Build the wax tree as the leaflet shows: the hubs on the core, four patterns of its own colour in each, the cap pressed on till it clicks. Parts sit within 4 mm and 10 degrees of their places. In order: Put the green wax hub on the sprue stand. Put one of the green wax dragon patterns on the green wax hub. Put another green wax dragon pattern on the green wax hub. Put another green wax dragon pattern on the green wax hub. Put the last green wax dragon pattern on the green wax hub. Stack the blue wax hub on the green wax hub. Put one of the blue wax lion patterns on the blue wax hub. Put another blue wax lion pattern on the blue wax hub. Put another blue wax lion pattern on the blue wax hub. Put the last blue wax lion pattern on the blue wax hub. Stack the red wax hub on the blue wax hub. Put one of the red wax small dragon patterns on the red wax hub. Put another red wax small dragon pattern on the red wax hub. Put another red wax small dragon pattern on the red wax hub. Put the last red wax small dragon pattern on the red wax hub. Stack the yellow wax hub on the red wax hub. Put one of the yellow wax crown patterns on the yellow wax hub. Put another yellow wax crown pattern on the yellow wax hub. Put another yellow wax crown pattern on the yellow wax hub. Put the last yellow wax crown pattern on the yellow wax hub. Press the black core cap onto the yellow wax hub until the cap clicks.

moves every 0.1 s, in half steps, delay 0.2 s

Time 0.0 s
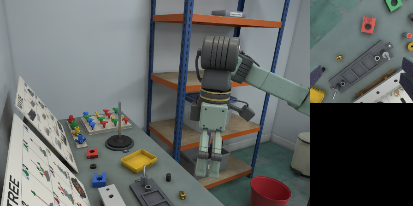C518 R533572367500600500480500402120e570529447

hold
R508496498500506500500
R521488497500516500500
R540474497500530500500
R561464494500542500500
R577454491500554500500
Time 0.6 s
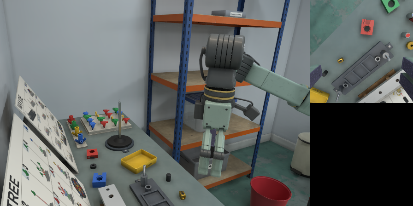C518 R536571367500600500472500404120e571528448

R587448488500566500500e517468508
R585448489499566498500e514472502
R579454490501558497500e508484498
R561464494501544497500e505490496
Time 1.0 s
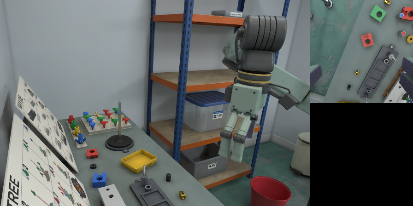C518 R553561365499600500434499425120e574521450

R542476496499530498500
R522486496499516498500
hold
hold
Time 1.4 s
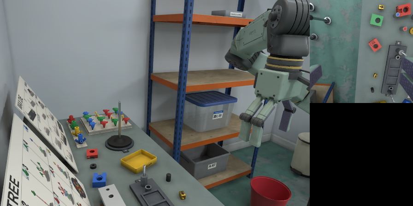C518 R564554364499600500415499447120e576517450

hold
hold
B502499500
B507496500
B513493499
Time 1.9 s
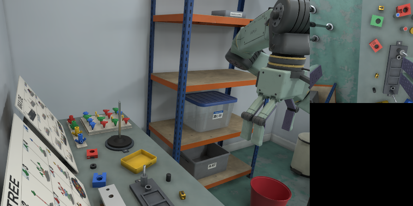C518 R565553363500600500415500448120e577517450

B520489498
B527485498
B533481498
R499500503 B539479498
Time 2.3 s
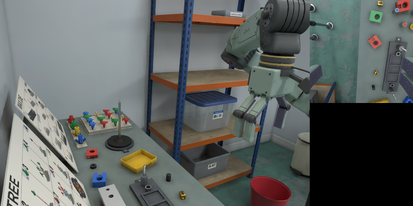C518 R560553367500600500415500448120e572517454

B544476498
B549473497
B551471497
B555469496
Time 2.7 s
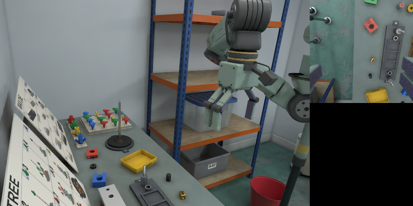C518 R546553380500600500414500449120e558517467

B558468496
B561466496
B563465496
B563465496
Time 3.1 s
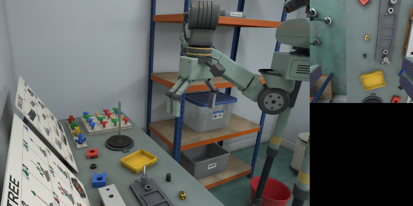C518 R525553400500600500414500450120e538517486

B563465496
B561466497
B561466497
B559467496
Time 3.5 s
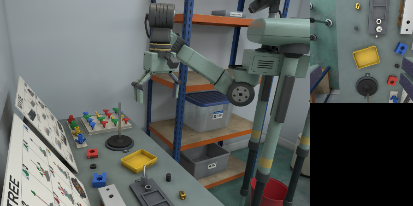C518 R501553423500600500413500451120e515517509

B556469496
B553471497
B548473497
B543476497
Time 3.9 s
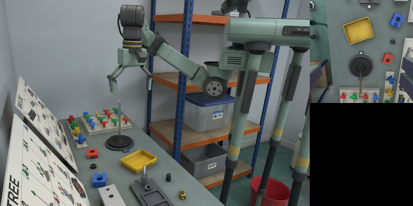C518 R479553444500600500413500452120e494517530

B538479497
B532482498
B526485499
R502500499 B520489499
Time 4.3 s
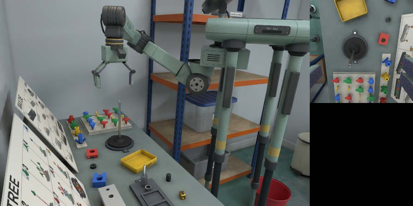C518 R462553460500600500412500452120e479517546

B514493499
B507496499
hold
hold
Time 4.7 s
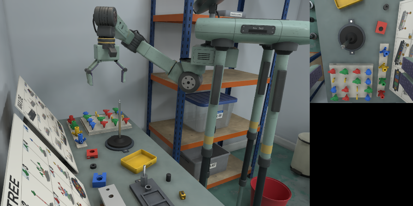C518 R454553468500600500412500453120e471517554

hold
hold
hold
hold
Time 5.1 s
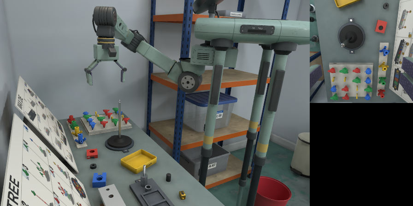C518 R454553468500600500412500453120e471517554

R498502501500498500496
R492508506503488501500
R483516515506474504487
R470526525510456507500
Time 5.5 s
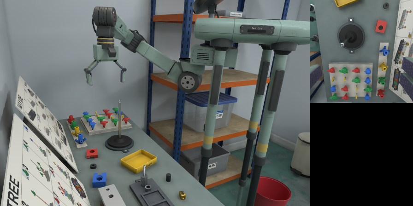C518 R454554469500600500413500451119e471517554

R460536536512438512484
R450546543512424516500e493534532
R441554549514412520479e498538547
R439554548510408522500e503546563
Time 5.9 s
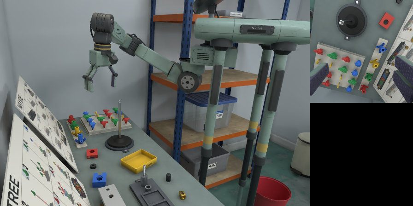C518 R447560475492600506437499422101e469522556

R437556549506406523482e508558580
R439554548501408526500e518568591
R438556551497404526479e529584601
R440554548491406524500e537600598
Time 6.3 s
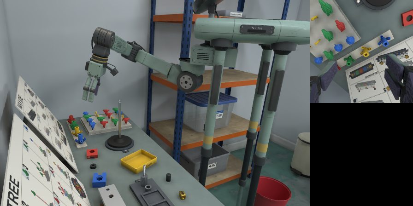C518 R433572485473596499501500400077e469532569

R442552547489408523482e543610588
R445550543485412520500e544610572
R447550542483416517483e541606549
R454550539484426514500
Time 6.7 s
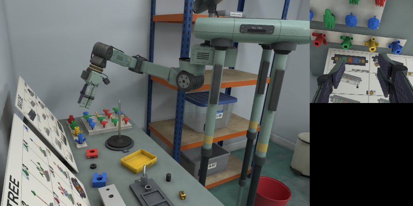C518 R420584496467590471565499424052e476553590

R461552534485436511500
R476546520492458506500
R489538510497480503500
R498522501
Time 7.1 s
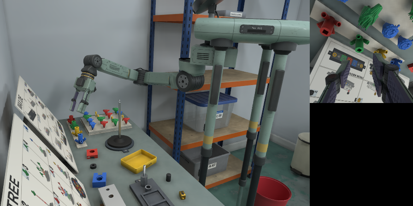C518 R411595503481582447594499466039e482574596

R500508500
R500502500500500500500
hold
hold
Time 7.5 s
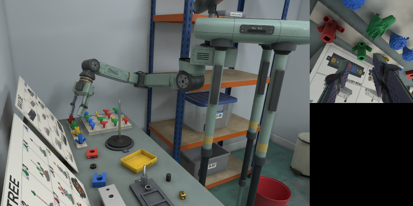C518 R410599504483582445596500471039e483578596

R499508494500500500497
R496516486500500500492
R495526480e495504494
R494530478500502500496
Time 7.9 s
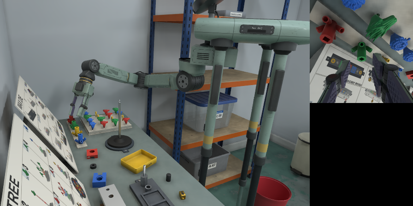C518 R410600503483582445596500471035e483579595

R496526482
R496520486500500500483
R498510492
hold
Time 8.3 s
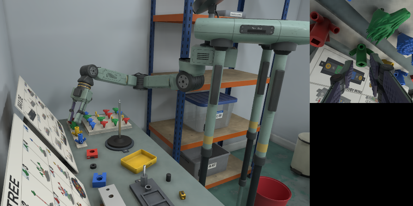C518 R409606499483582445596500470027e481580593

hold
hold
R500500500500500500492
R500498500
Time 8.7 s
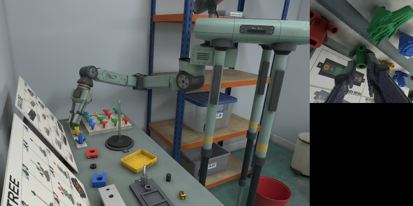C518 R409607498483582445596500471018e481581593

R500486500
R500468500
R502446499
R504428498
R515410491498502505500e497454508
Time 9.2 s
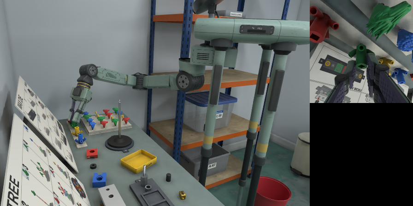C518 R409603498483582445596500471018e481580593

R531402481494502511500e504458514
R553410471491504518500e516474521
R569420463489506523500e524484528
R580436458489506523500e523486525
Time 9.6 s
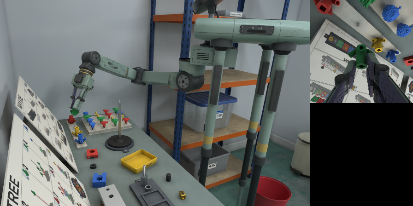C518 R412585496479580444595503469018e480571594

R586442453491504518500
R588446452493500510500
R586446453498498501500
R589446454501498493500e479438479
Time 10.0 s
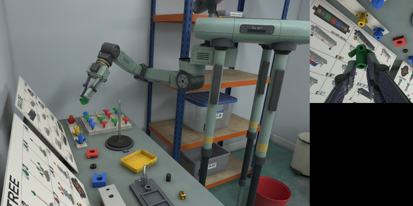C518 R429570487464571440592516464018e484567598

R589448454505496487500e475428470
R593448453509494481500e472418458
R585454456511492477500
R574470461510494478500
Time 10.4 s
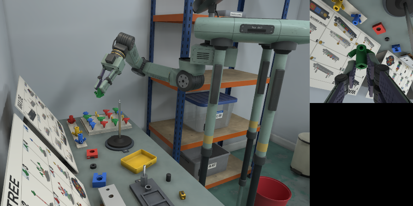C518 R448558478467573440593513465018e480554594

R558490469509494481500
R534510482505496487500
R513524494
R502518499
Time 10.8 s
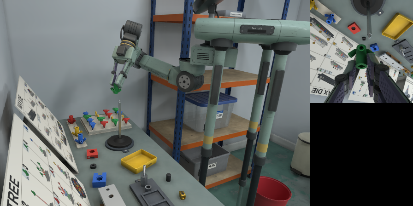C518 R465552469481581445595502470018e474542585

R500506500
hold
hold
hold
R501504502
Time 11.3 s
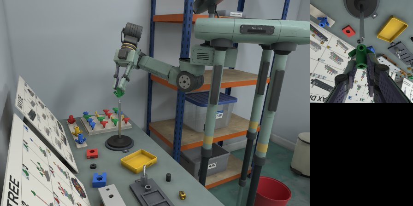C518 R466555469483582445596500470018e474544584

R503508501
R503510503
R501512502
R501512502
R500512500
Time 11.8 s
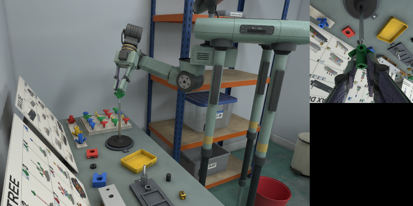C518 R467556469483582445596500470018e474544585

R500512500
R500510500e503498503
R500510500
R500512500
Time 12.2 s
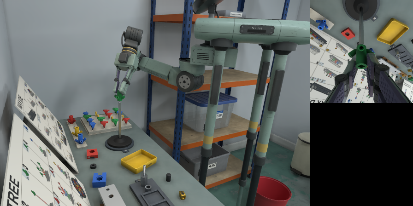C518 R467559469483582445596500470018e474546585

R500512500
R500508500
hold
hold
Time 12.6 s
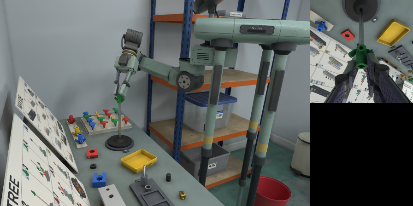C518 R467562469483582445596500471018e474547586

R500514500
R500530500
R500546500
R501560502
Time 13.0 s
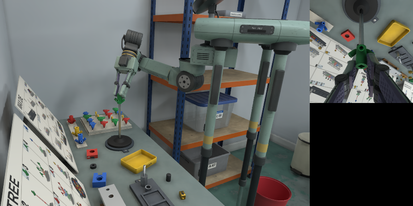C518 R467563469483582445596500470018e474548586

R501568502e506536513
R500572500e507536515
R500570500e506532508
R500568500
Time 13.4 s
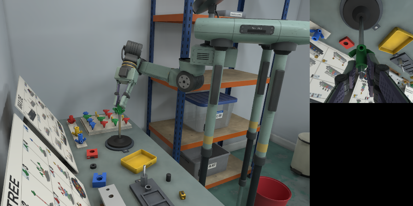C518 R467575469483582445596500470018e475555588

R501568502
R501564502
R501552502
R500538500
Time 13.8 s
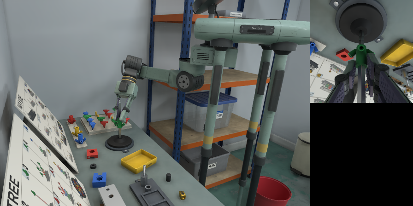C518 R467591469483582445596499471018e476563590

R500526500
R501518502
hold
R500502500
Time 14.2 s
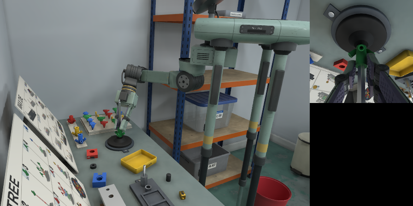C518 R467600469483582445596500471018e477569591

hold
hold
R500500500500500500513
hold
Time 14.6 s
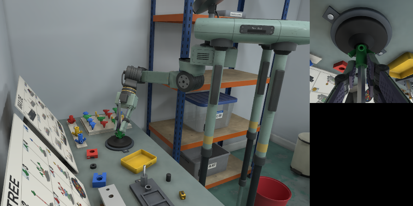C518 R467601469483582445596500471018e477569591

hold
hold
hold
hold
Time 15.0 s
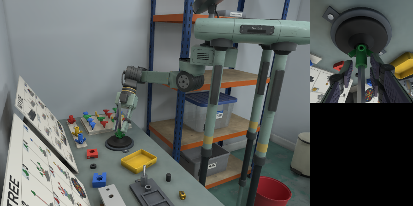C518 R467601469483582445596500471031e477569591

R502494504
R504482514e509484509
R507466525e517474523
R512450534e523476527
R505440544503490503500
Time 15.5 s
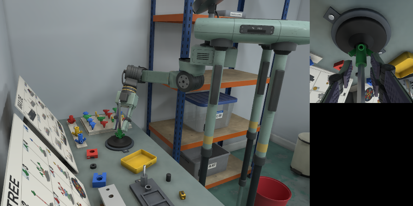C518 R467599470483582445596500470031e478568592

R493436556509474505500
R472452559515456508500
R450482550520436515500
R435504541520422519500
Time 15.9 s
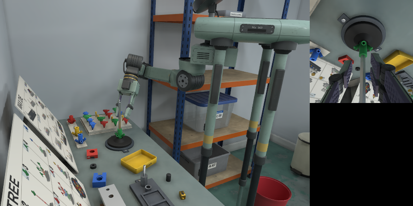C518 R468587480486583446598503479031e484563599

R431510541516414519500
R429510542513412518500
R429510542509410515500e469506466
R427512543510408511500e463494458
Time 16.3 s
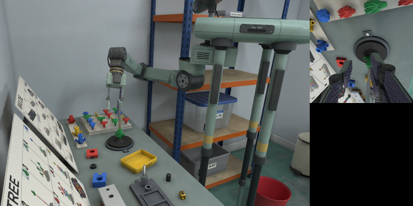C518 R456585490502589454593515533031e482566597

R430512544508408507500e465462457
R430512544509406505500e466412456
R430512544512408503500e468384444
R428510544514406502503e467380425
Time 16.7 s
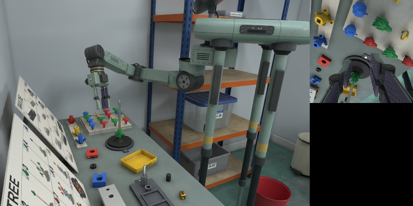C518 R441587499522592467550518585031e475564588

R428508544519408502500e469394411
R437514540519420502500e474440420
R451528532517436503500e477486442
R468540521513456505500e486508469
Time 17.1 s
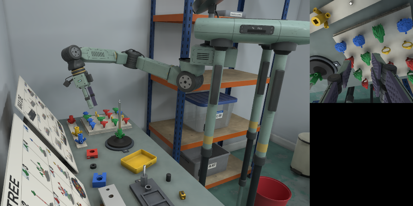C518 R425589509535594497484509598034e468541574

R486538509506480504500e493512490
R496526502
R498512501
hold
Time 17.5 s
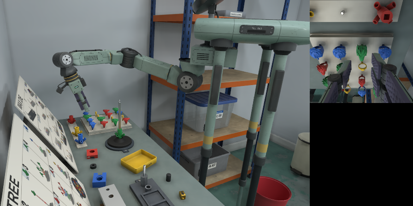C518 R418596513531594516453501588034e465540566

hold
hold
R503510501
R503522501
R503534501
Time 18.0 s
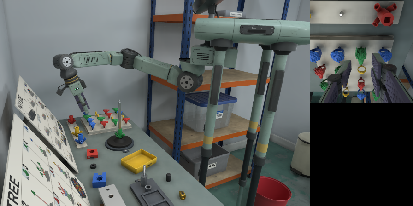C518 R418597513531594516453500588034e465541566

R503538503
R503532503
R503524501501502502482
R502514499
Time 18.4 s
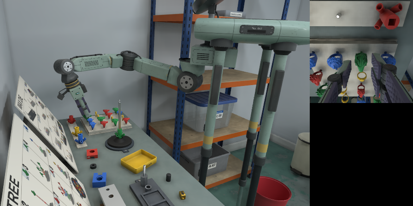C518 R419604514531594516453500588034e465544567

R500504500500500500500
Re502492499
hold
hold
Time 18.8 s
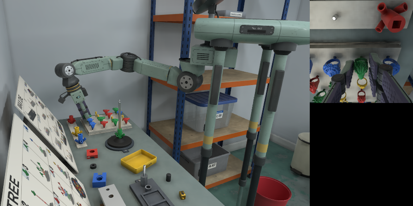C518 R419607514530594516453499588022e464546568

R500498500
R500484500
R502466499
R504444500
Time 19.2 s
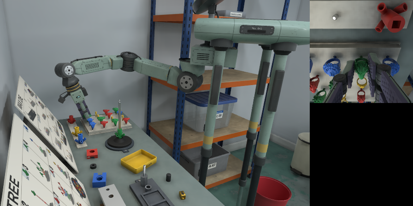C518 R419607514530594516453500588022e465545568

R513426499497496499500e511462504
R539422498491488500500e523456527
R570428494485480500500e534464548
R595446491480474500500e541480565
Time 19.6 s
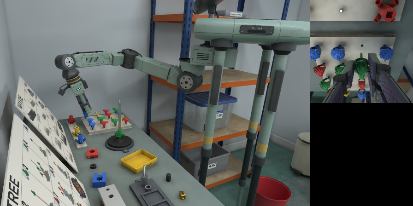C518 R420595514530594516452500588022e466540568

R610464486477468502500e544494572
R614480476472464511500e545506574
R612492466467460520500e548518575
R606506453461458529500e544542572
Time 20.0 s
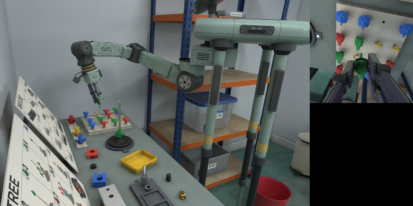C518 R439583512525596508436510577022e474534581

R598520441453458537500e544564570
R587532431447460542500e545586567
R573542424444464546500
R546546428454474534500
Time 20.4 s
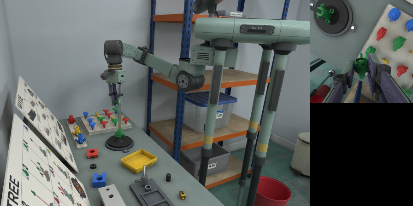C518 R461584503504599486414510551022e484542596

R521546437470484521500
R504540452485492509500
R496528469495496503500
R498514486
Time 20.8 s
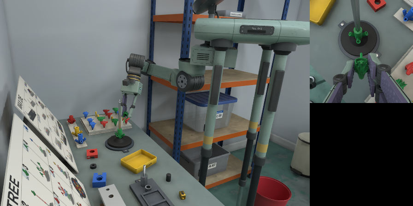C518 R472594488486588455405500531022e488560603

hold
hold
R499502498
R497504495
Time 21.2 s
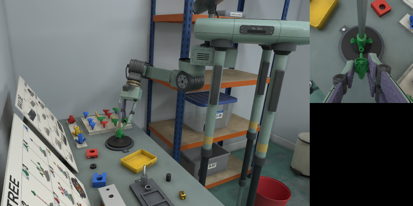C518 R472597484486587453404500529022e486563601

R498506492500502500500
R498506492
R497508493
R497508493e495494494
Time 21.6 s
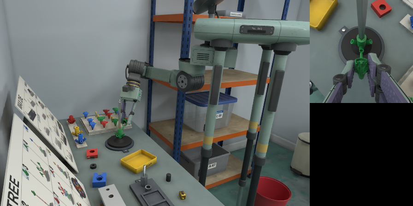C518 R471598483485587453405500530022e485563600

R497508493499500498500
R498508492
R498508492
R498508492
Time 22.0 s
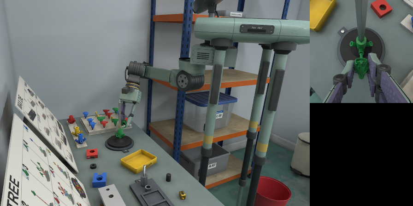C518 R471600481485587453405500530022e484563599

R497508493
hold
R499502498500500500510
R499502498500500500509
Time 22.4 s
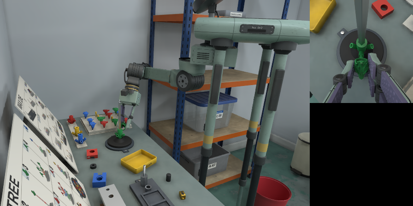C518 R470602480486587453405501530022e483564598

hold
R500500500
hold
hold
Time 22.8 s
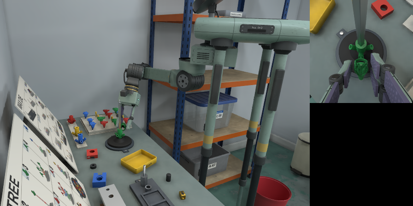C518 R470602479486587453405501530031e482564597

R505490511
R508478523
R509462538502502499500
R501454550507506497500
R468462559525524488500e505424502
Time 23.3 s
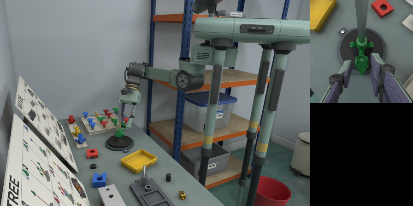C518 R471600482486587453405500530031e484563599

R430476563545544479503
R408486558554554468503
R400492555557560460500
R402494554552560456500e444432407
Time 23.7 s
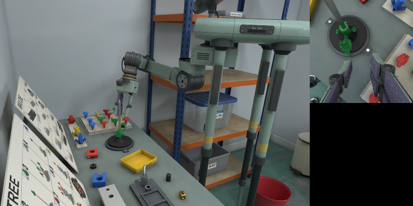C518 R464592494487595471411501546032e485550599

R408496549545556455500e450458411
R424510540535546462500e457488427
R445528528524534471500e463514444
R470534516513518485500e478520471
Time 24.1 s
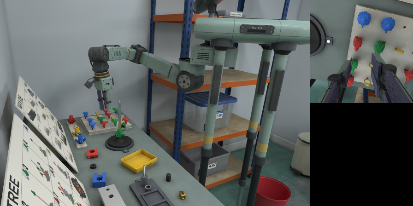C518 R444591505515598509440502580034e474536581

R488532508505508496500e491514491
R498518501
R500506500
hold
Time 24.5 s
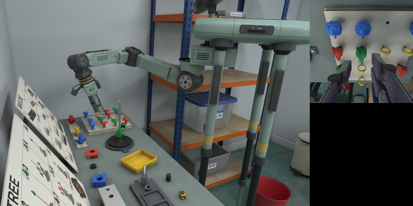C518 R436597509531594515453501588034e469539574

hold
R501510502
R503522501
R503532501502498499500
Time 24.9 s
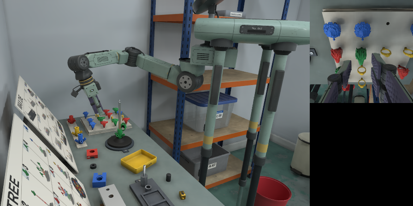C518 R436597509530594515454501589034e469539574

R503536503
R503532503
R503524503500500500482
R502512499e500498500
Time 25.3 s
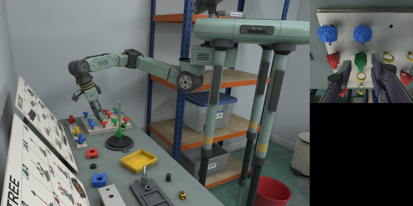C518 R437604509530594516453500588034e468543574

hold
R500500500
hold
hold
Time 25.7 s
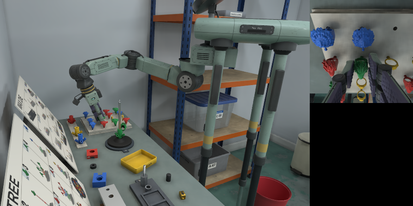C518 R437607509531594516453500588022e468543575

R500498500
R500486500
R500468500
R501448497499508503500
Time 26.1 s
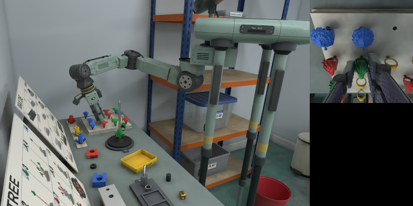C518 R437607510531594516453500588022e468543575

R501434493500520504500e513462505
R501442484498546510500e519460513
R502458477496574515500e528462527
R505474473498586519500e530468530
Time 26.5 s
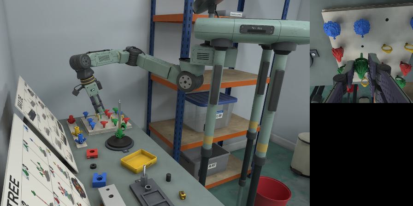C518 R437595508529595513463499593022e470538575

R504484471500588520500e527470525
R502492471502590519500e519488522
R502496475506588517500e508508516
R504500476509588515500e499508503
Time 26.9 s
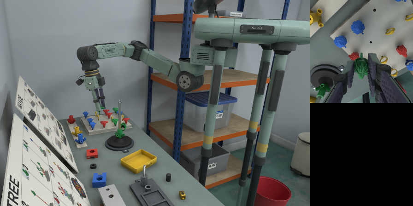C518 R438590503517598497526499597022e475531581

R503500474512590516500e492500488
R503500472516590515500e484500474
R503500474518590509500e480490461
R506502475519590507500e475492450
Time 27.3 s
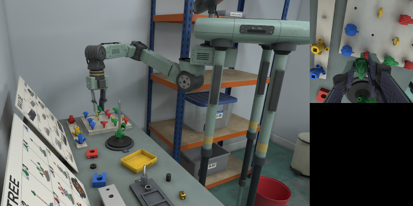C518 R439590497502600498580500560022e476531581

R506502475520590504500e474492444
R506502475521590501500e478482438
R506500475521592497500e481476436
R508500474519590493500e485480439
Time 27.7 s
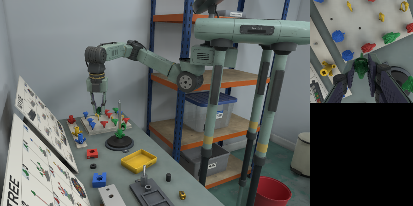C518 R440590492501599511600499498022e471530571

R508502474518590492500e487486444
R507500472515592491500e487496453
R508500474512588488500e489504467
R508502474510590484500e492508477
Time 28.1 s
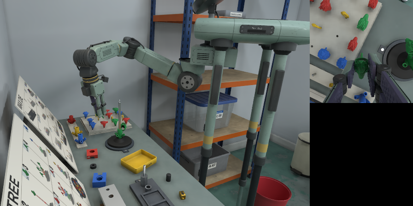C518 R442590486517596520577500436022e467526558

R509504472507590481500
R512506468504590480500e489536514
R517512470502584481500e492540530
R524520471499572483500e495546542
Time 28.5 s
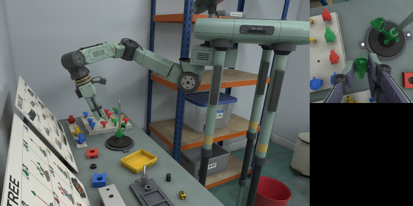C518 R444591480539592508520500402022e465527553

R528526476497552488500e500540542
R527526483497530495500e501528530
R522520490e502510514
R512512497500502500500e500506504
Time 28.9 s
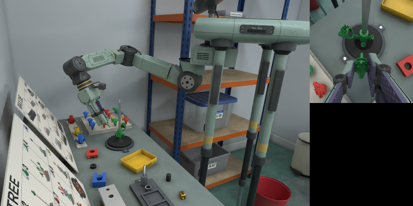C518 R449595474547587487473501404022e464536560

Re501500502
R500500500
hold
hold
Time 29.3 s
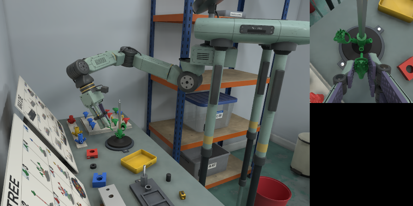C518 R451597474547587486471500404022e464538562

R504504498
R508506498
R510506498
R508506498
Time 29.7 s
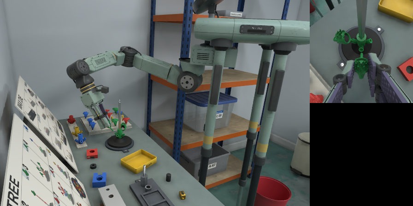C518 R452598473547587486471500404022e464538562

R508508498502500499500
R508508498
R507508497
R507508497
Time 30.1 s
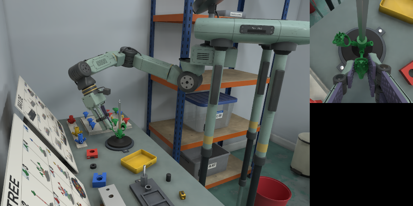C518 R454599473547587487471501404022e464538562

R507508497500498500500
R507508497500496500500
R505508497
R504506498500500500510
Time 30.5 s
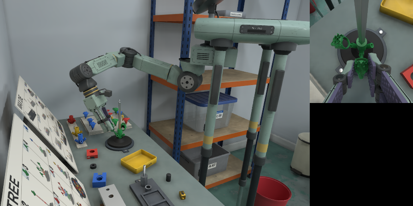C518 R455601472547587487472501404022e464539562

R502502499500500500509
hold
hold
hold
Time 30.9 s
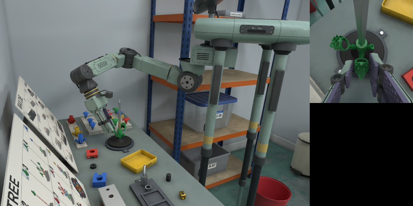C518 R456602472548587488473501404031e464540561

hold
R488488503
R477476508500498500500
R465462514499490503500
R457456522501474506500e499480478
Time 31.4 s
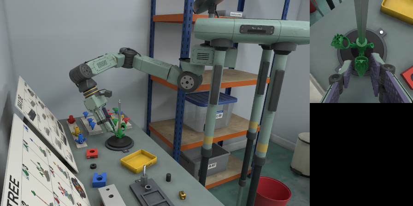C518 R454600472548587488473501404031e464539561

R464464528501446513500e495480465
R477478531499420518500e495484465
R488492530497408521500e498486477
R492496530494404520500e503486492
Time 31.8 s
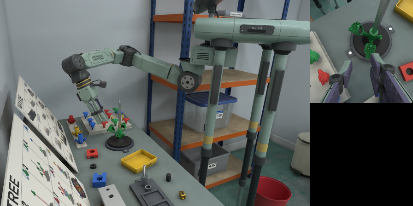C518 R447592477543590501502500400031e463536557

R494498529491402519500e506488508
R495498527489404518500e507496525
R498498525485404516500e510504541
R500500524483404510500e513512551
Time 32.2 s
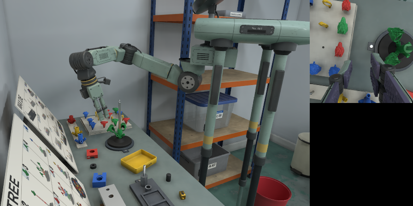C518 R445591484521596519566500425031e464534556

R503500525481404507500e515520557
R504498522479406503503e518532567
R506498522478404499503e519538564
R508498523479404497503e519546560
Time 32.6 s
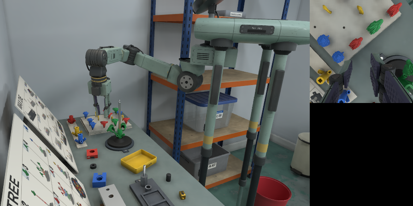C518 R445591489502599513599500487031e466536566

R510500522481404493500e516550550
R511500524482404489500e513550538
R513498523484404485500e514524531
R516498521488406484500e511504519
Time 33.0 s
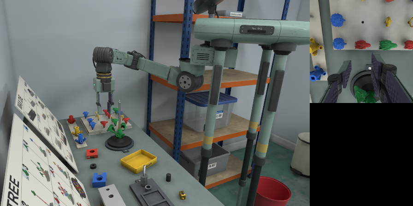C518 R447591494501600498583500556034e470545579

R516498521492406482500e505490506
R517500523493404479500e503474497
R520500524496404478500e503450488
R520504524501408479500e500440476
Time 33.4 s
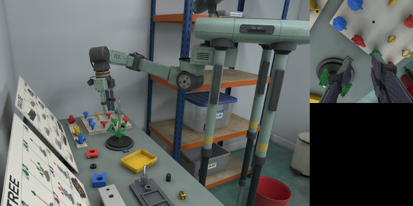C518 R450590499517598495527500596034e472548584

R516512519503420483500e491464471
R512524516504434485500e492472473
R507530510503460492500e494486483
R503530505501484497500e495504494
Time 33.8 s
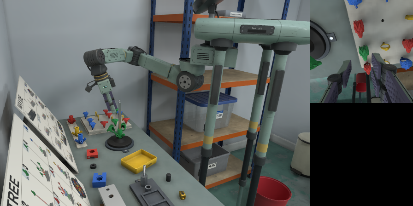C518 R454592503530595511464500593034e472539580

R501520502e497508499
R500508500500500500500
hold
R500498500
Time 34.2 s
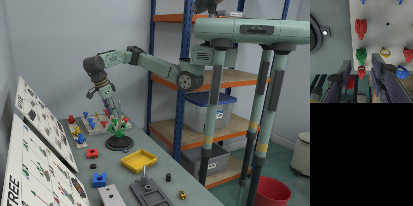C518 R454598504530594516453500588034e471538578

R500500500
R501510502
R503520501
R503532503
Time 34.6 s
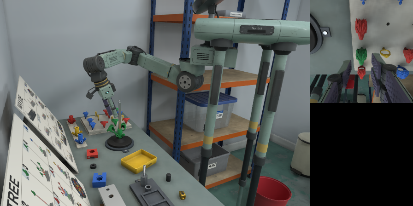C518 R454598504530594516453500588034e471538578

R506538504
R503532503e500510504
R503524501500500500482
R503512501
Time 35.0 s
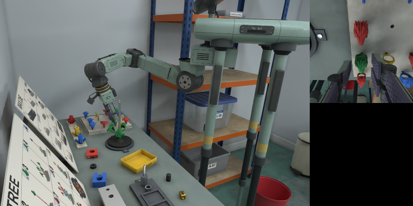C518 R455604505531594516453500588034e471541579

hold
hold
hold
hold
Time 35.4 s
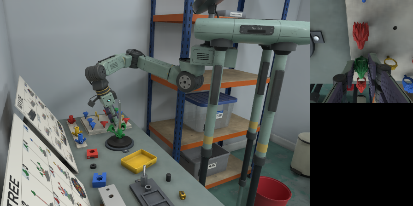C518 R456607505530594516453500588022e471542579

R500496500
R500484500
R498470501
R497450497501502502500e505472497
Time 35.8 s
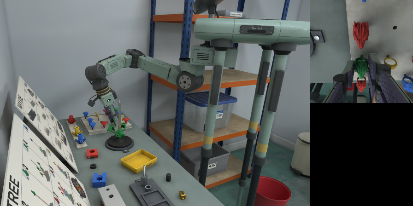C518 R456606505530594516453500588022e471542579

R495434489499508503500e508460494
R480434463496532511500e505460487
R464448437494558520500e501462479
R455470417495576527500e497462470
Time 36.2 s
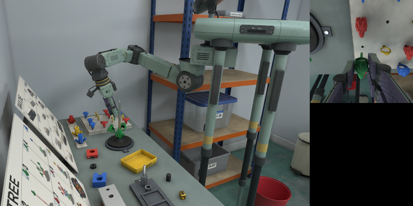C518 R455595503529595514458500591022e472537578

R456492410497582532500e488484464
R463502411503588534500e476508458
R474504415506588532500e474504444
R484502419510586531500e474494424
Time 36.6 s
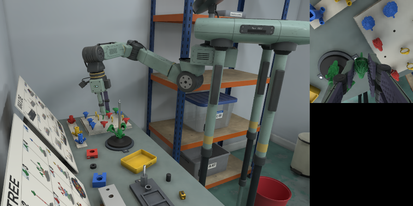C518 R446589486512599500513498599022e471530572

R495502423516584530500e471494405
R507504426521586526500e475492384
R518504430525586521500
R530502436528586518500
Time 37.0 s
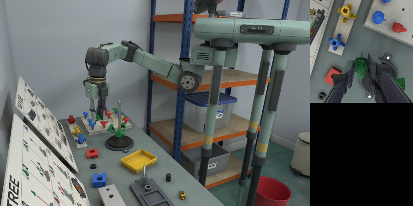C518 R443589469492599509571499571022e465530555

R539500438530586512500e507486362
R552502441529586506500e514496368
R557506447530582504500e519504383
R554520473524564500500e513512428
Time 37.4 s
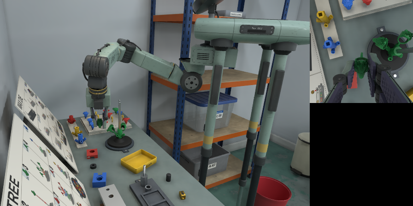C518 R450590455496594535599499514022e464527527

R543532502514542498500
R526532519507524497500
R511524519502508499500
R505514511
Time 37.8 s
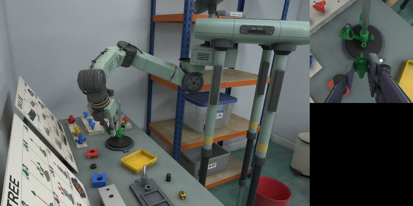C518 R461595451513587547596500473022e466529510

R502504504
hold
hold
R499502503
R501504506
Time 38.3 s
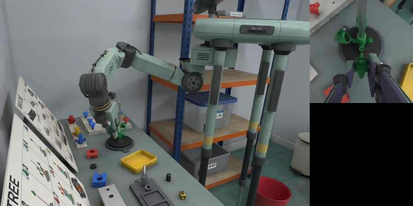C518 R462597453514587547596500471022e465530513

R503506507498498501500
R504506509
R504506509498498501500
R502508508
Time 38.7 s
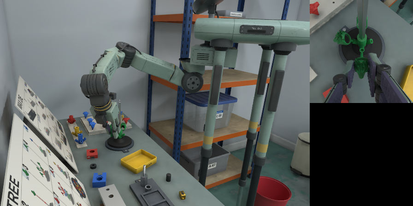C518 R462598454513587547596501472022e465530514

R502508508
R503508507
R503508507
R503508507
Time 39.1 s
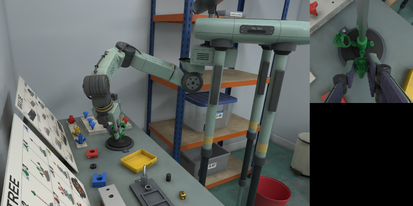C518 R463600456513588546596501472022e464530516

R502508508
R501506506e501494506
R500504504500500500510
R500502500500500500509
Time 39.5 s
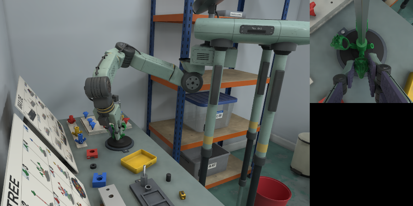C518 R463602458513588547596501472022e464531518

R500502500
hold
hold
hold
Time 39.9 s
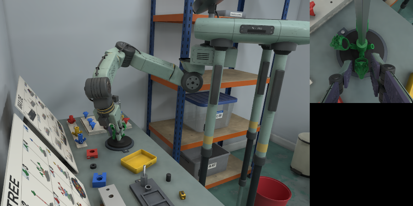C518 R463602458513588546596501472031e464530518

R498488490
R492476477
R483460464498496501500
R472452463497486503500
R442460494491454513500e510468508
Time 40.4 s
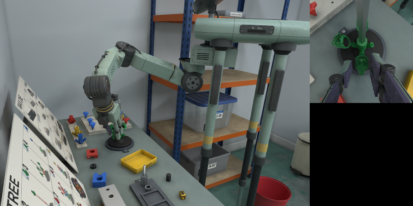C518 R463599456513588546596500472031e464530516

R415478535483424521500e505454568
R410490568476408520500e489480633
R425498581472406511500e481526677
R440500594470406503500e492554706
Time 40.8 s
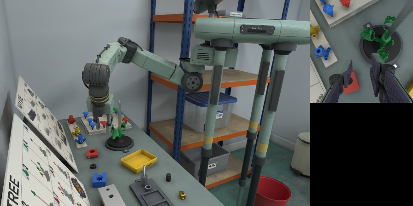C518 R451592455491591541600508504031e466524519

R457498602471408494503e520560709
R474496609475410485500
R486496612481416478500
R499500615488422475500
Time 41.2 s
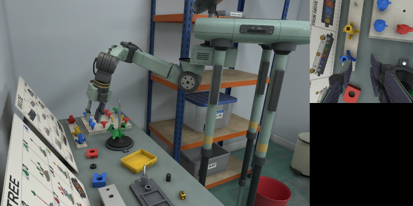C518 R437591474472596506575518564032e465533560

R509500615495428471500e551554591
R517500613502432471500e542536562
R523500615505432469500e530528541
R530500616511436471500e530490530
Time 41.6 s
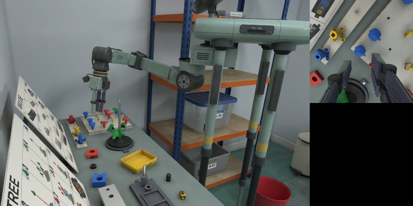C518 R437590499493598484530517594034e477547590

R532500617516438473500e537434523
R536498611519442476500e540410515
R536498607522448476500e531438510
R531512591520456482500e520478510
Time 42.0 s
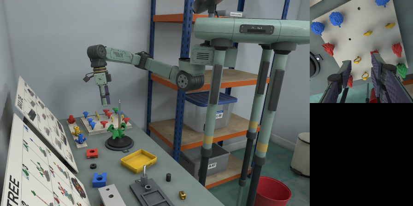C518 R442590524519598493485510598034e485545598

R522528567516468488500e517484508
R513536538510482493500e511476499
R505530511e503484497
R500518500
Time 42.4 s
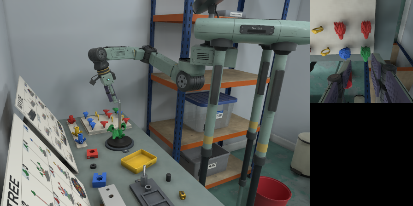C518 R449593543530594513455502589034e491537601

hold
R500500500
hold
hold
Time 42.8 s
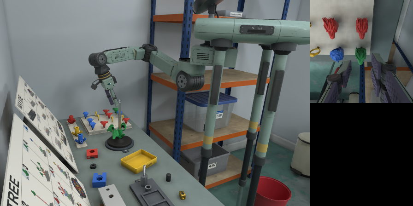C518 R449597544531594516453501588034e492535601

hold
R501510502
R503522501
R503534501503500501500
R503536501
R503532501e499510503
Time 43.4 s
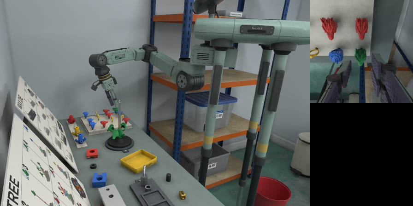C518 R450600545531594516453500588034e492537601

R503524501500500500482
R501512502
hold
hold
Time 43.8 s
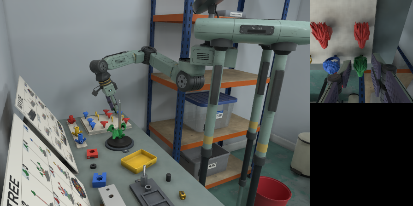C518 R450606545530594517453499588034e491539602

R500500500
hold
R500498500
R500484500
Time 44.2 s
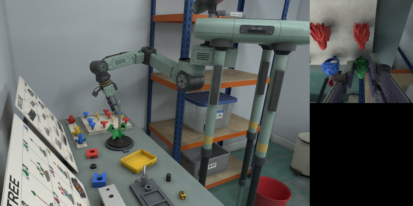C518 R450607545530594517453499588022e491540602

R500468500
R503446497e507470497
R506432489500504500500e507460492
R518434458502510504500e501456482
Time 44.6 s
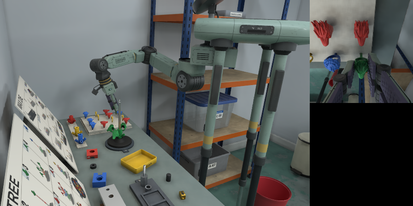C518 R450603545530594517453499588022e491538602

R534450427503518505500e490462474
R545474406503524507500e481468469
R549494398502528510500e477472464
R550504395500528513500e470498468
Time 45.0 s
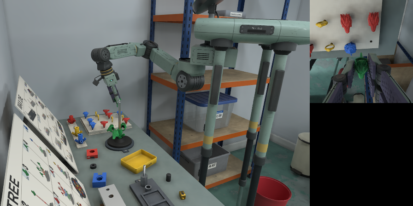C518 R454590536528595516460497591022e492529598

R550504393498526519500e464514470
R550504393496528524500e458520467
R550504393495528527500e453518456
R548504394495528531500e448514440
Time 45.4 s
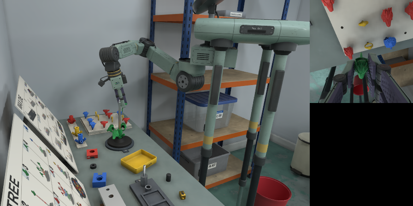C518 R465590514521597512479492597022e485527591

R548504394495526537500e445504420
R546502395497526541500e442494395
R547502397497526546500e444488365
R547502397499526549500e456476333
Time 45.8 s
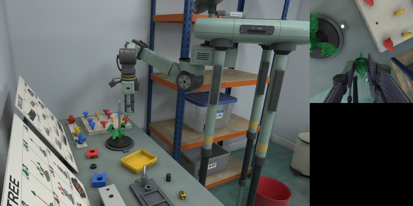C518 R475590491499600508501492600022e474529577

R542506401502526552500e474466311
R518518425502520543500e491482343
R495532452502514532500e499498393
R481532482500508515500
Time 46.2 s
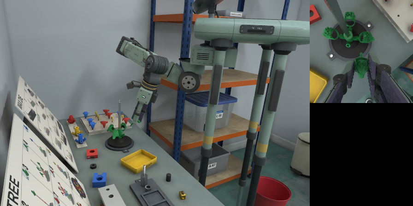C518 R485591470465593511522496597022e465524543

R478524501
R486514504
R495506503500500500500
hold
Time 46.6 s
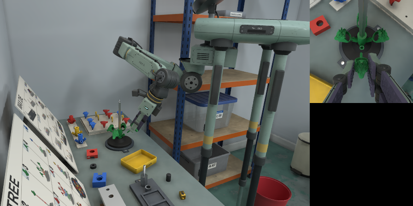C518 R483597464453587515529499596022e465525529

hold
hold
R496502502
R493506503
R491508504
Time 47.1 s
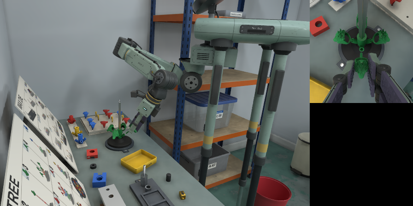C518 R482598464453587515529499596022e464525530

R491508504
R493508503
R493508503
R493508503
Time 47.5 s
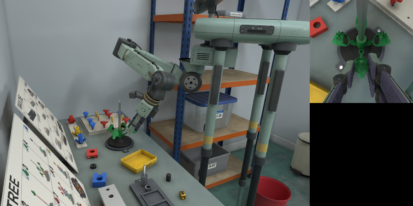C518 R480599465453587515529499596022e464526531

R492508502
R492508502
R494506501
R496504502500500500510
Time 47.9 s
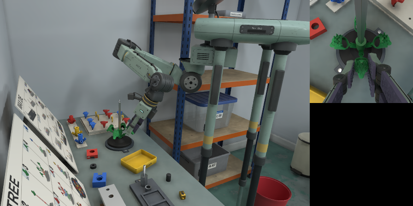C518 R479601465453587515529499596022e463527532

R498502501500500500509
hold
hold
hold
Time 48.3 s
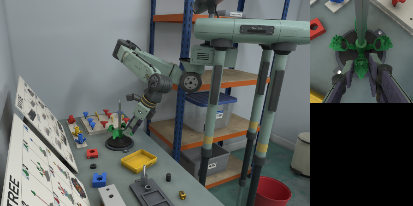C518 R478602466453587515529499596028e463528533

hold
R510490498
R523476492
R536458483500498500500e511474477
R535446475499494498500e513472476
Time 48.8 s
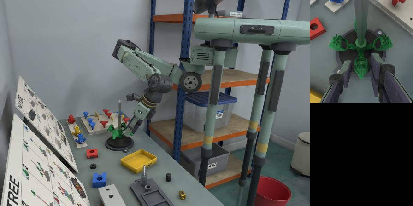C518 R478601465453587515529499596031e463527532

R499446454498484490500e504490498
R453454436495472480503e492516521
R415464436496462473500e485536538
R398474452496458473504e481546544
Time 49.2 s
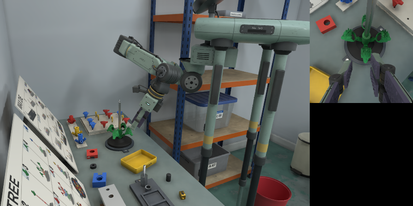C518 R483591459454588512524499597031e465523529

R389486474498456472500e482550550
R384498497499456474500e485552549
R388510519502460475500e488552545
R387516537502462477500e491546537
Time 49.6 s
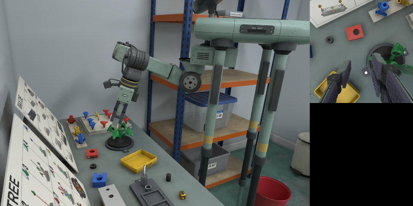C518 R463585449473596500494499600035e462532537

R396522551504466480500e494540534
R407526556505470482503e496534524
R422534554507474486500e497528517
R441538545505480491500
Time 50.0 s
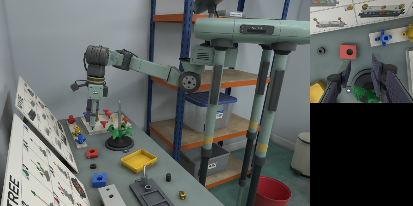C518 R440587455491600497467500594035e459542545

R466536527503490497500
R485532511502496499500
R496518502
hold
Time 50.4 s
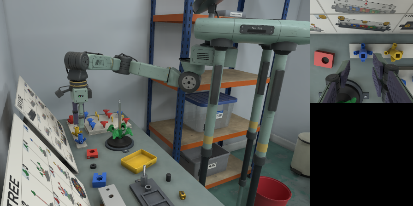C518 R427595464500600499453501588038e459548548

hold
R500510500500502500497
R500522500500502500492
R500534500
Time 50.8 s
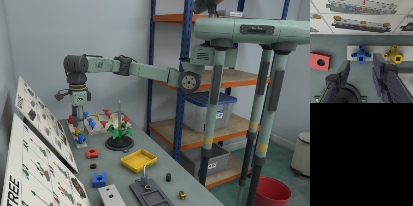C518 R427597465500600500453500588038e459549548

R500538500502500499495
R500534500
R499524498e499504498
R500512500
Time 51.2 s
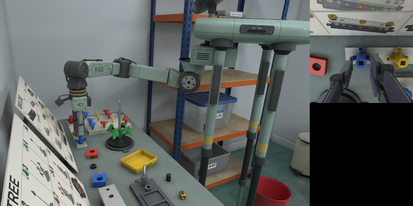C518 R427603465500600500453500588028e458552549

hold
R500500500
R499500498500500500483
hold
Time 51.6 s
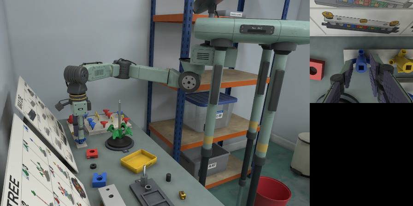C518 R427607464500600500453500588028e458553549

hold
hold
hold
hold
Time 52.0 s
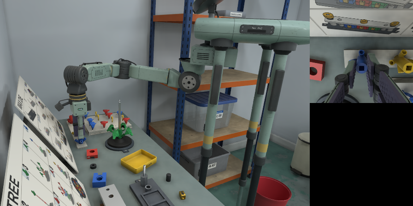C518 R427607464500600500453500588017e458553548

R501496502500500500493
R500486500500500500504
R500472500
R500452500
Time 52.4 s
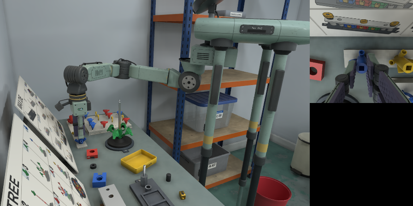C518 R427607464500600500453500588017e458553548

R503436501
R512418501e506458499
R522408501e510450502
R538406502e511450506
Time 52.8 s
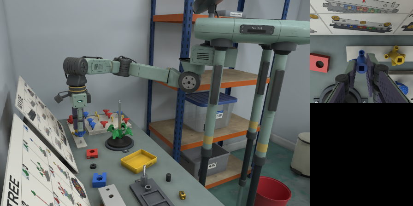C518 R427597464500600500453500588017e459549548

R553412504e512454508
R567420506e514456511
R576428507e515460513
R582428506e514462511
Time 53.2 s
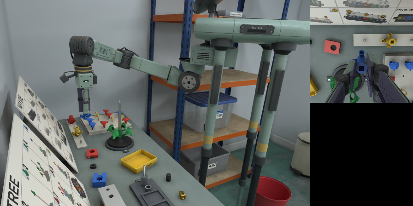C518 R435577465500600500453500588017e461538549

R580432507e515462508
R580434507e516462506
R576438507e515466504
R564460505e511476504
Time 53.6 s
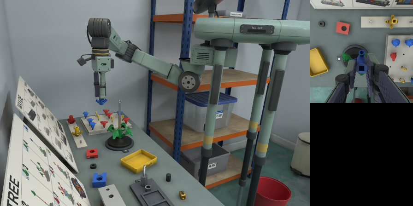C518 R451562467499600500453500588017e464529551

R551486505e507488506
R532508503
R511518499
R502516499
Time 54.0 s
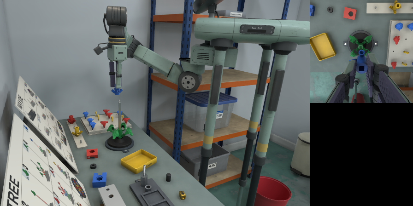C518 R466553468500600500453499588017e467524552

hold
hold
hold
R498502501
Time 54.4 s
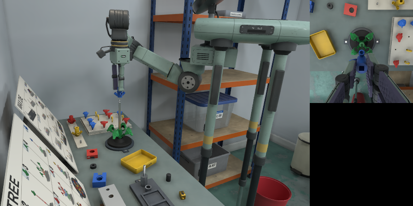C518 R467555468500600500453500588017e466525553

R498508501
R498510501500498500500
R498512501
R498512501
R498512501
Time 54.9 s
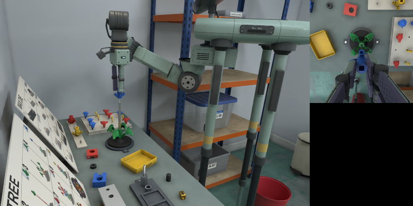C518 R467557468500600500453500588017e466526553

R500512500
R500512500
R500510500
R500510500
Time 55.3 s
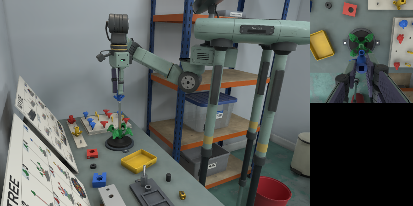C518 R467559469500600500453500588017e465528554

R500512500e501500506
R500508500
hold
R500500500
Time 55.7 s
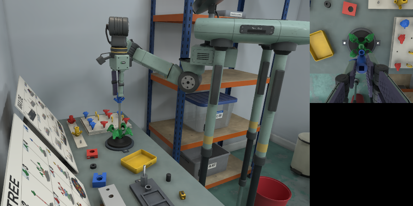C518 R467562469500600500452500588017e465529554

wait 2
R500510500
R500522500
R500538500
R500554500
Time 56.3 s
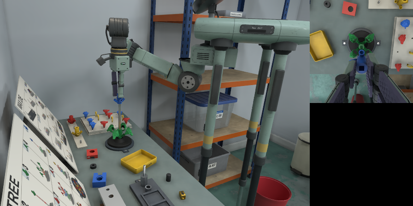C518 R467563469500600500452500588017e465529554

R500562500e493528510
R500566500e494528511
R500564500e493530510
R499562498e493530510
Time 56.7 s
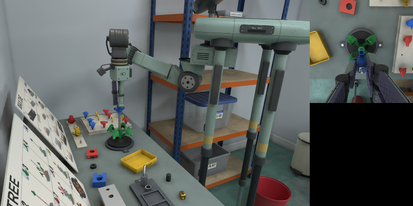C518 R467574469500600501453500588017e463534556

R500550500
R500538500
R498528501
R499518498
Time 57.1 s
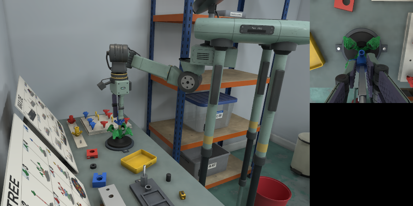C518 R467586468500600500452500588017e462540557

R499510498
hold
hold
R500500500498500501514
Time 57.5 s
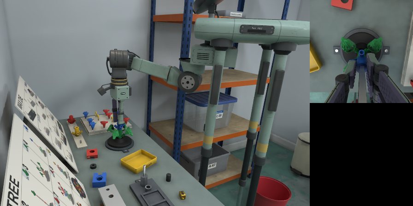C518 R467591468500600501453500588017e462543557

hold
hold
hold
hold
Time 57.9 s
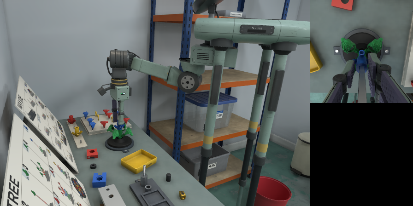C518 R467591468500600500453500588026e462543558

R500490500
R500474500
R500450500e506470495
R500428500e509458496
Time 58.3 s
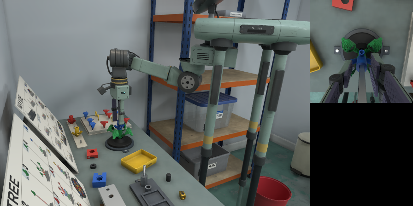C518 R467589468500600500453500588031e462543558

R500408500e510454489
R500394500e513448485
R486392509499500503500e515452495
R466400522497500508504e518460509
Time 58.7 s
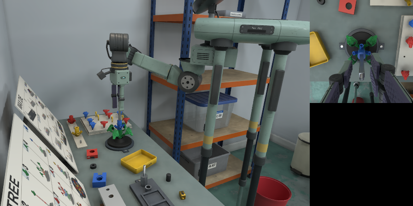C518 R467573468500600500453500588031e463535557

R439436539497500508500e515482528
R416478552497500503504e509508538
R412524557504500494500e511506539
R419560553509502482500e504512522
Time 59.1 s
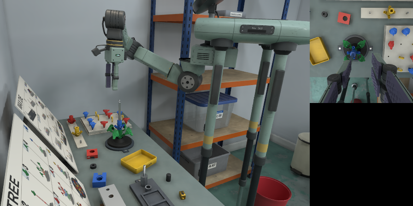C518 R457555474496600497452500588036e467527558

R433580545515502475500e495516503
R442592540517500470503e488520488
R447598538518500467500e482526475
R453600533518500467500e480528465
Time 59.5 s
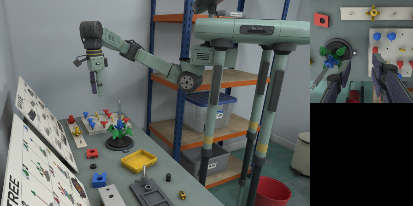C518 R441568485510599505453500588037e467530563

R463594526514500474500e480532465
R478580515510500484500e484530474
R489564510507500492500e492512484
R496544502e499498494
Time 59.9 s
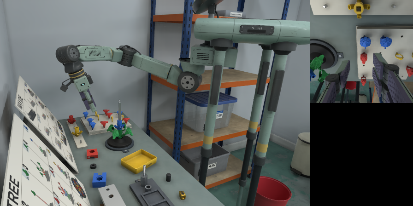C518 R432589491533593516453501588039e463536557

R498524501
R500508500
hold
hold
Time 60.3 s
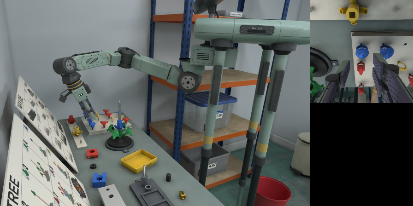C518 R431597492534592518453500588039e462538554

R500510500
R500522500
R500534500499500498500
R500538500e496516500
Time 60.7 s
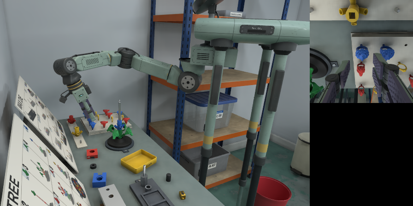C518 R431598492534592518453500588039e462539555

R500532500
R500522500500500500483
R500512500
R500504500
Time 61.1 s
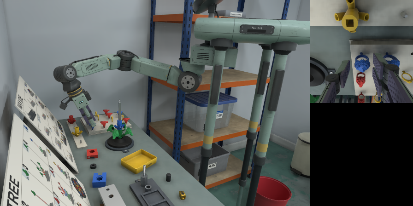C518 R431605492535592518453501588039e461542555

hold
hold
hold
R500498500500500500495
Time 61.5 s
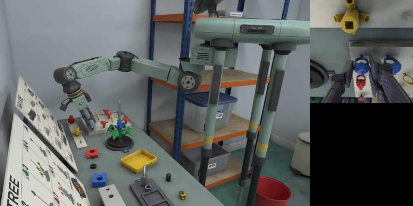C518 R431606492535592518453500588026e461543555

R500486500
R500470500
R502450499e506474499
R508436498498500505500e512460508
R528430494490500520500e529444544
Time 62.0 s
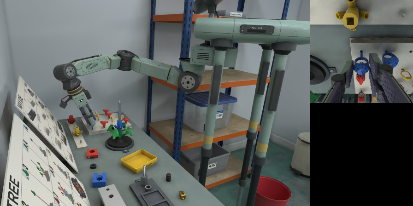C518 R431602492535592518453500588026e461542555

R553432486479502536500
R579448481473502550500e555462604
R593470477468502555500e552496606
R600482473470502549500e536526587
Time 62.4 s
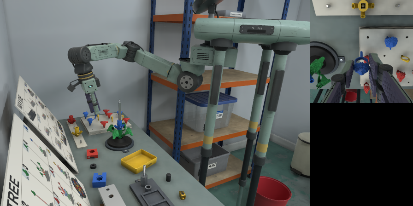C518 R439588490515598508454500589026e467531564

R601482475475502540500
R603482474481502531500
R603480474485502520500
R603482474492502510500e486498480
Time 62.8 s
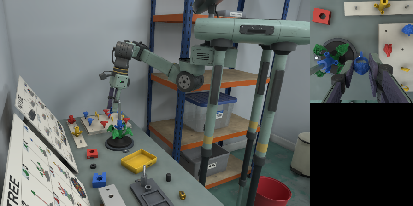C518 R460583485480597488455501589026e476532582

R593488477497500503500e474500463
R556510474e476494458
R520528471499500498500
R495532476
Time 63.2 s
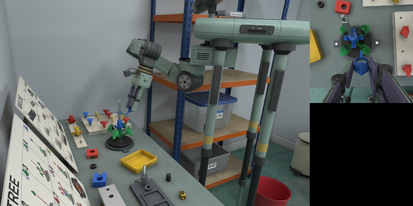C518 R481580480471594483455502589026e475529578

R486524484
R490512493
hold
hold
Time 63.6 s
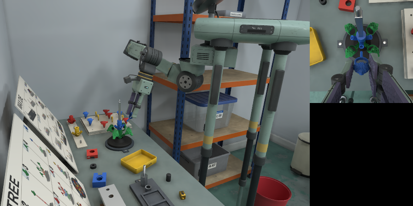C518 R480586476472595483455503589026e472530573

R498500501
R496504500
R495508498499502503500
R494508496500500504500
R494508496500500504500
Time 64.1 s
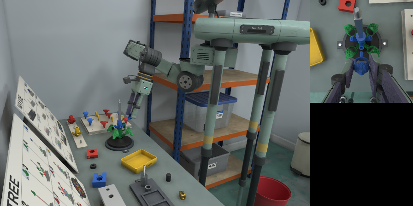C518 R480586476472595483455503589026e471530573

R494508496
R494510496
R494508496
R491508495
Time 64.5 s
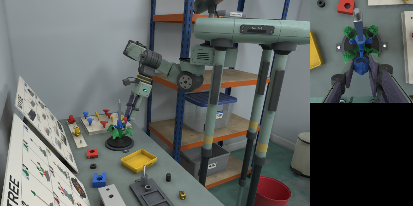C518 R478588475470594483456502590026e471530572

R491508495
R494508496
R497504499500500500510
hold
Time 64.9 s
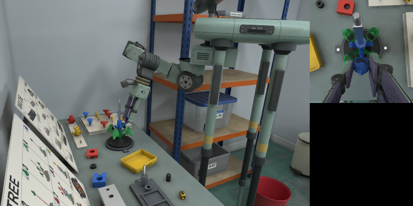C518 R477590474470594483456502590026e470531571

hold
hold
hold
hold
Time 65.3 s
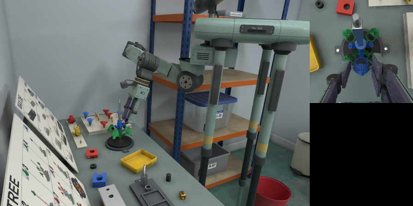C518 R476591474470594483456502590036e470532571

R509490505
R520478510
R531462519e516478515
R528454527502500495500e520482524
R485470538508500483500e516510534
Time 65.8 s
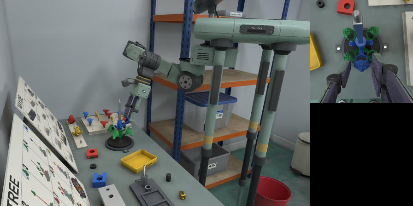C518 R478588475470594483456502590036e471531572

R435494546514498474500e508536536
R407510546518498467500e498542525
R398514545519498465500e490540507
R399516543518498467500e485528492
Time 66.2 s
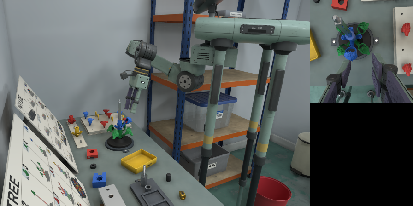C518 R475582482480597487455502589036e474532579

R400516542519498469503e481520478
R400516542519498469503e482496466
R400516542519498469500e482484456
R400514542520498471500e476488443
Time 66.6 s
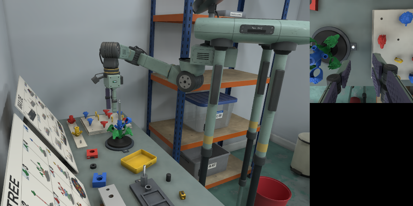C518 R453585492506600501454502589037e471539578

R404518540518498472500e473490433
R422528532514500478500e476498438
R448536522510500489500e480514456
R474538510506498495500e487520477
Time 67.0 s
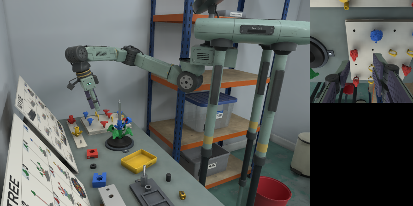C518 R432589501529595514453502588039e466537566

R490532502e494514492
R498520501
R500506500
hold
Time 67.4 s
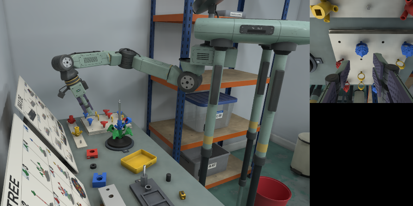C518 R425596503536592518453501588039e463540560

hold
hold
R500510500
R500522500
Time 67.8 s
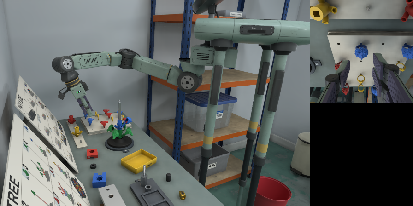C518 R425597503535592518453500588039e463541560

R500532500
R499536498501500502500
R499532498
R499524498500500500482e500504500
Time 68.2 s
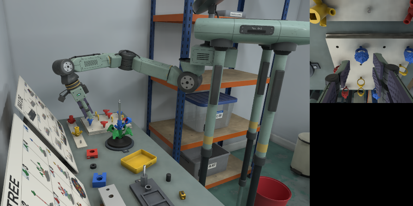C518 R425601503535592518453500588039e463543561

R500512500
R500504500
hold
hold
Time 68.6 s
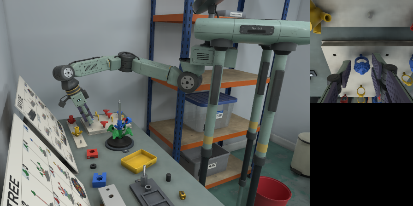C518 R425606503535592519453500588032e462545560

hold
R500498500
R500486500
R500468500501502502500
R502446499499510503500
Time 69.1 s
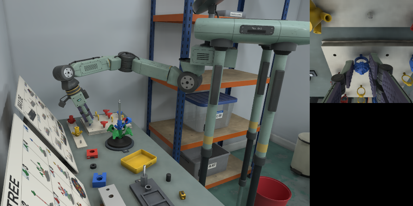C518 R425606503535592519453500588026e462545561

R505432497499522503500
R513438494496550506500e517464527
R517454490496576511500e529462548
R519468489498588514500e536464558
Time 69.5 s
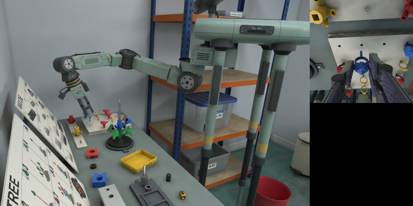C518 R425596503534593515460499592026e464540562

R519478489500592513500e540464558
R519484489501594513500e538476557
R519488489504594514500e533492553
R519490489506594513500e527500545
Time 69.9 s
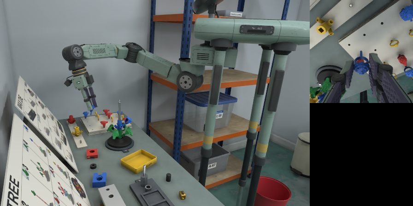C518 R429588501528596495521500598026e471532573

R520492491509594509500e520506535
R520492491510592508500e512506521
R520494491512594508500e506500508
R520494491513594505500e498498496
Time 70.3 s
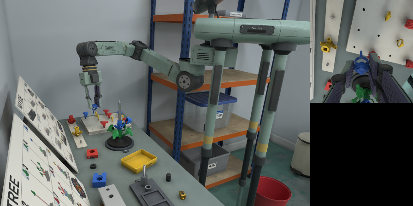C518 R434586498511598485578501562026e477531583

R520494491513594500500e490502487
R521494493514594498500e490488478
R521494493514592496500e487490473
R521494493515594495500e488484470
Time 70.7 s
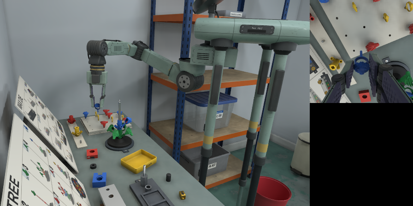C518 R438584497498600492600501497026e477531583

R520494491514592491500e490480469
R522494490511592490500e486494475
R524494491508594490500
R523494492508592488500
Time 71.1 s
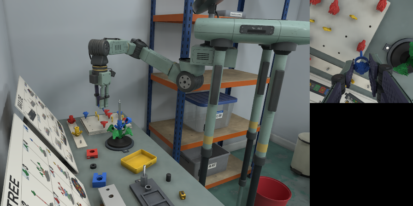C518 R442583495501600504576502435026e475528577

R522492490505592487500e496506495
R522494490502592486500
R522494490500592485500
R522494490497594484500e508516527
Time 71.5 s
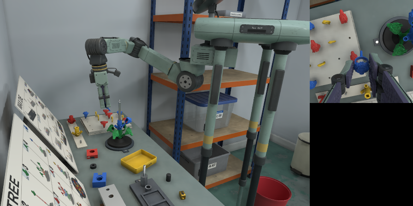C518 R448581493513599505517502401026e473527574

R523496487494592487500e512520536
R523502483492592488500e516526543
R526504479490586489500e519520542
R525514473491572491500
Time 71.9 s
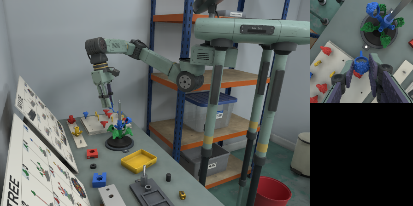C518 R452580490522597490450503413026e475529579

R523522469493554494500
R518524472495530498500
R512522479497510499500
R508514488
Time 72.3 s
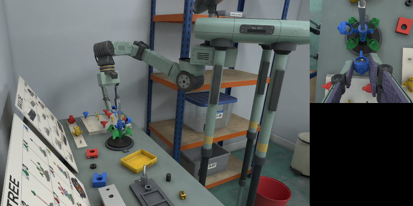C518 R458583485518595474413503452026e478531585

hold
hold
hold
R500502500498500501500
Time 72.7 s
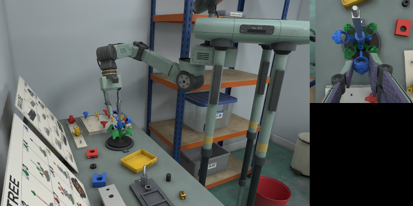C518 R459586482517594472410503456026e478532585

R504506498496500502500
R505508496495500504500
R504508494
R504508494498500501500
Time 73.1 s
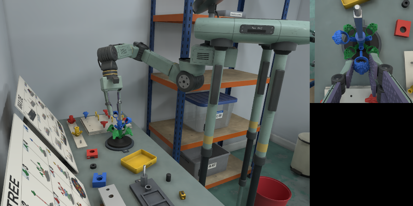C518 R460587481516594470410501455026e478533585

R504510494498502501500
R506508493
R506508493500502500500
R504508494500504500500
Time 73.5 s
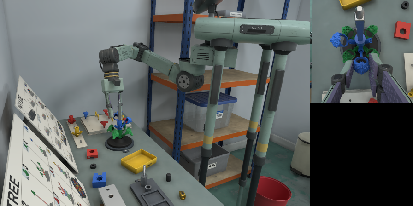C518 R461589480515594469410499456026e478533586

R502506495
R503504497500502500510
hold
hold
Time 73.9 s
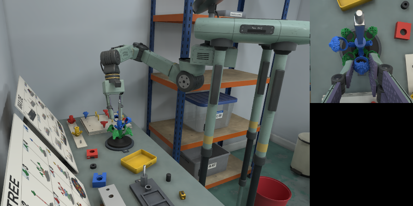C518 R462590479514594468409499458026e478533585

hold
hold
hold
R495490509
R490476520500498500500
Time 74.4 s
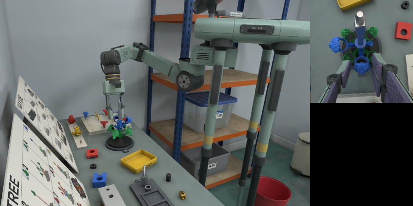C518 R462591479514594468409499458036e478533585

R481460535500494500500
R475450545503484501500e516492515
R469450547506454504500e497496495
R467454542510424508500e475504470
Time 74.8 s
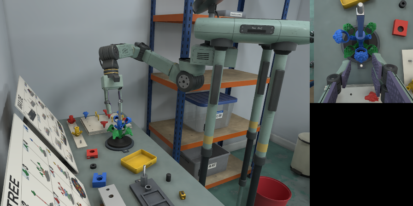C518 R459584484515594469411499455036e480533588

R468462535511410510500e466504456
R470470530512406512500e467502453
R469474528509404514500e472502458
R470480525507404515500e479504468
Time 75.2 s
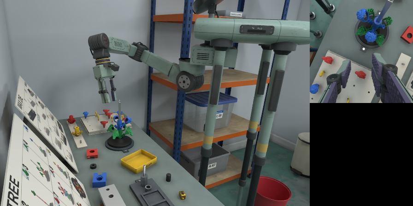C518 R452575493521597485447499415036e477533584

R470484525503406516500e496482482
R468486526500406515500e504480494
R468488526498408514500e508484503
R468492526495406513500e510492513
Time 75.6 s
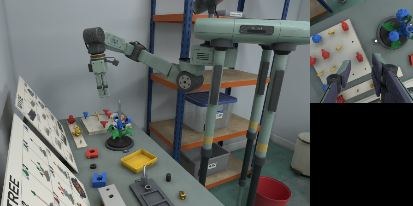C518 R445571498515599501514499401036e473532577

R469496523492408512500e507512519
R471498522490406511500e514506526
R470502525489406510500e516512530
R470504525486406509500e516514530
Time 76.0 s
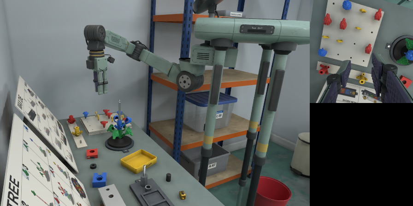C518 R439569504504600502575499434036e474532580

R471508522485408505500e513518527
R469512523486406502503e506528522
R472514524487406500500e502524514
R472518524486408498500e502512508
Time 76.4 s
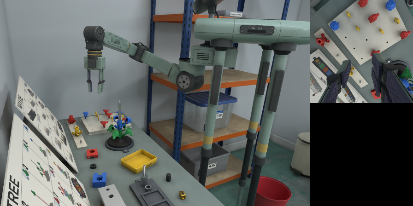C518 R432570509500600493600499498036e478534586

R472520524486406493500e495510498
R472524524488406492500e490502487
R473526523490408492500e485494476
R474528525492408488500e480492465
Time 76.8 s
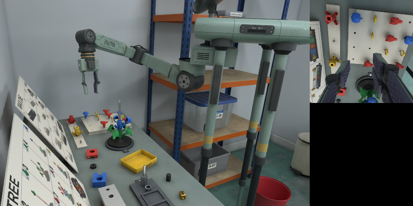C518 R426574514512598486578499563039e477539587

R472532526494406487500e472490454
R472534524496408486500e473486446
R472538526499408487500e469496444
R472540526501412488500e473502446
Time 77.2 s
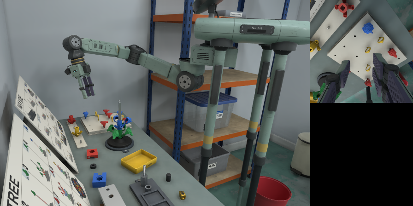C518 R420581520529596494520500598039e473537580

R477550522502424490500e477502456
R483554517504444494500e482512471
R489548510503466497500e489518485
R495534504e494514496
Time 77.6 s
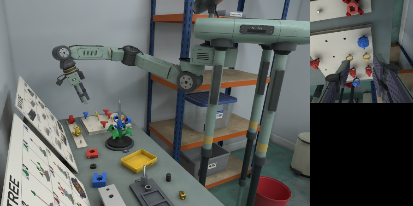C518 R414591525535592514462501592039e467537569

R500518500
hold
hold
hold
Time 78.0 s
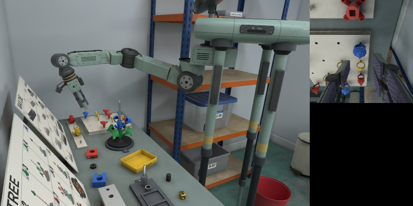C518 R413597526535592518453500588039e465540567

R499510498
R499522498
R499534498
R499538498
R501534497
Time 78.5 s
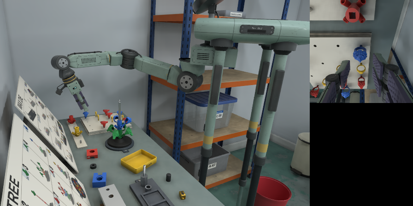C518 R413600525535592518453500588039e465542567

R499524498501498502483
R499512498
R500504500500500500500
hold
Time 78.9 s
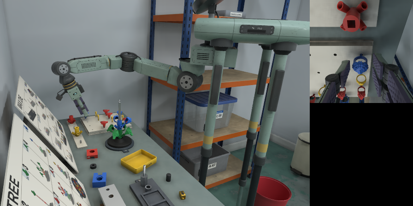C518 R413606525534592519453500588038e465545568

R500500500
hold
R500498500
R500486500500500500495e500484496
R500468500
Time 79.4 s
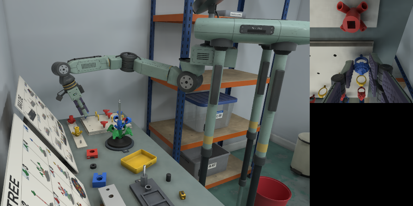C518 R413606525534592519453500588026e464546568

R501446497501504502500
R505432491499512503500
R514430469497538508500e515460508
R524438447495566513500e521460521
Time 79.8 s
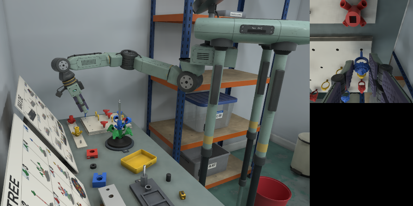C518 R413600525534592518454499589026e465542567

R530460436495582518500e528468536
R531480433497590521500e532466540
R531490433500592520500e530464532
R531492433504592518500e521484526
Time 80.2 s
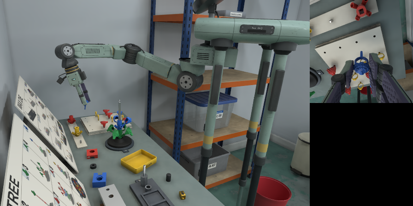C518 R418587515529596503494499600026e469534571

R531492433507592519500e508504516
R531492433510592517500e496510500
R532490432514592516500e485506476
R532490432517592512500e479494455
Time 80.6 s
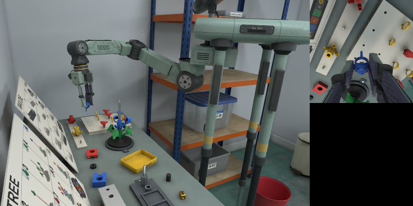C518 R424585501511599492558500581026e473530577

R531492435519592509500e475488437
R530492437520590506500e477478422
R532492436519590502500e481468412
R533490434520590500500e478486405
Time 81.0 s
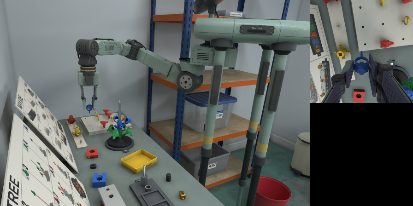C518 R431583486498600502597501526026e469529568

R535490433520592495500e477500403
R536492435518592492500e486500407
R537492437517590490500e493496415
R539496442515586489500e496498429
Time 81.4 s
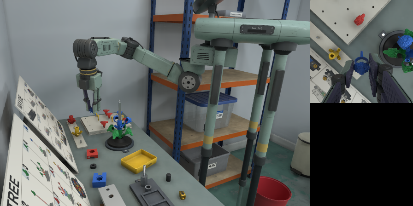C518 R439581472505599516592502461026e465526548

R543514460510568489500e496504469
R545528483505544491500
R538532500502524495500
R523524507
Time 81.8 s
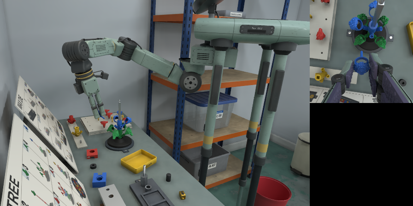C518 R447581461523595519554504416026e464525534

R511512506
R503504503
hold
hold
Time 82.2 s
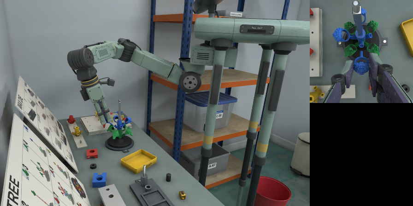C518 R453586461527595517544503410026e463527537

hold
R505498502499496498500
R508500503498494496500
R509504505
R506506504
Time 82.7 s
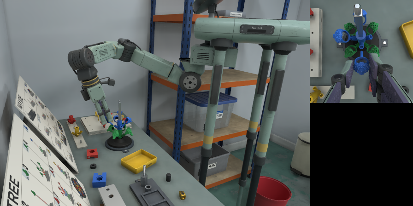C518 R454586461528594517546502411026e463527537

R506508504
R506508504
R506510504
R506508504500502500500
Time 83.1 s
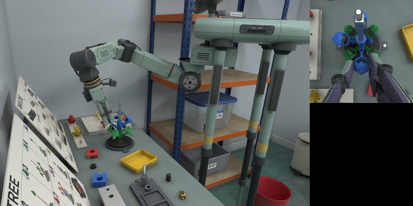C518 R455588462529594517547502412026e463528538

R507508506500504500500
R507508506
R504506505
R503504503500502500510
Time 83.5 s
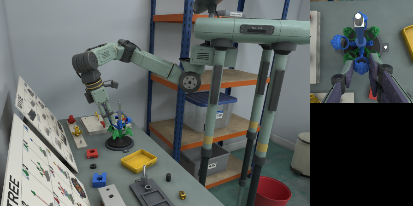C518 R457590463529594517546502411026e463528540

hold
hold
hold
hold
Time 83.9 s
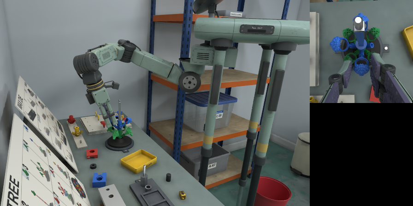C518 R457590464529594516545502411035e463529541

hold
R491490495
R480478490e503490483
R465462486500496500500e504486471
R453456489498488501500
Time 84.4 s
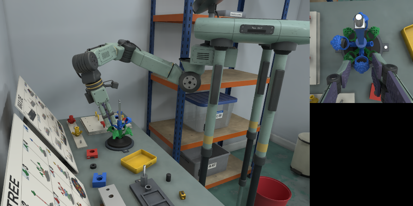C518 R456589463529594516545502411036e463528541

R439466515494462507500
R428484544491434513500e502498523
R433498564487416515500e506496555
R443506571483410515500e506506579
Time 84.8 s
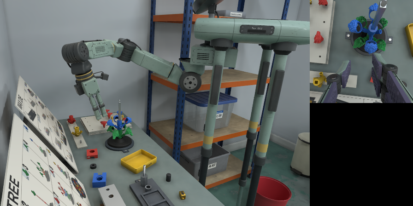C518 R445581464523596519561501421036e463527536

R455510574481410511500e509516595
R464510574481410507500e514522602
R476508571479410503500e519530602
R486508570479410499500e522540600
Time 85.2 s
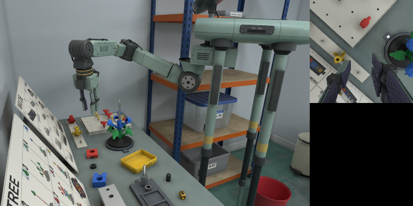C518 R433583479503599514597501475036e465528552

R495510571480410496500e527548596
R504510571481410491503e528552584
R513510571483410488500
R523510573484408485500e526550561
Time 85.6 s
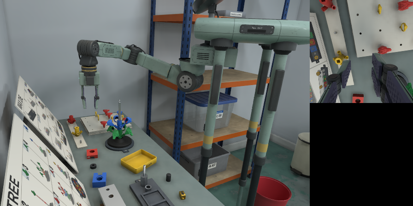C518 R431585494500600498591501540036e469536573

R534510573488410484500e529518548
R541510574491410480500e537478542
R550508574494410478500e537458531
R556508573497410479500e536452525
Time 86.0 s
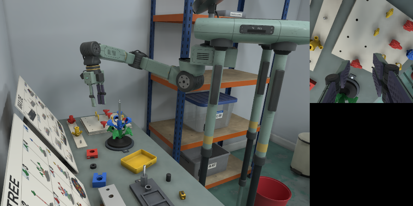C518 R436587511515599492545500589039e476545588

R564508572501414479500e535448519
R569510574503416479500e531466519
R557520557505434482500e517500517
R540534539506452489500e507518515
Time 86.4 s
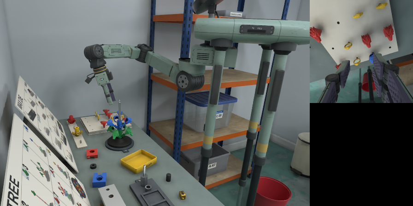C518 R449589527531595506481500598039e484536594

R523538520504474494500e501516506
R508530507501492497500e499500498
R501518502e501490497
hold
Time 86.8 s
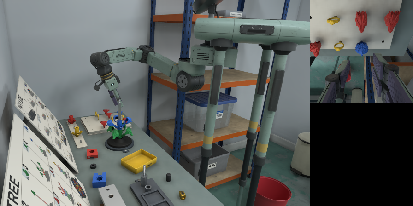C518 R457595534534592518453500588039e487537597

hold
hold
R499510498
R499522498
R497534499
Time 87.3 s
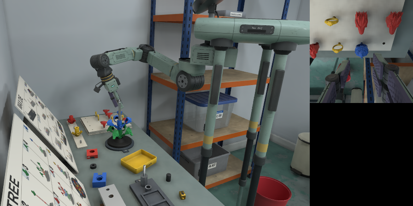C518 R457597534534592518453500588039e487536597

R497540499502500499500
R497534499
R500524500500500500483e497506499
R500512500
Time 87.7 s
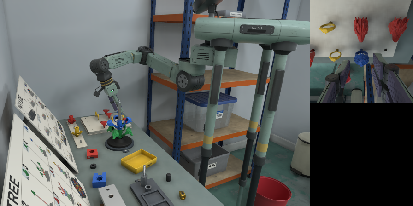C518 R456603534535592519453500588039e485540597

hold
hold
hold
hold
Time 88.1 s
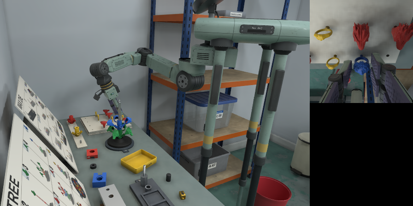C518 R456606534535592519453500588029e485541597

R500498500
R500484500500500500495
R500468500
R499448498
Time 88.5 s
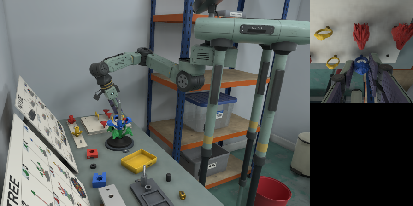C518 R456606534535592519453500588026e485541597

R496432491500502500500e504462489
R486426465497510503500e493456475
R475430437497518508500e479460459
R467452414496526511500e467472449
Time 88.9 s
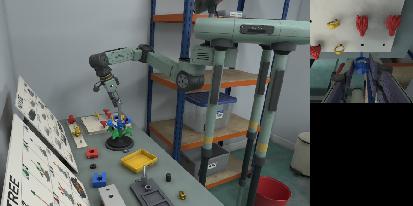C518 R455594532534592518455500589026e486536596

R463470401494530511500e462480443
R462478394495532513500e463482440
R465480391495536518500e467478438
R471482390496538520500e466492441
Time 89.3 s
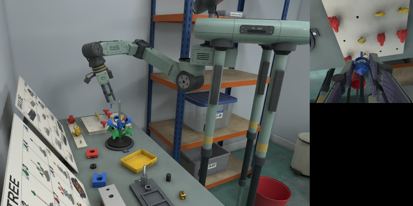C518 R448584513529595509473500596026e480529586

R475482390496540520500e466502441
R483484387497544521500e466506436
R492484387499548522500e469504433
R504486390503552525500e471504428
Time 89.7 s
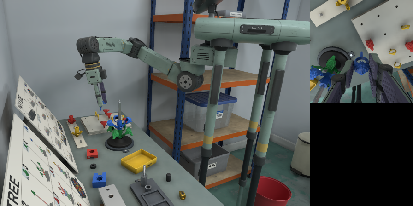C518 R442580489518598500501500600026e472527572

R517488389506556526500e475498417
R538492396508560527500e480492410
R556496408511564528500e486490403
R577502424514564526500e497476400
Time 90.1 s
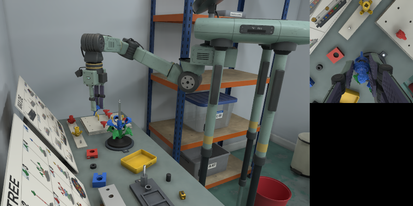C518 R444577466499600500540500592026e466527555

R591506444517560523500e511466400
R600510464517556518500e507486406
R600516482517550514500e507498420
R569530506513538509500
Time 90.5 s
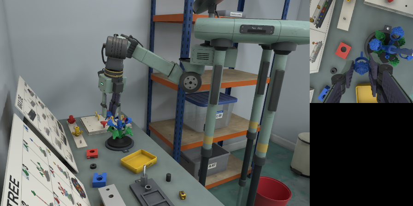C518 R462577451484597516576502565026e466522534

R533542524509524505500
R507538530
R496528524502504499500
R494514511
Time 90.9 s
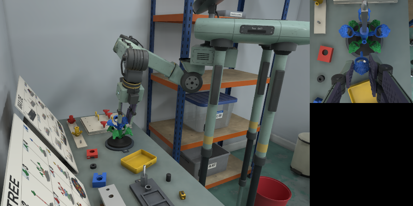C518 R474584453482594528589503545026e466522523

R497504503
hold
hold
hold
R499500503504502505500
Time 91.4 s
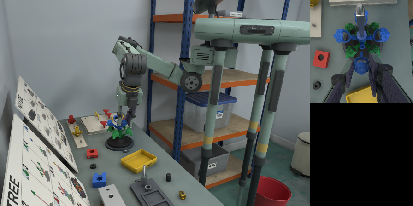C518 R473587455483594529589503545026e465524526

R500500504510502507500
R498504505
R496508506
R496510506
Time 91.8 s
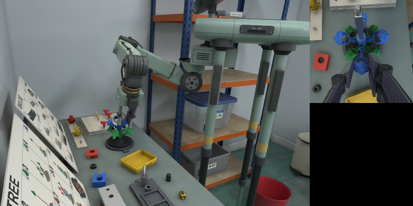C518 R473587456480593533590503544026e466523524

R496508506
R496508506
R497508508e501496506
R497508508
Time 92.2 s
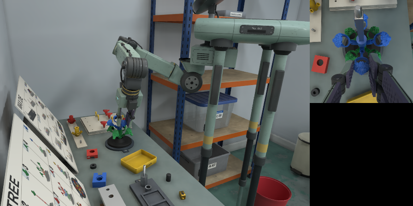C518 R472589457480592533590504544026e465524525

R497508508
R498508505500498500500
R499504503500498500510
hold
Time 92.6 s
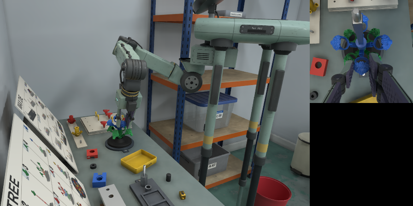C518 R472590459480592533590503544026e465524527

R498500501
hold
R500500500
hold
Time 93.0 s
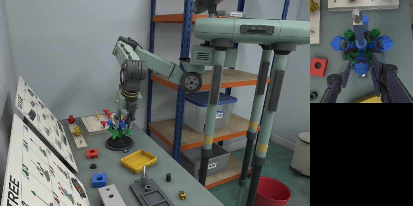C518 R472591459480593532589503545036e465524527

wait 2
R505488491
R510476478
R514460463500498500500
R504454452499490498500
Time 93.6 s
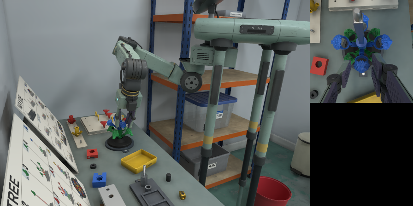C518 R472589458480593532589504545036e465524526

R460470457494470496500e501500488
R412496472490450493500e488518526
R385512494489438490500e480532556
R385516514490436487500e479538574
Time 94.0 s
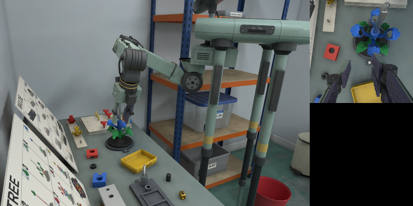C518 R468582449478594527582503558036e467522520

R386516535490436487500e481540588
R394516552490440489500e486542593
R402516565493444490500e494538591
R410516577497446488500e499536584
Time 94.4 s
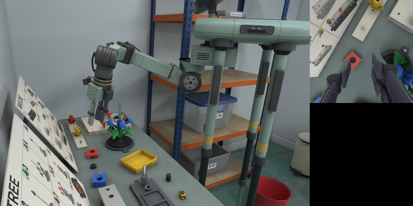C518 R444585453479597510547502588036e462530534

R417514587497448488500e504534580
R426512592499452489500
R430512596500454491500
R435510598500456491500
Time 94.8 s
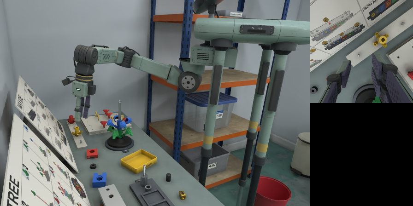C518 R425588469486599500510502599036e462538552

R441510600503460492500e512520550
R443512606503462492503e515512546
R447510604503464492500e512510536
R453510599504466494500e513510532
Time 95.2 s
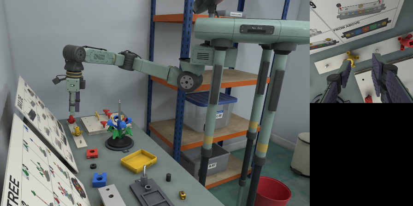C518 R411590491494600497479501598036e464544565

R460516589505470496500e510512526
R469522572505478496500e506514517
R481528544503488497500e502512510
R492528517502494499500
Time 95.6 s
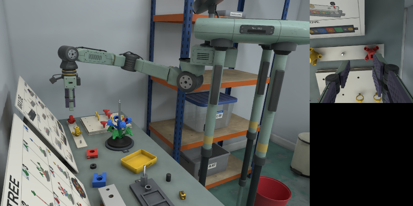C518 R402593511499600498457501590039e467547573

R499518503
R500506500
hold
hold
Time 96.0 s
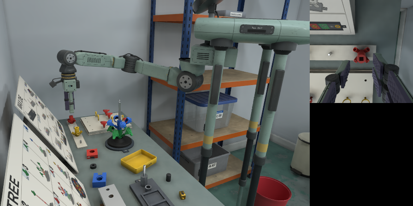C518 R400598515500600499453501588039e467549574

R500510500500500500497
R499522498500500500492
R499534498
R499536498501500502497
R500532500
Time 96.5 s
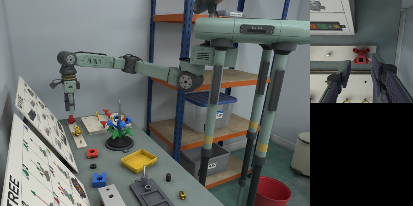C518 R400600515500600500453501588032e467551574

R500524500500500500482
hold
R499504498
hold
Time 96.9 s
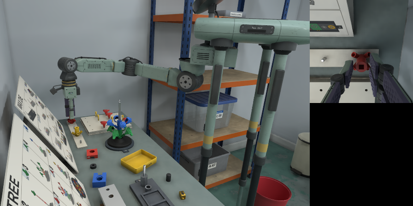C518 R400607515500600500453500588026e467554575

hold
hold
R500498500
R500486500
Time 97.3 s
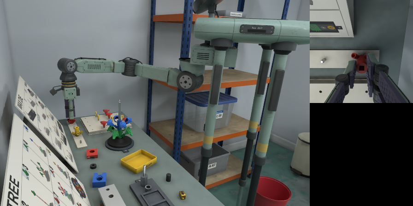C518 R400607514500600500453500588017e466555575

R500468500e501478497
R502444499e503464497
R505424497501500502500
R518412487498500505500
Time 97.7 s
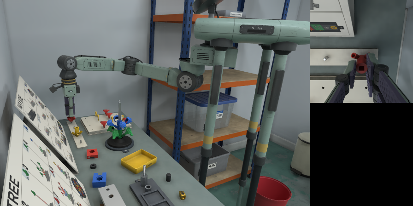C518 R400602514500600500453500588017e467553575

R535406475496500511500e515456513
R555414461494500516500e522456523
R570430447492500521500e528462531
R579446441491500519500
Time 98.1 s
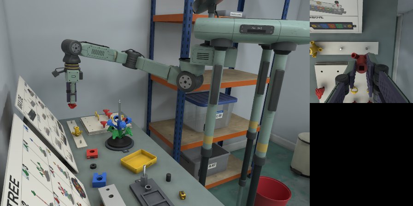C518 R405583511493600498453498588017e469544576

R584452439492500517500
R586456438494500511500e508472498
R588456437e504462485
R588456437499500498500e497460470
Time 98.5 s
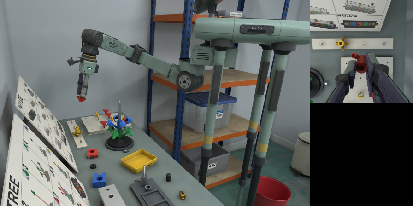C518 R423571498478597493454496589017e473537581

R588456437501500493500e491462458
R588454437503500488500e488460446
R590454436504500485500e489458439
R590456436507500481500e489458430
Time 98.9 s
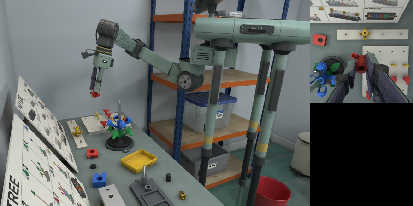C518 R441562485479598493454497589017e473528575

R585460441508498479500e489466428
R573476448507500477500e488478437
R560496459504500480500e490488450
R535516475503500488500
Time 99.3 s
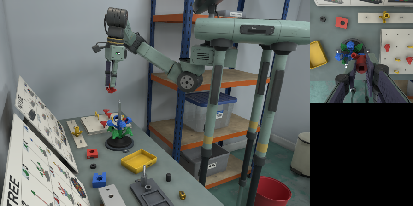C518 R460553472492600498453498588017e471520561

R511524490
R502518499
hold
R500500500
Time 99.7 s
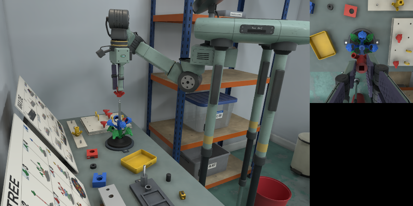C518 R467556468500600500453500588017e470519555

hold
R498502501
R501506502
R501508502500502500500
R499510503
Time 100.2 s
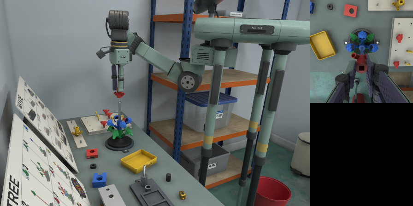C518 R467556468500600500453500588017e469520555

R499512503
R500512500
R500510500
R500510500
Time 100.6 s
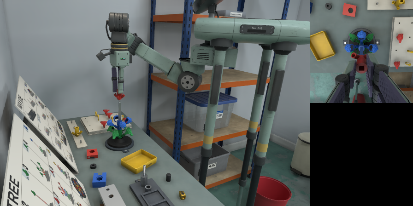C518 R467558469500600500454500589017e469521556

R500512500
R500512500
R500512500e502500504
R500508500
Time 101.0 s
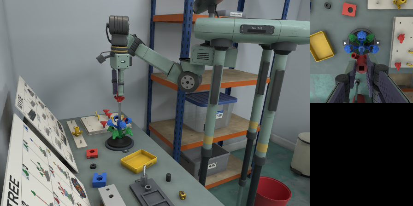C518 R467561469500600500454500589017e468522556

hold
hold
R498516501
R498536501
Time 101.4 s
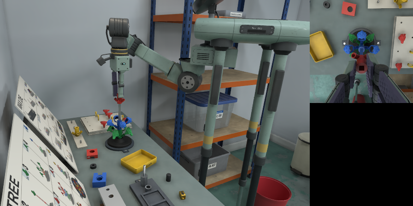C518 R467562469500600500454500589017e469522556

R500556500e492522506
R500564500e493522508
R498560501
R498548501
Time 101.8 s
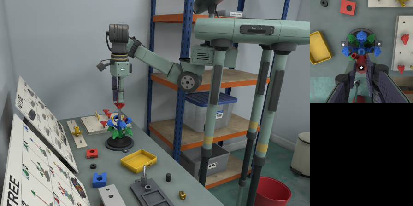C518 R467569469500600500454500589017e467525557

R500534500
R500522500
R500510500
hold
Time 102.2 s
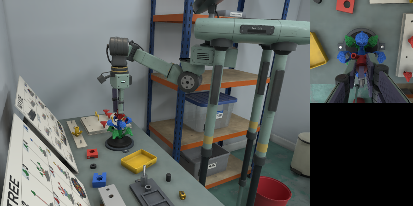C518 R467580469500600500454500589017e466530558

hold
R500502500500500500514
hold
hold
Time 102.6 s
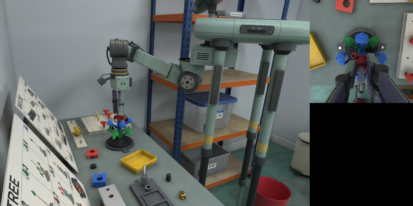C518 R467581469500600500454500589017e465531558

hold
hold
hold
R500490500
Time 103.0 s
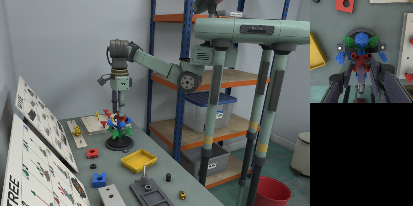C518 R467581469500600500454500589031e465531558

R500476500e505484497
R500454500e509474496
R500432500e511468490
R494416505e514466496
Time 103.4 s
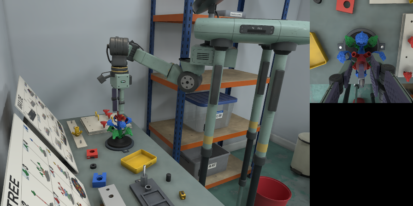C518 R467578469500600500454500589031e466530558

R485402516497500503500e520460506
R469418537498500505500
R448454564
R437504578504500494500e508524551
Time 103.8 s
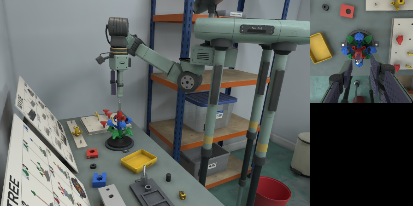C518 R464559471498600499454500589031e469522559

R442550573509498481500e496542539
R450580563515498471500e484554518
R457598555520500467500e486536504
R465604549521500464500e485530492
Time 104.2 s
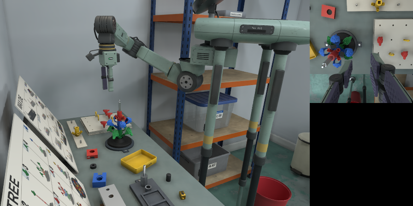C518 R452562486507600502453501588031e471526568

R469602543521500464500e482526480
R474596534519498469500e482526475
R482586524514498478500e485522478
R492568512506500489500e493506485
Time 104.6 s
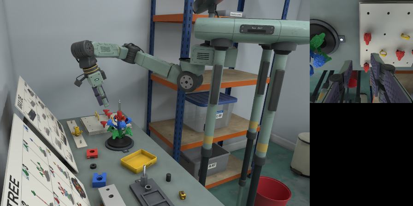C518 R445584496533593517453500588031e467534566

R498548505503500497500e499496494
R499526503e499500498
R500512500e500500500
Re501500502
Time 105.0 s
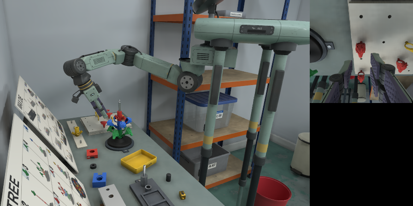C518 R443597499541589522453500588031e465536563

hold
hold
R500510500
R500522500
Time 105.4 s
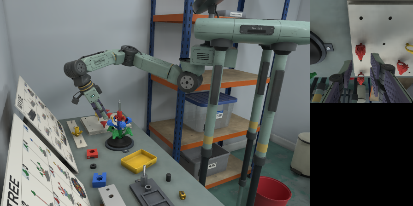C518 R443598499540589522453500588031e465537563

R499532498
R499536498
R499532498e498510501
R500522500500502500483
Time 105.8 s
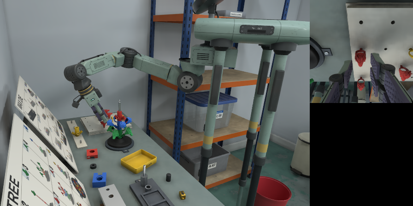C518 R443603499540589522453500588031e464539563

R500510500
R500504500
hold
hold
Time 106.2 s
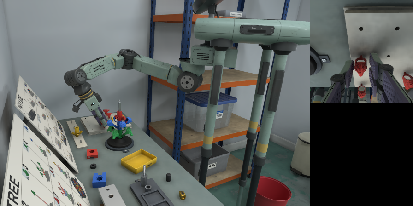C518 R443608498540589521454500589024e464541563

hold
R500498500498500501494
R500484500
R500466500
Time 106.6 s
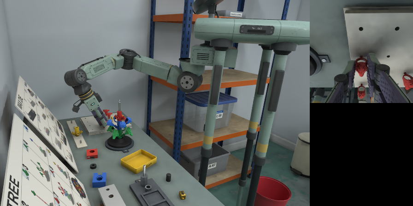C518 R443608499540589521454500589019e464541563

R502444499501498502500e508468498
R510426498498492505500e515454504
R530414493487476519500e531440530
R553416486474460534500
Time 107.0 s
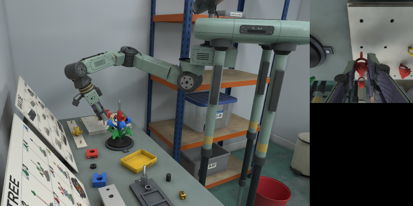C518 R443598498539590521452500588019e465538563

R572424480461448545500
R582438477453440546500e546524600
R586446476445436543500
R578452473443440533500
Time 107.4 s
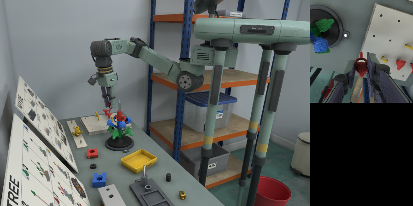C518 R456581495507599507427500568019e474527575

R557478462453452522500
R535506453464466512500
R513522457480482505500e490544502
R500522471
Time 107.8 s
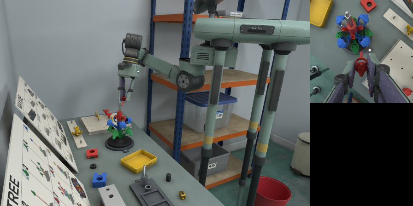C518 R470574488488595470406499534019e481541593

R498512486
R497506495500500500500
hold
hold
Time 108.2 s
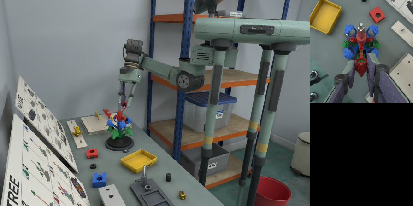C518 R471578483489593464404500530019e479547592

hold
R499502498
R499506494
R498508492
R498508492
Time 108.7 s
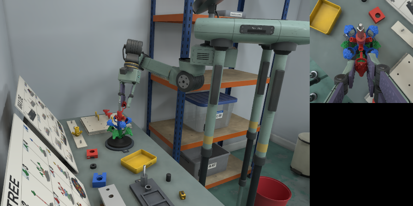C518 R471578483489593464404500530019e478547592

R497510493
R497510493
R498508492
R498508492
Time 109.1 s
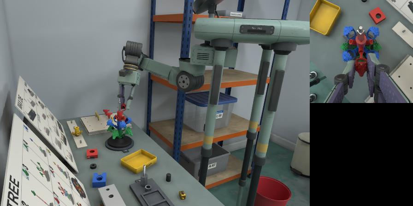C518 R470580481489593464404500530019e477548590

R498508492
R497506495
R498504496502500499510
R499502498502500499509
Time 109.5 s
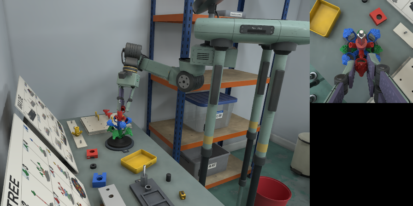C518 R470582479489593464404500529019e476548589

R500500500500500500500
hold
hold
hold
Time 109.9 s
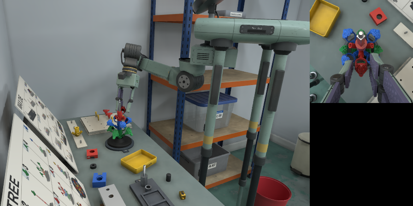C518 R470582479489593464404500530028e476548588

R502490510
R506478522e517488517
R511464537502502499500
R508460551505504497500
R486480568518518492500
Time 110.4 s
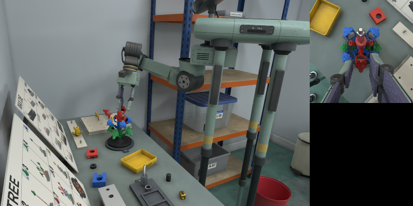C518 R470580481489593464404500530028e477547590

R460506585534534484500e521452508
R445528590544544477500e512440492
R439538588546548472503e500448480
R437542587547550467503e489462472
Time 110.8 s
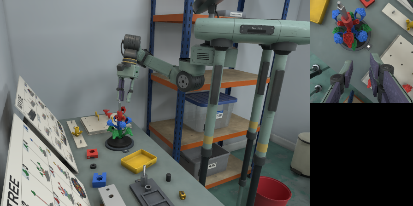C518 R467576495491597478409501542028e483541595

R437542587543550465500e480478467
R439540581538548463500e474496468
R440542581535546462500e472506469
R455548560525534469500e473522475
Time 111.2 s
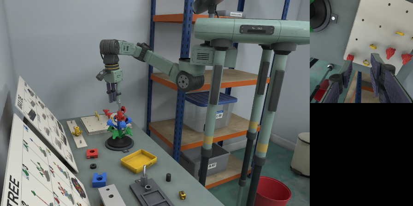C518 R454584513512599510430502571031e481534590

R470552540517524479500e482510480
R485546520508512490500e493490485
R494532507
R499518503
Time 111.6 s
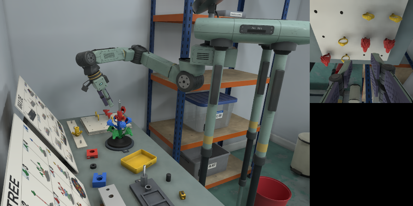C518 R444594526539590520452501587031e476536585

hold
hold
hold
R499510498
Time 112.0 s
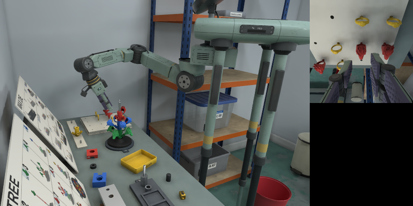C518 R444598527541589521453501588031e476536584

R499522498501500502500
R499532498
R499536498e496512500
R499534498
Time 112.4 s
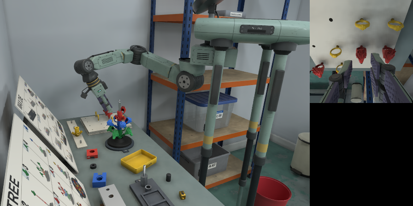C518 R444601527540589521453500588031e476537584

R500524500501500502482
R500512500
hold
R500500500
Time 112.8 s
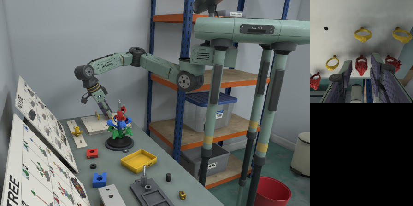C518 R444608527539589522453499588030e475540584

hold
hold
R500498500
R500486500
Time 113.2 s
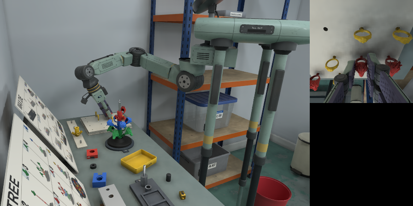C518 R444608527539589522453499588019e475540584

R500468500
R498446496500504500500e507470497
R498430492499514503500e512460497
R494428477497544508500e517462503
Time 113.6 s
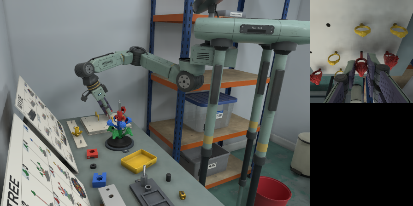C518 R444603527539589521453499588019e475539584

R488438464496572515500e525462511
R484456457497586517500e529462515
R483472453499590521500e524488522
R483482455503590521500e514514526
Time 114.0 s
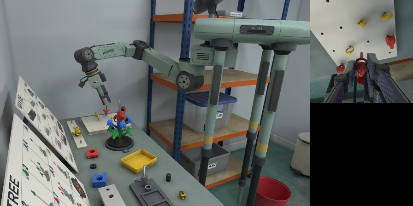C518 R442589521537593505490498600019e479530585

R486486456504590518500e507520521
R488484455508590516500e503512512
R489484457512592516500e496508500
R491486458515590513500e487502486
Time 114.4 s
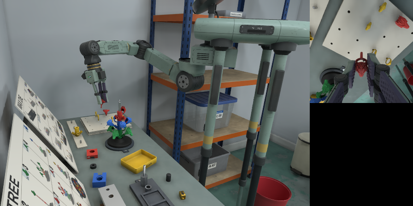C518 R438585511520597488555499584019e482530589

R493486457517592512500e479500474
R497486460519590507500e475488461
R499484461520592504500e472482449
R502484462521592501500e472476440
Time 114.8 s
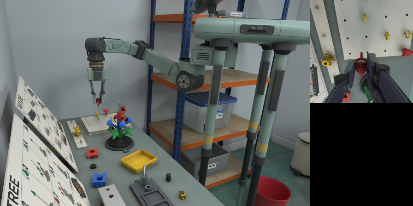C518 R437581502502600492595500531019e480531586

R504486461519592498500e470482435
R506486462517590494500e476476434
R511484462518592492500e484468432
R513484461516592488500e484480437
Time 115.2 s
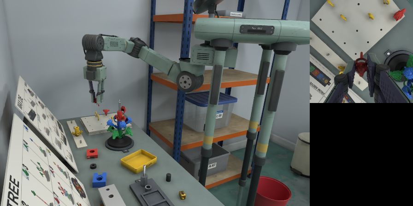C518 R437578494502600506593500464019e474526574

R513484461513592485500e478504448
R515486462509590482500
R518486463508590483500
R523488459503590483500e491510491
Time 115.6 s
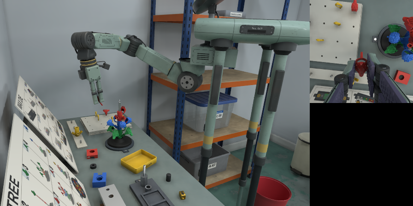C518 R440575485518598511549500413019e469523560

R527494459501586482500e494516507
R534510464499570483500e496524520
R537522472497548488500e492538526
R533526480497526495500e493536523
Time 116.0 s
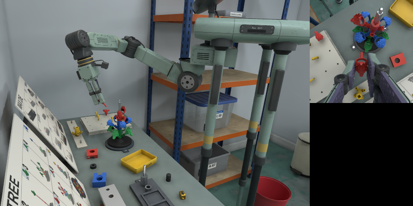C518 R445573477533594496487501401019e468525558

R524524489e497518512
R514514496
hold
hold
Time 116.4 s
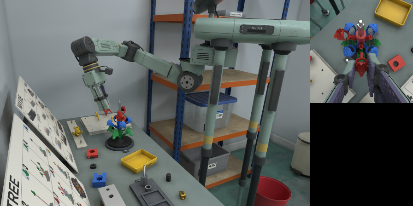C518 R452578473536593490471500404019e466531561

hold
R502500499
R504502498
R508504498499500498500
R510506498
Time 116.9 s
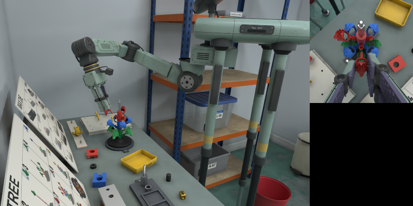C518 R452578473536593490471500404019e466531562

R508508498501502497500
R508508498
R508508498500500500500
R507508497
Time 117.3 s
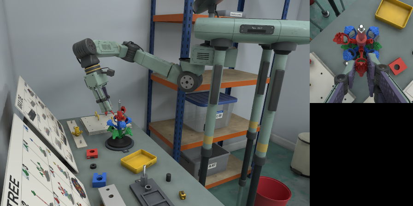C518 R454579473537592489471501404019e466531562

R507508497
R507508497500498500500
R506508499
R504506500
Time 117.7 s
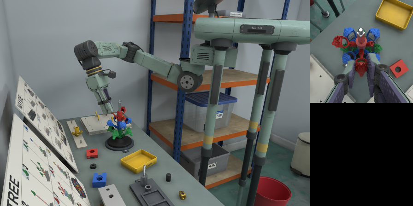C518 R456581472537592490471501404019e466532562

R502502499500500500510
R502500499500500500509
hold
R500500500
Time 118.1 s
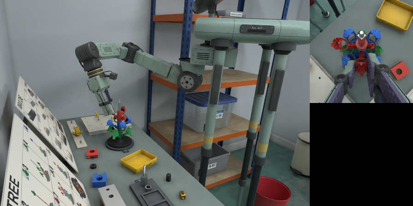C518 R457582472537592490472501404020e466533562

hold
hold
R490490502
R477478508
R465464514500496500500
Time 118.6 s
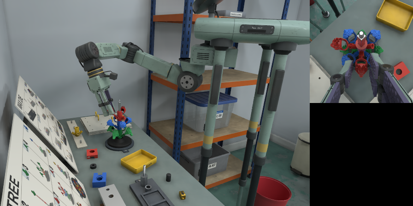C518 R457582472537592490472501404028e466533562

R455456521501486502500
R461472536502456510500e500488485
R473490550501428517500e501492493
R483504554499414521500e502504508
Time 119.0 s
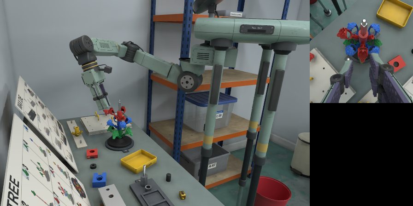C518 R450575475537593491476501403028e466531561

R489512552496410520500e504510522
R492516550493410519500e507514534
R492516550491410518500e516508548
R491516551488410517500e523508558
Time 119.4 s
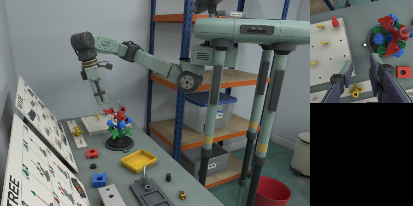C518 R445575486524597508535499406028e466532562

R491514551486410513500e533498566
R492514550485412509500e535512570
R494514549481408507500e534530573
R494516549479408503500e538532573
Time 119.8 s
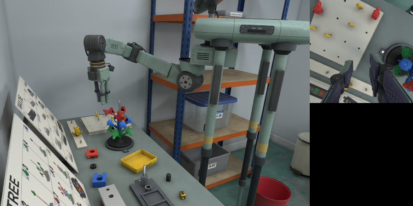C518 R443579496505599509585500448028e471533574

R493516547480410500500e533540562
R493516547481410498500e527556554
R494516549481410493503e521556541
R496514548482410491500e523524531
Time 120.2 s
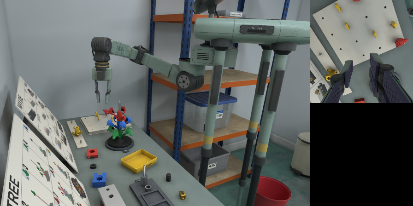C518 R442582507501600496599500512028e479540589

R496514548485410487500e520494519
R495514551488410484500e512478508
R494514549490410483500e504464494
R495514551492408482500e499448483
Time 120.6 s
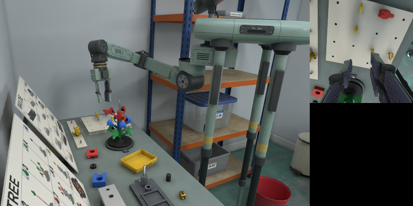C518 R441585517514598487570500572031e483546597

R496514553494408483500e490454474
R496514553498410481500e485460467
R496518548502414481500e480476467
R497526541504428485500e477502475
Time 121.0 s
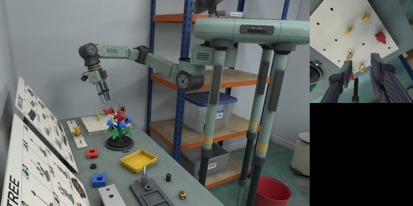C518 R439588528534594497510500599031e483538594

R495538533504444489500e483518488
R498540519504468494500e488506488
R500530504e498486490
R500516500e503486497
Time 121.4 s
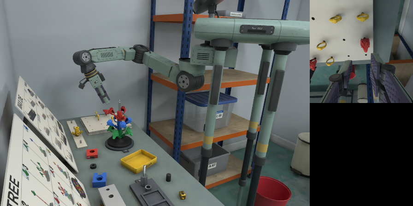C518 R438594538541589518458501591031e479537589

R500506500e502494499
hold
hold
R499510498
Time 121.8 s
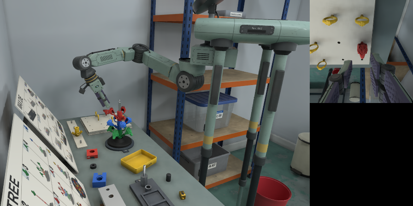C518 R438598538541589521454500589031e479535587

R497522499500498500500
R496534500
R496538500
R497532499499500503500e496512502
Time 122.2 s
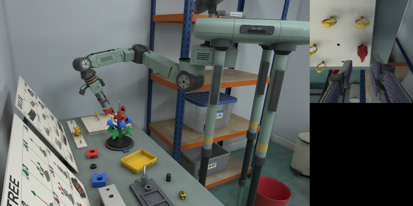C518 R438600538541589521453500588031e478537587

R497524499499500503482e498506501
R500512500
hold
hold
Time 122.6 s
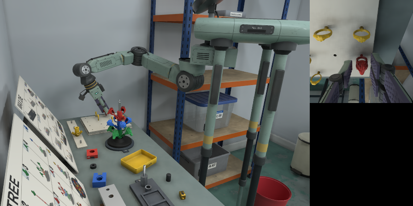C518 R437607538540589521453500588031e477540588

hold
hold
R500498500
R500484500
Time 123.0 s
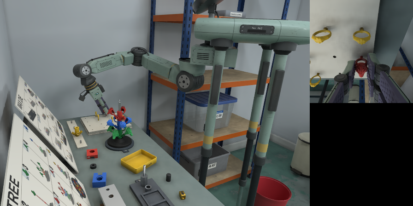C518 R438608538540589521453500588019e477540588

R500466500
R498442496e506468493
R496428486501506502500e505460487
R490428454498522505500e496466478
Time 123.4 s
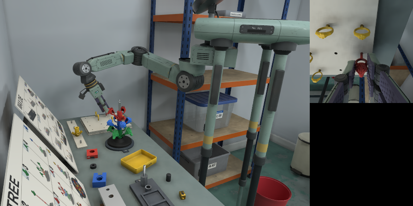C518 R438604538539589521453500588019e478539588

R485442421494538511500e487472468
R480458395494548516500e482478462
R480476386496554520500e484480461
R480482381497560521500e486476460
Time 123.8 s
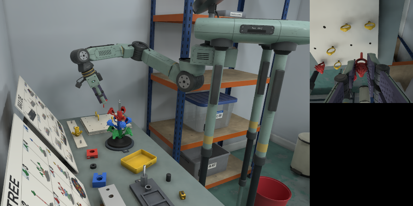C518 R436590529538592514467500594019e477531583

R485484381498564523500e484490466
R491482381500568524500e478508466
R497482380506570526500e473512457
R506480380510574526500e471504443
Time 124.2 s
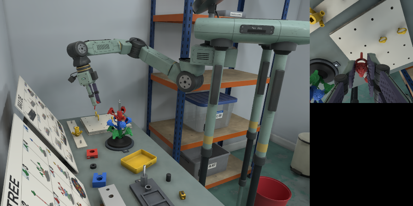C518 R432585504526597498509499600019e473527574

R516478382514580525500e473496427
R527476388518586525500e474488406
R538476396524588522500e476488387
R552474403525590517500e489474373
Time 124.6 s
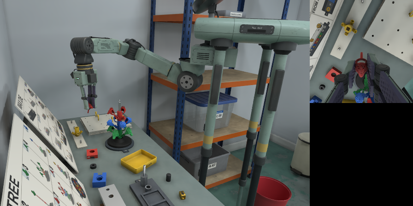C518 R433580478506600497561499580019e468528562

R565474412528592513500e506460365
R579474428530590508500e517462371
R587478444530586504500e520474387
R577500475524568500500e514488436
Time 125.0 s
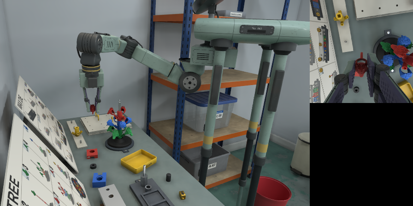C518 R444575457496598517597499525019e466522535

R558520506516546497500
R535528523507526497500
R515526524
R504516514
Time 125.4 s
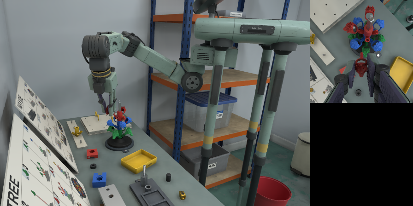C518 R460574451508594534597501475019e469519520

hold
hold
hold
R501500502
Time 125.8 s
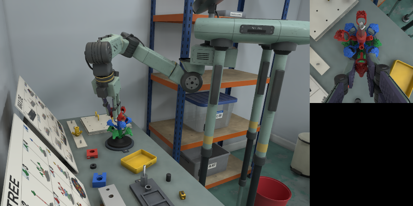C518 R462578454510593534596500471019e468520523

R500502504
R502504508
R502506510502498499500
R504508509503498501500
R503508507
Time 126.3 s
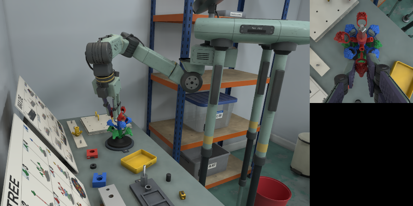C518 R462578455510593534596500471019e467520524

R502508508
R502508508
R503508507
R503508507
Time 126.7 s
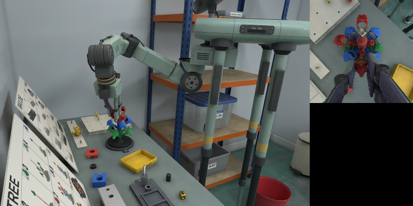C518 R463580457509593535596501472019e467520525

R502508508
R501506506
R502504504500500500510e503494503
R501502502500500500509
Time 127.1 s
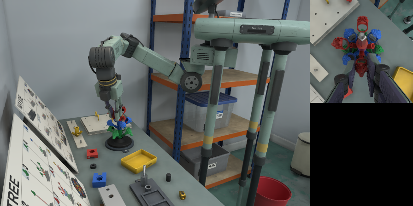C518 R464582459509593535596501472019e467520527

R500500500
hold
hold
hold
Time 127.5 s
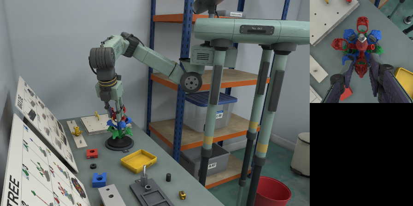C518 R464582459509593535596501472028e467520527

R498490490
R493478479
R486462465500498500500
R476454463498492501500
R448460489490472502500e504492498
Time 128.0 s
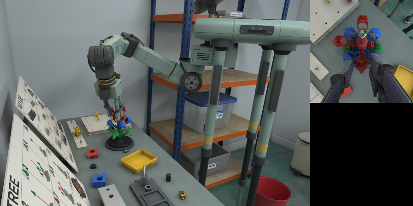C518 R463580457509593535596501472028e467520525

R420476522481450502500e497494546
R405490551476434500500e489504586
R410498564473424499500e487518610
R425504570471420494500e490532621
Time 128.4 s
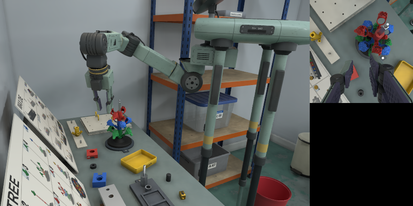C518 R452572454502595530600500491028e468519525

R442510573471416489500e494548620
R465516576474414486500e497558612
R485520577476414482503e500568599
R509524577480414476500e503570582
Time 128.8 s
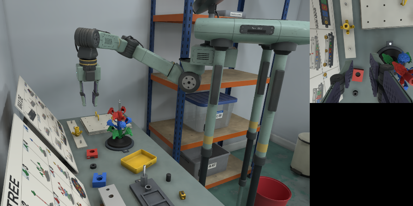C518 R435572469496600507587500549028e465525550

R529528581485412472500e514548573
R550532578489414472500e522518561
R567534577494418472500e524504551
R581536575500424471500e527488543
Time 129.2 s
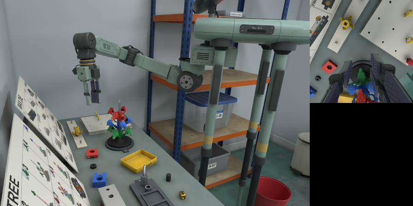C518 R436577486513599494540501592031e467538569

R587536568503430474500e525484535
R591534563506436475500e523476527
R585534555508446479500e520478519
R569542543508458483500e511496515
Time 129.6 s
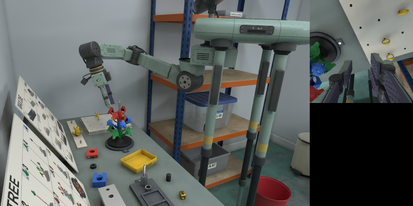C518 R452585502533594505485501599031e472538580

R548548526506472489500e500518509
R526544512504486494500e495522504
R508532503e496514500
R500518500
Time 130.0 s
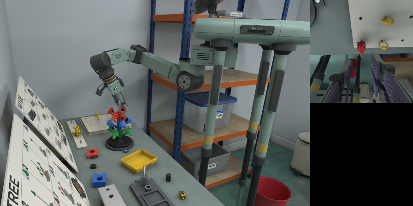C518 R467594511540590520454500589031e475537584

R500506500
hold
hold
R500510500
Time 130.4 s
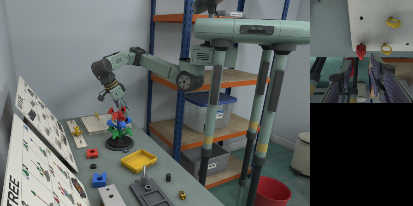C518 R468598512540589521453500588031e474539584

R500522500
R500532500
R500536500
R499534498e496514500
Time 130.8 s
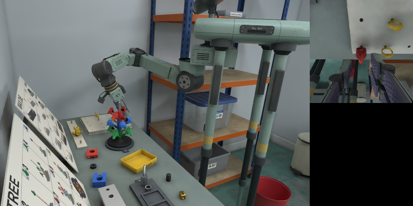C518 R468601512540589521453500588031e474541584

R499524498500500500482e497504499
hold
hold
R498500501
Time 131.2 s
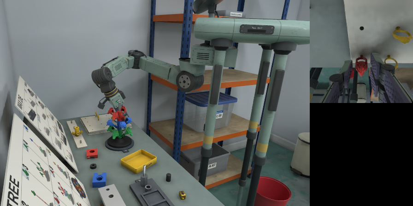C518 R468608512540589522453500588028e473544583

hold
hold
R500498500
R500484500
R500466500
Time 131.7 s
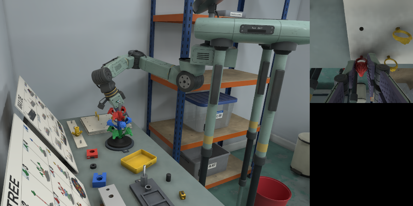C518 R468608512540589521453500588019e473544583

R504444500
R513428499501502502500e513458500
R541426494504508505500e521442501
R574432488509516509500e526438503
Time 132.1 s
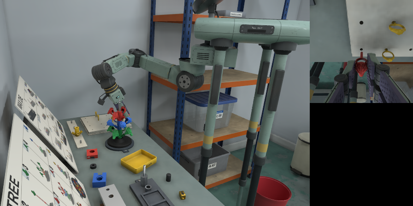C518 R468601512540589521453500588019e474541584

R596450479509522514500e529436500
R605466469508528516500e518458496
R599470452504532522500e492492484
R586468434500536529500e473498462
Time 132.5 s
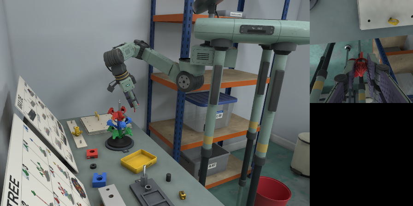C518 R482587509535591522462492592019e479528584

R557466414496540539500e462486432
R526466400493542547500e459476402
R495466390491538553500e452484379
R471470390491532553500e459488369
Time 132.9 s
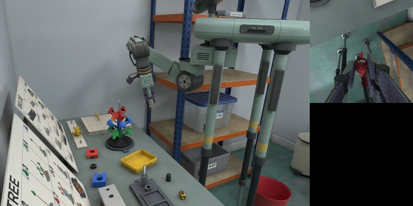C518 R499580496517597516490486598019e476524576

R454474396493528552500e474484373
R442480403493526552500e491476385
R438502434496518539500
R440524466497510526500
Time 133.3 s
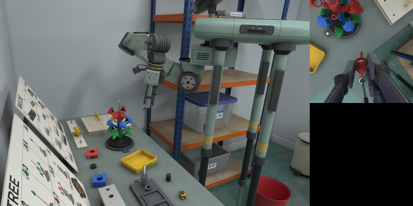C518 R494573473483598511519493598019e468520549

R452530491497504512500
R468526502
R486514502
hold
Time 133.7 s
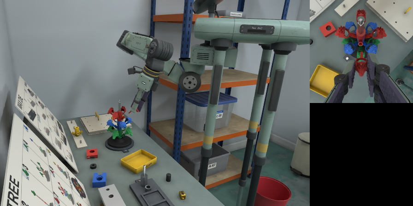C518 R483576464464593511529500596019e467518539

hold
R498502501
R496504502
R495506503498502501500
R493508503
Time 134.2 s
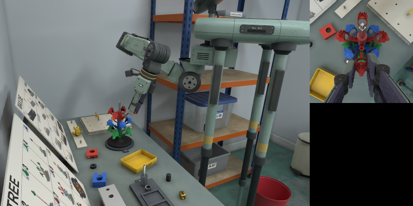C518 R481578464464593511529500596019e467520540

R493510503497502499500
R493510503
R492508502
R492508502
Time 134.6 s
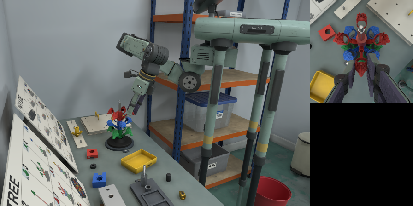C518 R479579465464593510530501595019e466521542

R493508503500498500500
R494508505500496500500
R494506505500496500500
R495506503
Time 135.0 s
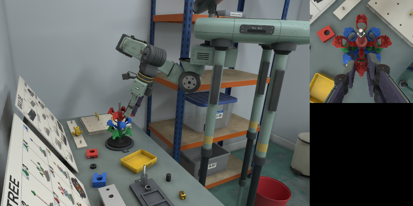C518 R478581465464593510530502595019e466522543

R498504501500500500510
R498502501500500500509
hold
R500500500
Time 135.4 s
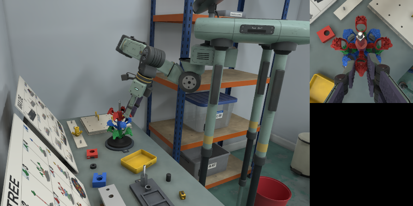C518 R477582466464593509528502596020e466523544

hold
hold
R509490496
R521478493e509480487
R535460486
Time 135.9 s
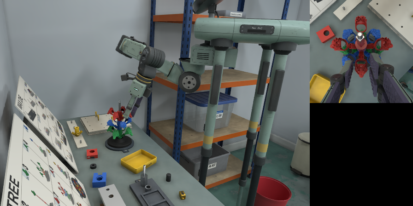C518 R477582466464593509528502596028e465523545

R535448480500496500500
R502444462499486494500
R460448448499478487503
R425460447499470483500e486526493
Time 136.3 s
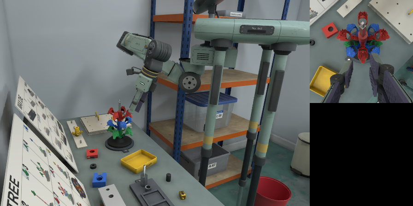C518 R483575463464593508527502596028e468519540

R404476459499464483503e483536506
R395496483499464483500e481546520
R390512505500464485500e480552529
R394528523500466485500e484552536
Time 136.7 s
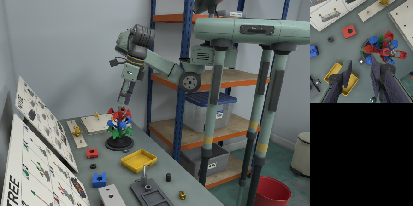C518 R469566453474596501507500600033e465523538

R401538537500468487503
R408546549503472488500e491548542
R412552558504474489500e501520546
R421552559503476492500e505512544
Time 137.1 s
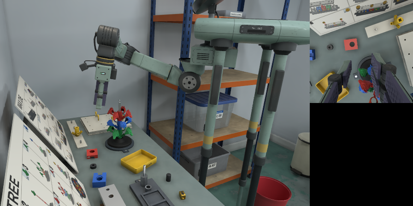C518 R447570456486599497481501598036e461534545

R426554563503478492500e502524539
R431556565503480492500
R434558566504482494503
R450554554505486496500
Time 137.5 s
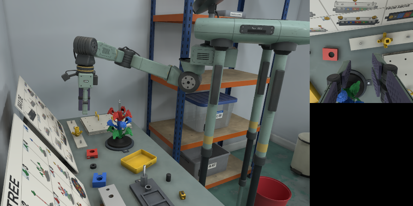C518 R430581469495600498464500593036e461540554

R466554540503490497500
R480544523
R491532509502498499500e501510506
R498516501
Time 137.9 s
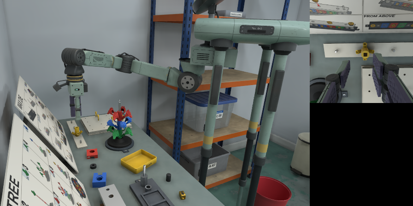C518 R419593480500600500454500589039e461548559

hold
R500500500
hold
R500502500498500501497
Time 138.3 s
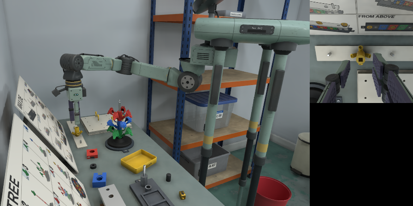C518 R417598481500600500453500588039e461549559

R500510500
R500520500500500500493
R502532499
R501538497500500500496
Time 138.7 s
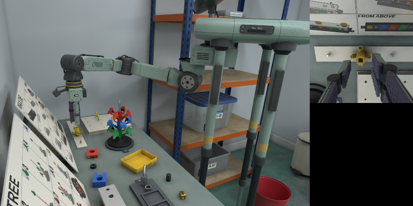C518 R417599482500600500453500588035e461550560

R502534499
R502522499500500500482
R502512499
hold
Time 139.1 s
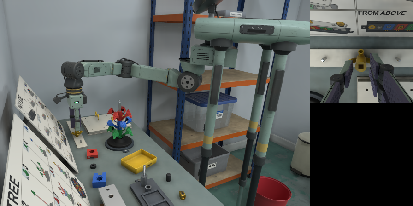C518 R418606481500600500453500588028e461554560

hold
hold
hold
R500498500
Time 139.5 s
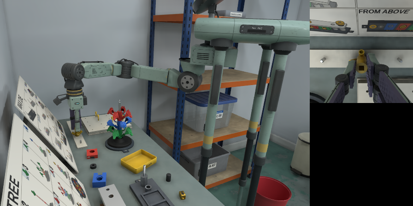C518 R418607481500600500453500588017e461555560

R500486500
R500468500e502478499
R502446499e504464498
R504426498
R517408494500500500500
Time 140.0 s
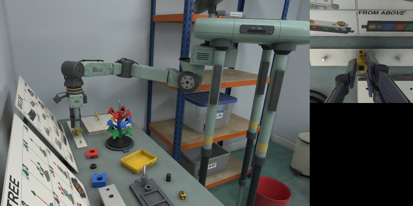C518 R418604481500600500453500588017e461553560

R533400491e507452497
R553406486e510448498
R571416482e518432501
R583428479e523428502
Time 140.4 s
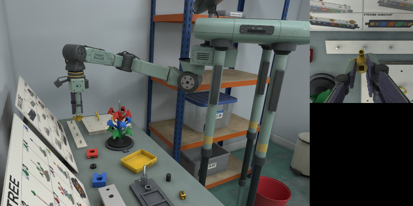C518 R421586480499600500453500588017e462544559

R590430476e522436499
R594434474e515454495
R593438477e513460490
R590438476e508472483
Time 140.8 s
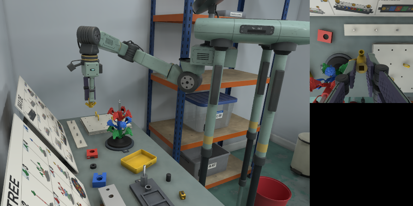C518 R438569476499600500453500588017e466530559

R588440477
R577462480
R563482484
R535508490
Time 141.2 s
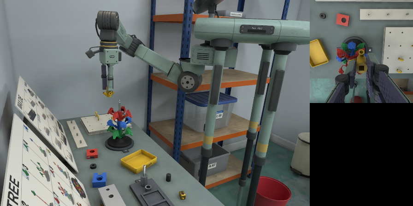C518 R458555471499600500453500588017e468522556

R513522494
R502518499
R500506500
hold
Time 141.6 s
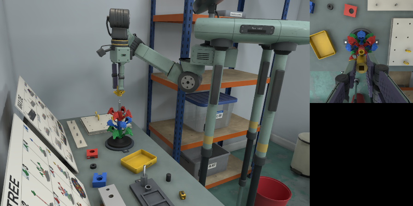C518 R467555469500600500453500588017e468522555

hold
R500504500
R500508500500502500500e502498504
R498510501e503498505
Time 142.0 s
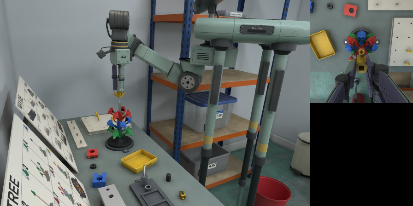C518 R467556469500600500453500588017e468522555

R500510500
R500512500
R500512500
R500512500
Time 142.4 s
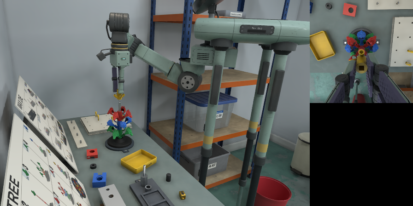C518 R467558469500600500454500589017e468522555

R500512500
R500512500
R500512500
R500510500
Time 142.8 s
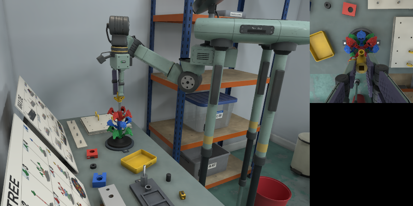C518 R467561469500600500454500589017e468524556

hold
hold
hold
R500514500
R500528500e498508505
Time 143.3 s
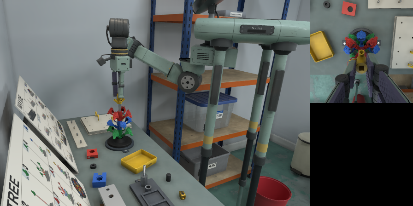C518 R467563469500600500454500589017e467525556

R500532500
R500530500
R500524500
R500518500
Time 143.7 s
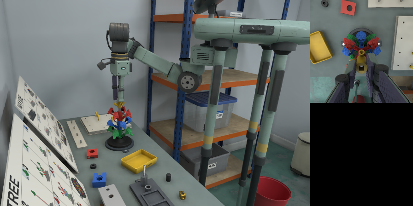C518 R467567469500600500454500589017e467526557

R500510500
hold
hold
R500502500500500500514
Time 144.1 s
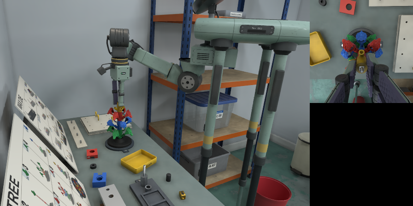C518 R467571469500600500454500589017e466529557

hold
hold
hold
hold
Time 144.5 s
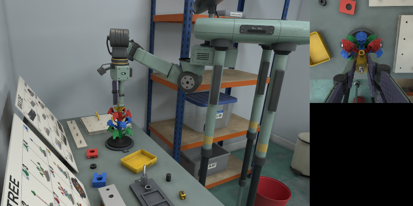C518 R467572469500600500454500589025e466529557

hold
R500490500
R500476500
R496460506501500497500e509478500
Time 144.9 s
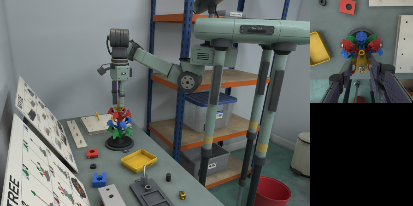C518 R467571469500600500454500589031e466529557

R490448516
R477466535503500492500
R459508563508500485500
R447542580510500480500e500540547
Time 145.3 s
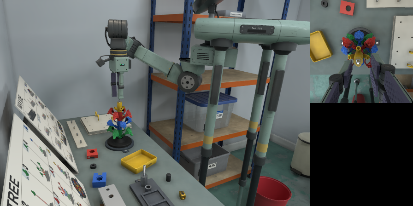C518 R465562471501600500454500589031e467525558

R443554586512500479500e512516550
R444554588512500479500e514510544
R444552588511498482500e515506537
R445552585511498482500e513504527
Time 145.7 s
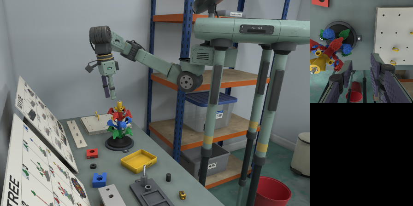C518 R454571488516598508454500589031e468530566

R444554588511500482500e505514520
R447552584510500480503e501512511
R445552585510500480500e499506503
R453552570510500484500e495514498
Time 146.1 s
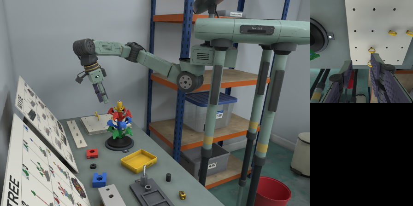C518 R442582507531594515453501589031e470533573

R466556551508498490500e490526498
R480552529505498496500
R492542510e495512498
R496526502e498498496
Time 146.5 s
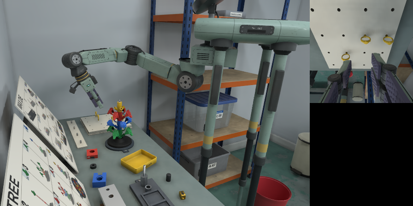C518 R433594520542588521453501588034e469537574

hold
hold
hold
R500510500
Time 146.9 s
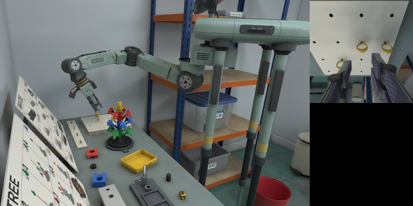C518 R432599521541588522453500588034e469538573

R500522500502500499497
R500532500
R499536498
R498532501e497510499
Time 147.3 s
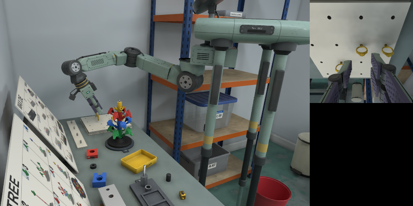C518 R432602521542588522453500588031e468540573

R500522500
R499512498
hold
hold
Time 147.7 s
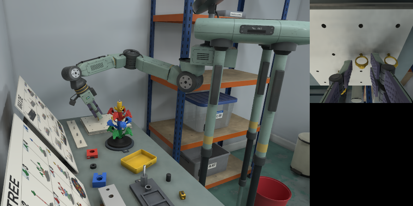C518 R432608521542588522453500588031e468542573

R500500500501500502485
hold
R500500500500500500500
hold
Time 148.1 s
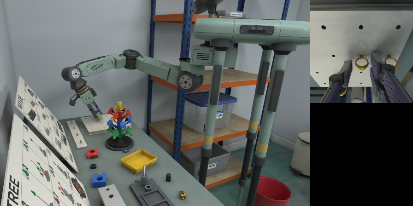C518 R432608521541588523453499588030e468543573

hold
hold
R500498500500500500494
R500484500
R500468500
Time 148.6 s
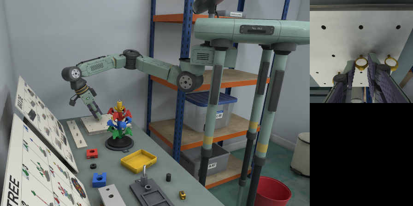C518 R432608521541588522453499588021e468543573

R502446499
R506430495499500503500e512460501
R526422481495500509500e524446513
R547420463491500518500e533444524
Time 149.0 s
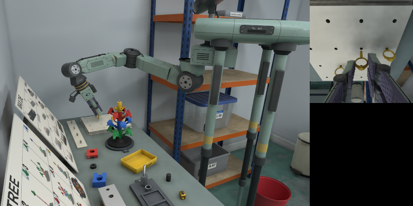C518 R432601521541588522453500588021e468540573

R565434450487500524500e539450532
R576450440484500527500e543454535
R582458435483500530500e534476535
R582458435481500531500e523496531
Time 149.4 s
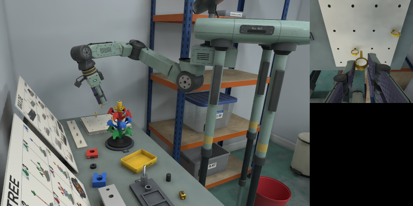C518 R441585514529594517453499588021e475528578

R582458435481500531500e519494522
R582456435481500531500e507502510
R582456435483500530500e497500497
R582458435481500531500e485502483
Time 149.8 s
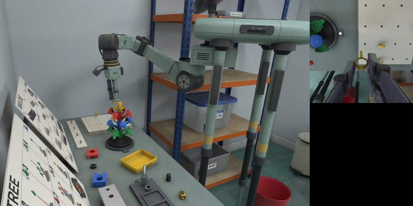C518 R459576500505600504453499588021e481524584

R582458435481500531500e484490470
R574462437482500528500e474492455
R545486440486500522500e472496449
R511514448490500516500e467512453
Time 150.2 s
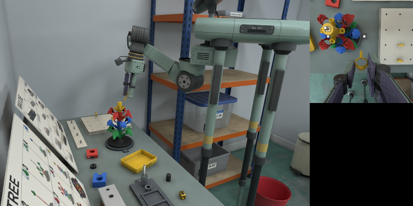C518 R477567487482598492453499588021e479523580

R488524466e466530465
R483520483e476530482
R490512493
hold
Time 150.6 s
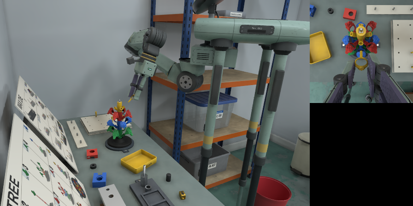C518 R481567476470594485453499588021e473525570

R500502500
hold
hold
hold
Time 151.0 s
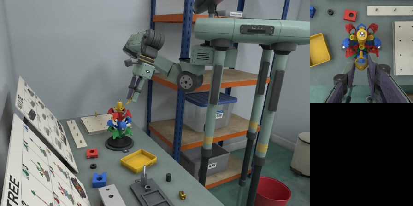C518 R480569475470594485453500588021e471527570

R497500499
R495504498499502503500
R494508496
R494508496
R494508496501500502500
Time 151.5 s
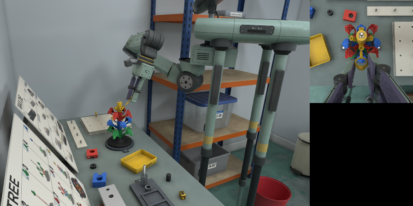C518 R479569475469594485454499589021e471527570

R492508497
R492508497
R492508497
R494508496
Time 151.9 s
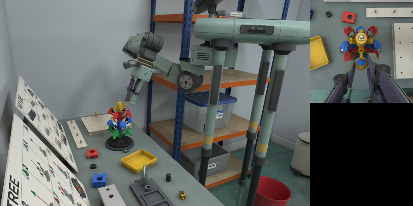C518 R478571475468593485454499589021e471527569

R496506495
R497504497500498500510
R497502499500498500509
hold
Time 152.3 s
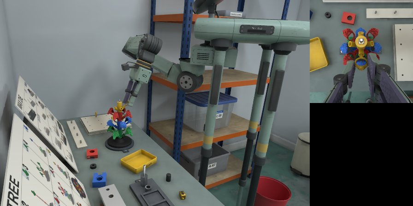C518 R477573474468593485454499589021e470528569

hold
hold
hold
R510488507
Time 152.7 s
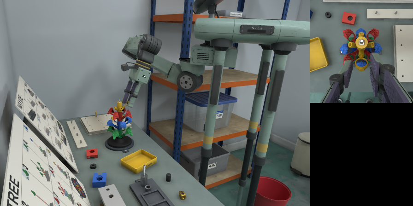C518 R476573474468593485453499588030e470528569

R521476512
R534460522
R538448535502500495500
R521450565508500483500e524500542
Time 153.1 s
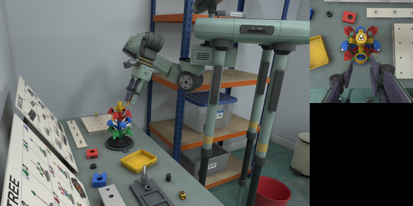C518 R479569475468593484453499588030e471527570

R496458590514500474500
R468474603517500466500e536522574
R448492601520500462500e552500575
R434512595519500465500e548494557
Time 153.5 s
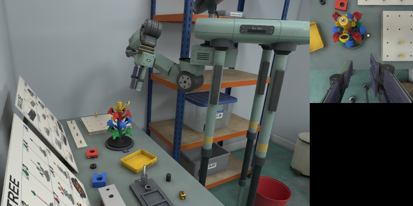C518 R482559491480598490453499588030e475528578

R424526588518500467503e538490540
R415540579516500468500e516502519
R415546568515500471500e503498501
R411556561516500473500e490500489
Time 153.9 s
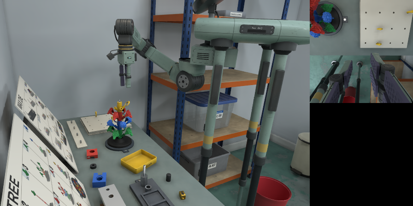C518 R467562510506600503453500588033e485528591

R411558555514500478500e476514481
R411562550513500481500e467518471
R413566545513500481500e467508462
R411568541511500482500e459518455
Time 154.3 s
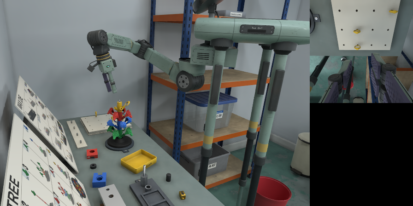C518 R448574522526596513453501588033e482530589

R417566534510498484500e457532454
R433570527508498488500e465520457
R455566517506498493500e476512467
R476554509e486516484
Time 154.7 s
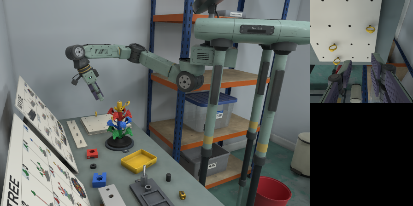C518 R430588530540590520453501588033e474535580

R491540504503500501500e494516496
R498522501
hold
hold
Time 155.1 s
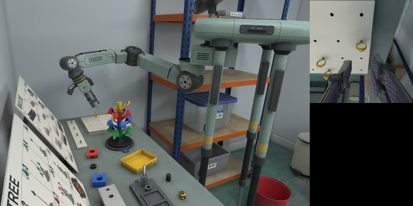C518 R426598532542588522453501588033e470538576

hold
R501510502
R501522502
R500534500
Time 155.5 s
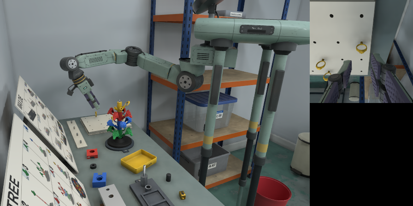C518 R426599532542588522453500588033e470538576

R500538500501500502500
R500532500
R500524500500500500483e497508499
R500512500500500500500
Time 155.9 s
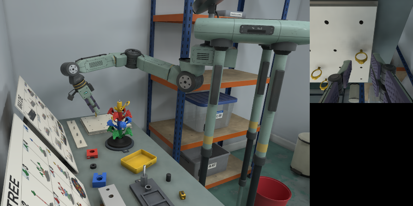C518 R426606532541588522453500588033e470542577

hold
hold
hold
hold
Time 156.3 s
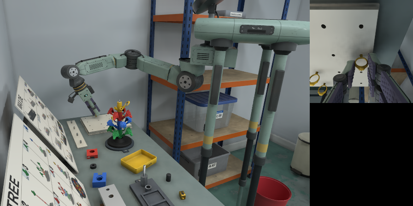C518 R426608532541588522453500588021e469543577

R500498500500500500494
R500486500
R500468500
R502446499500506500500e506472499
R504430494499518503500e512462503
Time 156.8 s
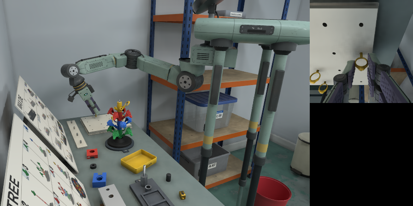C518 R426606532541588522453500588021e469542577

R509428482497546508500e520462515
R517436475497574512500e532462531
R520452471498590514500e545462545
R521464468499594516500e551462549
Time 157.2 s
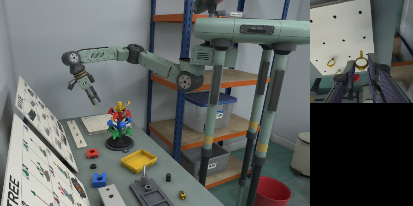C518 R428592530541591512475499597021e472535578

R520474467500592515500e545484550
R518478467502594514500e541508554
R519482469506594513500e534520548
R520482471510594511500e531514538
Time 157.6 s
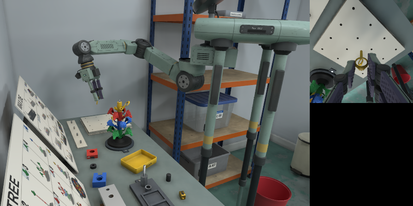C518 R432584523529595488542499591021e482528588

R520480471510594508500e521510526
R518480472512594508500e515498513
R518482472515592504500e502494499
R520482471514592502500e491492486
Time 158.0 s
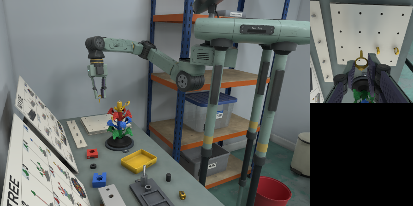C518 R436580517508598481591500542021e488531596

R520480471515592500500e481492478
R520480473515594495500e474490468
R520480471515594493500e475478461
R519482474514592491500e476476458
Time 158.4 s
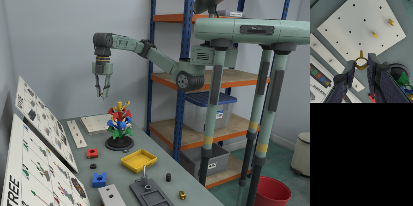C518 R440576510497600491597500475021e487529594

R520480473510592489500e477478460
R522480472509594487500e482476462
R522482472507592486500e482488466
R522480472504592485500e486494474
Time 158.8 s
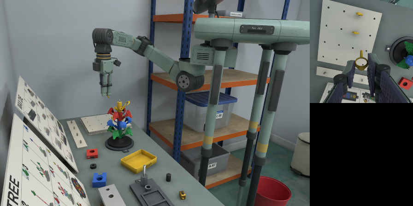C518 R445571505502600501558500419021e482525586

R520480471501592484500e488502484
R521480470499594483500e492504493
R521482470497592484500e495512504
R521482470493592485500e499518512
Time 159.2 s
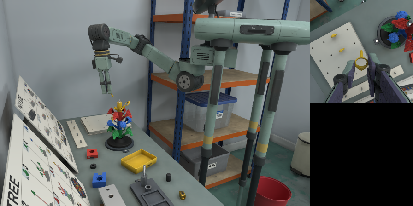C518 R450567498514599499493500400021e479523580

R522484466491590486500e505518520
R524490462490588487500e504524522
R525506460490570492500e502520519
R524520458492552493500
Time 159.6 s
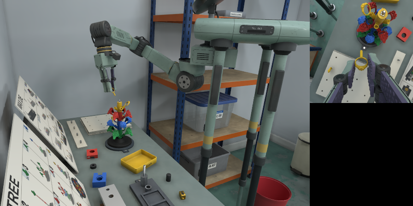C518 R454563491518597483432500427021e479525582

R519524465496528495500
R512522474497510499500
R505514487
hold
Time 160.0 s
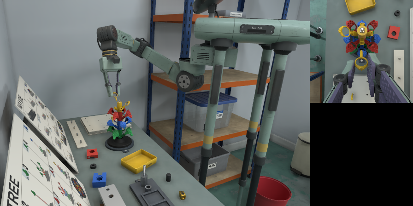C518 R459567483515595473412500452021e479527584

hold
R500500500
R503502497
R505506496
R506508493501502502500
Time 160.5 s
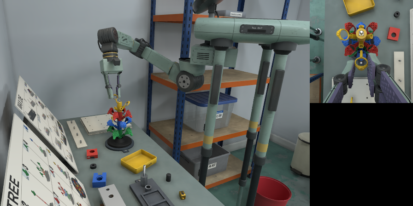C518 R460568482515595472412500453021e479528583

R504508494
R504508494
R504510494
R503510492
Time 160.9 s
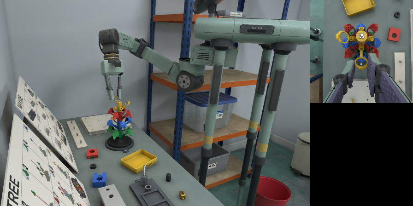C518 R460570481514595472411499454021e478528583

R505508491
R506508493
R504506494
R500504496
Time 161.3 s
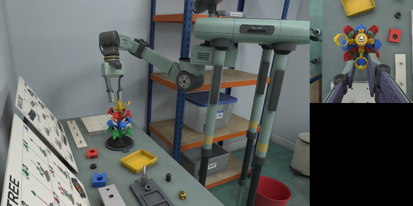C518 R461572479514595472412499453021e477528582

R501504497500500500510
R500502500500500500509
hold
hold
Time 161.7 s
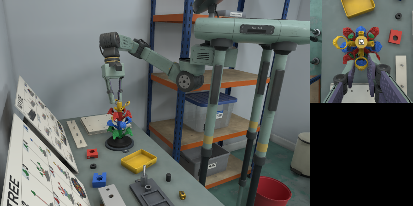C518 R462573478514595472412499453021e477528581

hold
hold
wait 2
R495490509
R490478520500498500500
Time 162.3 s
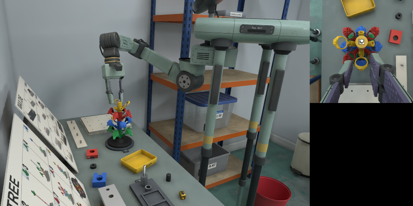C518 R462573478514595472412499453030e477528581

R483464534498492501500
R480460542499480503500
R480474542499452507500e498516505
R487494535499426512500e481534493
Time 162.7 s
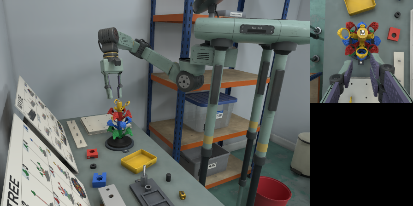C518 R459567484514595472414498449030e478529584

R493510528497414512500e474544488
R494516525495408513500e474546486
R495520522494408511500e484524490
R496520520493410510500e495500494
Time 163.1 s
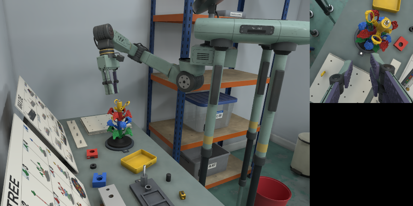C518 R456566491520596479453491412030e476535584

R496520520493410510500e502484495
R496520520491408509500e500492496
R496518520491408509500e501492497
R495518518491410509500e506480499
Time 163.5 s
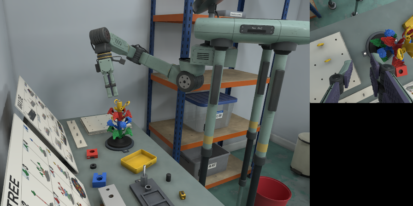C518 R455571496523597489519484403030e474537583

R496518520490410507500e508484503
R494518520488410508500e507492506
R494520520485410507500e509492509
R496520520485410507503e505506511
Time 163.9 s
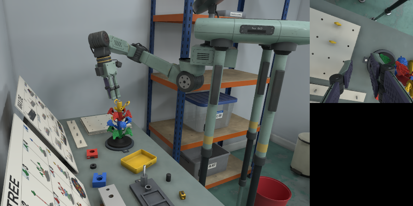C518 R454575500523597497576480438030e475535582

R496520520485408505500e505508511
R493518519484410503500e508504512
R495518518483412501500e511500515
R496518520482412499500e508514516
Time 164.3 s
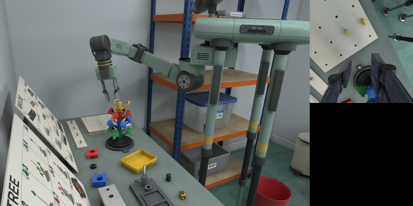C518 R453579504520598500598480502033e477535585

R496518520480412496500e504518514
R496520520479410492500e505510511
R497518517480412490500e505498506
R497518517482412489500e500498500
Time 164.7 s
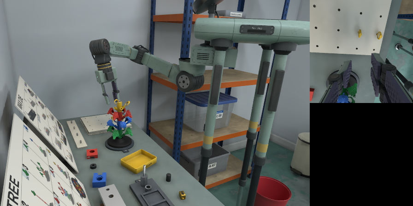C518 R452583508522598500575484564033e478538588

R496518520482412484500e497494493
R496518520484412479500e491494486
R496520520487416477500e486486475
R498526519490416478500e482480466
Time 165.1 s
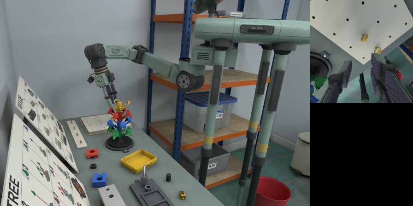C518 R451587512531595503519490598033e478537588

R499532516493428481500e483486468
R498536514497442484500e478510473
R497536508499468489500e482524484
R499532503500488496500e490518493
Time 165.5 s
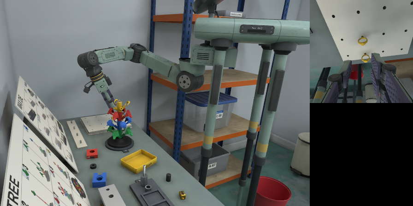C518 R451593516541590518462499593033e475535582

R500518500e497508499
hold
R500500500
hold
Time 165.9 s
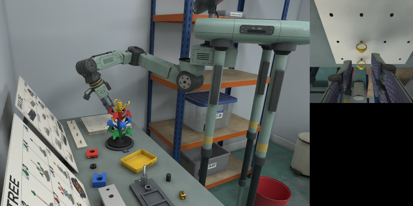C518 R451598517542588522453500588033e472538580

R500502500
R500510500
R500522500
R500532500
R498538501
R498534501501500502500e498510501
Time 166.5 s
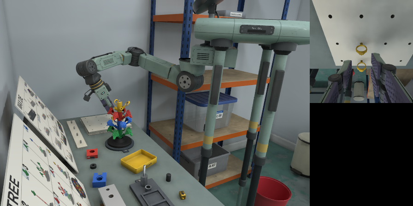C518 R451601517542588522453500588033e472540580

R500524500501500502483
R500512500
hold
hold
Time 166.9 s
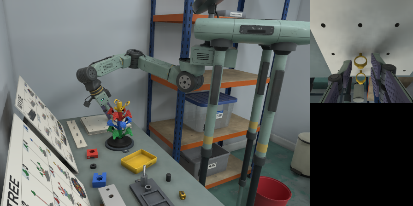C518 R450608517541588522453499588033e471543580

hold
hold
R500496500500500500494
R500484500
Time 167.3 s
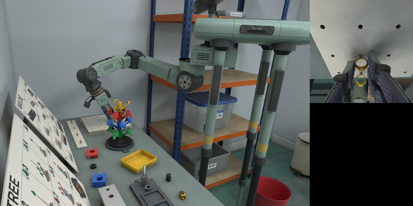C518 R450608517541588522453499588021e471543580

R500468500
R498446496500502500500e505472497
R494430492499510503500e506464495
R481424474497534508500e512456497
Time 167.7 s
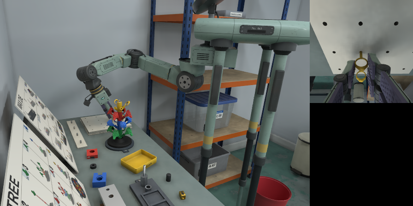C518 R450605517541589522453499588021e472542580

R466428456495562513500e513456494
R456442443496580520500e513458494
R455462437499586522500
R457470436502590523500e504486498
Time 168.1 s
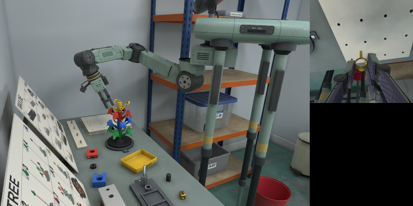C518 R446589511540591510477499597021e474533579

R464472437504590522500e497504499
R470472439508592523500e491508491
R477474440512590521500e487500477
R486472441515590517500e481492460
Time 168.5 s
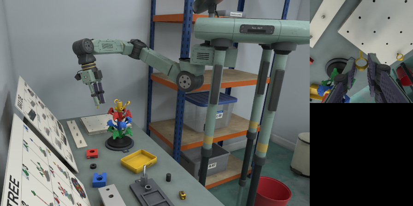C518 R437581498523597491542499591021e474529578

R492472440517592514500e479486446
R498472444520590510500e475486432
R503472446523590507500
R510472447523590502500e484472413
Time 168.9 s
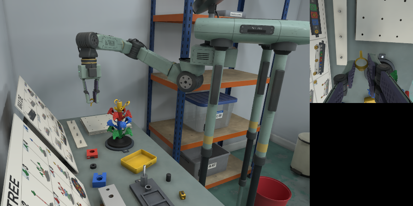C518 R434575485504600493589500545021e471528570

R519470445522592499500e486476407
R526472446522590494500e493474409
R531472448521588493500e501472411
R539474447519590489500e505478421
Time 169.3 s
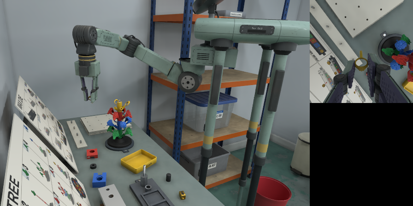C518 R436569473502600508598500479021e467522551

R545478450516586486500e504486438
R548498471512566488500e498502477
R550520490507546490500e489522510
R541528503502524495500e488526526
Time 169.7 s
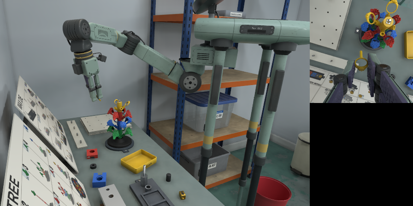C518 R444564462519597516565500424021e468518534

R526522508
R512512508
hold
hold
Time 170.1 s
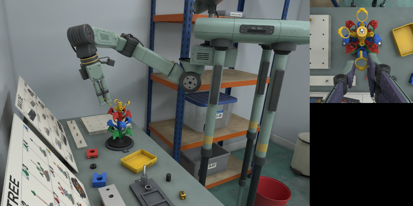C518 R453568461526596515547501412021e466521537

hold
R502502499499502498500
R505506502
R506508504498502496500
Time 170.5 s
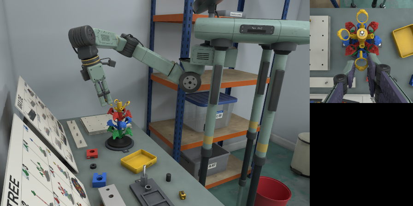C518 R453568462526595514547500412021e466521538

R506508504498504496500
R508508503498504496500
R508508503
R506508504
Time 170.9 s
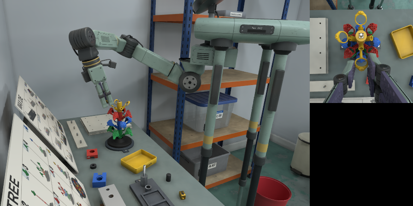C518 R455570462529595513545498411021e465523540

R506508504
R508508503
R508508503500498500500
R506506504
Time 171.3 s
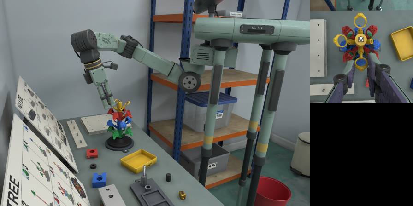C518 R456572463529595512544498410021e465523541

R503504503500500500510
R501502502500500500509
hold
hold
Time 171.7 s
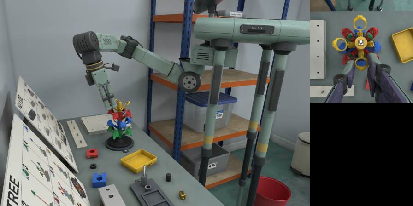C518 R457573464529595512545498411024e465524542

hold
hold
R490490493
R479476488
R464460484499498503500e505486467
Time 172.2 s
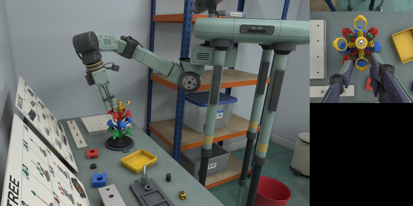C518 R457573464529595512545498411030e465524543

R451452490497488503500e505484464
R440454517495460509500e506488484
R432462547489432514500e504492518
R435474570485416516500e505498553
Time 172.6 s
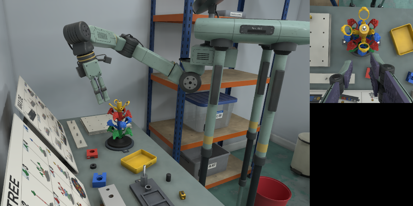C518 R449564461527595513552497414030e466522537

R447484575483410515500e505506577
R459492574479408512500e506518590
R468498570477408508500e506532594
R481506568478408504500e508544593
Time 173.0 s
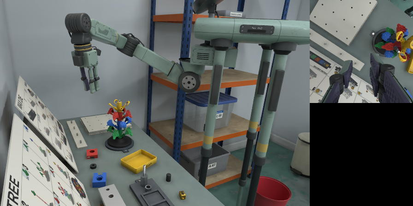C518 R436559476508599512592497461030e467521546

R492514568476408500500e511546590
R504520565478408495500e522534585
R512526563479410492503e528520575
R523532560481410487500e529518566
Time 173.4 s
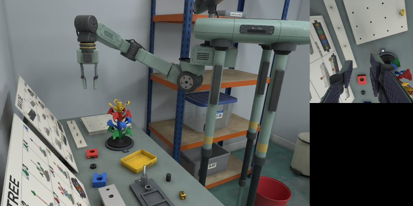C518 R432561491503600496596498529030e468530566

R532538560482408484500e529512557
R543546559484408481500e526512547
R551552558488410479500e523506536
R562558557494408478500e519502526
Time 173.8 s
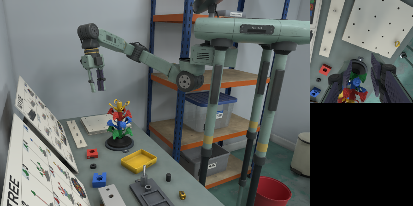C518 R438568504518598489556499583033e475534581

R571562557496408478500e516498519
R575564551501414478500e512494512
R575566547503420479500e508494507
R558566535504440485500e500510504
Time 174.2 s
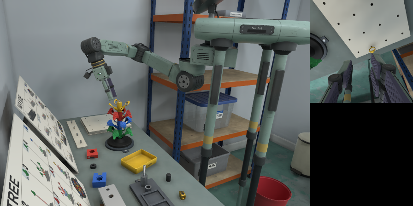C518 R452581516537593503492500600033e479535588

R540562523504460489500e498506501
R518552511504480494500e501490497
R506536504e499490494
R500518500
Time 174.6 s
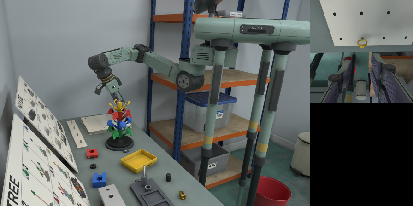C518 R463595523542588522454500589033e480536590

hold
hold
hold
R500510500
R500522500
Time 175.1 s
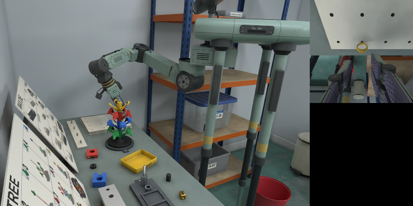C518 R463599523542588522453500588033e480535589

R498532501498500501500
R498536501e497514503
R498532501
R500522500501500502483
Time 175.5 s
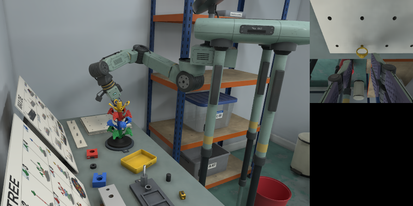C518 R463603523542588522453500588033e479537589

R500512500
R500504500
hold
hold
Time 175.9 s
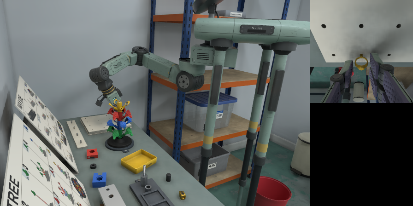C518 R463608523541588522453500588025e479539589

hold
R500498500500500500494
R500484500
R500468500
R498446496e507472497
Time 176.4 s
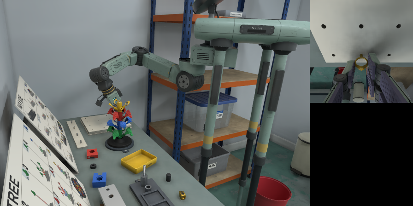C518 R463608523541589522453500588021e479539589

R493430490500504500500e507462492
R474426468497510503500e495462476
R455436441495518509500e481470458
R442454419494526511500e469478444
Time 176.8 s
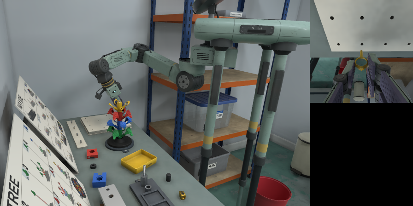C518 R462597522541589521454500589021e480534588

R437470408495530513500e466484436
R436478404495532518500e468486436
R439480403496536520500e474482435
R446478399497540521500e476488438
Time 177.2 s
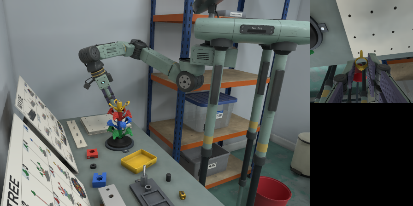C518 R451586507537592512470500595021e474529577

R452474397498542523500e474502439
R463470392499548527500e473508437
R475468390503554530500e482496433
R498464391506560532500e487488429
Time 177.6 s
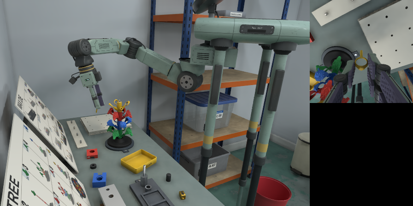C518 R439581485525597501498499600021e468527563

R523460399509562533500e490486427
R553460414513562532500e497480427
R574462432515560528500e507468424
R595464449515558524500e508474423
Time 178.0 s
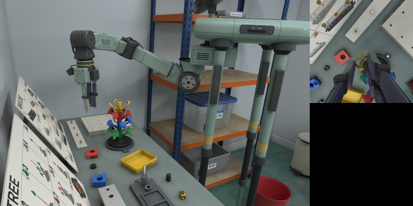C518 R439573462502600500540499591021e465525547

R605466465517552518500e515472427
R607472479517546514500e523462432
R601478490517540512500e528456443
R576500511512532508500e513480472
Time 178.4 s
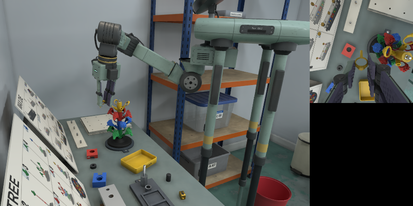C518 R458565451487598514574501567021e467519532

R544522528511522504500e489518496
R513532532e481532511
R495526522
R495514513
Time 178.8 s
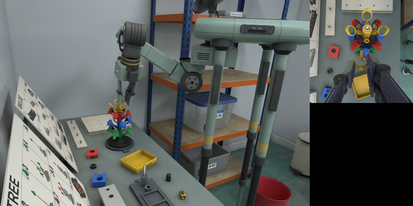C518 R474565452484595527588501548021e470515525

hold
hold
hold
R498502501
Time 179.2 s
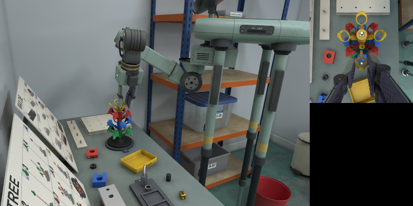C518 R474568455485595528588500547021e468518527

R497506503
R499510507500498500500
R499510507
R499508507499498498500
R498508505
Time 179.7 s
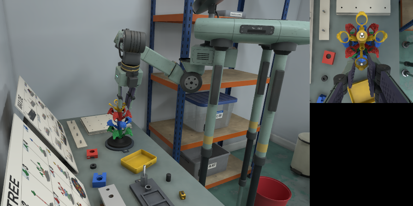C518 R473570456484595528588500548021e468518528

R496510506
R496510506
R494508507500502500500
R494508507500504500500
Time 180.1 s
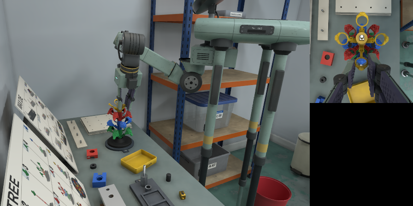C518 R473571458485595527588500548021e467520530

R496506506
R497504503500500500510
R498502501500500500509
hold
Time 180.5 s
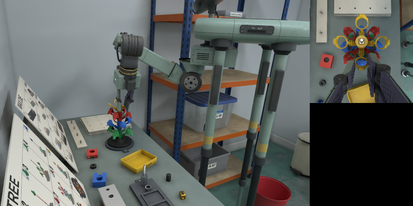C518 R472573459486595528588500547021e466521531

hold
hold
hold
R505490491
R511478482
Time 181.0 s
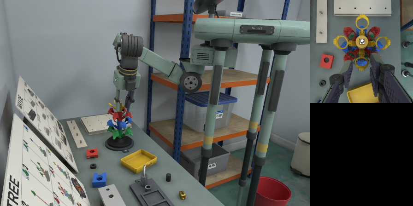C518 R472573459486595528588500547030e466521531

R520464467
R527462454498500501500e516478453
R542486439495500498500e514488445
R557520427491500495500e507506439
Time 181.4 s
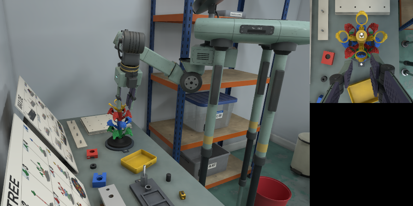C518 R474569455486595528588500547030e467519527

R565546426488500492500e500522443
R566556429485500492500e498528448
R567560431483500492500
R566562429483500492503
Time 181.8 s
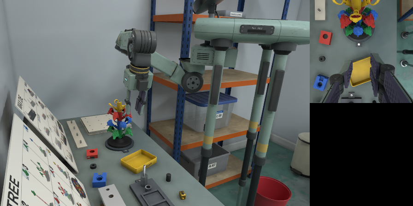C518 R485571441488597522588500547030e469519514

R566562428485500492500
R565560430485500492500e508534446
R565560430483500492500e511530448
R562560434484500494500e510534451
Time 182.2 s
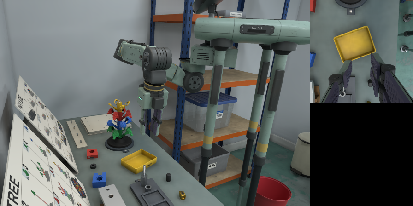C518 R499584426494599512589500547033e470527502

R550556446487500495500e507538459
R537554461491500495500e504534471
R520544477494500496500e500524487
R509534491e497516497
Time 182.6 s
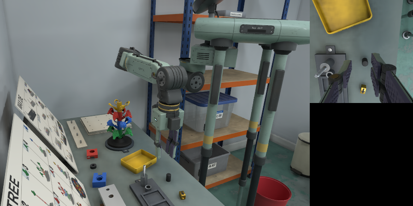C518 R512596412498600503589500547033e473534491

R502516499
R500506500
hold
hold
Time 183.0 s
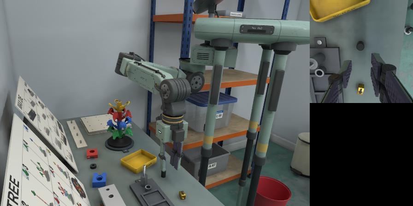C518 R515603409500600500589500547033e473538489

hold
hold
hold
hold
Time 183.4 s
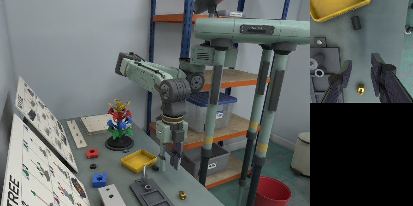C518 R515603409500600500589500547033e473538489

R493502510500496500500
R486502522500490500500
R475504536500486500500
R470504545500482500497
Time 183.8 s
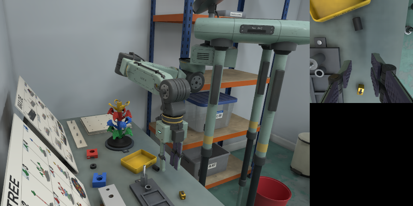C518 R515604410500600500588500548033e472538489

R467506548500482500500e474500554
R470506545500482500500e478498552
R477504535500486500500
R483502525502490499500
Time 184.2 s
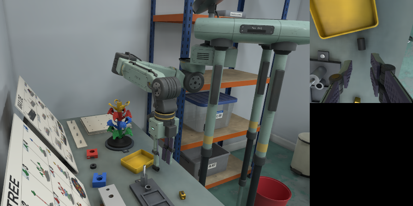C518 R509605419500600499582500558030e467539499

R492502512
R497500503500498500500
R500500500
hold
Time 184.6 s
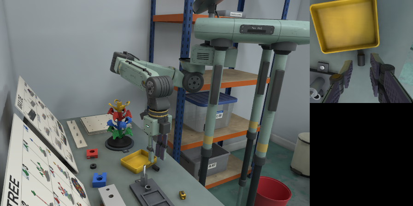C518 R505605424500600500577500564030e464539505

R500502500
R500510500
R502522499502500499496
R501534497
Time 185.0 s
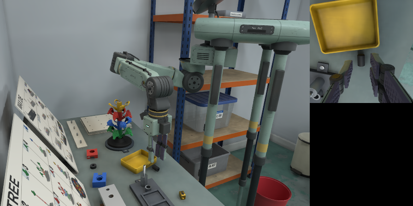C518 R505606424500600499577500564030e464539506

R499540498500498500496
R500534500e499508498
R500524500e501502497
R502512499e499506498
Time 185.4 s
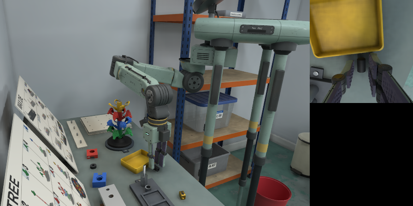C518 R505613424501600500576500565025e464543504

R500504500
hold
R500500500500500500485
hold
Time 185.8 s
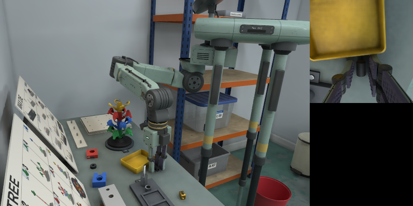C518 R505615424500600500576500565025e464544504

R500500500
hold
hold
hold
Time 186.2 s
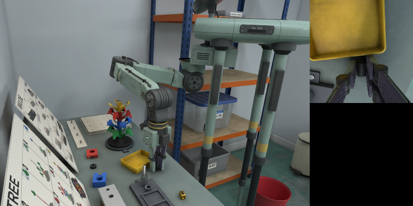C518 R505615424500600500576500565015e464544504

hold
R505500496
R508498490
R510500489
R508500490
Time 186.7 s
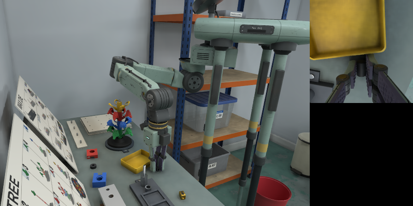C518 R506615424500600500576500565015e464544504

R506502493
R503500497500500500510
R500500500500500500509
hold
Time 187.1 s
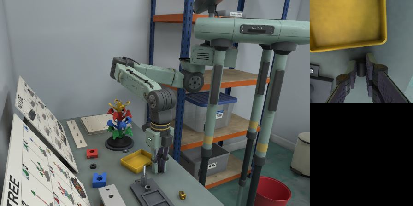C518 R507615422500600500576500565015e465544501

hold
hold
R494500507
R491500513
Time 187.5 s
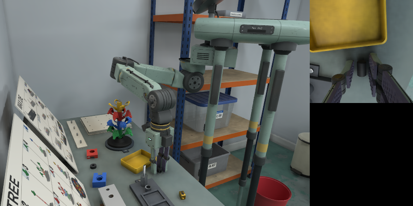C518 R507615422500600500576500565025e465544501

R492500510
hold
hold
hold
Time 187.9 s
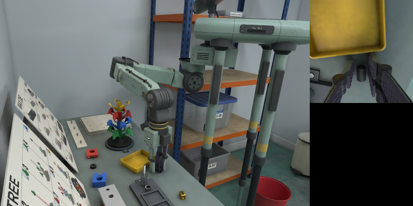C518 R506615423500600500576500565024e464544503

hold
R500500500500500500483
hold
hold
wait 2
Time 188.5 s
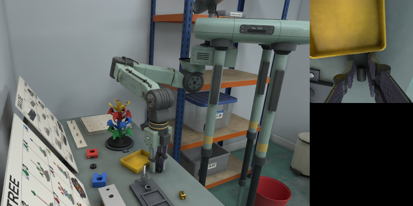C518 R506615423500600500576500565018e464544503

hold
R500492500
R500478500
R500456500e505474502
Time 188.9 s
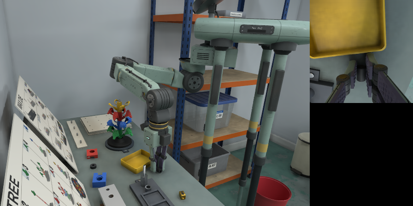C518 R506615423500600500576500565014e464544503

R500436500e508462503
R499418503500504500500e510456507
R497402508502508499500e510452513
R492392517502518499500e510448522
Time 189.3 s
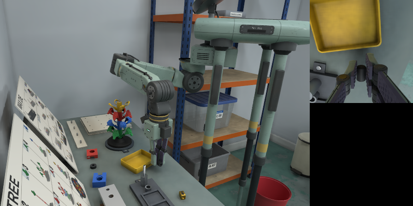C518 R506606423500600500576500565014e465540504

R487392528500528500500e508450532
R482400542500540500500e499472540
R475408556502556499500e497474554
R468420570502570499500
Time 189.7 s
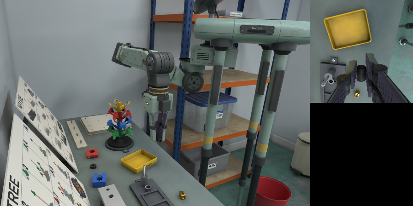C518 R504584427500600500584500555014e467529509

R464432583503582501500e497476583
R460450589503588501500e497486589
R457466593502592499500e508476602
R458476595504594498500e507488600
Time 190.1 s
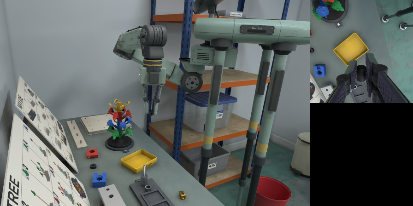C518 R498566441500600499600500508014e466523525

R459482592504594498500e509500595
R457488588505594496500
R459488583507594492500
R464488574509590487500
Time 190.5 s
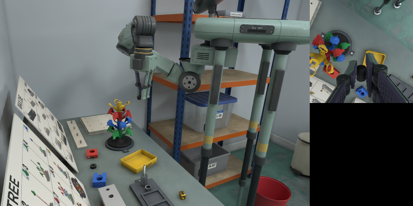C518 R489560461500600500583500444014e467521546

R466488564511586482500e514510558
R467488553508582474500e508522549
R467488544505578467500e514516553
R473488532499574461500e517514551
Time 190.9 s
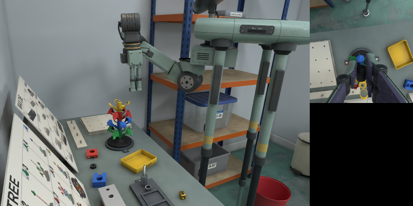C518 R481557477510599503529499404014e472519563

R476488520493568457500e505540548
R477488508486564451500e493572547
R480488496478558448500
R483488483471552447500
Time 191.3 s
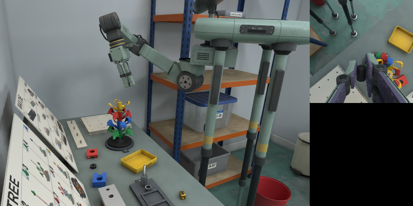C518 R475554484536593490474499404014e474525574

R486488475465546448500e502598547
R487490471459544451500e503630545
R487494471455542455500e514636544
R487498471450540459500e533632547
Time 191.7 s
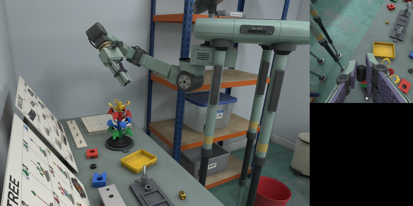C518 R471551481558568454438500422014e474543584

R487506471447542461500e546636542
R486520474450538468500e555656528
R486538480458532476500e556670498
R492544484469522486500e552652478
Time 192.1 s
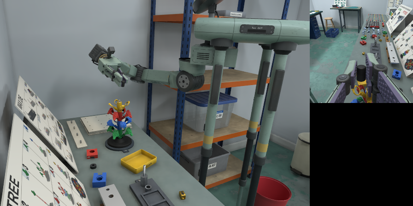C518 R468551475554526420417500445014e480572594

R498540492484512494500e536596477
R499526498
hold
hold
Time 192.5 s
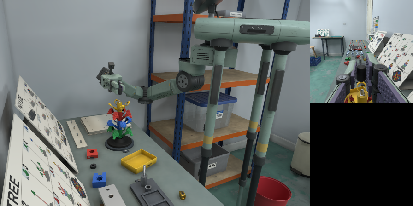C518 R466559472540499408408500460014e490602591

hold
R502504499
R501508497496500502500
R498510496495500504500
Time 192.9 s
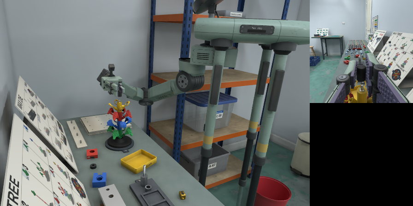C518 R466561472540500408408500460014e490603591

R499512498
R500512500
hold
hold
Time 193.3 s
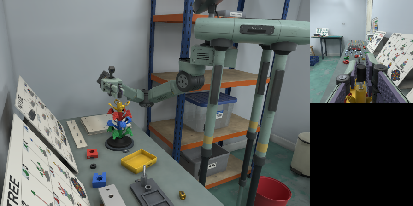C518 R466563471540499408408498460014e491605590

R500500500
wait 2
R500502500
R498504501499500498500
R498508501
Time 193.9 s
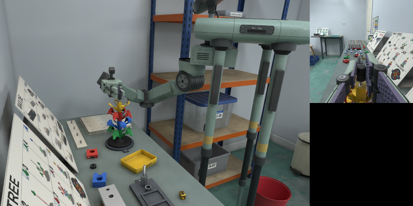C518 R466564471540499408408498460014e492606590

R500510500
R500512500
R500512500
R500510500
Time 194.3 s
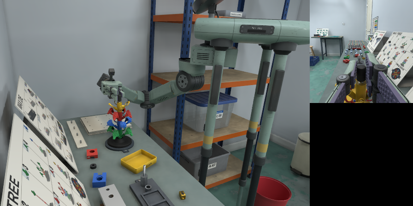C518 R466565471540498408408498460014e492607590

R500508500
hold
hold
R500502500
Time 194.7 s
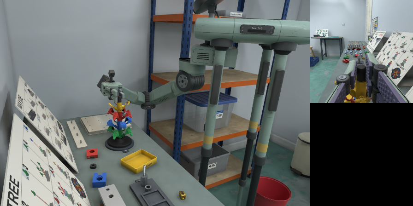C518 R466566471540497408408498460014e493608589

R500496500
hold
hold
R500500500
hold
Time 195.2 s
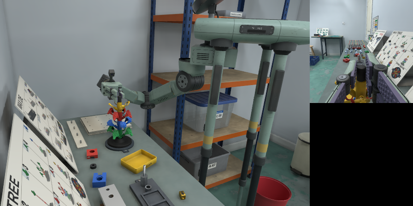C518 R466566471540499408408498460014e493608589

hold
hold
R500500500500500500512
hold
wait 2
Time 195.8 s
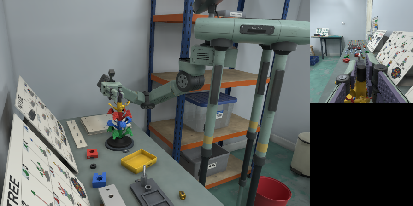C518 R466566471540498408408498460016e493608589

R499494503500500500506
R497480508
R494468511502498499515
R488462517507492501500
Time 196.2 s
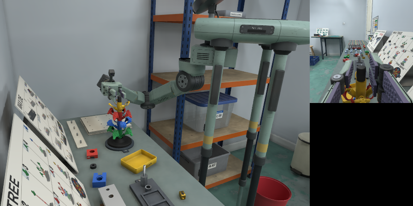C518 R466566471540498408408498460030e493608589

R482466519513488505521
R479476521518484509500
R480484518521480512518
R477488517524478513500
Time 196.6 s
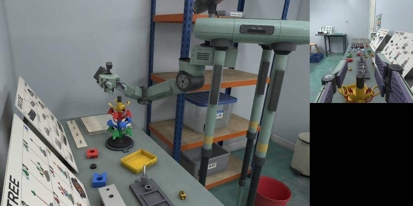C518 R463559475545504411410499455051e487599590

R474492516526476514522
R475492518525476517500
R477494517523478516515
R480496514520482515500
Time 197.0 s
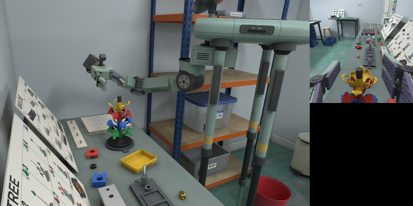C518 R458556479557523421419499442075e477583587

R485496509515486513500
R494498505508492507500
R498500501
hold
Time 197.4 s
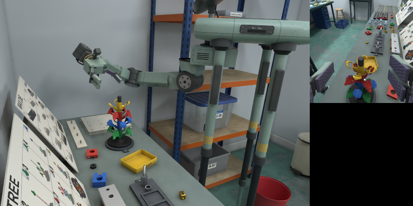C518 R454555482563541434428500431090e470571581

hold
hold
hold
hold
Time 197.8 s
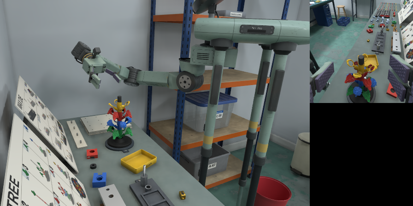C518 R453555482564542435429500430090e470570580

hold
hold
hold
hold
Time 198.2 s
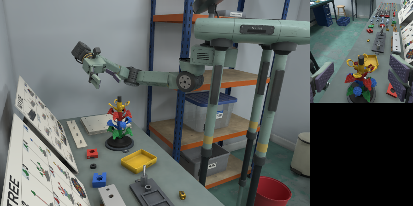C518 R453555482564542435429500430090e470570580

done
